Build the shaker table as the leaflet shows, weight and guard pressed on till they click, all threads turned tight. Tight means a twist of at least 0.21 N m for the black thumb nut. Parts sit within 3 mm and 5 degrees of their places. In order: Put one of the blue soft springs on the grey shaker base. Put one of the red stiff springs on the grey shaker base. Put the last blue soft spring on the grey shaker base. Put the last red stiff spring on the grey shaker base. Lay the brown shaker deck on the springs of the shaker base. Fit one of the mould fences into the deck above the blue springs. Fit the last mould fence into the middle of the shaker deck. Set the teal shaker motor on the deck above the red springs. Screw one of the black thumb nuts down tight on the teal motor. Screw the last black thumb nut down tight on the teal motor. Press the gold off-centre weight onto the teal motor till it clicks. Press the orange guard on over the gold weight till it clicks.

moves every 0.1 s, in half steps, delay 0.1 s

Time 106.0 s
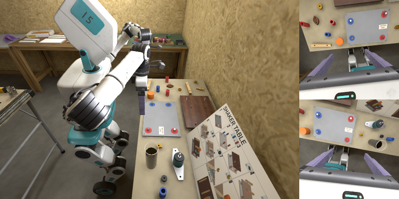C541 R492625384500600500501500400128e461570316 L494630456500600500501500400128e466575525

hold
R500494500 L500494500
R500482500e500482500 L500482500e500482500
R500464500e500464500 L500464500e500464500
R500452500e500456500 L500454500e500456500
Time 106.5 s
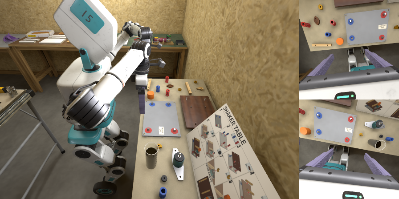C541 R492622384500600500501500400128e461569316 L494627456500600500501500400128e466573525

R500450500e498456501 L500452500e499456498
R500456500e498458501 L500454500e499458498
R500462500e500462500 L500460500e500460500
R500468500e502462499 L500466500e501462502
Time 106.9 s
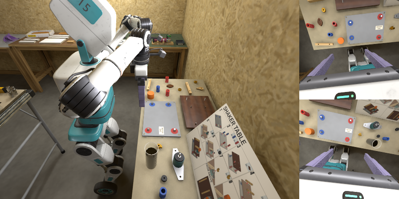C541 R492611383500600500501500400128e460559316 L494616456500600500501500400128e466563525

R500478500e502468496 L500478500e502468503
hold
hold
hold
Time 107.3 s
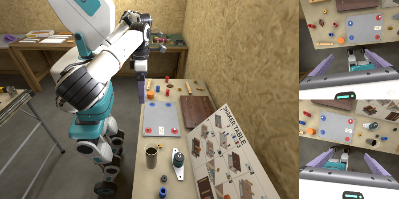C541 R492607384500600500501500400128e461552316 L493613456500600500501500400128e466557526

hold
hold
R516536508 L501498509
R535574515 L504500519
R546598519e539526514 L509502533
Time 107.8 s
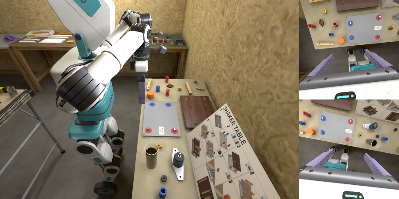C541 R493610384500600500501500400128e462554316 L493612457500600500501500400128e466557526

R549606521e543526519 L510500545
R549610521e548534522 L510500559
R551612523e550538526 L513500570
R553612523e551542530 L514500576
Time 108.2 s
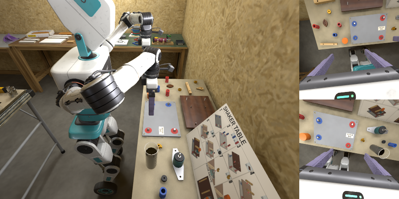C541 R504633389499600500502500400128e472560321 L496613467500600499501499400128e463561533

R552608522e548544532 L517500579
R542592517e538540529 L516500582
R532570514 L516500582
R517536507 L514500576
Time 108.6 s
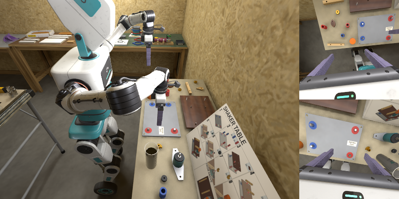C541 R514657393499600500501500400128e483570328 L499613484500600499501499400128e456568542

R506510501 L514500571
L512498562
R500500500 L510498552
L508500536
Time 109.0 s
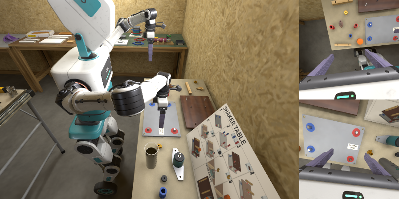C541 R516661394500600500501500400128e485572329 L502613500500600499501499400128e451573548

L505500524
hold
L501500502
hold
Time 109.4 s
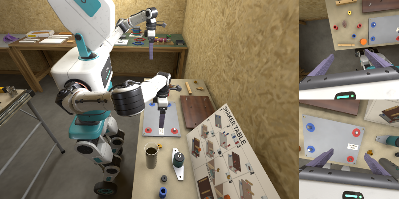C541 R516662394500600500501500400128e485572329 L503613506500600500501500400128e449575549

hold
hold
B501500506
B503500515
B504500526
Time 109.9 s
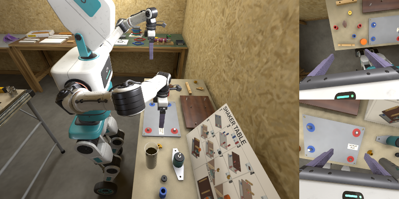C541 R517661395500600500502500400128e485572330 L503613506500600500502500400128e449575549

R501500502 L500500503 B506500537
R501500502500498500500 B508500547
B509501555
R501500502 B510501562
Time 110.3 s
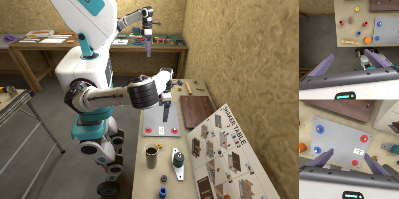C541 R522661407500600500513500401128e498572339 L495612516501600500513500401128e437575553

L498500501 B511501568
L498500501 B512501572
B513501575
B513500577
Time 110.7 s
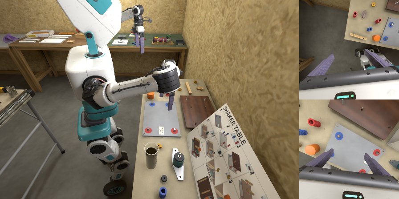C541 R527661432500600500534500406128e518572361 L479612533501600500533500406128e414575557

R498500501 B513500577
B512501575
B512501572
B511501568
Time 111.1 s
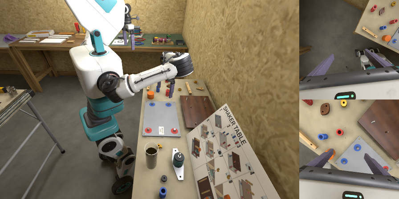C541 R527661461500600500555500417128e535572389 L456612548501600500554500416128e387575556

B510501562
R502500499 B509501554
B508500545
R502500499 B506500536
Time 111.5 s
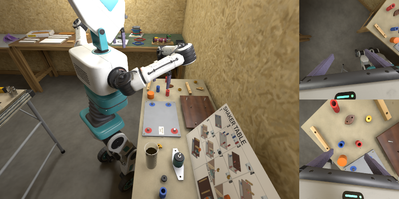C541 R522661484500600500570500429128e543572415 L435613556501600500570500428128e366575550

L502500499 B504500526
L502500499e500492497 B502500515
R500500497
hold
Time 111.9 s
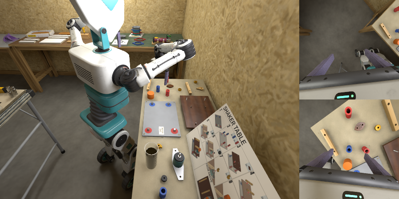C541 R518661493500600500576500435128e545572427 L426613558501600500575500434128e358575546

L502500499
hold
hold
hold
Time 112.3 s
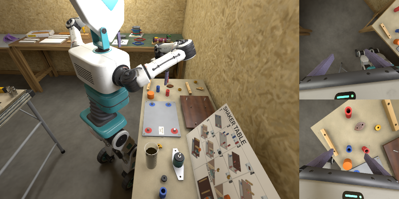C541 R518662493500600500576500435128e545572426 L426613558500600500575500434128e358574546

R502516499500500500460
R502534499500500500460
R500538500500500500460
R500528500500500500460
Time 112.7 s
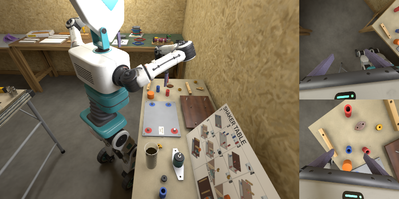C541 R518666493500600500576500435111e546574427 L426613558500600500575500434128e358574546

R500516500500500500460
R500504500500500500460
R500500500500500500479
hold
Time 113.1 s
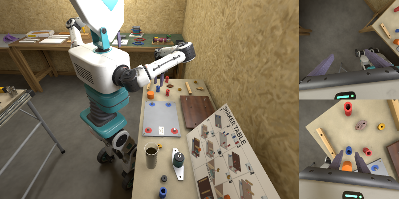C541 R519669493500600500576500435046e546576428 L426613558500600500575500434128e358574546

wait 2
R500524503
R500550503
R500556500
R500546500
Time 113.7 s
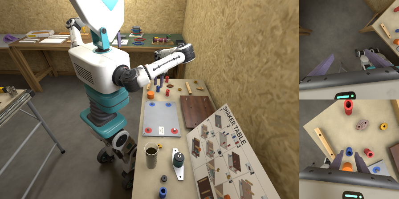C541 R518675493500600500576500435046e547579430 L426613558500600500575500434128e358574546

R500526500e499506508
hold
hold
R500500500
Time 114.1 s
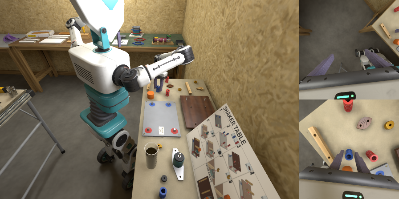C541 R518681493500600500576500435046e546581431 L426612558500600500575500434128e358574546

R500500500500502500460
R500500500500502500460
R500500500500500500460
hold
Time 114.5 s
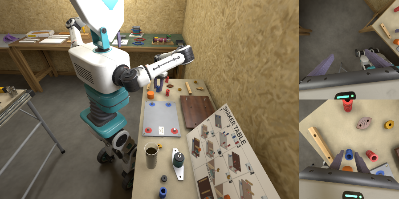C541 R518681493500600500575500434046e546581431 L426613558500600500575500434128e358574546

hold
R500500500500500500468
R500494497
R504468488
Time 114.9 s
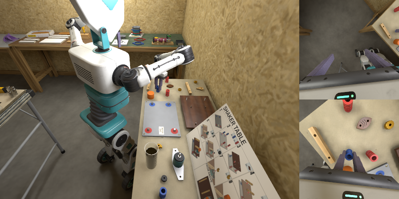C541 R518681493500600500576500435028e546581431 L426613558500600500575500434128e358574546

R510440473
R523444439500502500500
R536466409500504500500
R541482392500504500500e518492384
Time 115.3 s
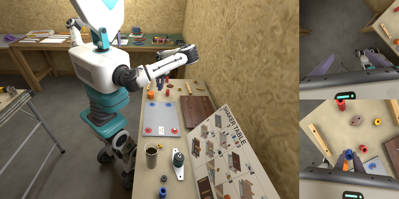C541 R522671483500600501575500434028e549576421 L426613558501600500575500434128e358574546

R542488389498504501500e512506379
R540492391497506500500e511536370
R540496393e500548372
R534504412497502500500e493550397
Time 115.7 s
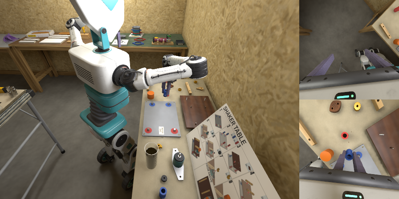C541 R531668459500600501572501431028e553579393 L426613558501600500575500434128e358574546

R522512438497502500500e492546430
R513510466497502500500e493520463
Re497504490
hold
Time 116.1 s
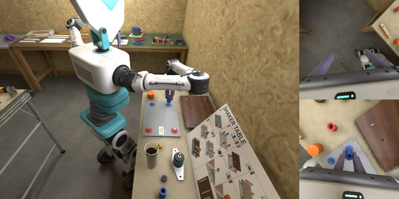C541 R536670448500600500572500430028e551588375 L426613558500600500575500434128e358574546

hold
R501514502
R501528504
R500530503
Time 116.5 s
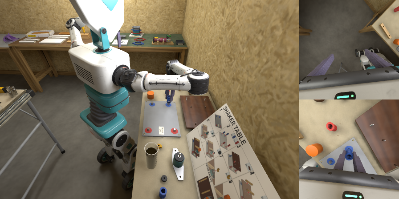C541 R536672448500600500571500430028e551588376 L426613558500600500575500434128e358574546

R500526500
R500522500
R500520500
R500512500
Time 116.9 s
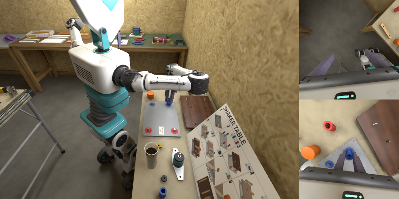C541 R536678448500600500571500430028e552590378 L426613558500600500575500434128e358574546

hold
hold
R500502500500500500518
hold
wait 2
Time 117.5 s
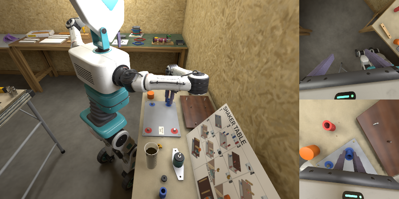C541 R536678448500600500572500430028e552590378 L426613558500600500575500434128e358574546

hold
hold
R500480500
R500446500
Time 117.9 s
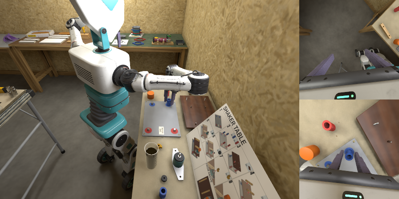C541 R536678448500600500572500430046e552590378 L426613558500600500575500434128e358574546

R500424517500502500500
R502424545500506500500
R506446577500508500500
R507480603500508500500
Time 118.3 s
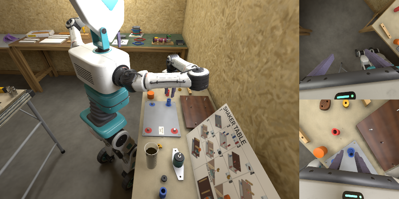C541 R536663455500600500569500428046e552586380 L426612558500600500575500434128e358574546

R509504616500510500500
R510510621500510500500e498486622
R507510620500510500500e488492619
R507510620502510499500e481500612
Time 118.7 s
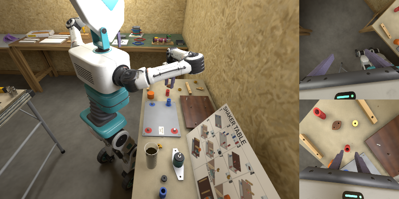C541 R538663480500600499564499423046e553580406 L426612558500600500575500434128e358574546

R510512621502508499500
R511512622502508499500
R510512621503510498500
R511510620503510498500
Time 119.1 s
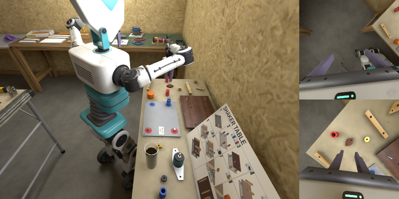C541 R539665507499600499558499419046e547583432 L426613558500600500575500434128e358574546

R510514603503508498500
R507522579503506498500
R508520549
R507512520
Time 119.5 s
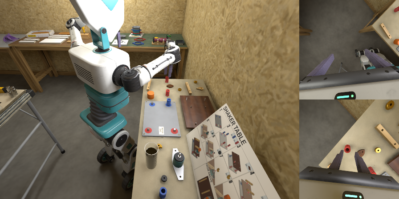C541 R540668527500600499554500416046e534590452 L426613558500600500575500434128e358574546

R505504504502500499500
hold
hold
R503526500
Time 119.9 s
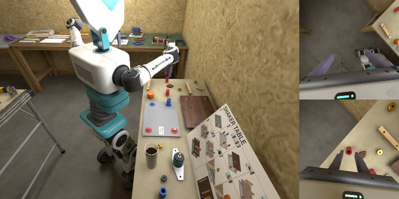C541 R540669529500600500554500416046e532592455 L426613558500600500575500434128e358574546

R503550500
R500556500
R500546503
R501526502
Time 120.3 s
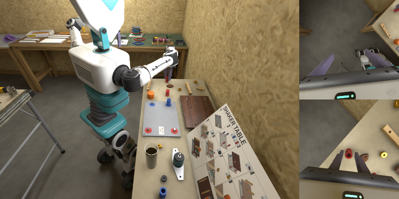C541 R541679529500600500554500416046e532597456 L426613558500600500575500434128e358574546

hold
hold
hold
R500500500500500500460
R500500500500500500460
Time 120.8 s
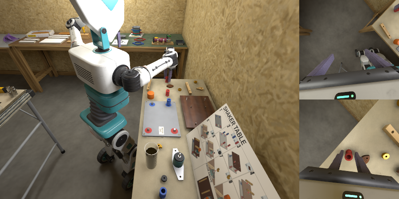C541 R541681529500600500554500416046e532599456 L426613558500600500575500434128e358574546

R500500500500500500460
R500500500500500500466
hold
hold
R491486491
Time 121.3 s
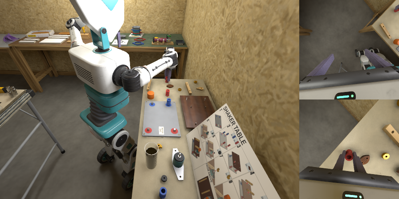C541 R541681529500600500554500416029e532599456 L426613558500600500575500434128e358574546

R478462476
R460448455500496500500e535440453
R443454433500494500500
R432464418498492501500
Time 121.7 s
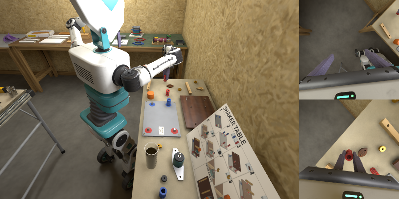C541 R534673522501600501556500417029e537591450 L426613558500600500575500434128e358574546

R427468414498492501500
R425470416500492503500
R428470416497490502500
R437472425497492502500e508468463
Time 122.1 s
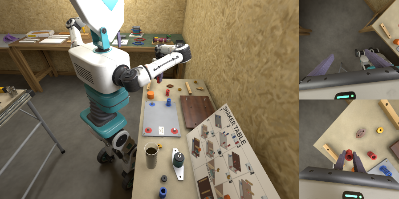C541 R519666503501600501561501420029e544581436 L426613558500600500575500434128e358574546

R448478441498494501500
R466488463498496501500
R487494485
R498498497
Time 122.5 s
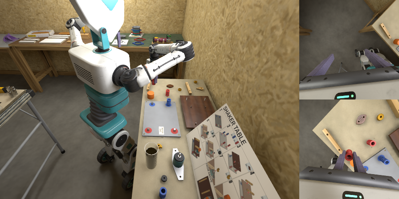C541 R509662492501600501564500423029e545575429 L426613558500600500575500434128e358574546

hold
hold
B500500498
B499500491
B498500480
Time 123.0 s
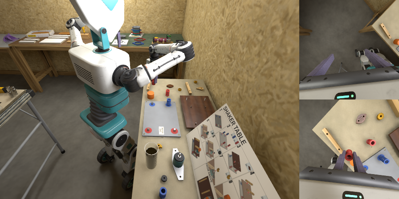C541 R509662492500600500564500423029e546575429 L427613558500600500575500434128e358574546

L502500499 B498500470
R502500499 B497500461
L503500500 B496500453
B496500445
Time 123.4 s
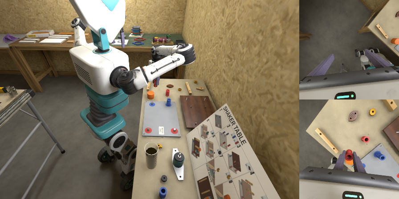C541 R514662484500600500557500418029e544575418 L437613556500600500569500428128e368574551

B496500438
R500500497 B495501432
L502500499 B494501428
B494500424
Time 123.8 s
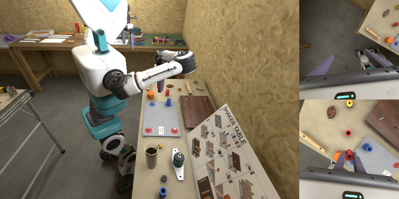C541 R521662464500600500540500409029e538575394 L460613550500600500555500416128e390574558

B495500422
B495501422
B494501423
B494500425
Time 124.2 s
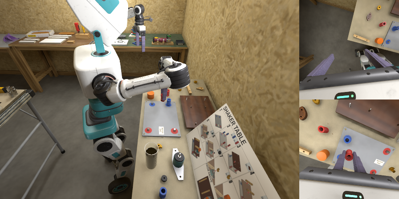C541 R524662439500600500517500402029e525575366 L486613537500600500533500406128e420574561

B494500428
B495500433
B496500438
B496500445
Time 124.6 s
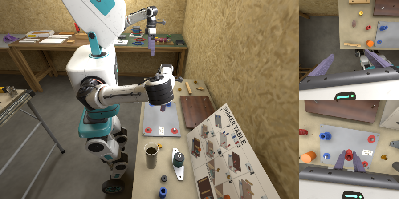C541 R522662414500600500495500400029e506575343 L506613519500600500511500401128e447574557

R501500502 L498500501 B496501453
B497501462
B498500472
B499500481
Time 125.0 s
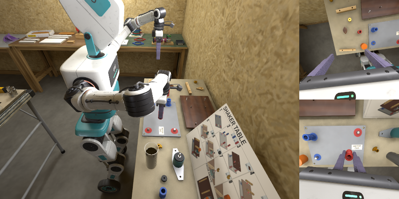C541 R517662399501600500480500402029e491575331 L517613505500600500496500400128e465574551

L500500500 B500500491
R500498503 L500500503
hold
hold
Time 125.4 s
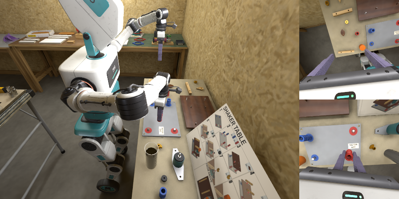C541 R516662396500600500477500403029e487575329 L519613501500600500493500400128e469574549

hold
R477506492
R453514482
R437520474500502500500
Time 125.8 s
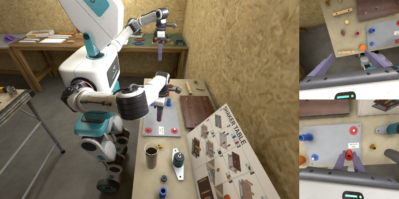C541 R514663395500600500477500403029e487575328 L519613501500600500493500400128e469574549

R432524473
R444526481
R465524488
R484516494
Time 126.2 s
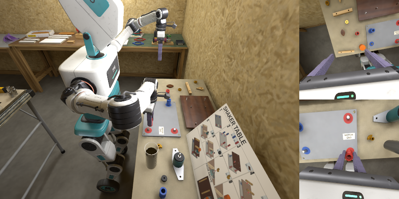C541 R501668390501600500476500403029e483577321 L519612501500600500493500400128e469574549

hold
hold
hold
R502514499e503500505
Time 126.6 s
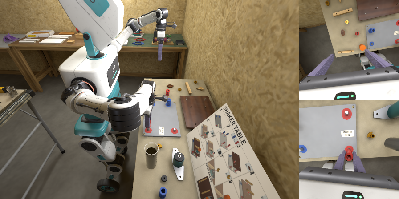C541 R499670389500600500476500403029e483578320 L519613501500600500493500400128e469574549

R505528497
R503530498
R500526500
R500522500
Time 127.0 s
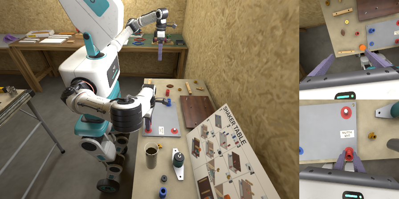C541 R499675389500600500476500403029e484579321 L519613501500600500493500400128e469574549

R500520500
R500512500
hold
hold
R500502500500500500517
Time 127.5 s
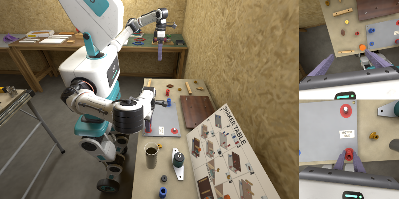C541 R499679389500600500476500403029e485582321 L519613501500600500493500400128e469574549

hold
hold
hold
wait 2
R500480500
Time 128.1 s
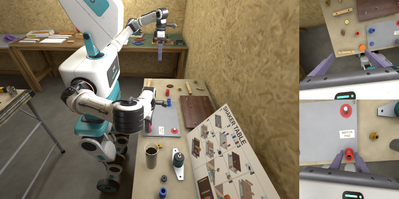C541 R499679389500600500476500403046e485582321 L519613501500600500493500400128e469574549

R500448500
R500420500
R500406500e473454490
R502402496e471452494
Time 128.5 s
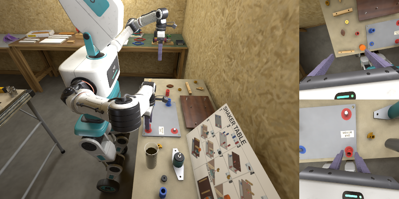C541 R499669389501600500476500403046e482577320 L519613501500600500493500400128e469574549

R504402492e470458492
R516422471
R539458438
R554490413
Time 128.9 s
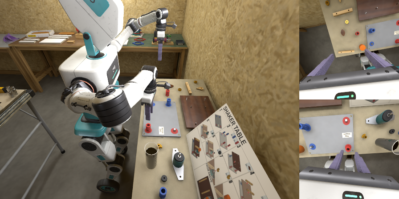C541 R501648386501600500476500403046e475569316 L519613502500600500493500400128e469574549

R557512401
R552522397e467530460
R545526394e465526464
R538526392497510500500
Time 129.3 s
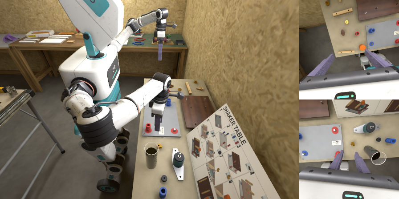C541 R513649365500600501476500403046e467575306 L519612501500600500493500400128e469574549

R529526389497524500500
R516524388499532498500
R506524388499536498500
R498524386497536500500e451524473
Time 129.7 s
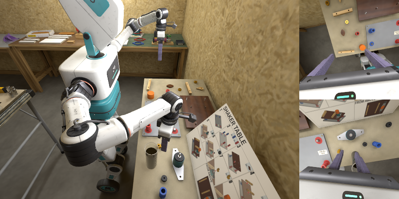C541 R519654341500600500462500408046e458582298 L519613501500600500493500400128e469574549

R488524386498536501500e448522475
R483524390500536500500e447526477
R479530395499536498500e453524482
R481538415497530500500e464524487
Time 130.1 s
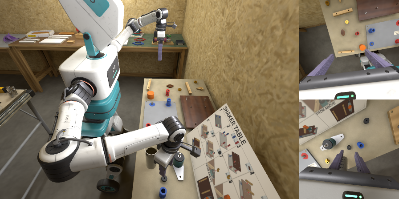C541 R517660316500600501437500422046e446588292 L519613501500600500493500400128e469574549

R489546449497520500500e483522493
R495540476498510501500e493510497
R499520491
R503502500499500498500
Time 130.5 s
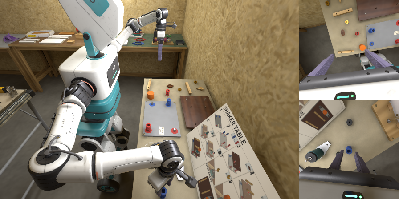C541 R514669303499600500425500433046e441592290 L519613501500600500493500400128e469574549

hold
hold
hold
R500526500
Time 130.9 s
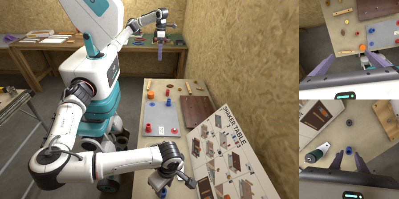C541 R515669303500600500425500433046e441593290 L519613501500600500493500400128e469574549

R500550500
R500556500
R502546499
R502526499
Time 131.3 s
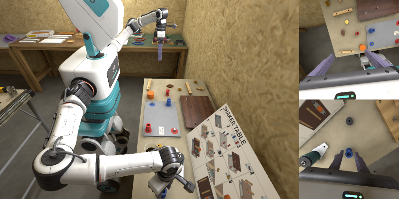C541 R515678303500600500425500433046e442594290 L519613501500600500493500400128e469574549

R501508502
hold
hold
R500498500500500500460
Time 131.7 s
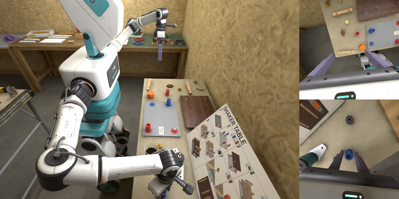C541 R515681303500600500425500433046e443595290 L519613501500600500493500400128e469574549

R500498500500500500460
R500500500500500500460
R500500500500500500460
R500500500501500502490
R500500500501500502490
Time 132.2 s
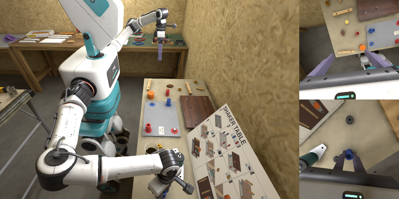C541 R515681303500600500425500433029e443595290 L519613501500600500493500400128e469574549

R500494500500500500490
R501464502
R504430509
R515418536
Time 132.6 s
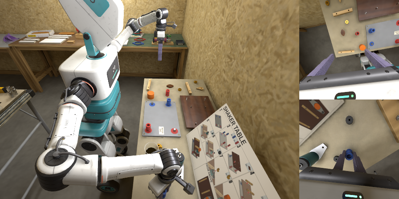C541 R515678303500600500425500433029e443594290 L519613501500600500493500400128e469574549

R528422564
R534438589500498500500
R532454604
R518464612e554466528
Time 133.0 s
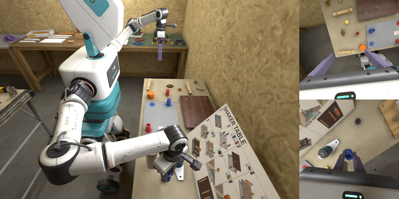C541 R520661316500600500426500433029e449589293 L519613501500600500493500400128e469574549

R500470618e544464528
R480476617502498499500
R464484611
R448498603
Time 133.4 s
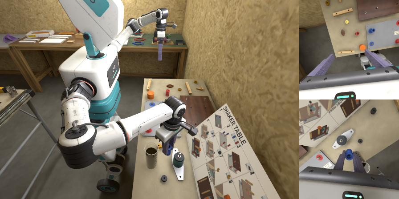C541 R520654341500600499426500432029e459582299 L519613501500600500493500400128e469574549

R444514591501498502500
R460536561e522498514
R479550529e513508505
R490536510e504510499
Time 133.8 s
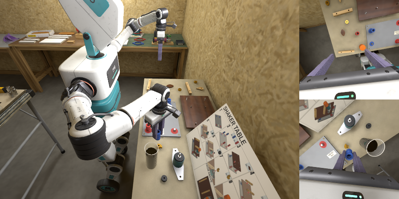C541 R510657360500600499427500432029e464580302 L519612502500600500493500400128e469574549

R497512502
hold
hold
B500500501
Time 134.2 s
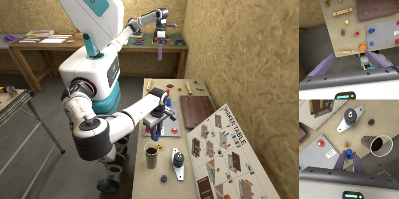C541 R509662362500600500427500432029e465581302 L519613501500600500493500400128e469574549

B500500508
B500500520
R501500502 L500500503 B500500535
B500500548
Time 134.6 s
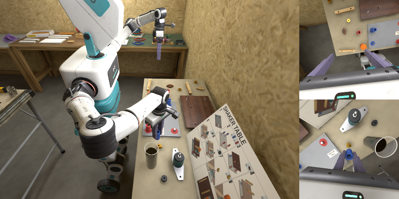C541 R511662365500600500430500429029e468581304 L516612506500600500497500400128e465574551

B500500558
R501498502 L498500501 B500500565
B500500570
L498500501 B500500571
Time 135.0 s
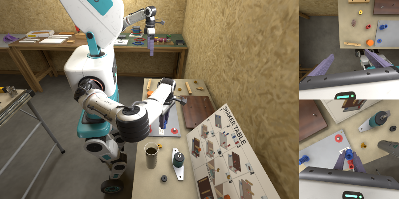C541 R521662385500600500444500417029e489581315 L499613523500600500515500401128e443574557

B500500570
B500500565
B500500558
B500500548
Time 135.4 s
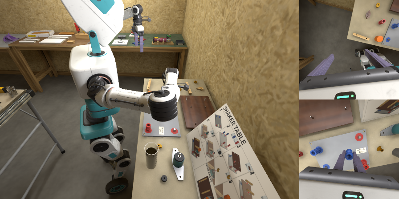C541 R528662408500600499463499407029e511581333 L477613539501600500536500407128e414574560

R499500498 B500500535
L502500499 B500500521
hold
R500500497 L503500498
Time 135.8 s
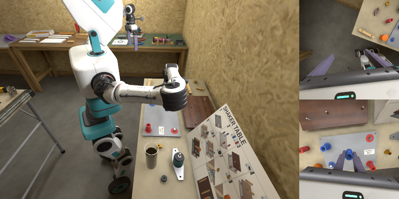C541 R529662418500600500472500404029e521581345 L466613544501600500544500410128e399574559

hold
hold
hold
R480504527
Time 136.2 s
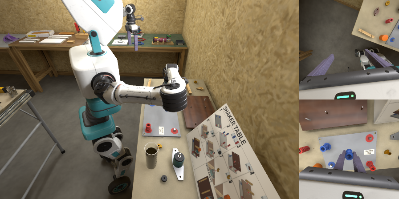C541 R529662418500600500472500404029e521581344 L467613543500600500544500410128e399574559

R457510557500498500500
R445512578500496500500
R438512588500496500500e525484597
R433514589500496500500e520486604
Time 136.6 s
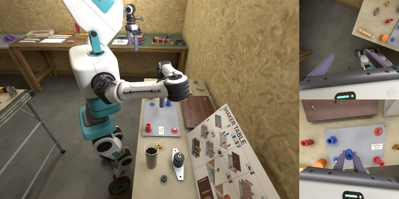C541 R519664431500600499473499404029e525580356 L467613544500600500544500410128e399574559

R437516584e511494602
R450520567503498500500e506502581
R466522546
R483514524
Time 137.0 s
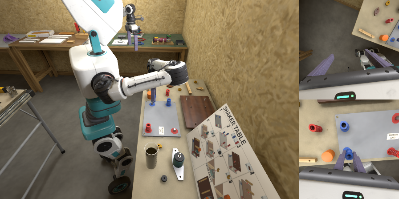C541 R507669447501600499475499403029e528578378 L467612544500600500544500410128e399574559

hold
hold
hold
hold
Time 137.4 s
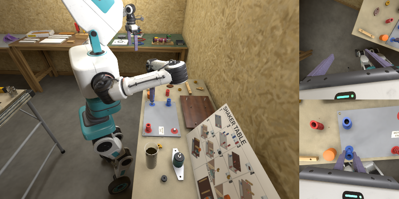C541 R505670449500600500475500403029e528579382 L467613543500600500544500410128e399574559

hold
R502514499
R502528499
R500532500
R500526500
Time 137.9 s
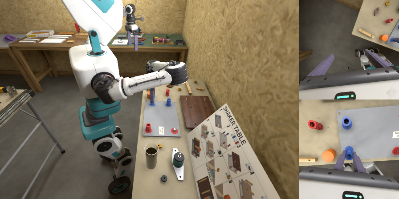C541 R506673449500600500475500403029e529581382 L467613543500600500544500410128e399574559

R500522500
R500520500
R500512500
hold
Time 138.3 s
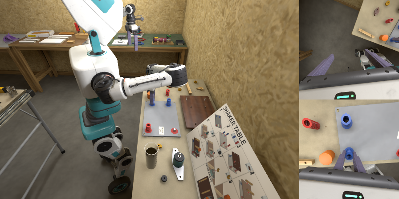C541 R506678449500600500475500403029e529584383 L467613543500600500544500410128e399574559

hold
R500504500500500500517
hold
hold
R500502500
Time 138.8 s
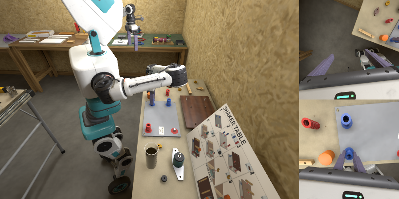C541 R506679449500600500475500403039e529584383 L467613543500600500544500410128e399574559

hold
hold
R500478500
R501442502
R515424514
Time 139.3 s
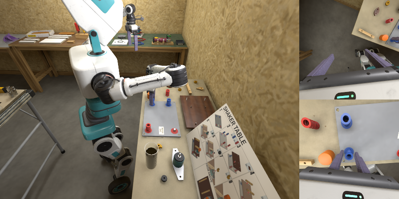C541 R506677449500600500475500403046e529583383 L467613543500600500544500410128e399574559

R537430535498504501500e489468513
R562456559498506501500e492486537
R578488579500506500500e496510557
R587512585500506500500e497526568
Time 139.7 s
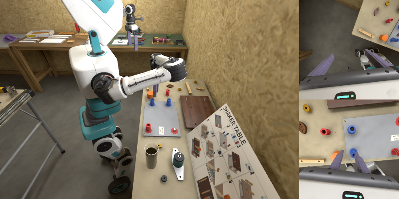C541 R514663457500600499473499404046e527577385 L467613543500600500544500410128e399574559

R590520586502506499500
R578524575502506499500
R560528558
R538524537502502496500
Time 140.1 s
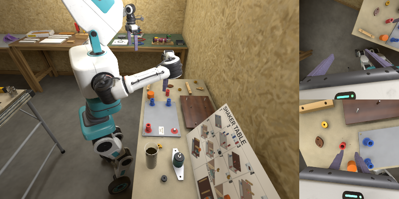C541 R532666475499600499469499405046e526585402 L467613543500600500544500410128e399574559

R518514514
hold
hold
hold
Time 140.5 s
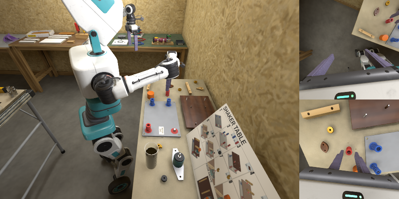C541 R537669479500600500468500405046e525588407 L467613543500600500544500410128e399574559

R501524502
R501550502
R498556501
R498546501
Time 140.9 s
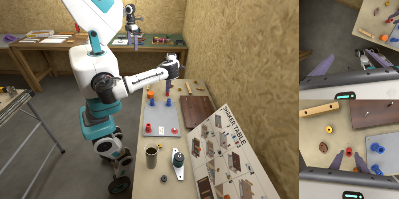C541 R537675479500600500468500405046e525591407 L467613543500600500544500410128e399574559

R500526500
hold
hold
hold
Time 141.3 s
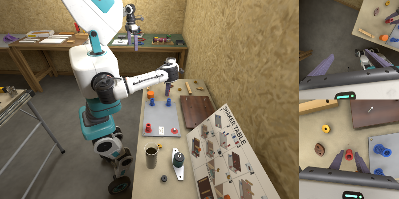C541 R537681480500600500468500405046e525594408 L467613543500600500544500410128e399574559

R500500500500500500460
R500500500500500500460
R500500500500500500460
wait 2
R500500500500500500471
hold
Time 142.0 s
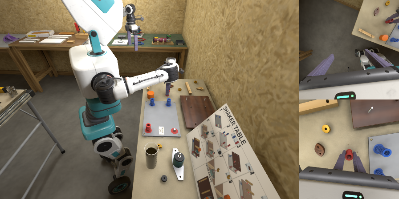C541 R537681480500600500468500405029e525594408 L467613543500600500544500410128e399574559

hold
R500480500
R500444500
R499418488
R498412462
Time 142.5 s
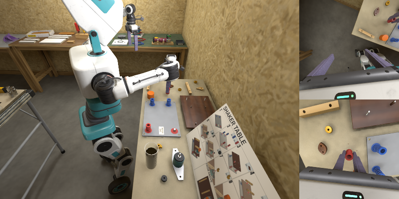C541 R537673479501600500468500405029e525591407 L467613544500600500544500410128e399574559

R502434430498498501500e512452428
R504468399498496501500e517468402
R502492381e514482385
R503502376498498501500e506490381
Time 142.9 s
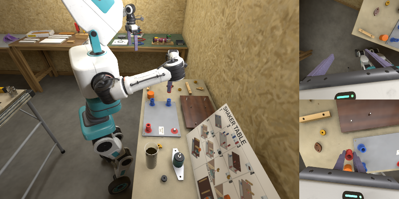C541 R537662462501600501469501405029e528582391 L467613544500600500544500410128e399574559

R503502376498496501500e497494382
R503502376
R500504375498498501500
R501504374498496501500
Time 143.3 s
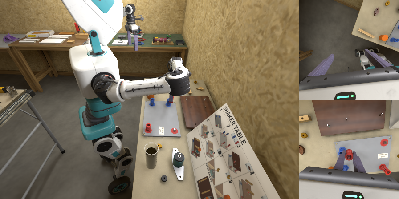C541 R538662434501600501471501404029e527580364 L467613543501600500544500410128e399574559

R503502376
R503502376498498501500e450520395
R504504377498496501500
R503508380
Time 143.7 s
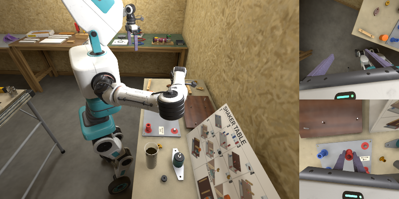C541 R538662407501600501474501404029e518585338 L467613543500600500544500410128e399574559

R502522398
R501540433497498500500
R502540464
hold
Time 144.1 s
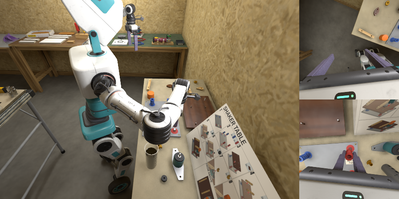C541 R538668389500600501475501403029e506593321 L467612543501600500544500410128e399574559

hold
hold
R500500500
R502508499
R503524500
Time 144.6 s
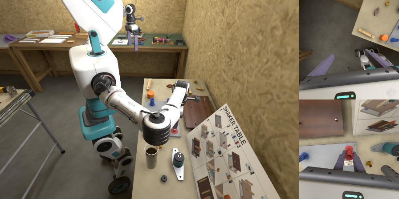C541 R539670388501600500475500403029e506594321 L467613543500600500544500410128e399574559

R503530500
R501526502
R500524500
R500524500
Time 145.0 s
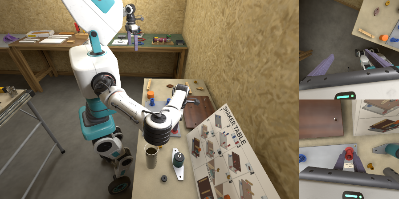C541 R539675388500600500475500403029e506595321 L467613543500600500544500410128e399574559

R500516500
R500506500
hold
hold
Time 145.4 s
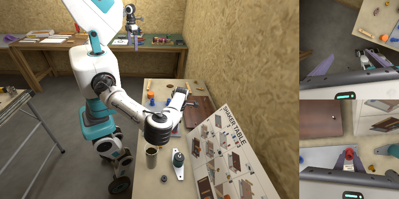C541 R539679388501600500475500403029e507595322 L467613543500600500544500410128e399574559

R500502500500500500540
R500502500500500500540
R500502500500500500540
R500502500500500500540
R500502500500500500540
R500500500500500500540
R500498500500500500540
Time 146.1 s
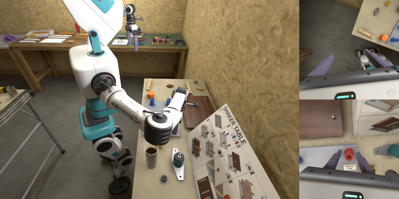C541 R539679388500600500475500403069e507596322 L467613543500600500544500410128e399574559

R500500500500500500540
R500500500500500500540
R500500500500500500527
hold
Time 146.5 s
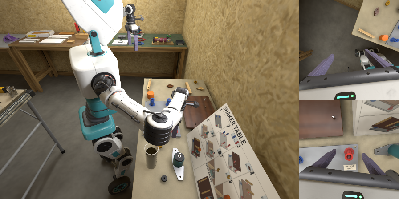C541 R539679388500600500475500403109e507596322 L467613543500600500544500410128e399574559

hold
hold
hold
R500480500
R500444500e493482497
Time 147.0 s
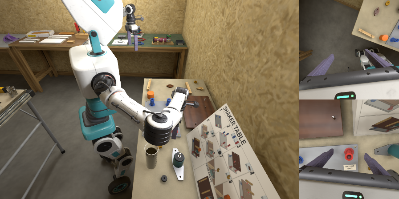C541 R539679388500600500475500403127e507596322 L467613543500600500544500410128e399574559

R503428505500522500500e497478500
R510434510500562500500e506482508
R520454518500590503500e518482519
R530470528500600500500e526480530
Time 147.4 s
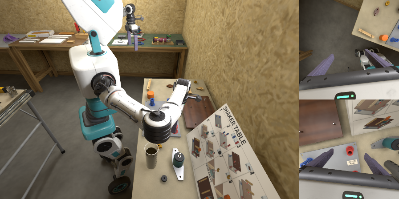C541 R540666389501600500455501411127e507592322 L467612543501600500544500410128e399574559

R534486535500604500500e532474541
R537496538500604500500
R539500538500602500500
R539502538500602500500
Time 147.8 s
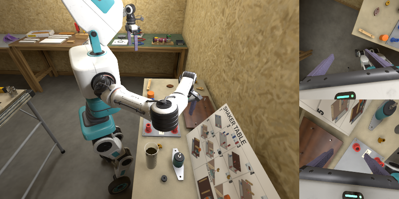C541 R547661396500600500405500469127e513587330 L467613544500600500544500410128e399574559

R539502538502602499500e527484545
R539502538502602499500e524484544
R539502538500604497500e524486547
R538504539499604498500e523490550
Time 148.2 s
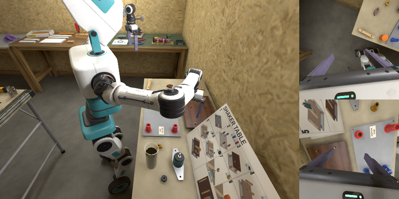C541 R556662405499600500411499545127e519584340 L467612543501600500544500410128e399574559

R538502539500602500500e520492549
R539502538502602499500e519492551
R539502538500602497500
R539502538499602498500
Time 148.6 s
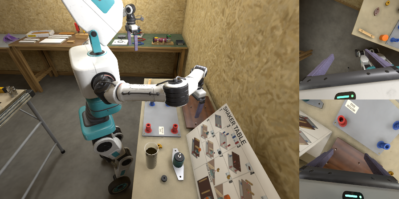C541 R565662414499600500470500595127e524582352 L467613544500600500544500410128e399574559

R539502538500602500500
R539502538500602500500
R539502538500602497500
R538502539500602497500
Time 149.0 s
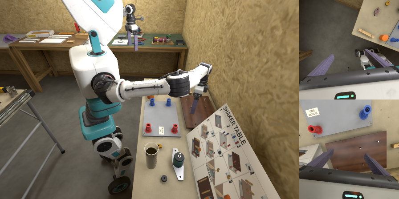C541 R574663422499600500547501588127e528582365 L467613543500600500544500410128e399574559

R539502538499602498500e506502567
R539506538500602500500e504506571
R535508536502588499500
R531514530499564498500
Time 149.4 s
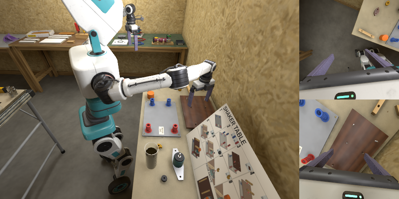C541 R582664431499600500596501529127e529583380 L467613543501600500544500410128e399574559

R521516519499538498500
R509510509
R503500500502502499500
hold
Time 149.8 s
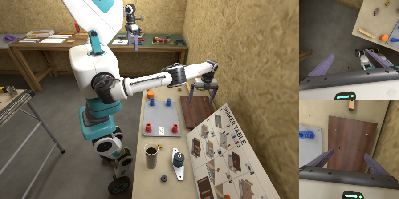C541 R587666436500600500600500497127e529587388 L467613544500600500544500410128e399574559

R500500500
R501516502
R500542500
R498560501
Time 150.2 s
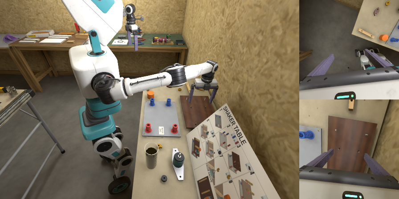C541 R587667435500600500600500497127e529588388 L467613543500600500544500410128e399574559

R500558500
R500542500
hold
hold
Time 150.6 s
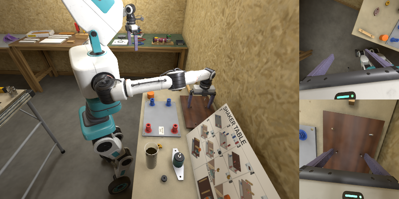C541 R586679435500600500600500497127e530594389 L467613543500600500544500410128e399574559

R500500500
hold
R500500500500502500460
R500500500500502500460
R500500500500500500460
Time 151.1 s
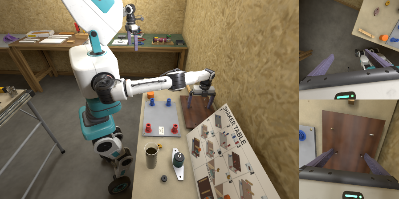C541 R587679436500600500600500496127e530594389 L467613543500600500544500410128e399574559

hold
hold
R500500500500500500460
R500500500500500500490
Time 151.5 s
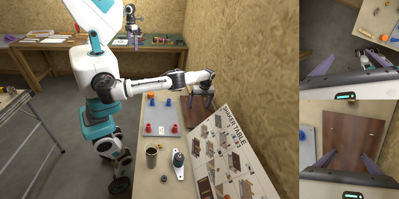C541 R586679435500600500600500496107e530594389 L467613543500600500544500410128e399574559

R500500500500500500490
R498480501500500500490
R497446502
R479420505
R447414508
R424434510
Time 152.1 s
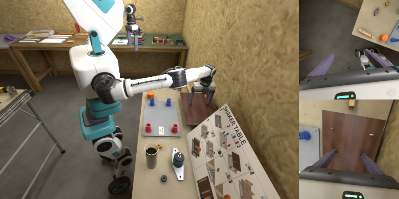C541 R585671436500600501600500496107e530588386 L467613543500600500544500410128e399574559

R408458509
R402476503
R404478497
R424482493498486501500
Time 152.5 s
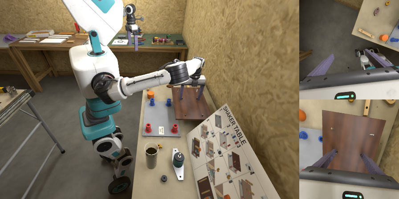C541 R566661438501600501600499496107e527575375 L467613543500600500544500410128e399574559

R449488494498464501500e492484481
R468492496498448501500e496494488
R475492493498444501500e498498487
R475492493498446501500e497500482
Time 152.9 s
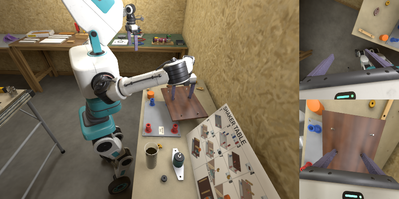C541 R553659436500600500598500520107e525572369 L467613543500600500544500410128e399574559

R474492491498448501500e497500485
R474494491500448500500e497500485
R475492493499446498500e497500482
R476492490499446498500e497500482
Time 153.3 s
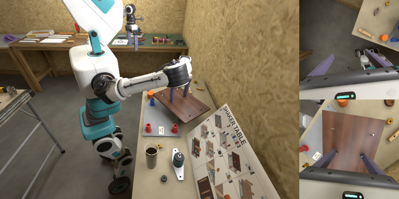C541 R548658434500600500581500559107e525572365 L467613544500600500544500410128e399574559

R475494489498448501500e497500482
R476494490498448501500e497500485
R476494487500446500500e496502483
R476492487499446498500e496502481
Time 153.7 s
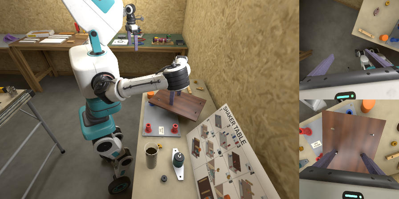C541 R542658432500600500549500587107e524573362 L467613543500600500544500410128e399574559

R476492487499446498500e497504482
R478494486500446500500e496504481
R478496486500446500500e496504481
R478494486500446500500e494502482
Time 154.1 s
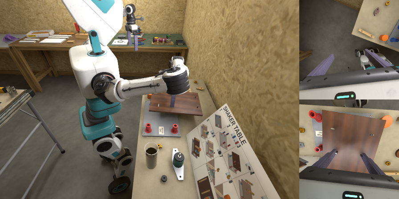C541 R537657429500600500507500600107e524574357 L467613543500600500544500410128e399574559

R478494483500446500500e494502482
R478494483499446498500e494504482
R480496485499446498500e496504483
R480496485500446500500e494506482
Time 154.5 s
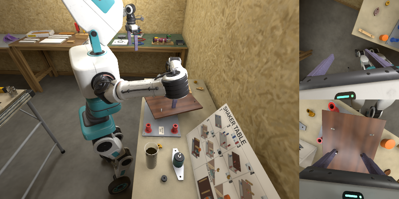C541 R532657426500600500464500593107e523575353 L467613543500600500544500410128e399574559

R480494482500446500500e493506480
R480496482500446500500e494508477
R480496482500446500500e493504480
R480496482500448500500e492504479
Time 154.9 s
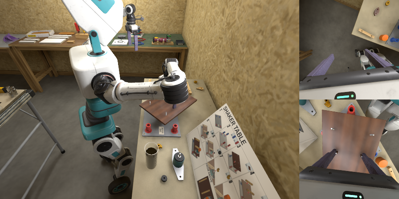C541 R528657422500600500428500570107e521577348 L467613543500600500544500410128e399574559

R480496482500448500500e492506479
R482496481500446500500e492508479
R483498483500446500500e492508479
R481502484500452500500e493508483
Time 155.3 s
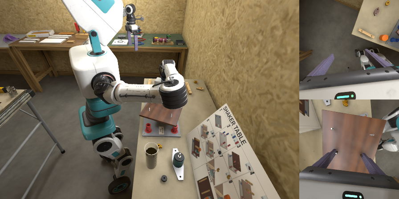C541 R524657418500600499406500533107e520579344 L467613543500600500544500410128e399574559

R480508482500464500500e493510483
R484508484500478500500e493508483
R491502491501490502500e495504489
Re498500497
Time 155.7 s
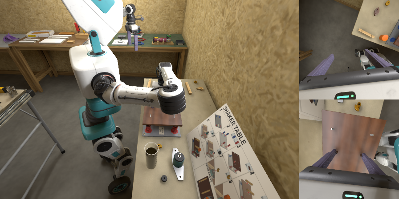C541 R520659414500600499400500505107e519581340 L467613543500600500544500410128e399574559

R500496503
R500496503502500499500
hold
R500504500
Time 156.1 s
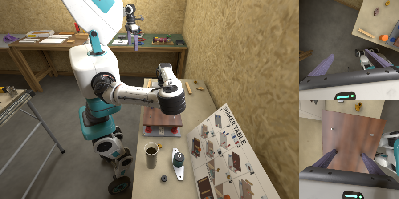C541 R520660414500600499400500503107e518581340 L467613543500600500544500410128e399574559

R500518500504500499500
R499524498
R500522500504500499500
R500518500
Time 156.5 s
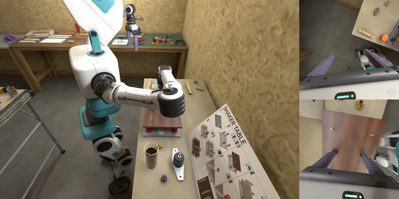C541 R520664414500600501400500503107e518583339 L467613543500600500544500410128e399574559

R498516501
R500510500
R500502500
hold
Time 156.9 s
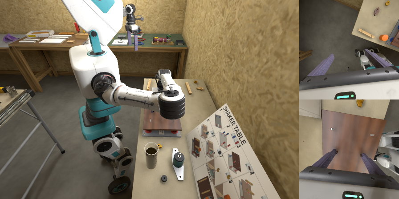C541 R520668414501600502400500503107e519585339 L467613543500600500544500410128e399574559

hold
R498500501499500498513
hold
R500502500
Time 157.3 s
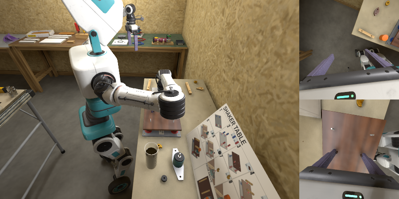C541 R520668414500600502400500503107e519585339 L467613543500600500544500410128e399574559

hold
R499502498500500500500
hold
R500480500
R502444499
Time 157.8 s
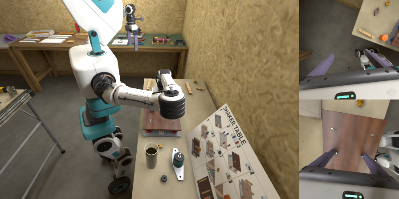C541 R520668414500600502400500503120e519585339 L467613543500600500544500410128e399574559

R526430501500504500500e490472497
R562444505500508500500e496476505
R592474508498510501500e509490520
R610506510498510501500e519500533
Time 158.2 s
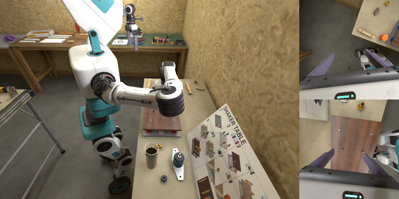C541 R526656414501600502400500506120e517580339 L467613543501600500544500410128e399574559

R619524509499510498500
R622528509499510498500
R620530510499510498500
R619532512500510497500
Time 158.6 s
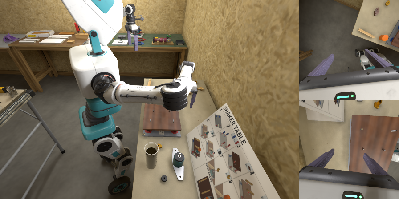C541 R552659417499600501401499514120e522582347 L467613543501600500544500410128e399574559

R603536510500510497500
R573542507500508497500
R541536503
R517518500499502496500
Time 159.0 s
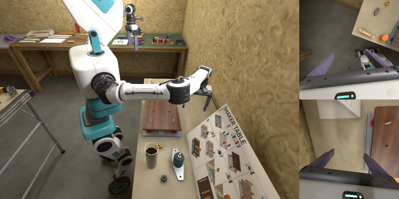C541 R573666419499600501402499521120e528587359 L467613544501600500544500410128e399574559

hold
hold
hold
B501500504
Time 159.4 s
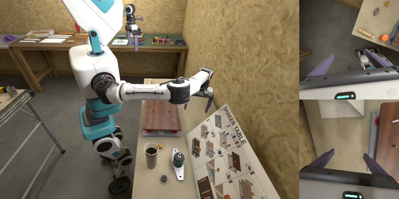C541 R575669419501600501402500522120e528588360 L467613543500600500544500410128e399574559

B503500515
B505500530
R499500506 B507500545
R499500506 L497500502 B509501557
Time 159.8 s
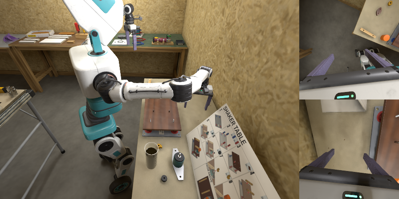C541 R577669426501600501402501518120e532588366 L463612546500600500548500412128e394574559

B511501565
R500500503 B512501568
B511500566
B510500561
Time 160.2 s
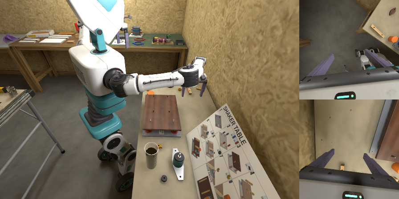C541 R577669461500600501400501498120e545588393 L442612556501600500564500423128e373574554

B508500552
R500500497 B506501539
B504501524
L502500499
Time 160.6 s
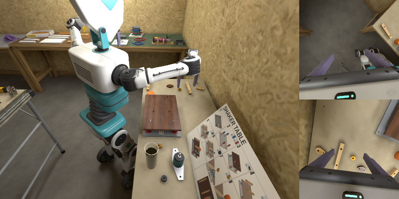C541 R573669488500600501402500482120e553588416 L424613560501600500576500435128e356574548

R502500496 L504500499
hold
hold
hold
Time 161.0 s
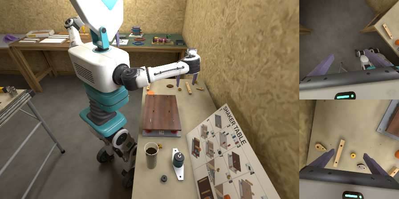C541 R572669490500600501402501481120e553588418 L423612560500600500577500436128e355574547

R525512524500514500460
R551526547498526501460
R552536549498524501460
R539536538499518498500
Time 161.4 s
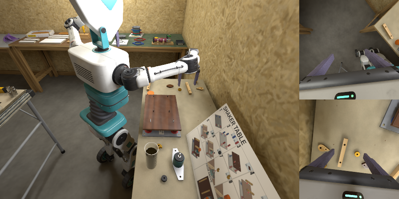C541 R578671495500600501400500491120e552591426 L423612560500600500577500436128e355574547

R522522521499510498460
R507508507502504499460
R501502502502500499460
R500500500499500498460
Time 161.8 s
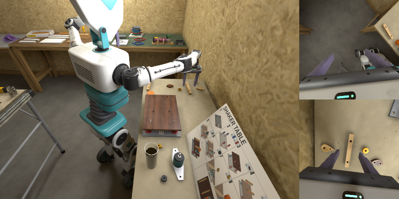C541 R583676500499600500400499500080e549596435 L423613560500600500577500436128e355574547

R501500502499500498466
hold
R500500500
hold
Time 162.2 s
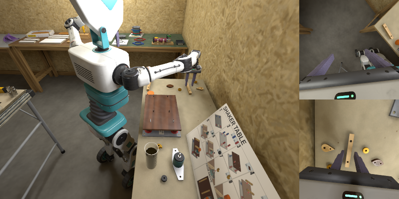C541 R583676501500600500400500499040e548596435 L423613560500600500577500436128e355574547

hold
hold
R500518500
R500538500501500502500
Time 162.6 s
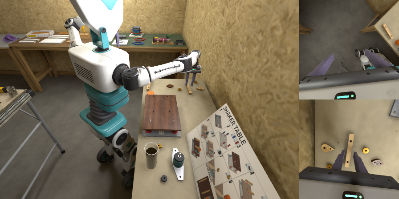C541 R583677501500600500400500499036e548596435 L423613560500600500577500436128e355574547

R500542500
R500532503
R500516503
R500506500
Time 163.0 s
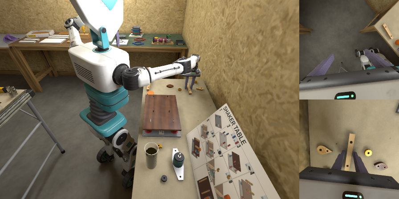C541 R583685501500600500400500499036e548600436 L423613560500600500577500436128e355574547

hold
hold
R500500500500500500464
hold
hold
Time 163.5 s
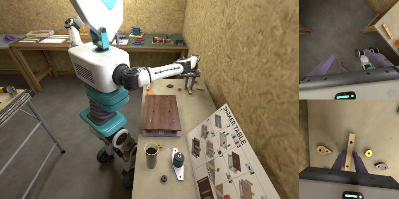C541 R583685501500600500400500499036e548601436 L423613560500600500577500436128e355574547

hold
hold
hold
R500496500
R500478500
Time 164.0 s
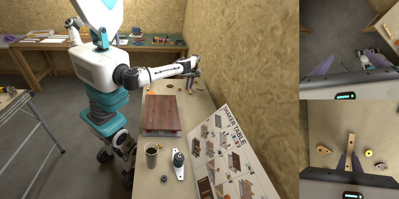C541 R583685501500600500400500499019e548601436 L423613560500600500577500436128e355574547

R500462500
R500470500
hold
hold
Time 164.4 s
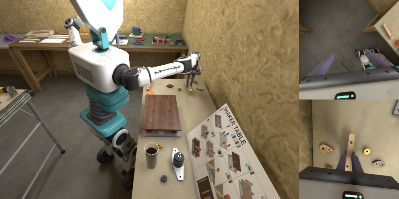C541 R583679501500600500400500499019e548598435 L423613560500600500577500436128e355574547

hold
B499500498
B493500489
B483500474
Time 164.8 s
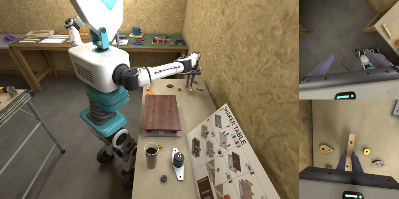C541 R583679500500600500400500500019e548598435 L423613560500600500576500435128e355574547

R501498494 L500498497 B476501464
B476501465
B485500479
hold
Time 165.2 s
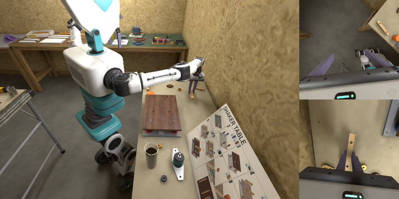C541 R583679476500600501400500510019e542598417 L429612552500600500570500428128e360574547

R500502507 L501504504
hold
L499498498
hold
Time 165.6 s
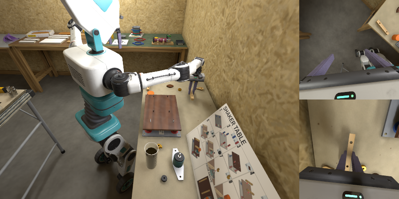C541 R583679476500600500400500510019e541598415 L430613552500600500570500428128e360574546

hold
hold
hold
R500494500500504500500
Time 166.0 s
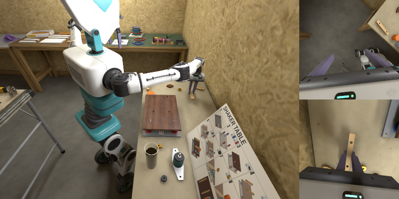C541 R583679476500600500400500510019e541598415 L430613552500600500570500428128e360574546

R499472498500526500500
R493446497500550500500
R469432488500572500500
R442434477500586500500
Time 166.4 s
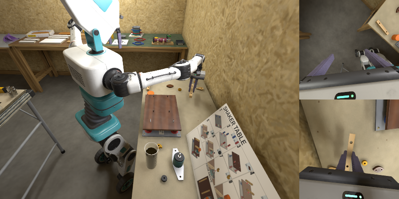C541 R581671476500600500407500536019e542594413 L430613552500600500570500428128e360574546

R422454470500590500500
R409474464500592503500
R402484462500594503500e499466440
R399486461500594503500e495466447
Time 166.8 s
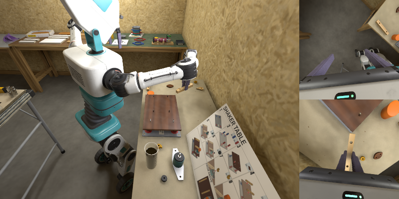C541 R564662469501600501451500587019e543584398 L430613552500600500570500428128e360574546

R396486461500578503500
R395486459500554503500
R392484459500530503500
R389484458500512503500
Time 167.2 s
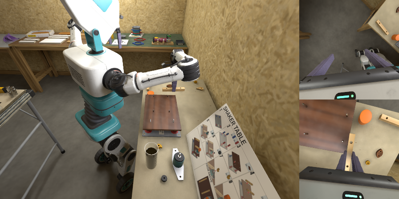C541 R541659460501600501500499600019e542578386 L430613552500600500570500428128e360574546

R403492463e492484481
R426506472
R454510484
R483504493498500501500
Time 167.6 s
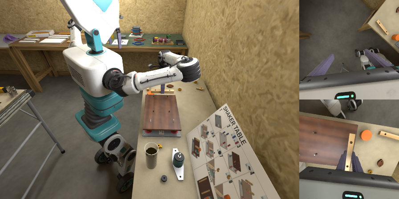C541 R522658453501600501503499600019e540575381 L429613552500600500570500428128e360574546

R496500498
hold
hold
R498510501
R498524504
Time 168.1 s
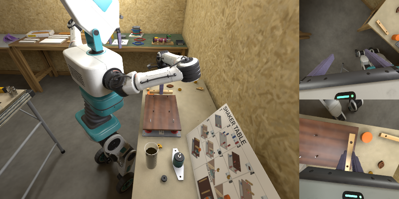C541 R521658452500600501503499600019e540575381 L430613552500600500570500428128e360574546

R500528503
R501524502
R500522500
R500522500
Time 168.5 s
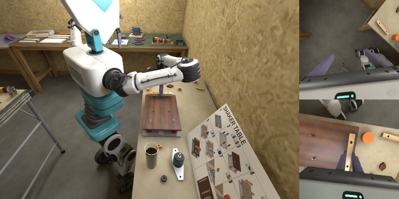C541 R521664453500600500503500600019e541577383 L430613552500600500570500428128e360574546

R500516500
R500506500
hold
hold
R500500500500500500517
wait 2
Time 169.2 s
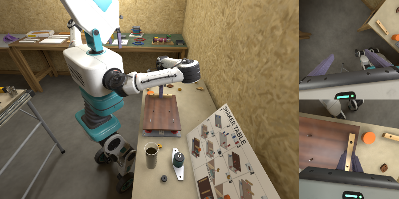C541 R521667453500600500503500600019e542579383 L430613552500600500570500428128e360574546

hold
hold
hold
R500494500
R500464503500496500500
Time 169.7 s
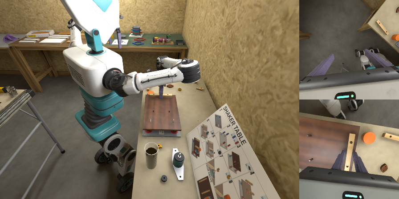C541 R521667453500600500503500600036e542579383 L430613552500600500570500428128e360574546

R496440512500486500500
R485448545500462500500
R473476576500440500500e494476585
R467508595500432500500
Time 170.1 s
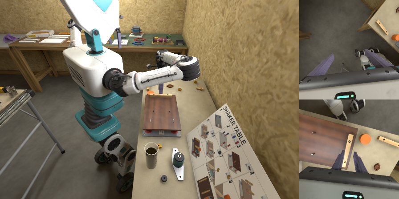C541 R519657457500600501489499599036e541575386 L430612552500600500570500428128e360574546

R465528603500430500500
R465536603500428500500
R465538603500428500500
R465538606503430500500
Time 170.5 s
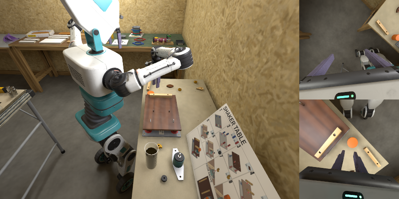C541 R512662479500600499439501579036e538576411 L430613552500600500570500428128e360574546

R466538605503430500500
R467538599502430499500
R470538592503436500500
R478538572503454500500
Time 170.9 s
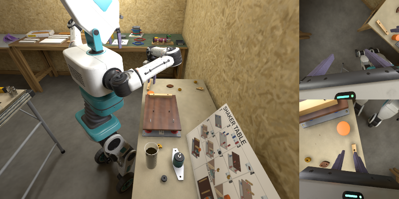C541 R504670501500600499407500536036e530585434 L430613552500600500570500428128e360574546

R486534546503474500500
R496518522
R500506507502498499500
hold
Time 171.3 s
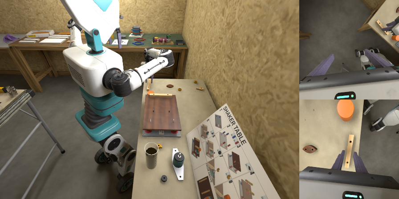C541 R500676512499600499401499514036e524592444 L430613552500600500570500428128e360574546

R502500499502500499500
hold
hold
R500500500
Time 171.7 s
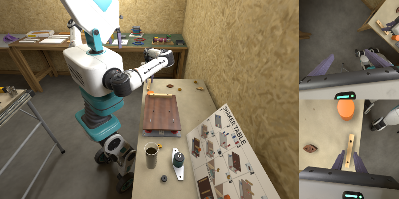C541 R500676513500600500401500513036e524591443 L430613552500600500570500428128e360574546

hold
R500512500
R500530503
R500540503
R498536501
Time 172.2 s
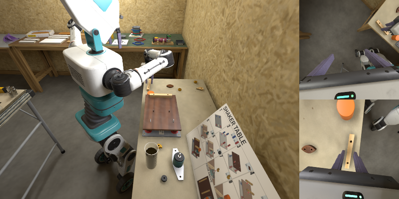C541 R500679513500600500401500513036e524593444 L430612552500600500570500428128e360574546

R500524500
R500510500
hold
hold
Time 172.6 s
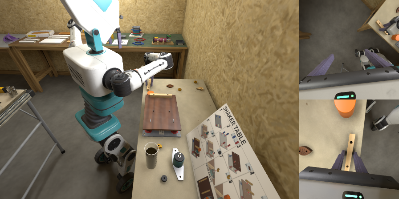C541 R500685513500600500401500513036e523596445 L430613552500600500570500428128e360574546

R500500500500500500464
hold
hold
hold
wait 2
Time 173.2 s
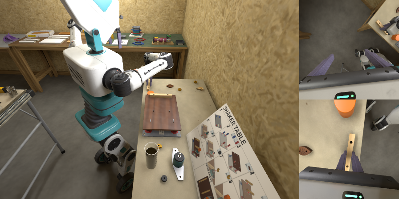C541 R500685513500600500401500513019e523596445 L430613552500600500570500428128e360574546

R500492500
R502466496500504500500
R507440493500516500500e506460488
R511428487500546500500e507448483
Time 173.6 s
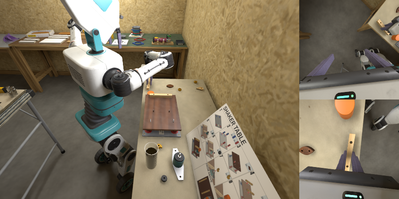C541 R500680512500600500401500516019e524594444 L430613552500600500570500428128e360574546

R513426484500574500500
R514428482498582501500
R514434482498578501500
R511448485500562500500
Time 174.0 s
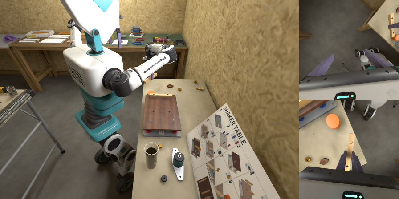C541 R503664509500600500423500564019e526583439 L430612552500600500570500428128e360574546

R507464490500544500500
R504482495498522501500
hold
hold
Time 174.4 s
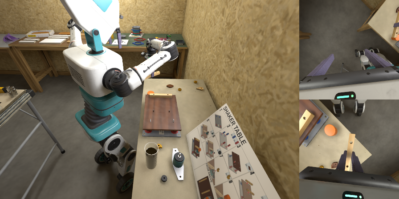C541 R505657507500600500444500583019e526578436 L430613552500600500570500428128e360574546

hold
B500500499
B498500492
B496500480
B493500467
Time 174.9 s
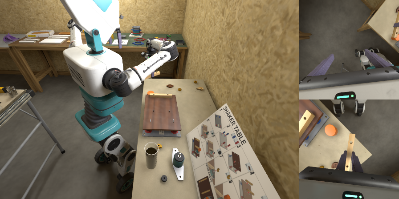C541 R505657506500600500444500583019e526578435 L431613552500600500569500428128e361574547

B490500456
R502498499 L502500499 B487501445
L502500499 B485501437
R500498497500502500500 L502500499 B484501431
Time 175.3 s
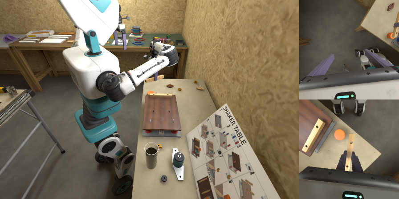C541 R512657491499600500456500590019e523578418 L444613546500600500559500419128e374574550

R500500497 B484501428
B484501427
B484501428
B484501431
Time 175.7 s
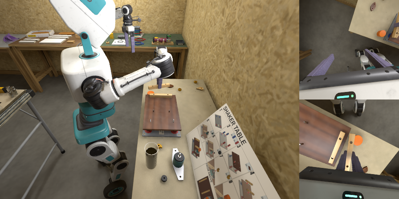C541 R519657464499600500477500597019e514578390 L464613533500600500540500408128e398574552

B486501437
R498500501499500498500 B488501446
B490501457
B493500468
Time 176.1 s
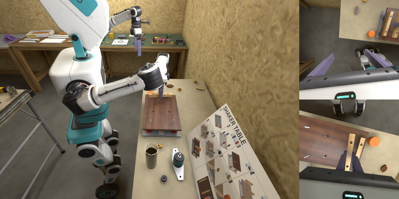C541 R519657439500600500497500600019e500578368 L480613517500600500521500402128e418574549

R501498502 L498500501 B496500480
R501500502
R501500504 L500500503
R500500503500498500500
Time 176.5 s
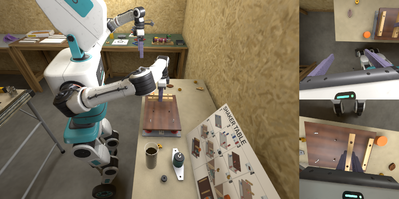C541 R518657431500600500504500600019e494578361 L484613511500600500514500401128e424574548

hold
hold
hold
hold
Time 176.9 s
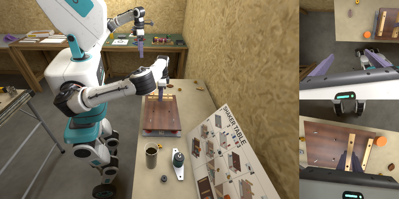C541 R518657432500600500502500600019e494578361 L484612512500600500515500401128e424574548

R503498459
R505496421
R504502416501502502500
R503512432
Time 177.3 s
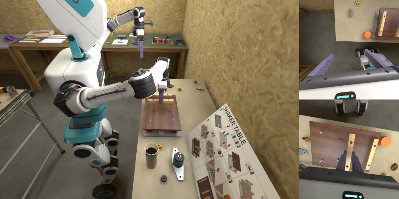C541 R519657423501600500502500600019e494577353 L484613512500600500515500401128e424574548

R502510462
hold
hold
hold
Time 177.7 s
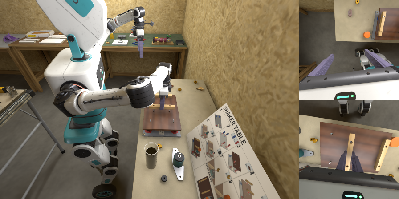C541 R519659414500600500503500600019e493578344 L484613512500600500515500401128e424574548

R501514502
R501528502
R501530502
R500524500499500498500
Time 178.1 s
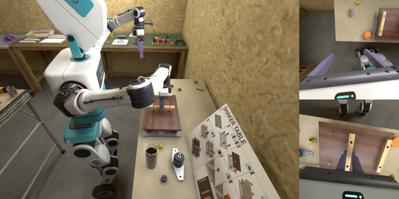C541 R519662414500600500503500600019e493579345 L484613512500600500515500401128e424574548

R500522500
R498520501
R500512500
hold
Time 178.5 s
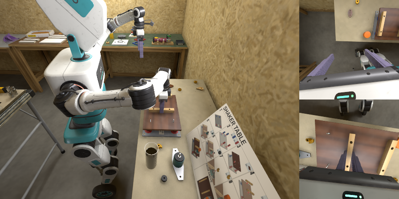C541 R519667414500600500503500600019e494581346 L484613512500600500515500401128e424574548

hold
R500500500500500500540
R500500500500500500540
R500500500500500500540
R500500500500500500540
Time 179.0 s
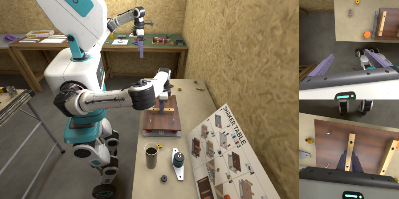C541 R519667414500600500503500600027e494582346 L484613512500600500515500401128e424574548

R500500500500500500519
hold
hold
hold
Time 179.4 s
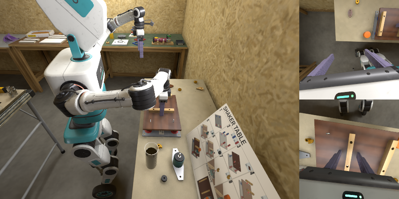C541 R519667414500600500503500600068e494582346 L484613512500600500515500401128e424574548

R500496500
R500468497500504500500
R501438492500510500500
R508432463500530500500
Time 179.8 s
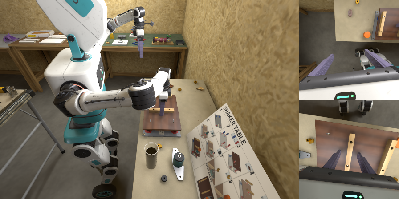C541 R519664414500600500504500600068e494580345 L484613512500600500515500401128e424574548

R516448430500550500500
R522474406500558500500e472482429
R522494393500560500500e468490424
R523502391500562500500e467500425
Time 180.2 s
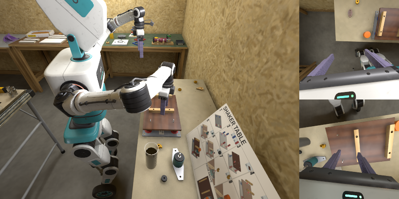C541 R523653400501600500536500593068e489574334 L484612512500600500515500401128e424574548

R525504389498562501500e466506431
R525506389498560501500e466510438
R526504388500560500500e464510442
R526504388500562500500
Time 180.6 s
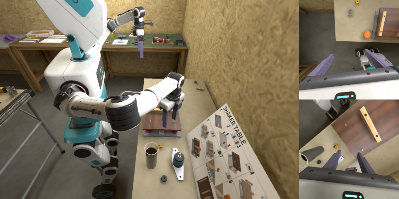C541 R528654376500600500575500566068e481576318 L484613512500600500515500401128e424574548

R525504389498562501500
R524506392497560500500
R521508399497554500500
R518512421498540501500
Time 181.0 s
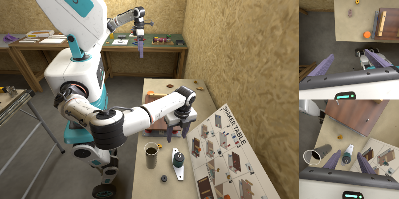C541 R534655351500600500597500524068e473579307 L484612512500600500515500401128e424574548

R513518446500524500500
R506514474499510498500
R501504492
hold
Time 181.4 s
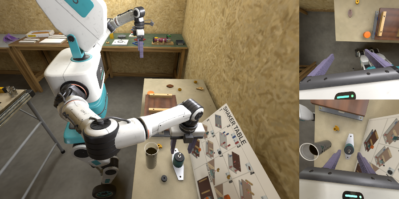C541 R536658338500600500600500503068e470582303 L484612512500600500515500401128e424574548

hold
hold
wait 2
R501498502
hold
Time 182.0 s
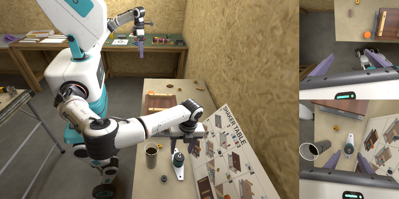C541 R537658338500600500600500503068e470582303 L484613512500600500515500401128e424574548

R501500502
hold
hold
R500530500
R499558498
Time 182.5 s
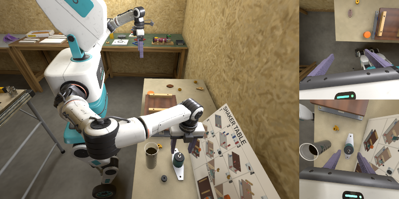C541 R537658338501600500600499503068e471582303 L484612512500600500515500401128e424574548

R499570498501502502500
R500570500
R500564500
R500554500
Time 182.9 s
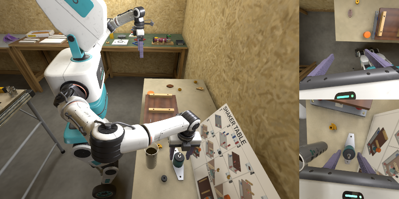C541 R537674338499600500600501502068e473587303 L484612512500600500515500401128e424574548

R500530500
R500510500
hold
hold
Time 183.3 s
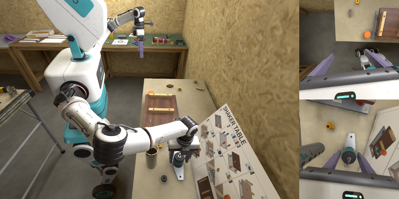C541 R537679338500600500600500502068e474589304 L484612512500600500515500401128e424574548

R500498500500500500460
R500498500500500500460
R500500500500500500460
R500500500500500500460
R500496503500498500490
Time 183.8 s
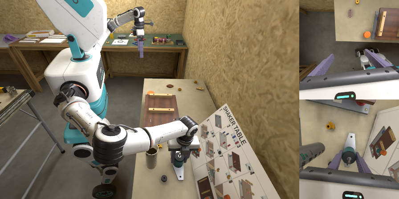C541 R537679338500600500600500502051e474589304 L484613512500600500515500401128e424574548

R497468510500490500490
R493438522499476498490
R490430541499444498500
R481438560500414500500
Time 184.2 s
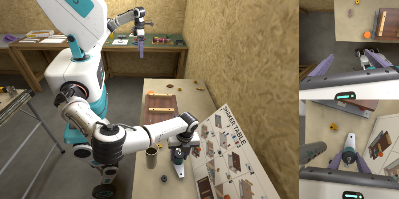C541 R536673340500600500599500512051e473587303 L484613512500600500515500401128e424574548

R478454569501402502500
R477464575500400500500
R476468576500400500500
R474466577500402500500e520482528
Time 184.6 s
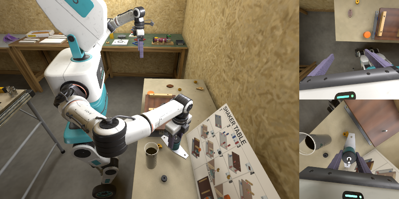C541 R531663355500600499568500574051e475584307 L484612512500600500515500401128e424574548

R473466580501414502500e522478534
R473464586501432502500e526480540
R468462596500462500500e528476549
R467462602e528472556
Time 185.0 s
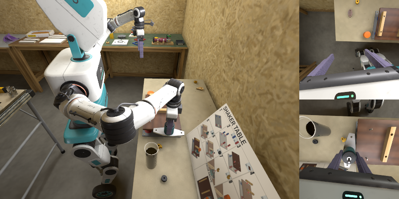C541 R525656373500600499509501600051e480580314 L484612512500600500515500401128e424574548

R471474587e524476554
R481488563
R490498531
R497498510
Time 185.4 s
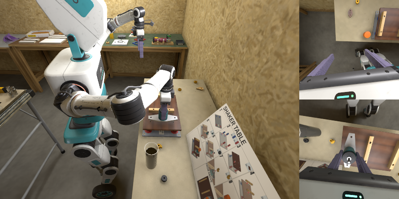C541 R519651392500600499504501600051e485575326 L484613512500600500515500401128e424574548

hold
hold
hold
hold
hold
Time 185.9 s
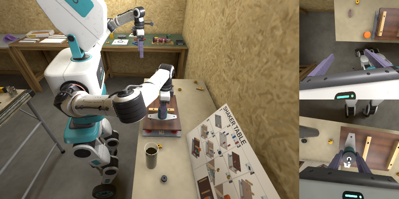C541 R519651393500600499504501600051e486575326 L484613512500600500515500401128e424574548

R499496498
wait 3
R502512499
R502526499501500502500
R500530500
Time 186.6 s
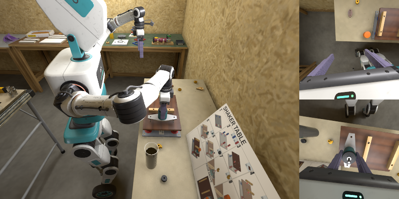C541 R519653392500600499504501600051e486576326 L484613512500600500515500401128e424574548

R500526500
R500524500
R498520501
R498510501
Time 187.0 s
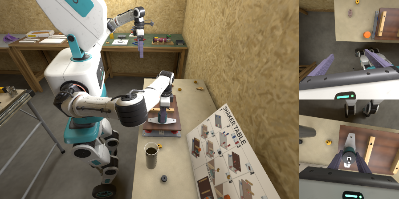C541 R519660392499600500504500600051e487579326 L484613512500600500515500401128e424574548

hold
hold
R500500500500500500513
hold
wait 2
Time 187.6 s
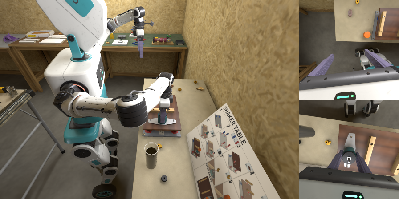C541 R519661393500600500504500600051e487580326 L484612512500600500515500401128e424574548

hold
hold
R500494500
R500466500
R500432500
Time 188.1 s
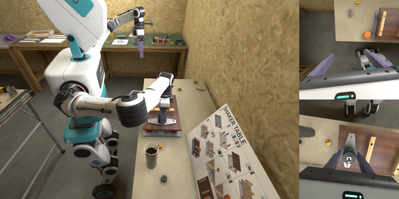C541 R519660393499600500504500600064e487580326 L484613512500600500515500401128e424574548

R500410500500498500500
R500410497e485460503
R499444498
hold
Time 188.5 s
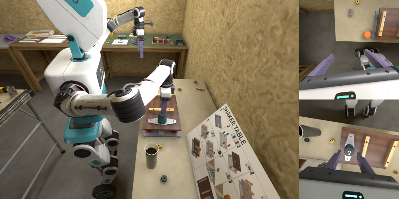C541 R519643392499600500503500600064e484572326 L484613512500600500515500401128e424574548

hold
hold
hold
hold
R508486463500486500479
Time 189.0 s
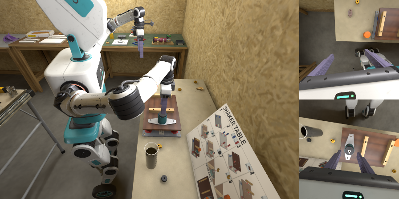C541 R519641392499600500503500600064e484571326 L484613512500600500515500401128e424574548

R516476425500472500500
R518498404500466500500
R516528395500464500500
R518542391500464500500
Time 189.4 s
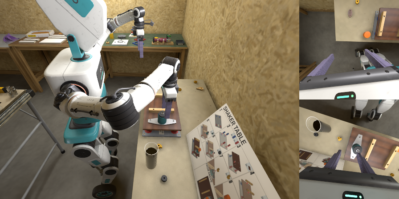C541 R521639379500600500486500599059e480574317 L484612512501600500515500401128e424574548

R520542393500466500500e461532442
R520540393500466500500
R520540393499464498500
R518542391499464498500
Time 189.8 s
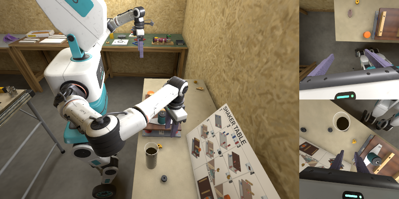C541 R526648355499600501460499592043e471582303 L484612512501600500515500401128e424574548

R520540393500464500500
R520540393498464501500
R520540393497464500500
R520540393499464498500e482514486
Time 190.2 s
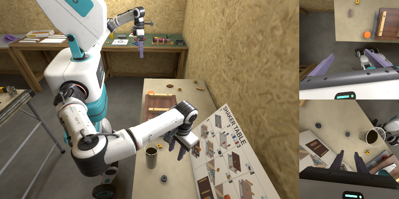C541 R530657331499600500437499577043e464589296 L484613512500600500515500401128e424574548

R520540393499464498500
R520540393499464498500
R520542393499464498500
R520540393499464498500
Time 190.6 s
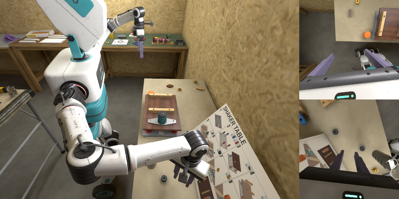C541 R534666307500600500418499557043e461593293 L484612512500600500515500401128e424574548

R520540400499466498500
R516538422499474498500
R510534449499484498500
R507520475499492498500
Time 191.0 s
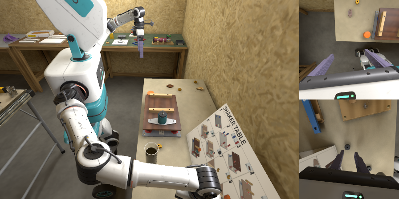C541 R538675285500600501407500536043e464597295 L484612512501600500515500401128e424574548

R504506495
hold
hold
R500516500
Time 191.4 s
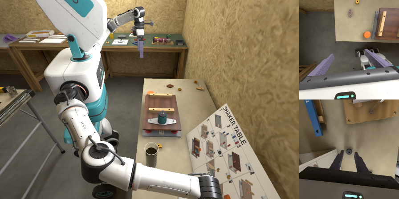C541 R539678282500600500406500533043e466598296 L484613512500600500515500401128e424574548

R500532500
R500534500
R500526500
R501514502
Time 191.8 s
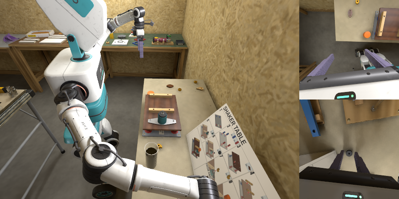C541 R539683282500600500406500533043e466600296 L484613512500600500515500401128e424574548

R501504502
hold
hold
R500500500498500501460
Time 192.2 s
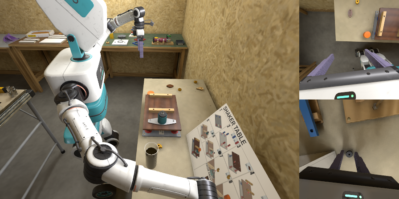C541 R539685282500600500406500533043e467601297 L484613512500600500515500401128e424574548

R500500500498500501460
R500500500500500500460
hold
hold
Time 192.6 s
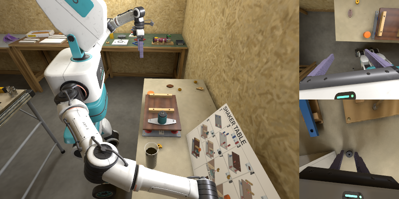C541 R539685282500600500406500533043e467601297 L484613512500600500515500401128e424574548

hold
hold
hold
R500500500500500500471
hold
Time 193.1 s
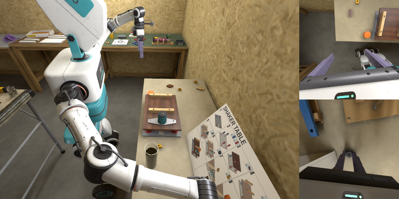C541 R539685282500600500406500533027e467601297 L484613512500600500515500401128e424574548

R501496504
R501474522500496500500
R498452543500486500500e487472492
R498450573501462502500
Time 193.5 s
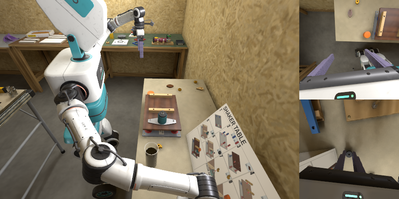C541 R539681286500600500405501530027e466600296 L484613512500600500515500401128e424574548

R496460598501438502500
R497466610501428502500
R498468612501428502500
R497470613501426502500
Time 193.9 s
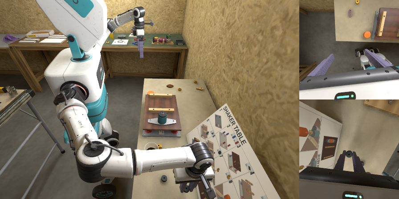C541 R538672307500600500401500484027e464595295 L484612512500600500515500401128e424574548

R497468613501426502500
R498468612501428502500e527480525
R498468612501428502500e532474531
R495468611501426502500
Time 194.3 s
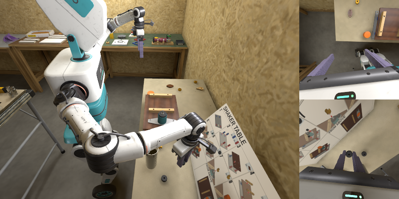C541 R538665332500600499425499433027e469592299 L484612512500600500515500401128e424574548

R495468611503426500500
R498470612503428500500
R498470612500428500500
R498468612500428500500
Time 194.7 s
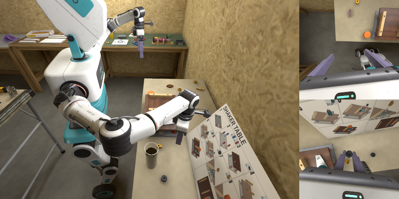C541 R537658357500600500473499404027e478587308 L484612512500600500515500401128e424574548

R498468612501428502500e539478565
R496470608501428502500
R497474603502434499500
R499486582502452499500
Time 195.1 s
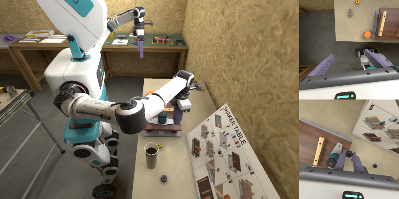C541 R536651381499600499528499404027e487583323 L484613512500600500515500401128e424574548

R501500556503470500500
R499504530
R499502508500498500500
R500500500
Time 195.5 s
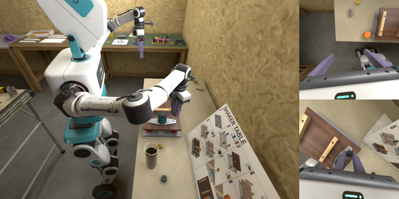C541 R536651392499600500546501411027e491583332 L484613512500600500515500401128e424574548

hold
R502502499500498500500
R500518497500492500500
R499534498502488499500
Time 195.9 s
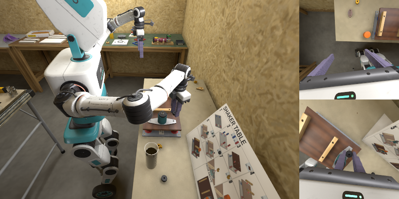C541 R536651392499600500547500412027e491583332 L484612512500600500515500401128e424574548

R499540498502486499500
R499540498500486500500
R500532500500490500500
R500524500
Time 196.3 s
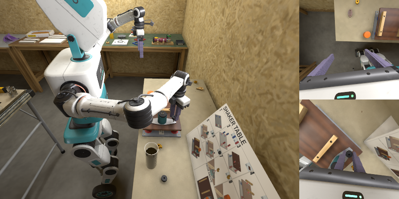C541 R536660392499600500556500417027e491587331 L484612512500600500515500401128e424574548

R500520500
R500520500
R500514500
hold
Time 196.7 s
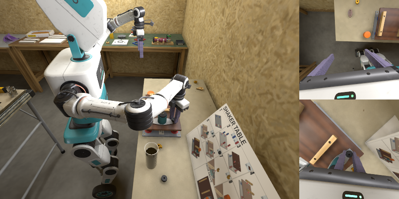C541 R536664392500600500557500418027e492590331 L484613512500600500515500401128e424574548

hold
R502502499500550500500e500488503
R502502499500600500500
R503502500500616500500
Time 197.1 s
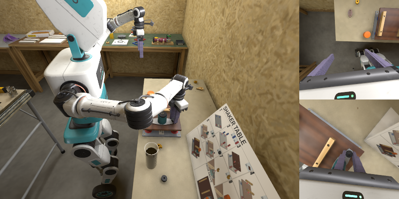C541 R536664392500600500534500406027e492589332 L484612512501600500515500401128e424574548

R503502500500618500500
R503502500500618500500
R503502500500618500500
R503502500500618500500e499484506
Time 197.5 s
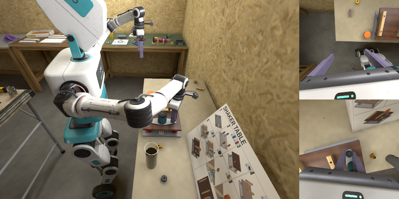C541 R536664392500600500448500415027e492587332 L484612512500600500515500401128e424574548

R503502500498618501500
R503502500498618501500
R503502500500618500500
R504502499500618500500
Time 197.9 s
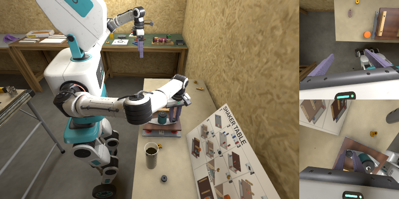C541 R536664392500600500401500487027e491585333 L484612512500600500515500401128e424574548

R504502499500620500500
R504502499500620500500e500482510
R504502499500618500500
R504502499500618500500
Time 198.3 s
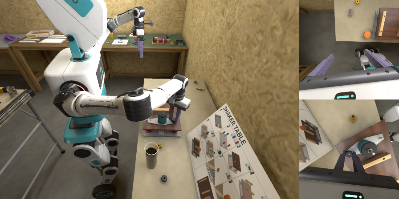C541 R536664392500600500428500570027e491582333 L483612512501600500515500401128e424574548

R504502499500618500500
R503502498500618500500
R503502498500618500500
R503500498500618500500e498480511
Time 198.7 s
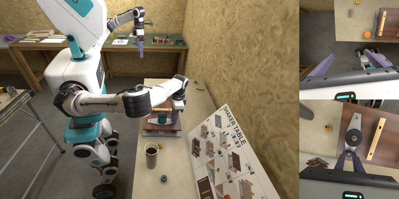C541 R536664392500600500509500600027e491580334 L484612512501600500515500401128e424574548

R503500498500620500500
R503500498500620500500
R502500499500618500500
R502500499500618500500
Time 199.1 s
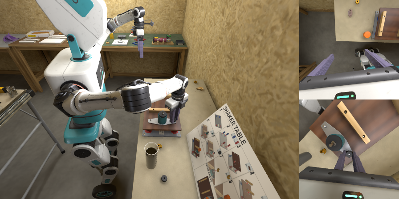C541 R536664392500600500584500555027e490576336 L484612512500600500515500401128e424574548

R502500499500610500500e497478517
R503500498500568500500
R503500498500524500500
hold
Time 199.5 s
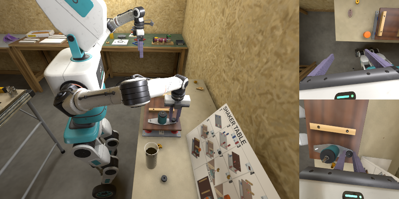C541 R536664392500600500600500494027e489572338 L484613512500600500515500401128e424574548

hold
R503500498500500500510
R503500498500500500509
hold
R501500502
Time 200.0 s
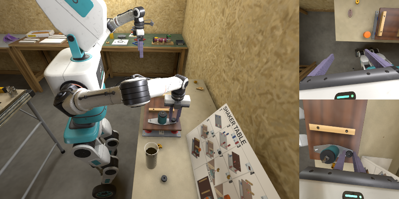C541 R536664392500600500600500493037e489572338 L484612512500600500515500401128e424574548

R500500503500492500500
R498500501500450500500
R498500501500406500500
R500500500500388500500
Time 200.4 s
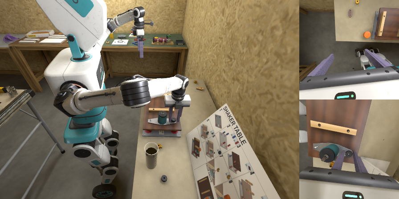C541 R536664392500600500600500510036e489573338 L484612512500600500515500401128e424574548

R500500500500384500500
R500500500500384500500
R500500500500384500500
R500500500500384500500e502510496
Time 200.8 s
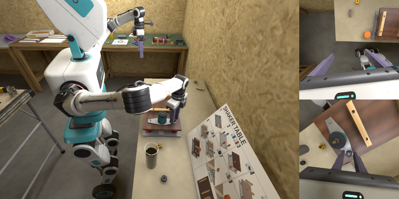C541 R536664392500600500556500583036e490577336 L484612512500600500515500401128e424574548

R500500500500384500500
R500500500500384500500
R500500500500384500500
R502500499500384500500
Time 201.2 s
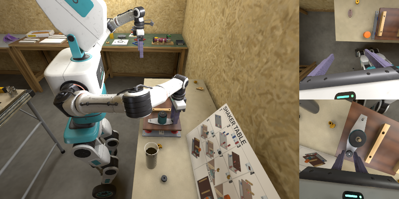C541 R536664392500600500471500596036e491580334 L484613512500600500515500401128e424574548

R500502500500384500500
R500500500500384500500e500506497
R498500501500384500500
R500500500500384500500
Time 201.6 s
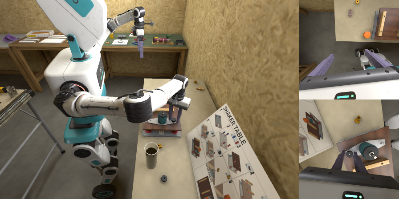C541 R536664392500600500408500538036e491583333 L484613512500600500515500401128e424574548

R500502500498384501500
R500500500501384502500
R500500500501384502500e502508499
R502500499500384500500
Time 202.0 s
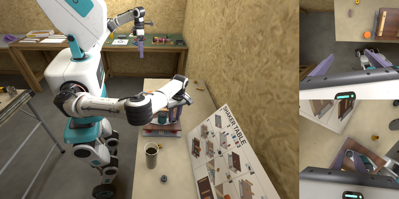C541 R536664392500600500412500452036e492586332 L484613512500600500515500401128e424574548

R501500502500382500500
R500500500500384500500
R499500498500384500500e501502502
R500500500500384500500
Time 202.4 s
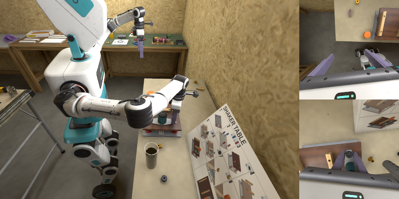C541 R536664392500600500482500402036e492588332 L484613512500600500515500401128e424574548

R501500502500392500500
R500500500500434500500
R500500500500476500500
hold
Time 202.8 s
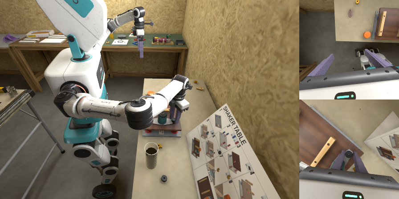C541 R536664392500600500552500415036e492589332 L484612512500600500515500401128e424574548

hold
R500500500500502500464
hold
hold
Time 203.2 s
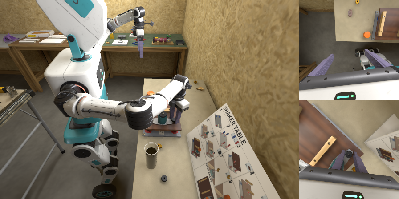C541 R536664392500600500554500416036e492589332 L484612512500600500515500401128e424574548

hold
hold
hold
R499500498499508498500
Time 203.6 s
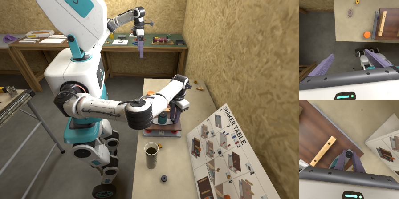C541 R536664392500600500553500416027e492589332 L484613512500600500515500401128e424574548

R499500498499550498500
R500500500500594500500
R500500500500612500500e500488503
R500500500500616500500
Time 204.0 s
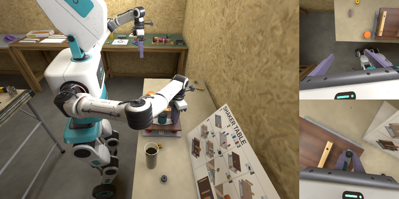C541 R536664392500600500519500402027e492589332 L484613512500600500515500401128e424574548

R500500500500618500500
R500500500500618500500
R500500500500616500500e500486507
R501500502500616500500
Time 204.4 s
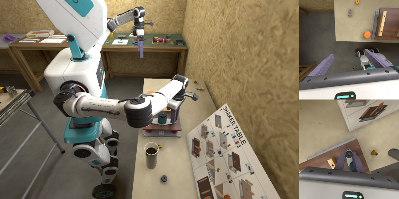C541 R536664392500600500435500424027e492587332 L484613512500600500515500401128e424574548

R501500502500618500500
R501500502500618500500
R501500502500618500500
R501500502500616500500e499486506
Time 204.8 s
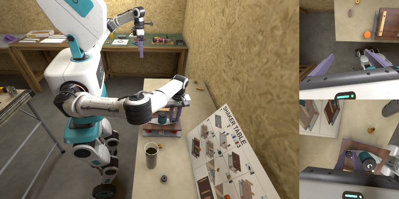C541 R536664392500600500400500503027e491584333 L484612512500600500515500401128e424574548

R501500502500616500500
R504500502500618500500
R504500502500618500500
R503500500500618500500e497484507
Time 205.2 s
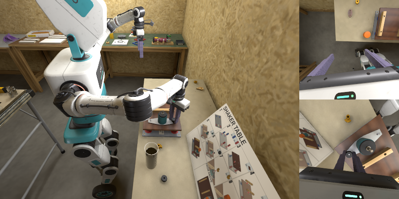C541 R536664392500600500440500580027e491582334 L484612512501600500515500401128e424574548

R503500500500616500500
R503502500500616500500
R503502500500618500500
R503502498499618498500e497480510
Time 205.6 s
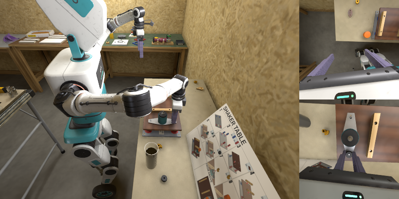C541 R536664392500600500524500597027e491579335 L484612512500600500515500401128e424574548

R503502498499618498500
R503502498500618500500
R502502496500618500500
R502502496499608498500
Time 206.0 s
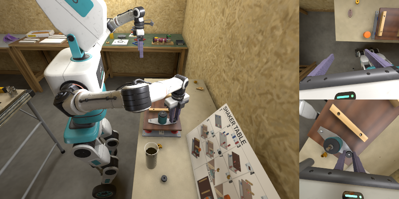C541 R536664392500600500591500541027e490575337 L484612512501600500515500401128e424574548

R500502497497568500500
hold
R500500497500504500500
Re498492504
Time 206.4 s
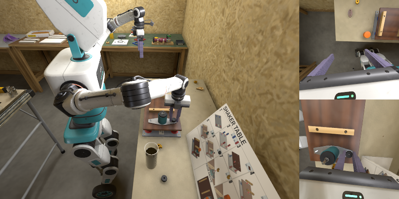C541 R536664392500600500600500490027e490573338 L484613512500600500515500401128e424574548

hold
hold
R500500497500498500510
R500500497500498500509
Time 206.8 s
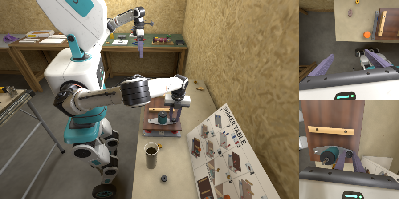C541 R536664392500600501599500490027e489572339 L484613512500600500515500401128e424574548

hold
hold
R500500500500492500500
R500500500500450500500
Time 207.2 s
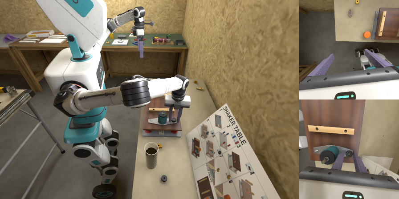C541 R536664392500600500600500491036e489572338 L484612512500600500515500401128e424574548

R500500500500406500500
R500502500500386500500
R500500500499384498500
R500500500500384500500
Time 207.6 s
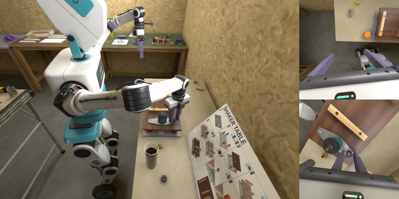C541 R536665392500600500582500557036e490575337 L484612512500600500515500401128e424574548

R500500500500382500500
R500502500500382500500e501510494
R500500500500384500500
R498500501500384500500
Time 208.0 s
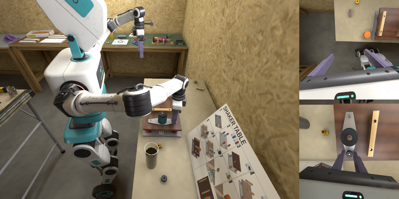C541 R536665392500600500507500600036e491579335 L484612512500600500515500401128e424574548

R500500500500382500500
R502500499500382500500
R500500500500384500500
R500500500500384500500e500506497
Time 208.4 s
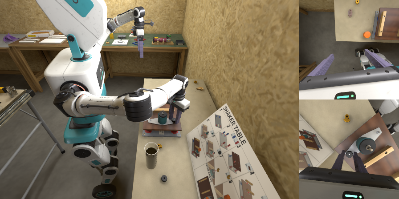C541 R536664392500600500426500568036e491582333 L484613512500600500515500401128e424574548

R498500501500382500500
R500500500500382500500
R500502500500384500500
R500500500500384500500
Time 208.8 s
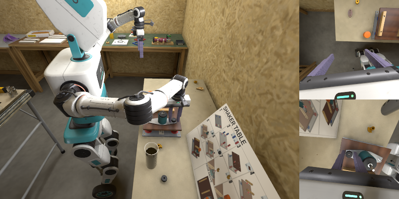C541 R536664392501600500401501484036e491585332 L484613512500600500515500401128e424574548

R500500500498384501500e501504502
R500500500498384501500
R501500502500382500500
R500500500500382500500
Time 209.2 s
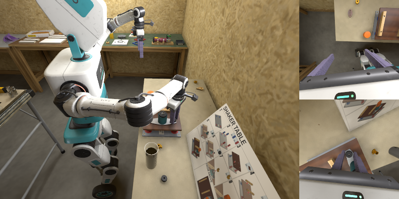C541 R536664392500600500450500413036e492587332 L484613512500600500515500401128e424574548

R499500498500384500500
R500500500500384500500e501502502
R500500500498390501500
R500500500498432501500
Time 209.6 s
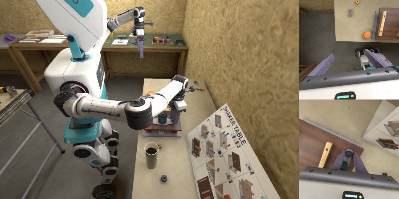C541 R536665392500600500536500407036e492589331 L484613512500600500515500401128e424574548

R500500500500478500500
hold
R500500500500500500500
hold
R500500500500500500464
hold
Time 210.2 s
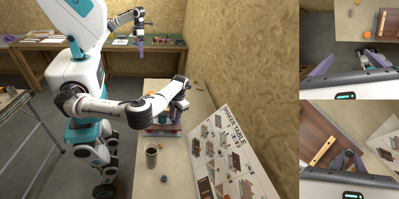C541 R536664392500600500554500416036e492589332 L484612512500600500515500401128e424574548

hold
hold
R500500500500508500500
R500500500500550500500
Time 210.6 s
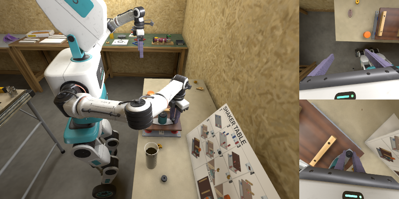C541 R536664392500600500554500416026e492589332 L484613512500600500515500401128e424574548

R500500500500594500500
R500500500500614500500
R500500500500616500500e500488503
R500500500500616500500
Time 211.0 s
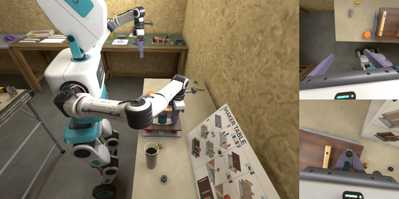C541 R536664392500600500497500400026e492589332 L484613512500600500515500401128e424574548

R500500500500618500500
R500500500500618500500
R500500500500618500500
R500500500500618500500e499484506
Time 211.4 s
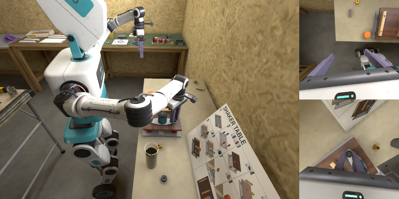C541 R536665392500600500420500440026e492587332 L484613512500600500515500401128e424574548

R500500500500616500500
R500500500500616500500
R500500500500618500500
R500500500500618500500
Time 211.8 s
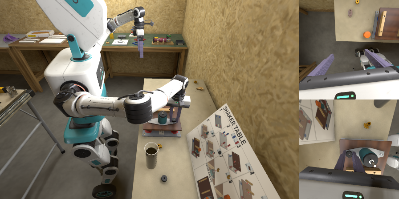C541 R536665392500600500403500525026e491584333 L484613512500600500515500401128e424574548

R500500500500616500500e499482508
R500500500500616500500
R500500500500618500500
R500500500500618500500
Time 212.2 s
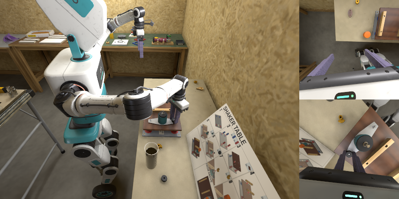C541 R536665392500600500459500591026e491581334 L484613512500600500515500401128e424574548

R500500500500616500500
R500500500500616500500
R500502500500618500500e497480510
R500502500500618500500
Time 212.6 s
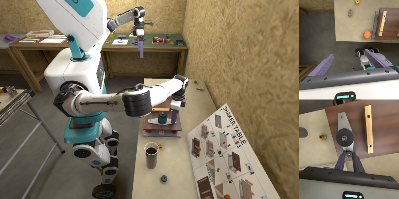C541 R536665392500600500545500589026e491579335 L484612512500600500515500401128e424574548

R500502500500618500500
R500502500500616500500
R500502500500608500500
R500502500500568500500
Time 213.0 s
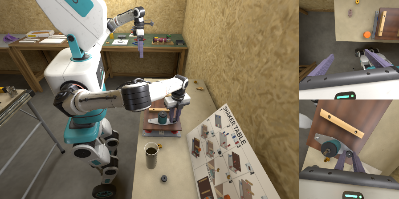C541 R536665392500600500598500520026e490575337 L484613512500600500515500401128e424574548

R500500500500524500500
hold
hold
R500500500500500500510
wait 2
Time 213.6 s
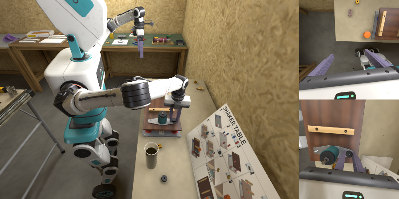C541 R536665392500600500599500490026e490573338 L484613512500600500515500401128e424574548

hold
R500500500500490500500
R500500500500450500500
R500500500500406500500
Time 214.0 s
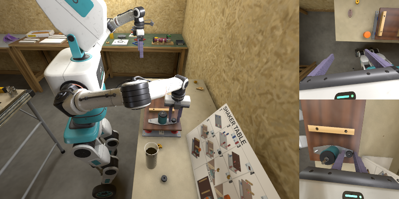C541 R536665392500600500600500493036e490574338 L484612512500600500515500401128e424574548

R500502500500386500500e503512493
R500502500500384500500
R500500500500384500500
R500500500500382500500
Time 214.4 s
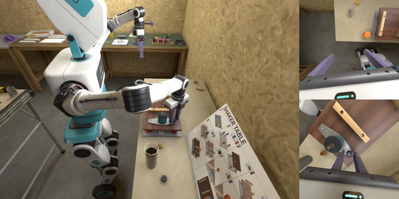C541 R536665392500600500575500566036e490577336 L484612512500600500515500401128e424574548

R500500500500382500500
R500500500500384500500
R500500500500384500500e502512496
R500500500500382500500
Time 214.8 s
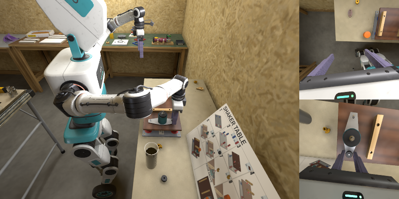C541 R536665392500600500496500600036e491581334 L484613512500600500515500401128e424574548

R500500500500382500500
R500500500500384500500
R500500500500384500500e502508499
R500500500500382500500
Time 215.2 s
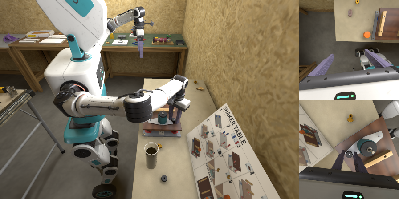C541 R536665392500600500419500559036e491584333 L484613512500600500515500401128e424574548

R500500500500382500500
R500500500500384500500
R500500500498384501500e501504502
R500500500498384501500
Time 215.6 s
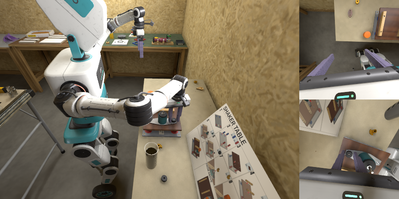C541 R536665392501600500404501474036e491586332 L484612512500600500515500401128e424574548

R500500500500384500500
R502500499501382502500
R500500500500382500500
R500502500500384500500e502502503
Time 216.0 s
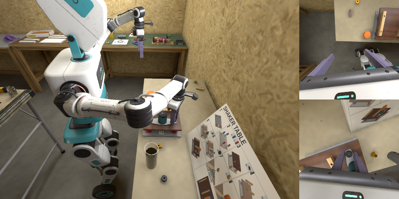C541 R536665392500600500460500408036e492588332 L484612512500600500515500401128e424574548

R500500500500384500500
R500500500500390500500
R500500500500432500500
R500500500500478500500
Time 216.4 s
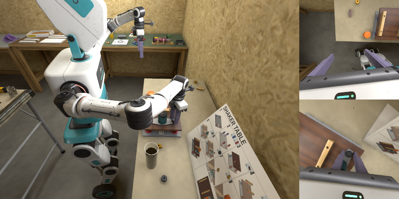C541 R536665392500600500545500411036e492589331 L484612512500600500515500401128e424574548

hold
hold
R500500500500500500464
hold
hold
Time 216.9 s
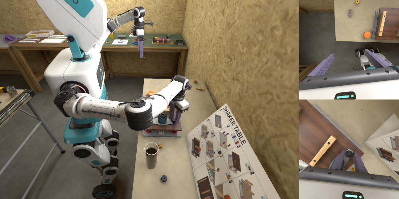C541 R536665392500600500554500416036e492590331 L484613512500600500515500401128e424574548

hold
hold
hold
R500500500499526498500
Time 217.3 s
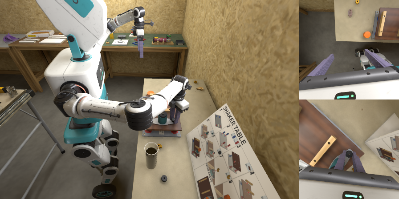C541 R536665392500600500553500416026e492590331 L484613512500600500515500401128e424574548

R500500500499574498500
R500500500500606500500
R500500500500616500500e501488504
R500500500500618500500
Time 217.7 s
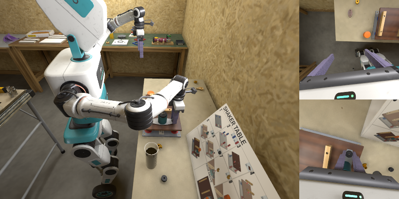C541 R536665392500600500497500400026e492589331 L484612512500600500515500401128e424574548

R500500500500618500500
R500500500500616500500
R500500500500616500500e500486507
R500500500500618500500
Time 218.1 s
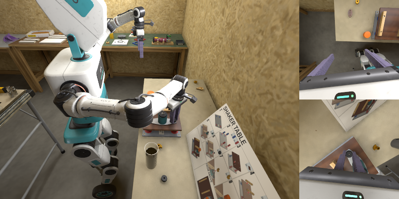C541 R536665392500600500420500440026e492587332 L484613512500600500515500401128e424574548

R500500500500618500500
R500500500500616500500
R500500500500616500500
R500500500500618500500e498486504
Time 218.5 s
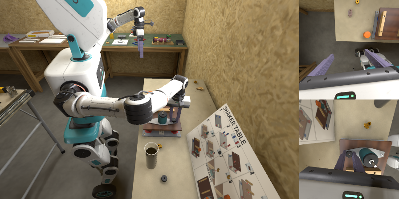C541 R536665392500600500403500524026e492585333 L484612512500600500515500401128e424574548

R500500500500618500500
R500500500500618500500
R500500500500618500500
R500500500500616500500e497482507
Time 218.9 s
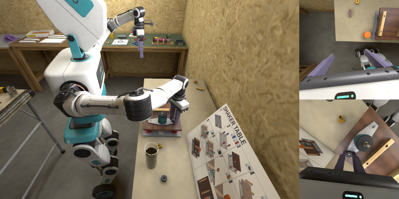C541 R536665392500600500459500591026e491582334 L484612512500600500515500401128e424574548

R500500500500616500500
R500500500500618500500
R500500500500618500500
R500502500500616500500
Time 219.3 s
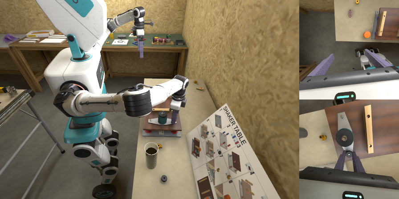C541 R536665392500600500546500589026e491579335 L484613512500600500515500401128e424574548

R500502500500616500500e497482510
R500502500500618500500
R500502500500618500500
R500502500500590500500
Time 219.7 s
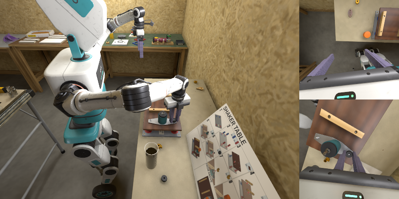C541 R536665392500600500598500520026e490575337 L484613512500600500515500401128e424574548

R500500500500542500500
hold
hold
R500500500500500500510
R500500500500500500509
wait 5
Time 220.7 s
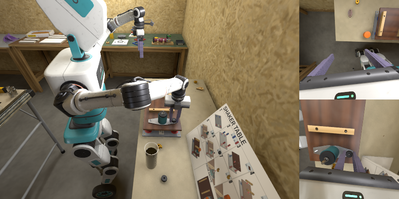C541 R536665392500600500600500490026e490574338 L484612512500600500515500401128e424574548

hold
hold
hold
R500500500500492500500
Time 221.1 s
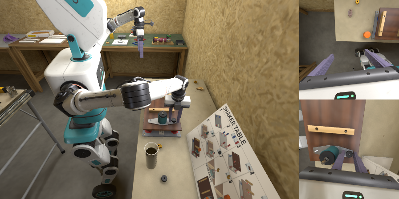C541 R536665392500600500600500490035e490574338 L484612512500600500515500401128e424574548

R500500500500452500500
R500502500500410500500
R501502502500392500500
R500500500500390500500e502510496
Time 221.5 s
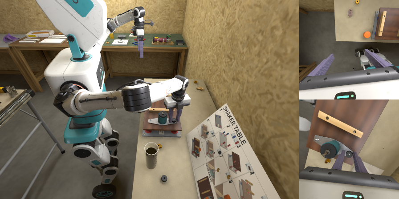C541 R536665392500600500593500536035e490576337 L484612512500600500515500401128e424574548

R500500500500388500500
R500500500500388500500
R500500500500388500500
R500500500502388499500
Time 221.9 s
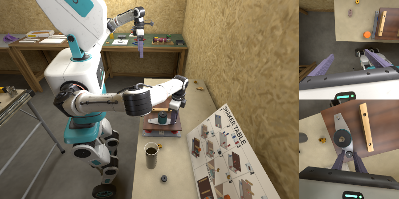C541 R536665392500600500534500594035e491579335 L484613512500600500515500401128e424574548

R500500500500388500500
R500500500500388500500e502506499
R500500500500388500500
R500500500500388500500
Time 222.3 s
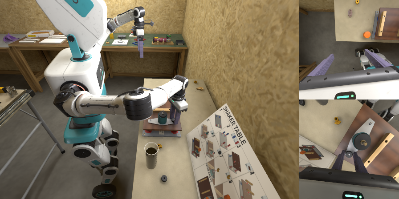C541 R536665392500600500451500587035e491582334 L484612512500600500515500401128e424574548

R500500500500388500500
R500500500500390500500
R500500500500390500500
R500500500501388502500e502508499
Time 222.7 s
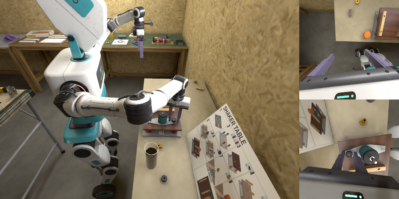C541 R536665392500600500402500521035e491585333 L484613512500600500515500401128e424574548

R500502500500388500500
R500500500500388500500
R500500500500388500500
R500500500500396500500
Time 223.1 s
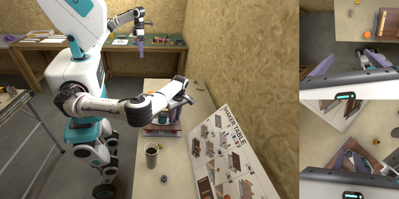C541 R536665392500600500420500440035e492587332 L484613512500600500515500401128e424574548

R500500500500436500500
R500500500500478500500
hold
hold
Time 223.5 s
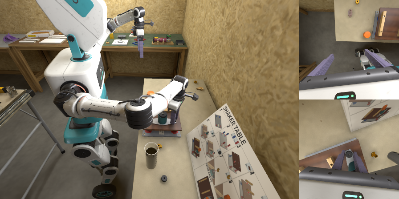C541 R536665392500600500450500414035e492588332 L484613512500600500515500401128e424574548

R500500500500500500465
hold
hold
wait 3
R500500500498508501500e500494503
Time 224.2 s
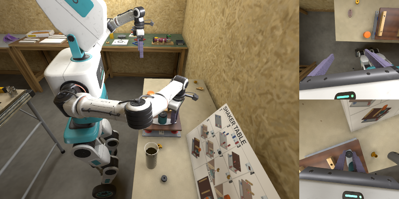C541 R536665392500600500450500413027e492588332 L484613512500600500515500401128e424574548

R500500500498548501500e499486506
R500500500500590500500
R500500500500608500500
R500500500498610501500
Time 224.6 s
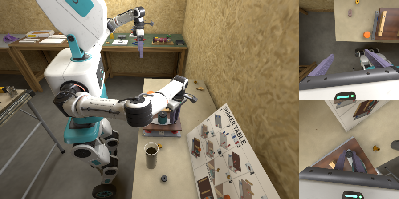C541 R536665392500600500423500436027e492587332 L484613512500600500515500401128e424574548

R500500500500612500500
R500500500500612500500
R500500500500612500500e499486506
R500500500500612500500
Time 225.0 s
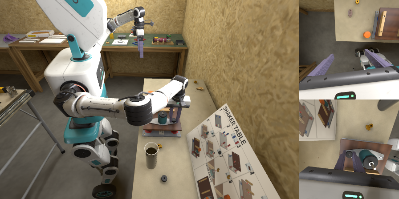C541 R536665392500600500401500516027e491585332 L484613512500600500515500401128e424574548

R500500500500612500500
R500500500500610500500
R500500500500610500500e497482507
R500500500500612500500
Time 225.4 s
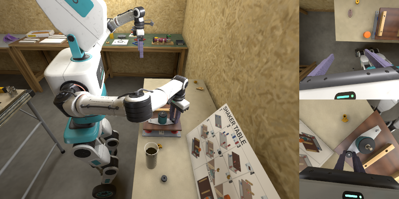C541 R536665392500600500447500585027e491583333 L484613512500600500515500401128e424574548

R500500500500612500500
R500500500500612500500
R500500500500612500500
R500500500500612500500
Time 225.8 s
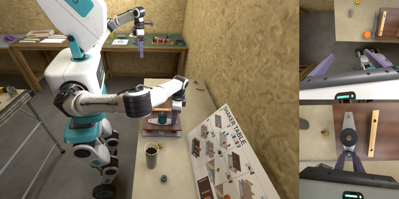C541 R536665392500600500529500596027e491580335 L484612512500600500515500401128e424574548

R500500500500610500500e497482510
R500500500500608500500
R500500500500596500500
R500500500500578500500
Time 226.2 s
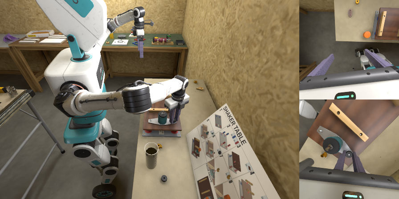C541 R536665392500600500591500542027e490576337 L484613512500600500515500401128e424574548

R500500500500546500500
hold
hold
R500500500500502500510
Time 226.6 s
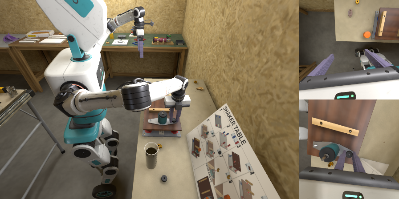C541 R536665392500600500600500508026e490575337 L484612512500600500515500401128e424574548

hold
hold
hold
R500496497
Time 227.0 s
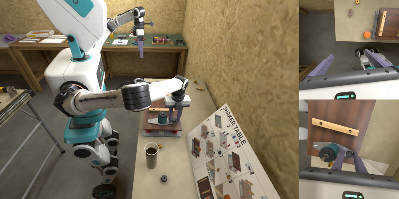C541 R536665392500600500600500507036e490575337 L484612512500600500515500401128e424574548

R503470483500498500500
R505448472500496500500
R505460479
R501488492
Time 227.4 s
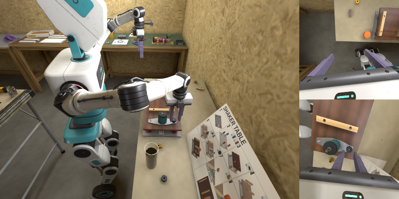C541 R537658388500600500600500509036e488573334 L484612512500600500515500401128e424574548

hold
hold
R507496465500458500507
R512492430500414500500
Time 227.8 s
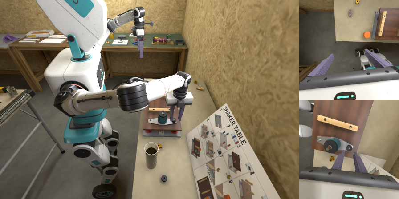C541 R537657387500600500599500513036e488572334 L484613512500600500515500401128e424574548

R511496416500402500500e479514443
R509502415500400500500e479516446
R504506416500400500500e476520446
R499510415500400500500
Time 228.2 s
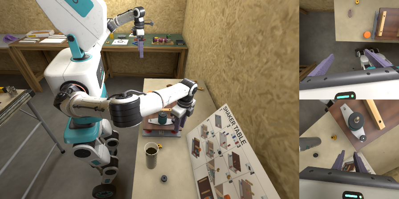C541 R540657368500600500564500577036e484576322 L484612512500600500515500401128e424574548

R491512415499400498500
R487512419499400498500
R479516422498400501500
R473518424498400501500e457520450
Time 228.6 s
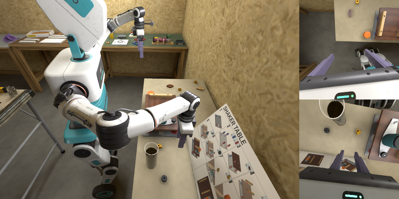C541 R537660350500600500493500600043e477581309 L484612512500600500515500401128e424574548

R467522425500400500500e453518450
R462524429500400500500
R455526434498400501500
R452528436498400501500
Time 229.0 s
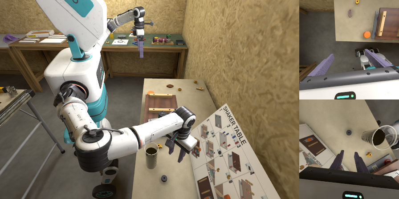C541 R530665333500600500426500567043e466586298 L484612512500600500515500401128e424574548

R454532439500400500500
R456538445500408500500
R467546460498444501500
R480550475500480503500
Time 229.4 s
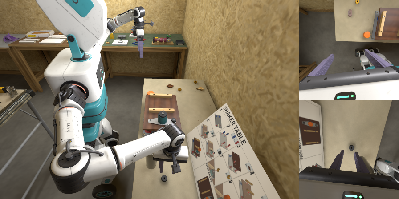C541 R520673321501600500400501504043e453594289 L484612512500600500515500401128e424574548

R492532489
R498510497500500500500
hold
hold
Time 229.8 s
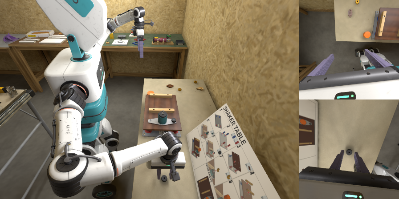C541 R518678319500600500400500499043e451596288 L484613512500600500515500401128e424574548

R501516502
R501532502
R498532501
R498524501
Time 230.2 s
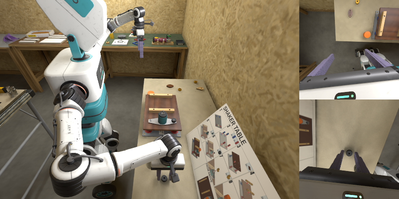C541 R518683319500600500400500500043e452596288 L484613512500600500515500401128e424574548

R498514501
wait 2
R500500500500500500460
R500500500500500500460
R500500500500500500460
hold
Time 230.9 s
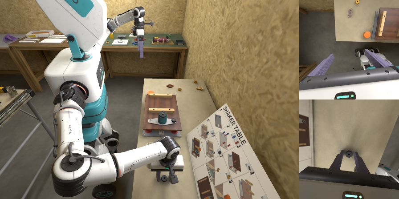C541 R518685319500600500400500500043e452597288 L484612512500600500515500401128e424574548

R500500500500500500460
R500500500500500500490
R501496502500498500490
R503472515500492500490
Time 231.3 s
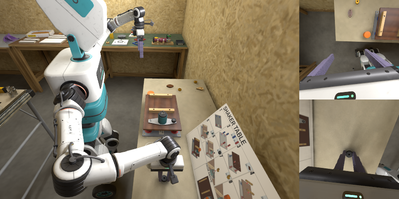C541 R518685319500600500400500500027e452597288 L484613512500600500515500401128e424574548

R508450531500478500500
R511450546500446500500
R512460555498418501500
R514466561498404501500
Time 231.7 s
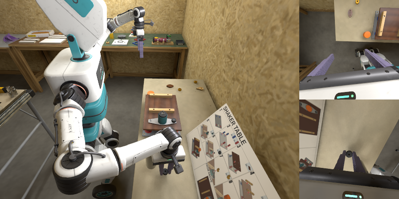C541 R519677325500600500402500478027e454595289 L484612512500600500515500401128e424574548

R514468564500402500500e536478523
R510470562501402502500e533480523
R508470560501402502500e531482522
R505470563500402500500e529480524
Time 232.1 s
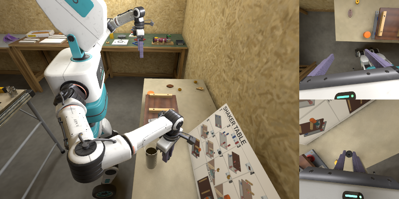C541 R522669339500600499443499418027e463591294 L484612512500600500515500401128e424574548

R502468562500402500500
R497466561500402500500
R492468562501402502500
R490468561501402502500e523480525
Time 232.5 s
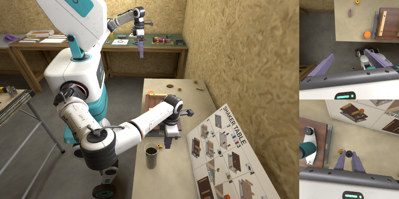C541 R522662353500600499515499401027e469587300 L484613512500600500515500401128e424574548

R485466562500408500500
R475460572500432500500
R466454580500460500500
R455450586500482500500
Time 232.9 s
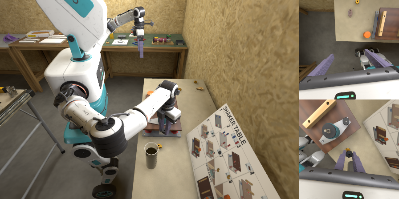C541 R518654367500600499572499431027e475583306 L484612512500600500515500401128e424574548

R446452587e524460547
R441466583
R444488577
R463522548
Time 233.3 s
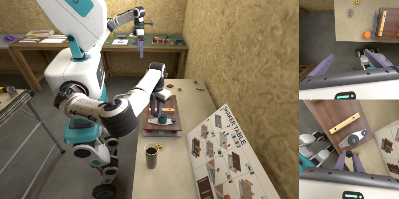C541 R507644386501600499578498437027e480575317 L484612512500600500515500401128e424574548

R485544520
R496534505
hold
R500502500
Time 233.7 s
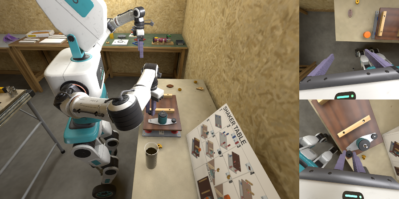C541 R502651393500600499578499437027e483577321 L484613512500600500515500401128e424574548

hold
hold
hold
R502516499500494500500
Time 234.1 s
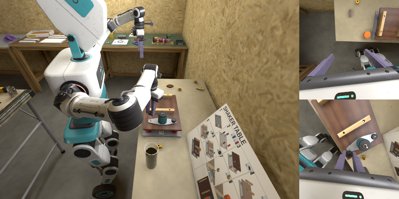C541 R502651393500600499578499437027e483577321 L484613512500600500515500401128e424574548

R503534498500486500500
R500542497501484502500e504514499
R500538497500486500500
R500530500502492499500
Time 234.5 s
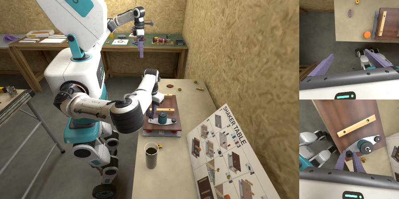C541 R502658393500600500583500444027e484579321 L484612512500600500515500401128e424574548

R500524500
R502522499500500500500
R500520500
R500510500
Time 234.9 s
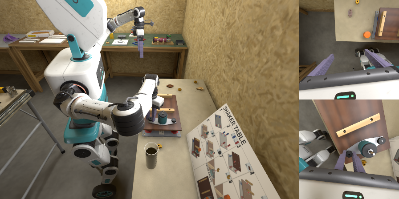C541 R502663393500600500585500447027e485582320 L484613512500600500515500401128e424574548

hold
R500502500
hold
R500502500500508500500
R502502499500550500500
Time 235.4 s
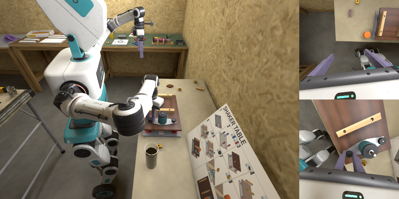C541 R502664393500600500584500446027e485582321 L484613512500600500515500401128e424574548

R502502499500594500500e498492501
R502502499500614500500
R502502499500618500500e498486504
R502502499500618500500
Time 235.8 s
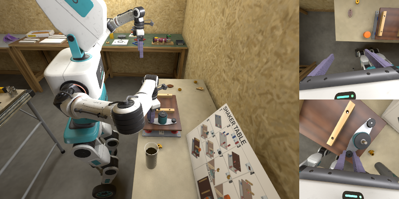C541 R502664393500600500530500405027e485581321 L484613512500600500515500401128e424574548

R502502499500618500500
R503502500500618500500e498486504
R503502500500618500500
R503502500499618498500
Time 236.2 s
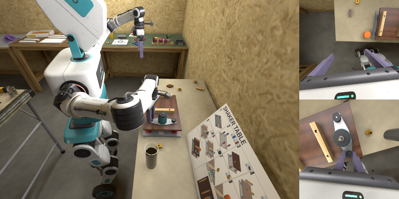C541 R502664393500600500444500417027e485578322 L484612512501600500515500401128e424574548

R503502500499618498500e497484507
R503502500500618500500
R503502500500618500500
R502502499500618500500e497482507
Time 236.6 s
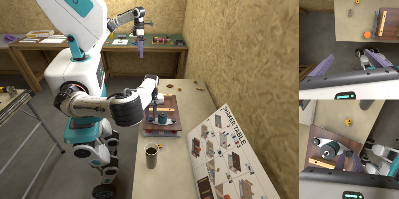C541 R502664393500600500400500492027e484576323 L484612512500600500515500401128e424574548

R502502499500618500500
R502502499499618498500
R502500499499616498500e495480511
R502500499500616500500
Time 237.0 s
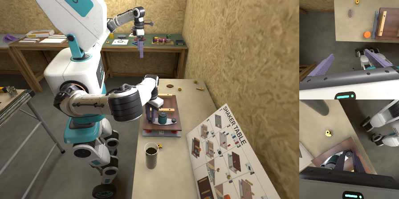C541 R502664393500600500432500573027e484572324 L484613512500600500515500401128e424574548

R502500499500618500500
R502500499499618498500e495476513
R502500499500618500500
R502500499500616500500e500496503
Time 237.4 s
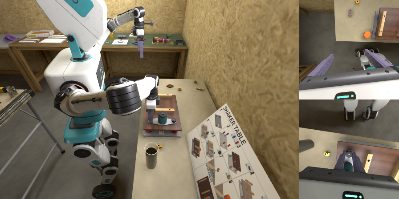C541 R502664393500600500514500599027e482568326 L484612512500600500515500401128e424574548

R502500499499616498500
R502500499500618500500
R502500499500610500500
R502500499500568500500
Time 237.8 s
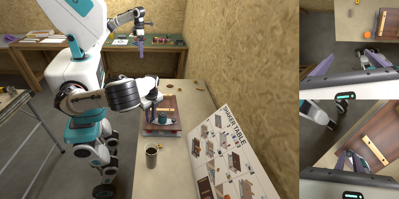C541 R502664393500600500586500551027e482566327 L484612512500600500515500401128e424574548

hold
hold
hold
R502500499498500501510
R502500499498500501509
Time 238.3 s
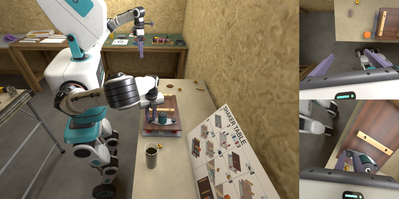C541 R502664393500600501594500533027e481564328 L484613512500600500515500401128e424574548

hold
hold
hold
hold
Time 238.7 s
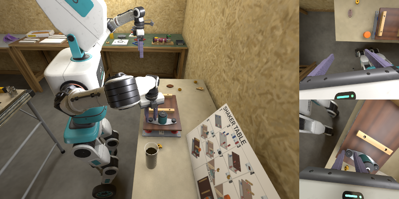C541 R503664392500600500594500533036e481564328 L484613512500600500515500401128e424574548

R500500500500472500500
R500500500500426500500
R498500501500394500500
R498502501500384500500e505518489
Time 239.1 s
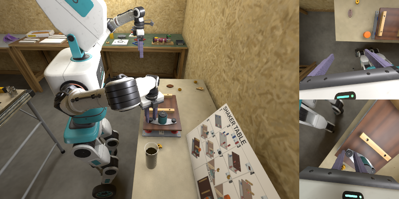C541 R503664393500600500582500557036e482566327 L484613512500600500515500401128e424574548

R500500500502384499500
R500500500500384500500
R500500500500384500500e504518492
R502500499500384500500
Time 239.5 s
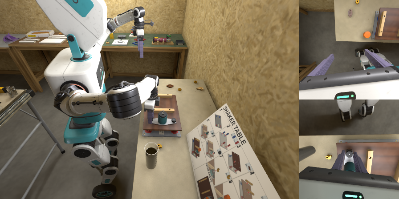C541 R502664393500600500508500600036e483571325 L484612512500600500515500401128e424574548

R500500500500384500500
R500500500500384500500e504514495
R500500500500384500500
R500500500500384500500
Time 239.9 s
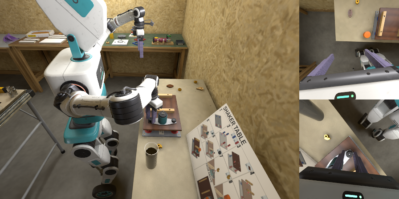C541 R502664393500600500428500569036e484574323 L484612512500600500515500401128e424574548

R500502500500384500500e502512496
R500500500500384500500
R500500500498384501500
R500500500498384501500e503512498
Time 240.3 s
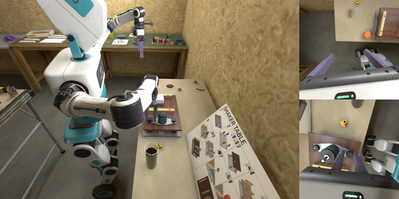C541 R502664393501600500401501487036e484577322 L484613512500600500515500401128e424574548

R500500500500384500500
R500500500501384502500
R500500500501384502500e502510499
R500500500500384500500
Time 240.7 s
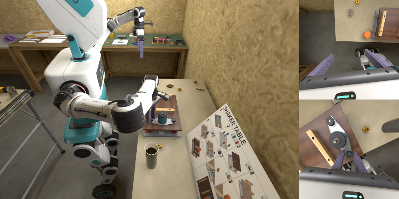C541 R502664393500600500448500415036e485581321 L484613512500600500515500401128e424574548

R500500500500382500500
R500500500500382500500e502508499
R500500500500384500500
R500502500500384500500
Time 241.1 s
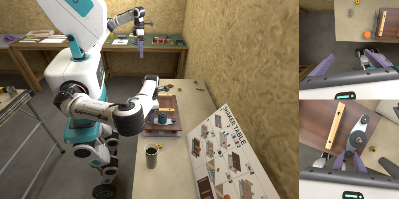C541 R503664393500600500534500406036e485583321 L484612512500600500515500401128e424574548

R500502500500410500500
R500500500500458500500
hold
hold
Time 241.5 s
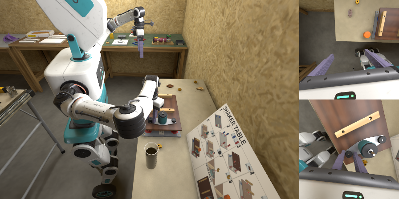C541 R502664393500600500583500444036e486585320 L484612512500600500515500401128e424574548

R500500500500500500464
hold
hold
hold
hold
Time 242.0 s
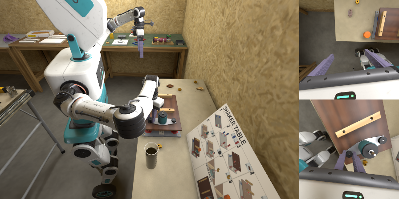C541 R502664393499600500583501444027e486585320 L484613512500600500515500401128e424574548

hold
R502498499499508498500e498490501
R502500499499550498500e498486504
R502500499499594498500
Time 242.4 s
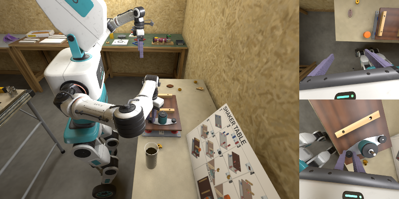C541 R502664393499600500579501438027e486584320 L484613512500600500515500401128e424574548

R502500499499614498500
R502500499499618498500e498488501
R502500499499618498500
R502500499497616500500
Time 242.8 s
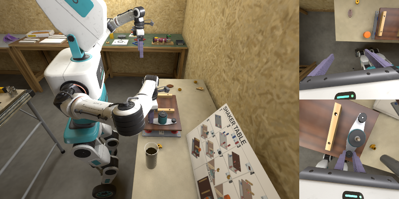C541 R502664393500600501504501400027e485582321 L484612512501600500515500401128e424574548

R502500499498616501500e499484506
R502500499498618501500
R502500499497618500500
R502500499498618501500e498486504
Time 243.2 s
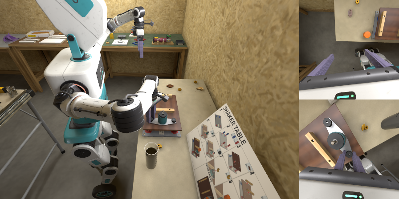C541 R502664393500600501425500434027e485580321 L484612512500600500515500401128e424574548

R502500499498616501500
R502500499498616501500
R502500499500618500500e497482507
R502500499498618501500
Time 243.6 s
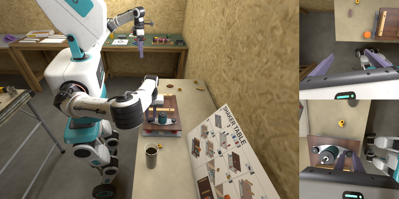C541 R502665393500600500402500517027e484577322 L484612512500600500515500401128e424574548

R502500499498618501500
R502500499500618500500e496486505
R502500499500616500500
R502500499500616500500e496480508
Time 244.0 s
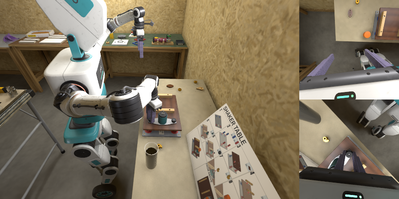C541 R502665393500600500452500588027e484574324 L484613512500600500515500401128e424574548

R502500499500618500500
R502500499500618500500
R502500499500618500500e494478512
R502500499500618500500
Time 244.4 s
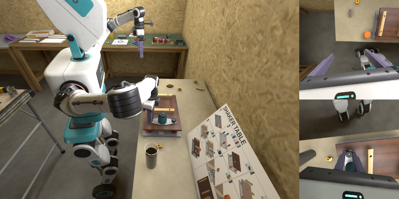C541 R502665393500600500539500592027e483570325 L484613512500600500515500401128e424574548

R502500499500618500500
R502500499500608500500
R502500499500566500500
R502500499500524500500
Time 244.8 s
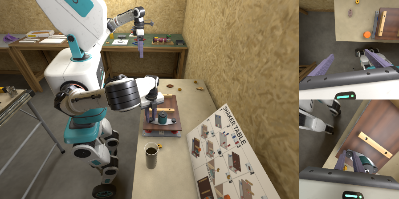C541 R502665393500600500594500535027e482566327 L484612512500600500515500401128e424574548

hold
hold
R502500499500498500510
R502500499500498500509
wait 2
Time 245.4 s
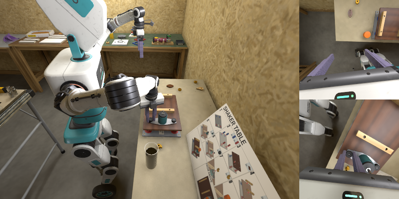C541 R502665393500600500595500530027e482565328 L484612512500600500515500401128e424574548

hold
hold
R500500500500492500500
R500500500500450500500
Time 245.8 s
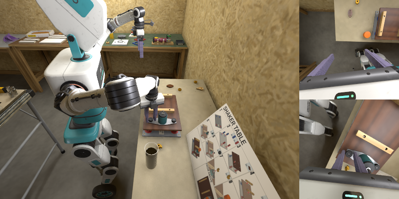C541 R502665392500600500595500531036e482565328 L484613512500600500515500401128e424574548

R500500500500406500500e504512495
R498500501500388500500
R498500501500384500500
R500500500500382500500
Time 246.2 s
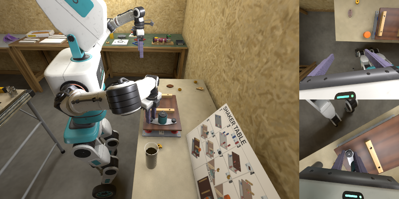C541 R502664393500600500553500585036e482568326 L484613512500600500515500401128e424574548

R502500499500382500500e504516492
R500500500500382500500
R498500501500384500500
R500502500500384500500e503516493
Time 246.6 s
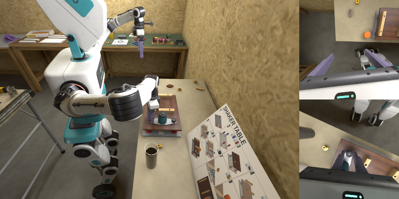C541 R502664393500600500466500594036e484572324 L484612512500600500515500401128e424574548

R502500499500382500500
R500500500500382500500
R500500500501384502500e502510496
R500500500501384502500
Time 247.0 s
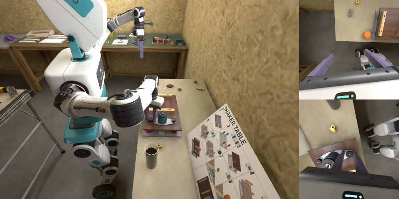C541 R502665393500600500405500532036e484576323 L484612512500600500515500401128e424574548

R500500500500384500500
R500500500500384500500
R500500500500382500500e502510499
R500500500500382500500
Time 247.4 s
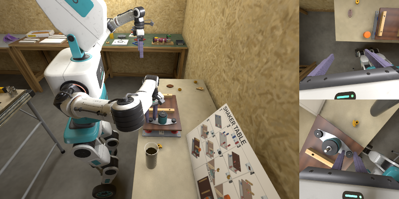C541 R503664393500600500415500447036e485579322 L484613512500600500515500401128e424574548

R500500500500382500500
R500500500500384500500e503510500
R500500500500384500500
R500500500500382500500
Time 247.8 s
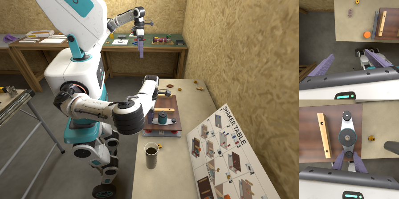C541 R503664393500600500489500401036e485581321 L484612512500600500515500401128e424574548

R500500500500382500500e502508499
R500500500500384500500
R500500500500392500500
R500502500500432500500
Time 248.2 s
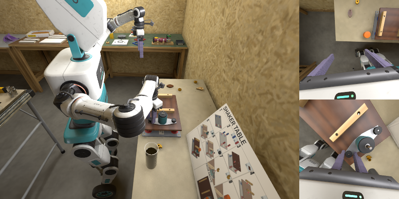C541 R502665393500600500570500429036e485584320 L484612512500600500515500401128e424574548

hold
hold
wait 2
R500498500500500500464
hold
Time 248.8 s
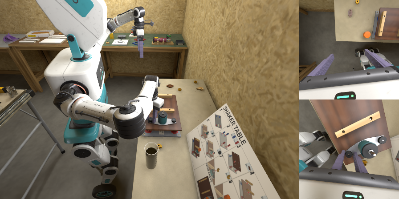C541 R502665393500600500583500444036e486585320 L484613512500600500515500401128e424574548

R500500500
hold
R502500499500508500500e500492503
R502500499500550500500e499488506
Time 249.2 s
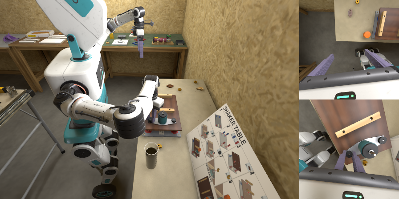C541 R502664393500600500583500444026e486585320 L484612512500600500515500401128e424574548

R502500499499594498500
R502502499499614498500
R502502499500616500500e498490501
R502502499500616500500
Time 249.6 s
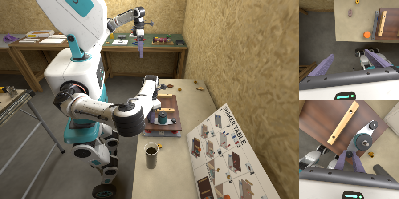C541 R502664393500600500537500407026e485583321 L484613512500600500515500401128e424574548

R502502499498618501500
R502502499498618501500e499486506
R502502499500618500500
R502502499500618500500
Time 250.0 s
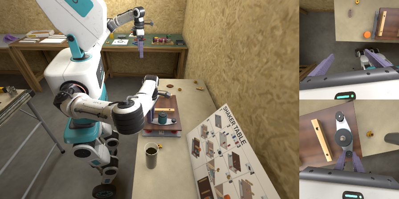C541 R502665393500600500451500413026e485581321 L484613512500600500515500401128e424574548

R502502499498616501500e499486506
R502502499498616501500
R502502499500618500500
R502502499500618500500e497484507
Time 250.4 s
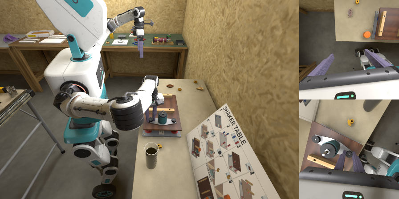C541 R502665393500600500401500484026e485578322 L484612512501600500515500401128e424574548

R502502499500616500500
R502502499500616500500
R502502499500618500500e497484507
R502502499500618500500
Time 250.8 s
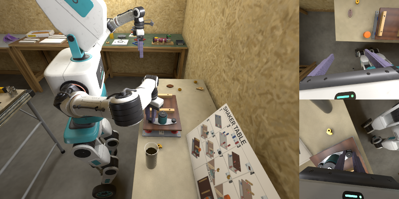C541 R502665393500600500426500567026e484575323 L484612512500600500515500401128e424574548

R502502499500618500500
R502502499500618500500e497482510
R502502499500616500500
R502502499500616500500
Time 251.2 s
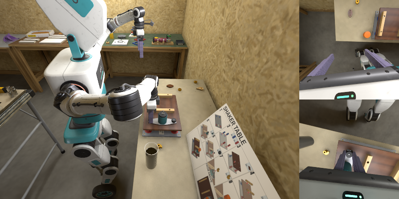C541 R502665393500600500506500600026e483571325 L484612512500600500515500401128e424574548

R502502499500618500500e494476512
R502502499500618500500
R502502499500610500500
R502502499500568500500
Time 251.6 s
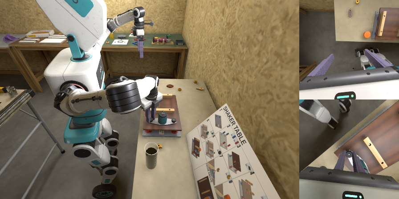C541 R502665393500600500582500557026e482566327 L484613512500600500515500401128e424574548

hold
hold
R502502499500500500500
hold
R502502499500500500510
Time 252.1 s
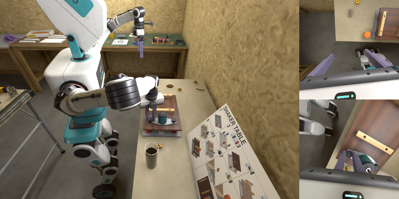C541 R502665393500600500595500530026e482565328 L484612512500600500515500401128e424574548

R502502499500498500509
hold
hold
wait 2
R500500500500492500500
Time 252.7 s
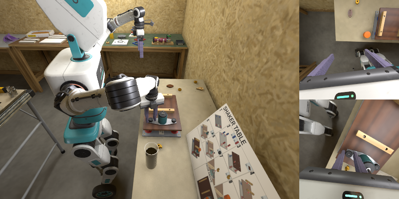C541 R503665393500600500595500531035e482565328 L484613512500600500515500401128e424574548

R500500500500450500500
R500500500500406500500
R500500500500386500500e505518489
R500500500500384500500
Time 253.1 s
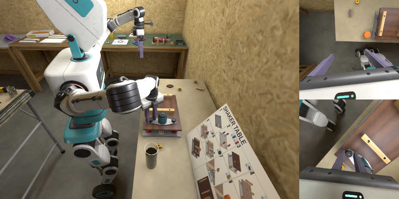C541 R503665393500600500578500563035e483568327 L484612512500600500515500401128e424574548

R498500501500384500500
R500500500500382500500e504516495
R500500500500382500500
R500500500500384500500
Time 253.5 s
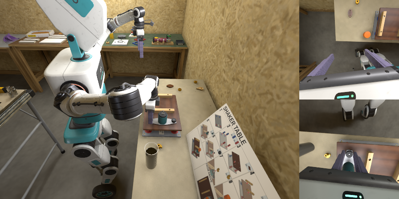C541 R502665392500600500499500600035e484571325 L484613512500600500515500401128e424574548

R500500500500384500500
R500500500501382502500e501512492
R500500500500382500500
R500500500500384500500
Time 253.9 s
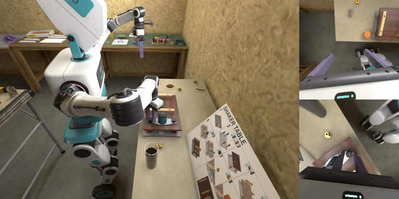C541 R502665393500600500421500562035e484575323 L484612512500600500515500401128e424574548

R500500500500384500500
R500500500500384500500e502510499
R500500500500382500500
R500500500500382500500
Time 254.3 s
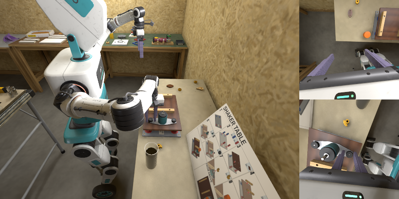C541 R502665393500600500403500478035e485578322 L484613512500600500515500401128e424574548

R500502500500384500500e503510500
R500502500498384501500
R500500500500382500500
R500500500500382500500e500508497
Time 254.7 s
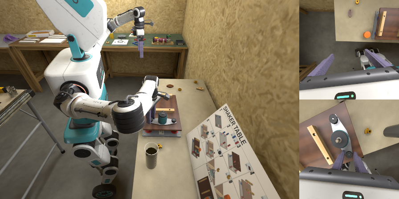C541 R502665393500600500457500410035e485581321 L484612512500600500515500401128e424574548

R500500500500384500500
R501498502500384500500
R500500500500384500500e502508499
R499502498500390500500
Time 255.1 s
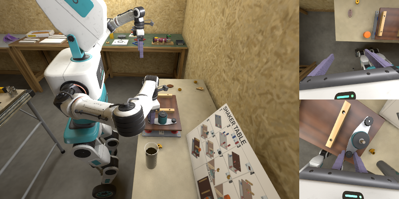C541 R503665393500600500543500410035e485584321 L484613512500600500515500401128e424574548

R500500500500432500500
R500500500500478500500
R500500500
hold
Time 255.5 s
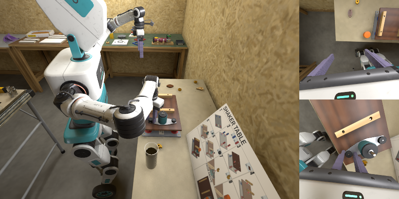C541 R503665393500600500583500444035e486585320 L484613512500600500515500401128e424574548

R500500500500500500465
hold
hold
hold
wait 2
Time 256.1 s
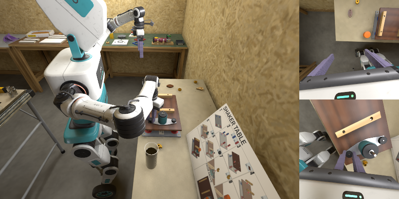C541 R502665393500600501583501444026e486585320 L484613512500600500515500401128e424574548

R502500499499508498500
R502500499499550498500
R502500499499594498500e499486506
R502500499497614500500
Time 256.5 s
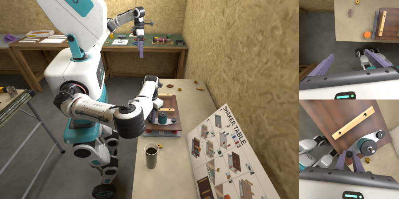C541 R502665393500600501565501424026e486585320 L484613512500600500515500401128e424574548

R502500499498616501500
R502500499500616500500e498486504
R502500499499618498500
R502500499500618500500
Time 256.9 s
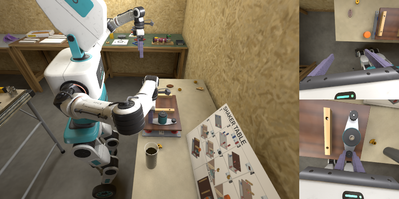C541 R502665393500600500482500402026e485582321 L484612512500600500515500401128e424574548

R502500499500618500500
R502500499498616501500e499486506
R502500499498616501500
R502500499498618501500
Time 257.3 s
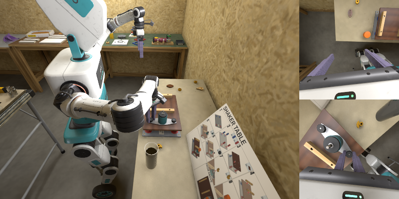C541 R502665393500600500412500452026e485580322 L484612512500600500515500401128e424574548

R502500499498618501500e499482508
R502500499498618501500
R502500499498616501500
R502500499500616500500
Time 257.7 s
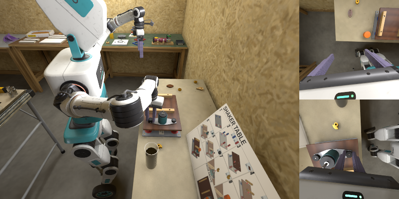C541 R502665393500600500408500539026e484576323 L484612512501600500515500401128e424574548

R502500499500618500500e497484507
R502500499500618500500
R502500499500618500500
R502500499500618500500e495480511
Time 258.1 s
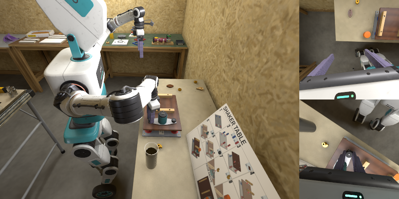C541 R502665393500600500473500596026e484574324 L484613512500600500515500401128e424574548

R502500499500616500500
R502500499500616500500
R502500499500618500500e495478511
R502500499500618500500
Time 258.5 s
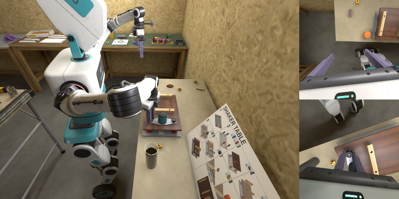C541 R502665393500600500558500581026e483570326 L484613512500600500515500401128e424574548

R502500499500608500500
R502500499500568500500
hold
hold
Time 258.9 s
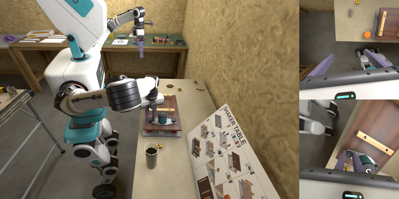C541 R502665393500600500595500531026e482566328 L484613512500600500515500401128e424574548

hold
R502500499500500500510
hold
hold
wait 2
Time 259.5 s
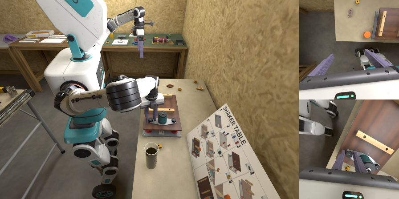C541 R502665393500600500595500530036e482566328 L484613512500600500515500401128e424574548

hold
R500500500500474500500
R500500500500428500500
R500500500500396500500e504514492
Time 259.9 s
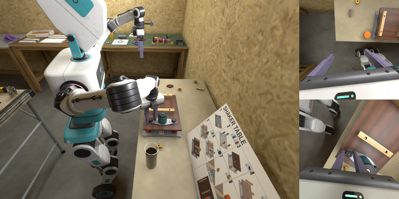C541 R502665393500600500589500545036e482567327 L484613512500600500515500401128e424574548

R500502500500388500500
R500500500500386500500
R500500500500386500500
R500500500500386500500e501514492
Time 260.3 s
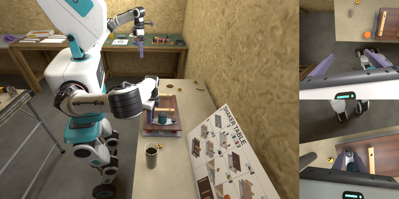C541 R503665393500600500524500597036e484571325 L484613512500600500515500401128e424574548

R500500500501386502500
R500500500500388500500
R500500500500388500500e503512493
R500500500500386500500
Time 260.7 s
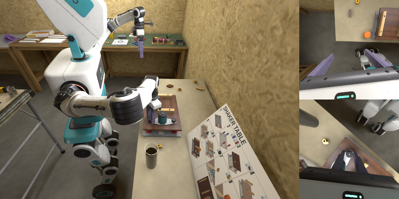C541 R502665393500600500442500582036e484575324 L484612512500600500515500401128e424574548

R501500502500386500500
R500502500501386502500e502512496
R500500500501388502500
R499500498500388500500
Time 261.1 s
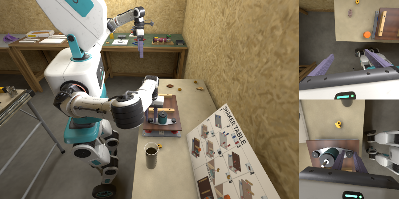C541 R503665393500600500400500508036e485577323 L484612512500600500515500401128e424574548

R500500500500386500500e502508499
R500500500500386500500
R500500500500386500500
R500500500500386500500
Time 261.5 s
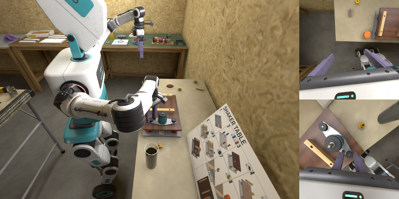C541 R502665393500600500429500429036e485580322 L484613512500600500515500401128e424574548

R500500500500388500500e502508499
R500500500500414500500
R500500500500458500500
hold
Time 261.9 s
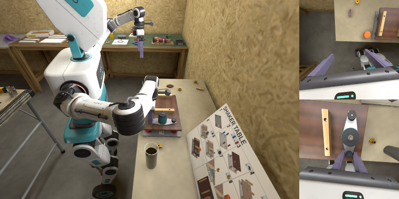C541 R502665393500600500493500400036e485582321 L484612512500600500515500401128e424574548

hold
R500500500500502500464
hold
hold
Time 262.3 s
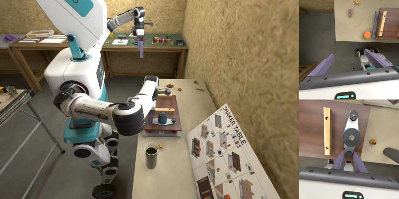C541 R502665393500600500494500400036e485582321 L484613512500600500515500401128e424574548

hold
hold
hold
R500500500500508500500
R500500500500548500500
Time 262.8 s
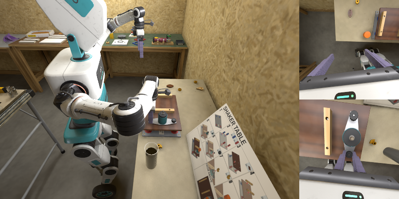C541 R502665393500600500494500400027e485582321 L484613512500600500515500401128e424574548

R500500500498590501500e500488507
R500500500498608501500
R500500500500612500500
R500500500500614500500e498486504
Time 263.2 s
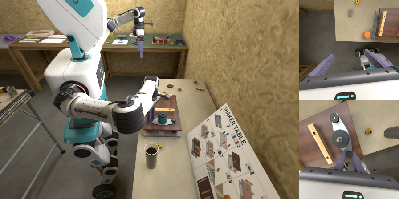C541 R502665393500600500441500419027e485581321 L484613512500600500515500401128e424574548

R500500500498614501500
R501500502498612501500
R501500502500612500500
R503500500500614500500e497484507
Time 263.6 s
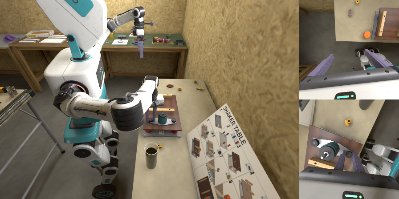C541 R502665392500600500400500493027e485578322 L484612512501600500515500401128e424574548

R503500500500614500500
R503500500500612500500
R503500500500612500500e497484507
R503500500500614500500
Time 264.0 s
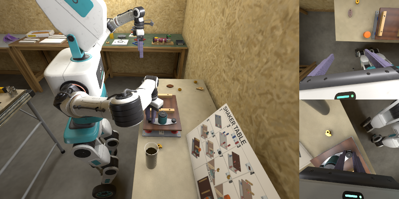C541 R502665393500600500429500571027e484576323 L484613512500600500515500401128e424574548

R503500500500614500500
R503500500500612500500e497482510
R504500499500612500500
R504500499500614500500
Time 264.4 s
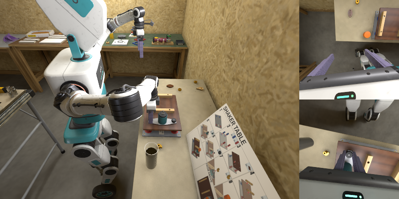C541 R502665393500600500508500600027e484572325 L484612512500600500515500401128e424574548

R504500499500612500500
R503500498500598500500e495480511
R500500500500576500500
R500500500499544498500
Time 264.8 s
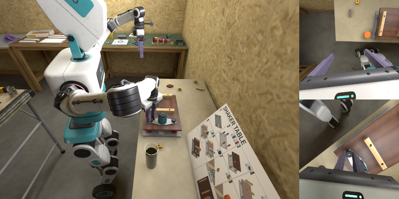C541 R502665392500600500578500563026e483568326 L484612512500600500515500401128e424574548

R500500500500518500500
R500500500500506500500
hold
R500500500500504500510
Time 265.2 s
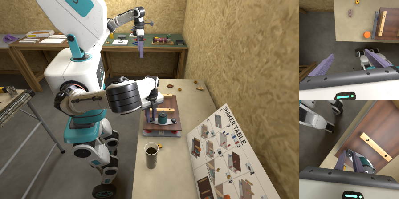C541 R502665393500600500588500548026e482567327 L484613512500600500515500401128e424574548

hold
hold
hold
hold
hold
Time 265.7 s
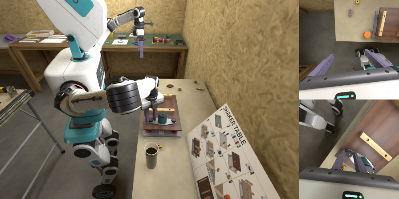C541 R502665393500600500588500547036e482567327 L484613512500600500515500401128e424574548

R500496500500498500500
R500472500500484500500
R502448499500468500500
R502444499500440500500
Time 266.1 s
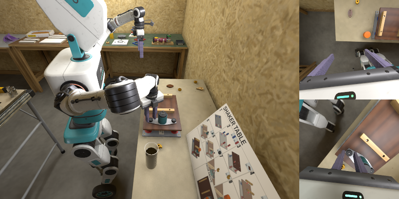C541 R502661393500600500584500554036e482566326 L484613512500600500515500401128e424574548

R502454496500412500500
R506464484500400500500
R509476471498398501500e489512471
R512492465500400500500e489518471
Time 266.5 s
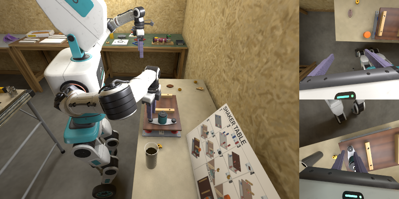C541 R503651390500600500533500594036e479567321 L484613512500600500515500401128e424574548

R513508464500400500500e491526467
R511518460500398500500e492532469
R512520462500398500500e491530470
R512522462500398500500e490530473
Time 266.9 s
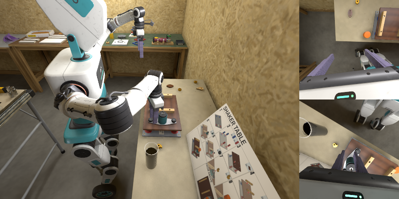C541 R506653382500600500458500591036e477572314 L484613512500600500515500401128e424574548

R514522461500402500500e488530469
R519528450500418500500e484530467
R520536439499440498500
R521554436499466498500
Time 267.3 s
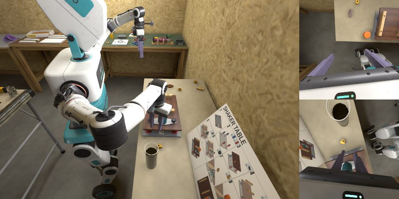C541 R510659371500600500411500545036e474579307 L484612512501600500515500401128e424574548

R519570440
R513572459
R507562483
R502536496
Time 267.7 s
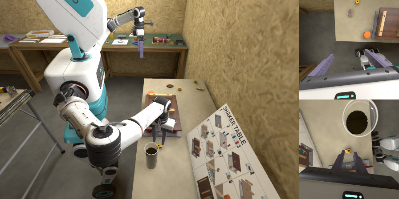C541 R513674361500600500407500536036e471587301 L484612512500600500515500401128e424574548

R500512500500500500500
hold
hold
R500522503500504500500
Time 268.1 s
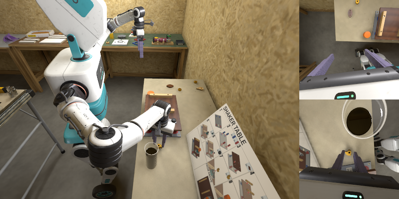C541 R513677360500600500407500536036e471589302 L484612512500600500515500401128e424574548

R500544503500506500500e510508507
R498534501
R500510500
hold
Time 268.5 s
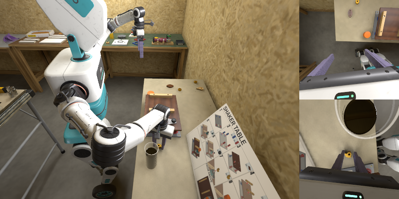C541 R513683361500600500408500539036e473590303 L484613512500600500515500401128e424574548

hold
R500500500500500500464
hold
hold
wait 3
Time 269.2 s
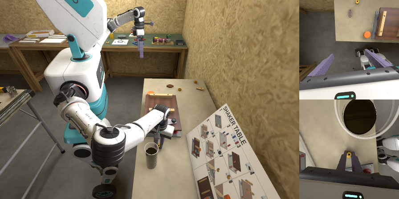C541 R513683361500600500408500539016e473590303 L484612512500600500515500401128e424574548

R500494500500502500500
R500470500500508500500
R502442499500520500500
R500434500500550500500
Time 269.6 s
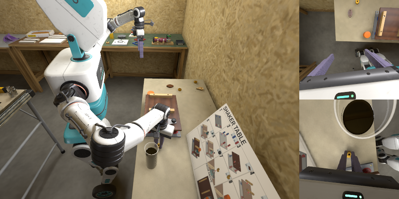C541 R513680361500600500409500541016e472589302 L484613512500600500515500401128e424574548

R500440500500580500500
R500442503500592500500e494476502
R502444506500594500500e496470505
R502446513500594500500e500468510
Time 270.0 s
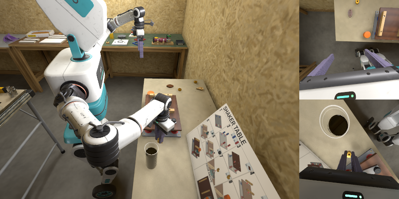C541 R513666361500600500442500582016e470585301 L484612512500600500515500401128e424574548

R504448519500596500500
R506452530500596500500
R507458537500596500500
R508464543500596500500
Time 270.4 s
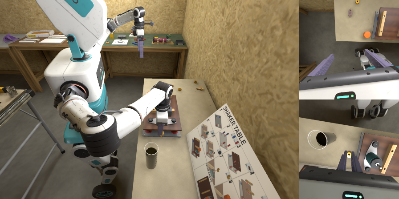C541 R514655365500600500512500599016e471578304 L484613512500600500515500401128e424574548

R508466546500594500500e518462539
R508466546500594500500e516460540
R509464547500592500500e515464541
R512458558503568500500e519464551
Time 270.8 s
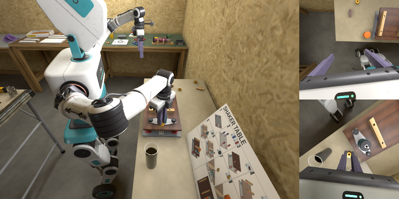C541 R516647375500600500575500567016e475571313 L484612512500600500515500401128e424574548

R513452567502540499500
R510462566500520500500
R508478553
R505492528
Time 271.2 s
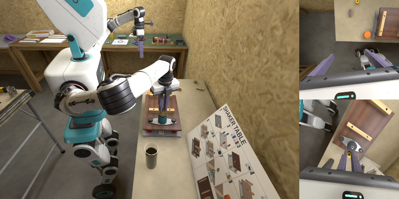C541 R518638389500600500593500535016e479563325 L484613512500600500515500401128e424574548

R501498509
hold
hold
R503516500
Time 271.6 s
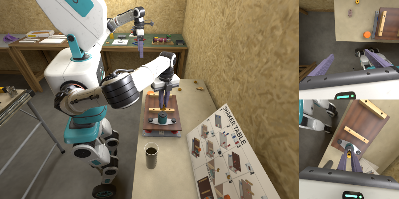C541 R519637392500600500594500535016e480563328 L484612512500600500515500401128e424574548

R504530499
R502534499
R502528499
R500526500
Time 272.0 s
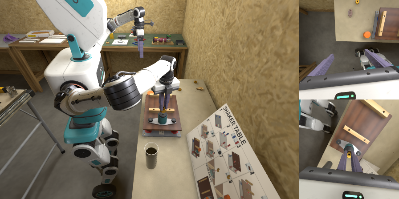C541 R519642393500600500594500535016e482565328 L484613512500600500515500401128e424574548

R500524500500502500500
R500514500
hold
hold
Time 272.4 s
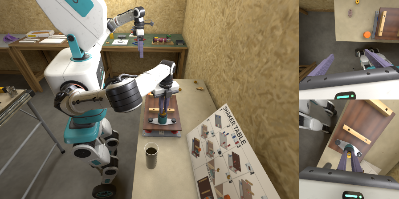C541 R519646393500600500594500534016e483566328 L484612512500600500515500401128e424574548

R500510500
R502516499
R502522499
R502530499
R502534499
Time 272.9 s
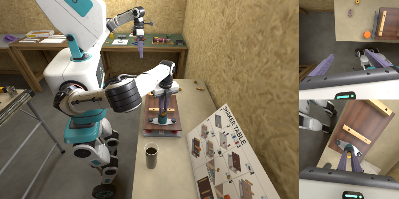C541 R519646393501600501594499534016e483567328 L483612512501600500515500401128e424574548

R502534499
R502536499
hold
hold
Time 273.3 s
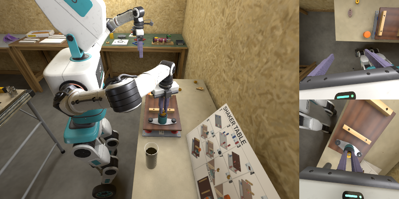C541 R519647392500600500594500534016e483567328 L483612512501600500515500401128e424574548

R503524500
R503514500
R501508502
R501502502
R503498500
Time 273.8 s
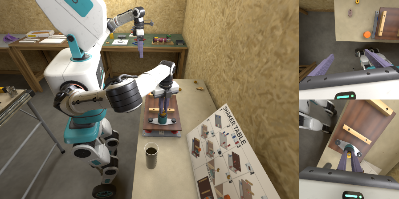C541 R519647392500600500594500534016e483567328 L483613512501600500515500401128e424574548

R503496500
hold
R501494502
hold
hold
R501496502500500500514
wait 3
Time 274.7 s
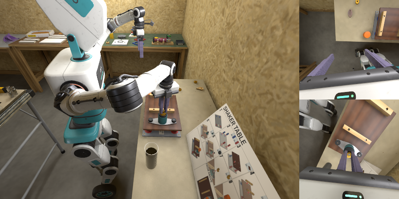C541 R519647392500600500594500535016e483567328 L484612512500600500515500401128e424574548

hold
R499500498500500500500
R496488505500496500500
R493466517500488500500
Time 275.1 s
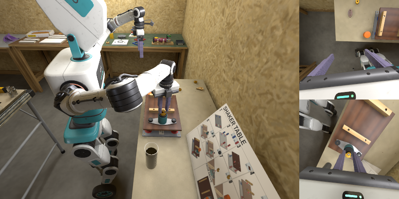C541 R520646393500600500594500535030e483566328 L484612512500600500515500401128e424574548

R489464540500472500500
R482486564500452500500
R479508571500446500500
R484512558500456500500
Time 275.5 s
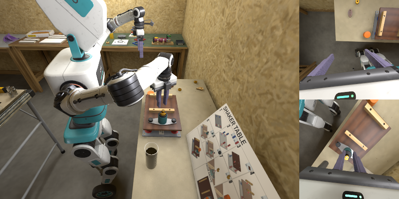C541 R517640401500600500584500554030e484565334 L484612512500600500515500401128e424574548

R490508534500472500500
R495504513
hold
hold
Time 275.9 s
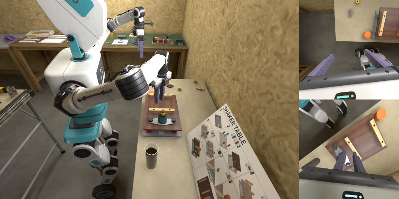C541 R514642410500600500569500572030e487566340 L484612512500600500515500401128e424574548

B501500501
B504500511
B509500528
R501502502500498500500 L500502503 B514501545
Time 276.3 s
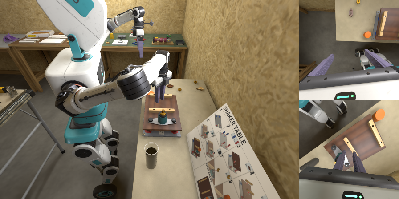C541 R516642412500600500568499573030e489566341 L482612514501600500517500401128e423574548

R501502504 B518501554
L500500503 B518501553
B514500543
B509500527
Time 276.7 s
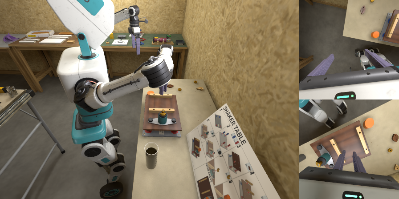C541 R522642433500600500555500584030e506566357 L473613528500600500532500405128e410574552

hold
R500498497 L500500497
hold
L502500499
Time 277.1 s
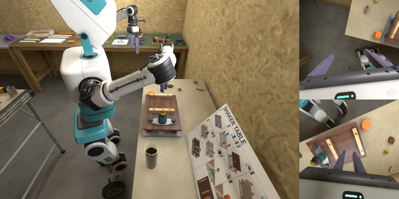C541 R523642437500600500553500585030e511566363 L471612530501600500535500406128e405574553

hold
hold
hold
R486512525500476500540
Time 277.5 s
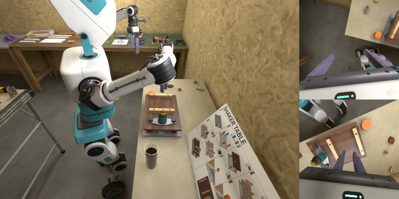C541 R523642436500600500553500585030e511566363 L472613530500600500535500406128e406574553

R471526555500452500540
R458538579500432500540
R450542592500418500540
R447546599500412500533
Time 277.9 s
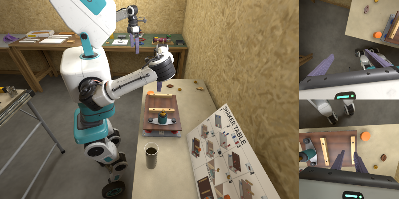C541 R516648450500600500514500599049e512569373 L472613530500600500535500406128e406574553

R447548599500412500500
R454558584502416499500
R463568565502424499500
R479568539503444500500
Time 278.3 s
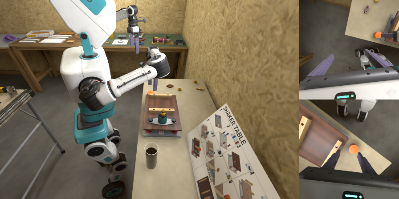C541 R505660469500600499451501587071e511579394 L472613530500600500535500406128e406574553

R493560515503464500500
R500534503502482499500
R500510500
hold
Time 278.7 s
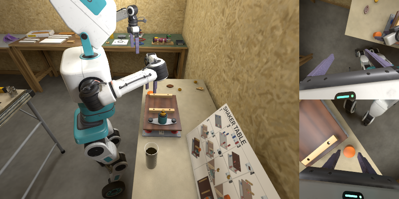C541 R503671473500600500431500573071e510587400 L472612530500600500535500406128e406574553

hold
R500526500
R500550500
R498554501
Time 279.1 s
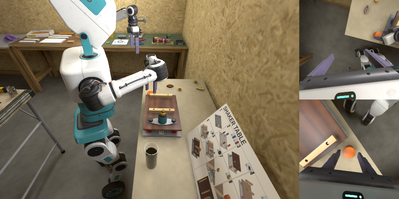C541 R503674473500600500432500573071e510588400 L472612530500600500535500406128e406574553

R500544503
R500526500
hold
R500500500
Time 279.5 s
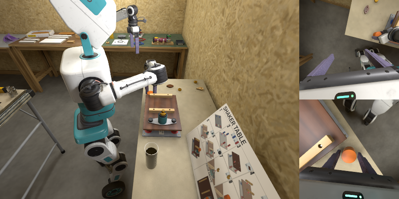C541 R503682473500600500432500573071e510593402 L472612530500600500535500406128e406574553

hold
R500500500501500502460
R500500500501500502460
R500500500500500500460
R500500500500500500460
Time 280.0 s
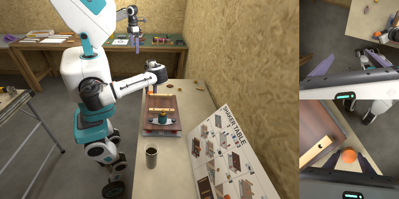C541 R503682473500600500432499573065e511593401 L472612530500600500535500406128e406574553

R500500500500500500490
R500500500500500500490
R500494500500500500490
R500464500
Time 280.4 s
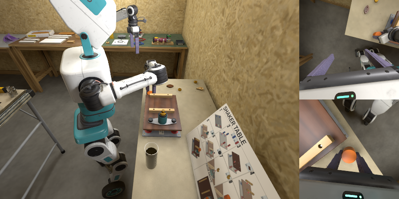C541 R503682473500600500432500573054e511593401 L472612530500600500535500406128e406574553

R502428499e497454492
R502408496
R501402487498498501500
R509412457
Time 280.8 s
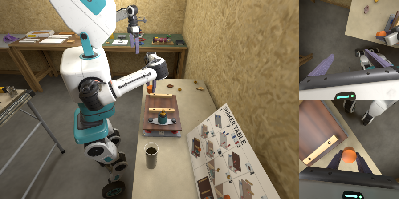C541 R503666472500600501432499573054e510585399 L472612530500600500535500406128e406574553

R516428425500498500500
R518448401500496500500
R522462389
R522468386497498502500
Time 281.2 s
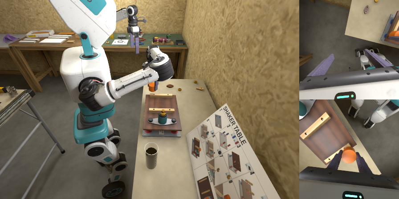C541 R507651455500600501430499571054e513575383 L472612530500600500535500406128e406574553

R522468386497496502500
R523468383
R523470383497498500500e482494388
R523470383497496500500e473498389
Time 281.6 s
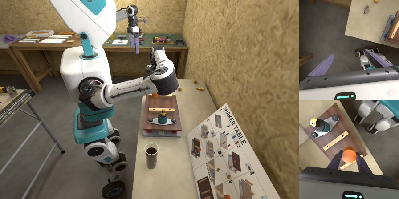C541 R512644430500600501428499570054e513573357 L472613530500600500535500406128e406574553

R524468385e467506391
R524468385498498501500e460514396
R522472389498498501500e457520405
R517486407498498501500e462522426
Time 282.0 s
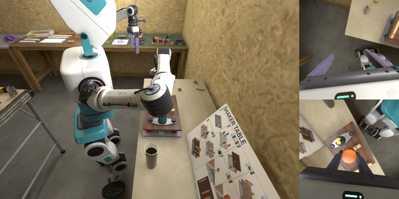C541 R517637404500600501427499568054e506574333 L472613530500600500535500406128e406574553

R513500432
R509504464
hold
hold
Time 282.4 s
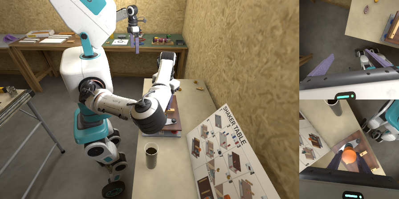C541 R519636392500600501426499568054e500579320 L472612530500600500535500406128e406574553

hold
R502516499
R502532499
R500536500
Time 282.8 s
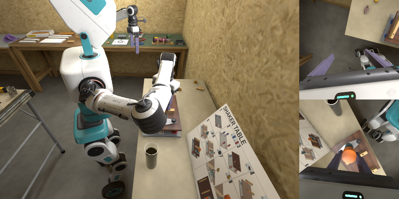C541 R519639392500600500426500568054e500579320 L472612530500600500535500406128e406574553

R500532500
R500530500
R500526500
R500524500
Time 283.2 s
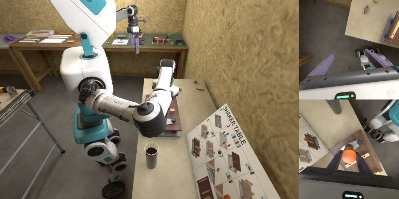C541 R519646392500600500426500568054e500582320 L472612530500600500535500406128e406574553

R500518500
R500510500
hold
hold
R500510500
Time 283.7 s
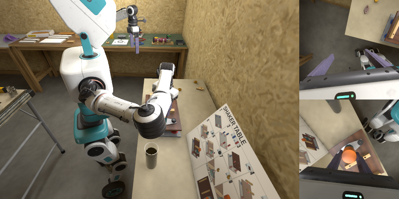C541 R519648392500600500426500568054e501584319 L472612530501600500535500406128e406574553

R502518499
R502524499
R502530499
R502534499
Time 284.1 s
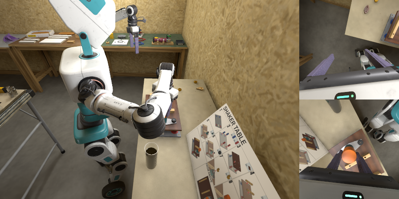C541 R519649392500600500426500568054e501584319 L471612530501600500535500406128e406574553

R502534499
R502536499
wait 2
R500526497
R500516497
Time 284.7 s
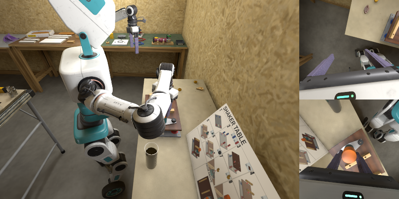C541 R519649392501600500427500568054e501584319 L471613530501600500535500406128e406574553

R502510499
R502504499
R502500499
R502496499e500490503
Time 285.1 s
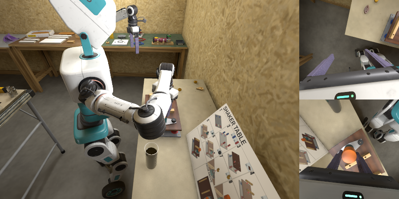C541 R519649392500600500427500568054e501584319 L471612530501600500535500406128e406574553

hold
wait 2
R502496499498500501533
hold
hold
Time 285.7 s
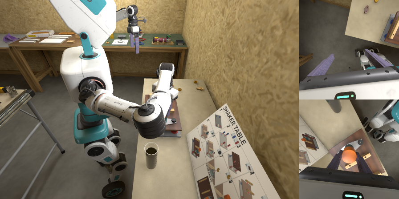C541 R519649392500600500426500568054e500583319 L472612530500600500535500406128e406574553

hold
hold
hold
R498486501
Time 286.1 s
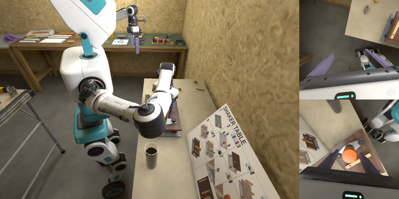C541 R520648392500600500427500568087e500583320 L472612530500600500535500406128e406574553

R498462501
R500442500
R500432503
R499428508
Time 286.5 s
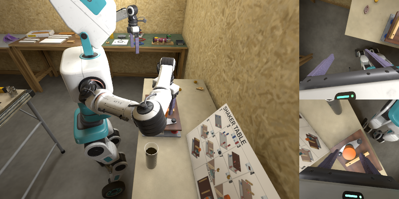C541 R519641392500600500427500568087e500581320 L472612530500600500535500406128e406574553

R498426514
R498432514e499464520
R498444511
R497462507
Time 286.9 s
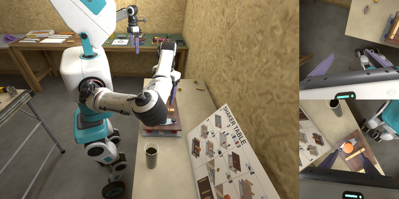C541 R519625395500600500426500568087e500574324 L472613530500600500535500406128e406574553

hold
hold
R500502500
hold
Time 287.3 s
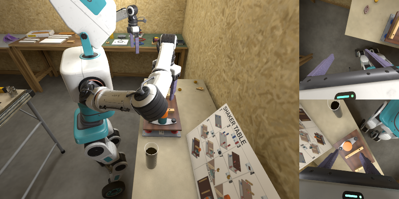C541 R519620396500600500426500568087e500571325 L472612530500600500535500406128e406574553

hold
hold
hold
hold
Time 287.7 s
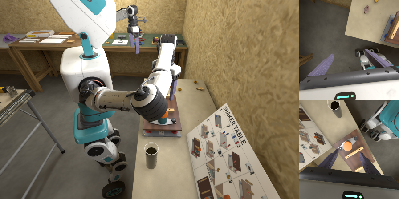C541 R519620396500600500426500568087e500571325 L472612530500600500535500406128e406574553

hold
hold
hold
hold
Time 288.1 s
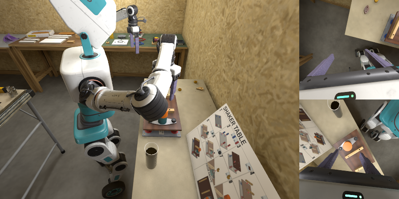C541 R519620396500600500426500568087e500571325 L472612530500600500535500406128e406574553

done
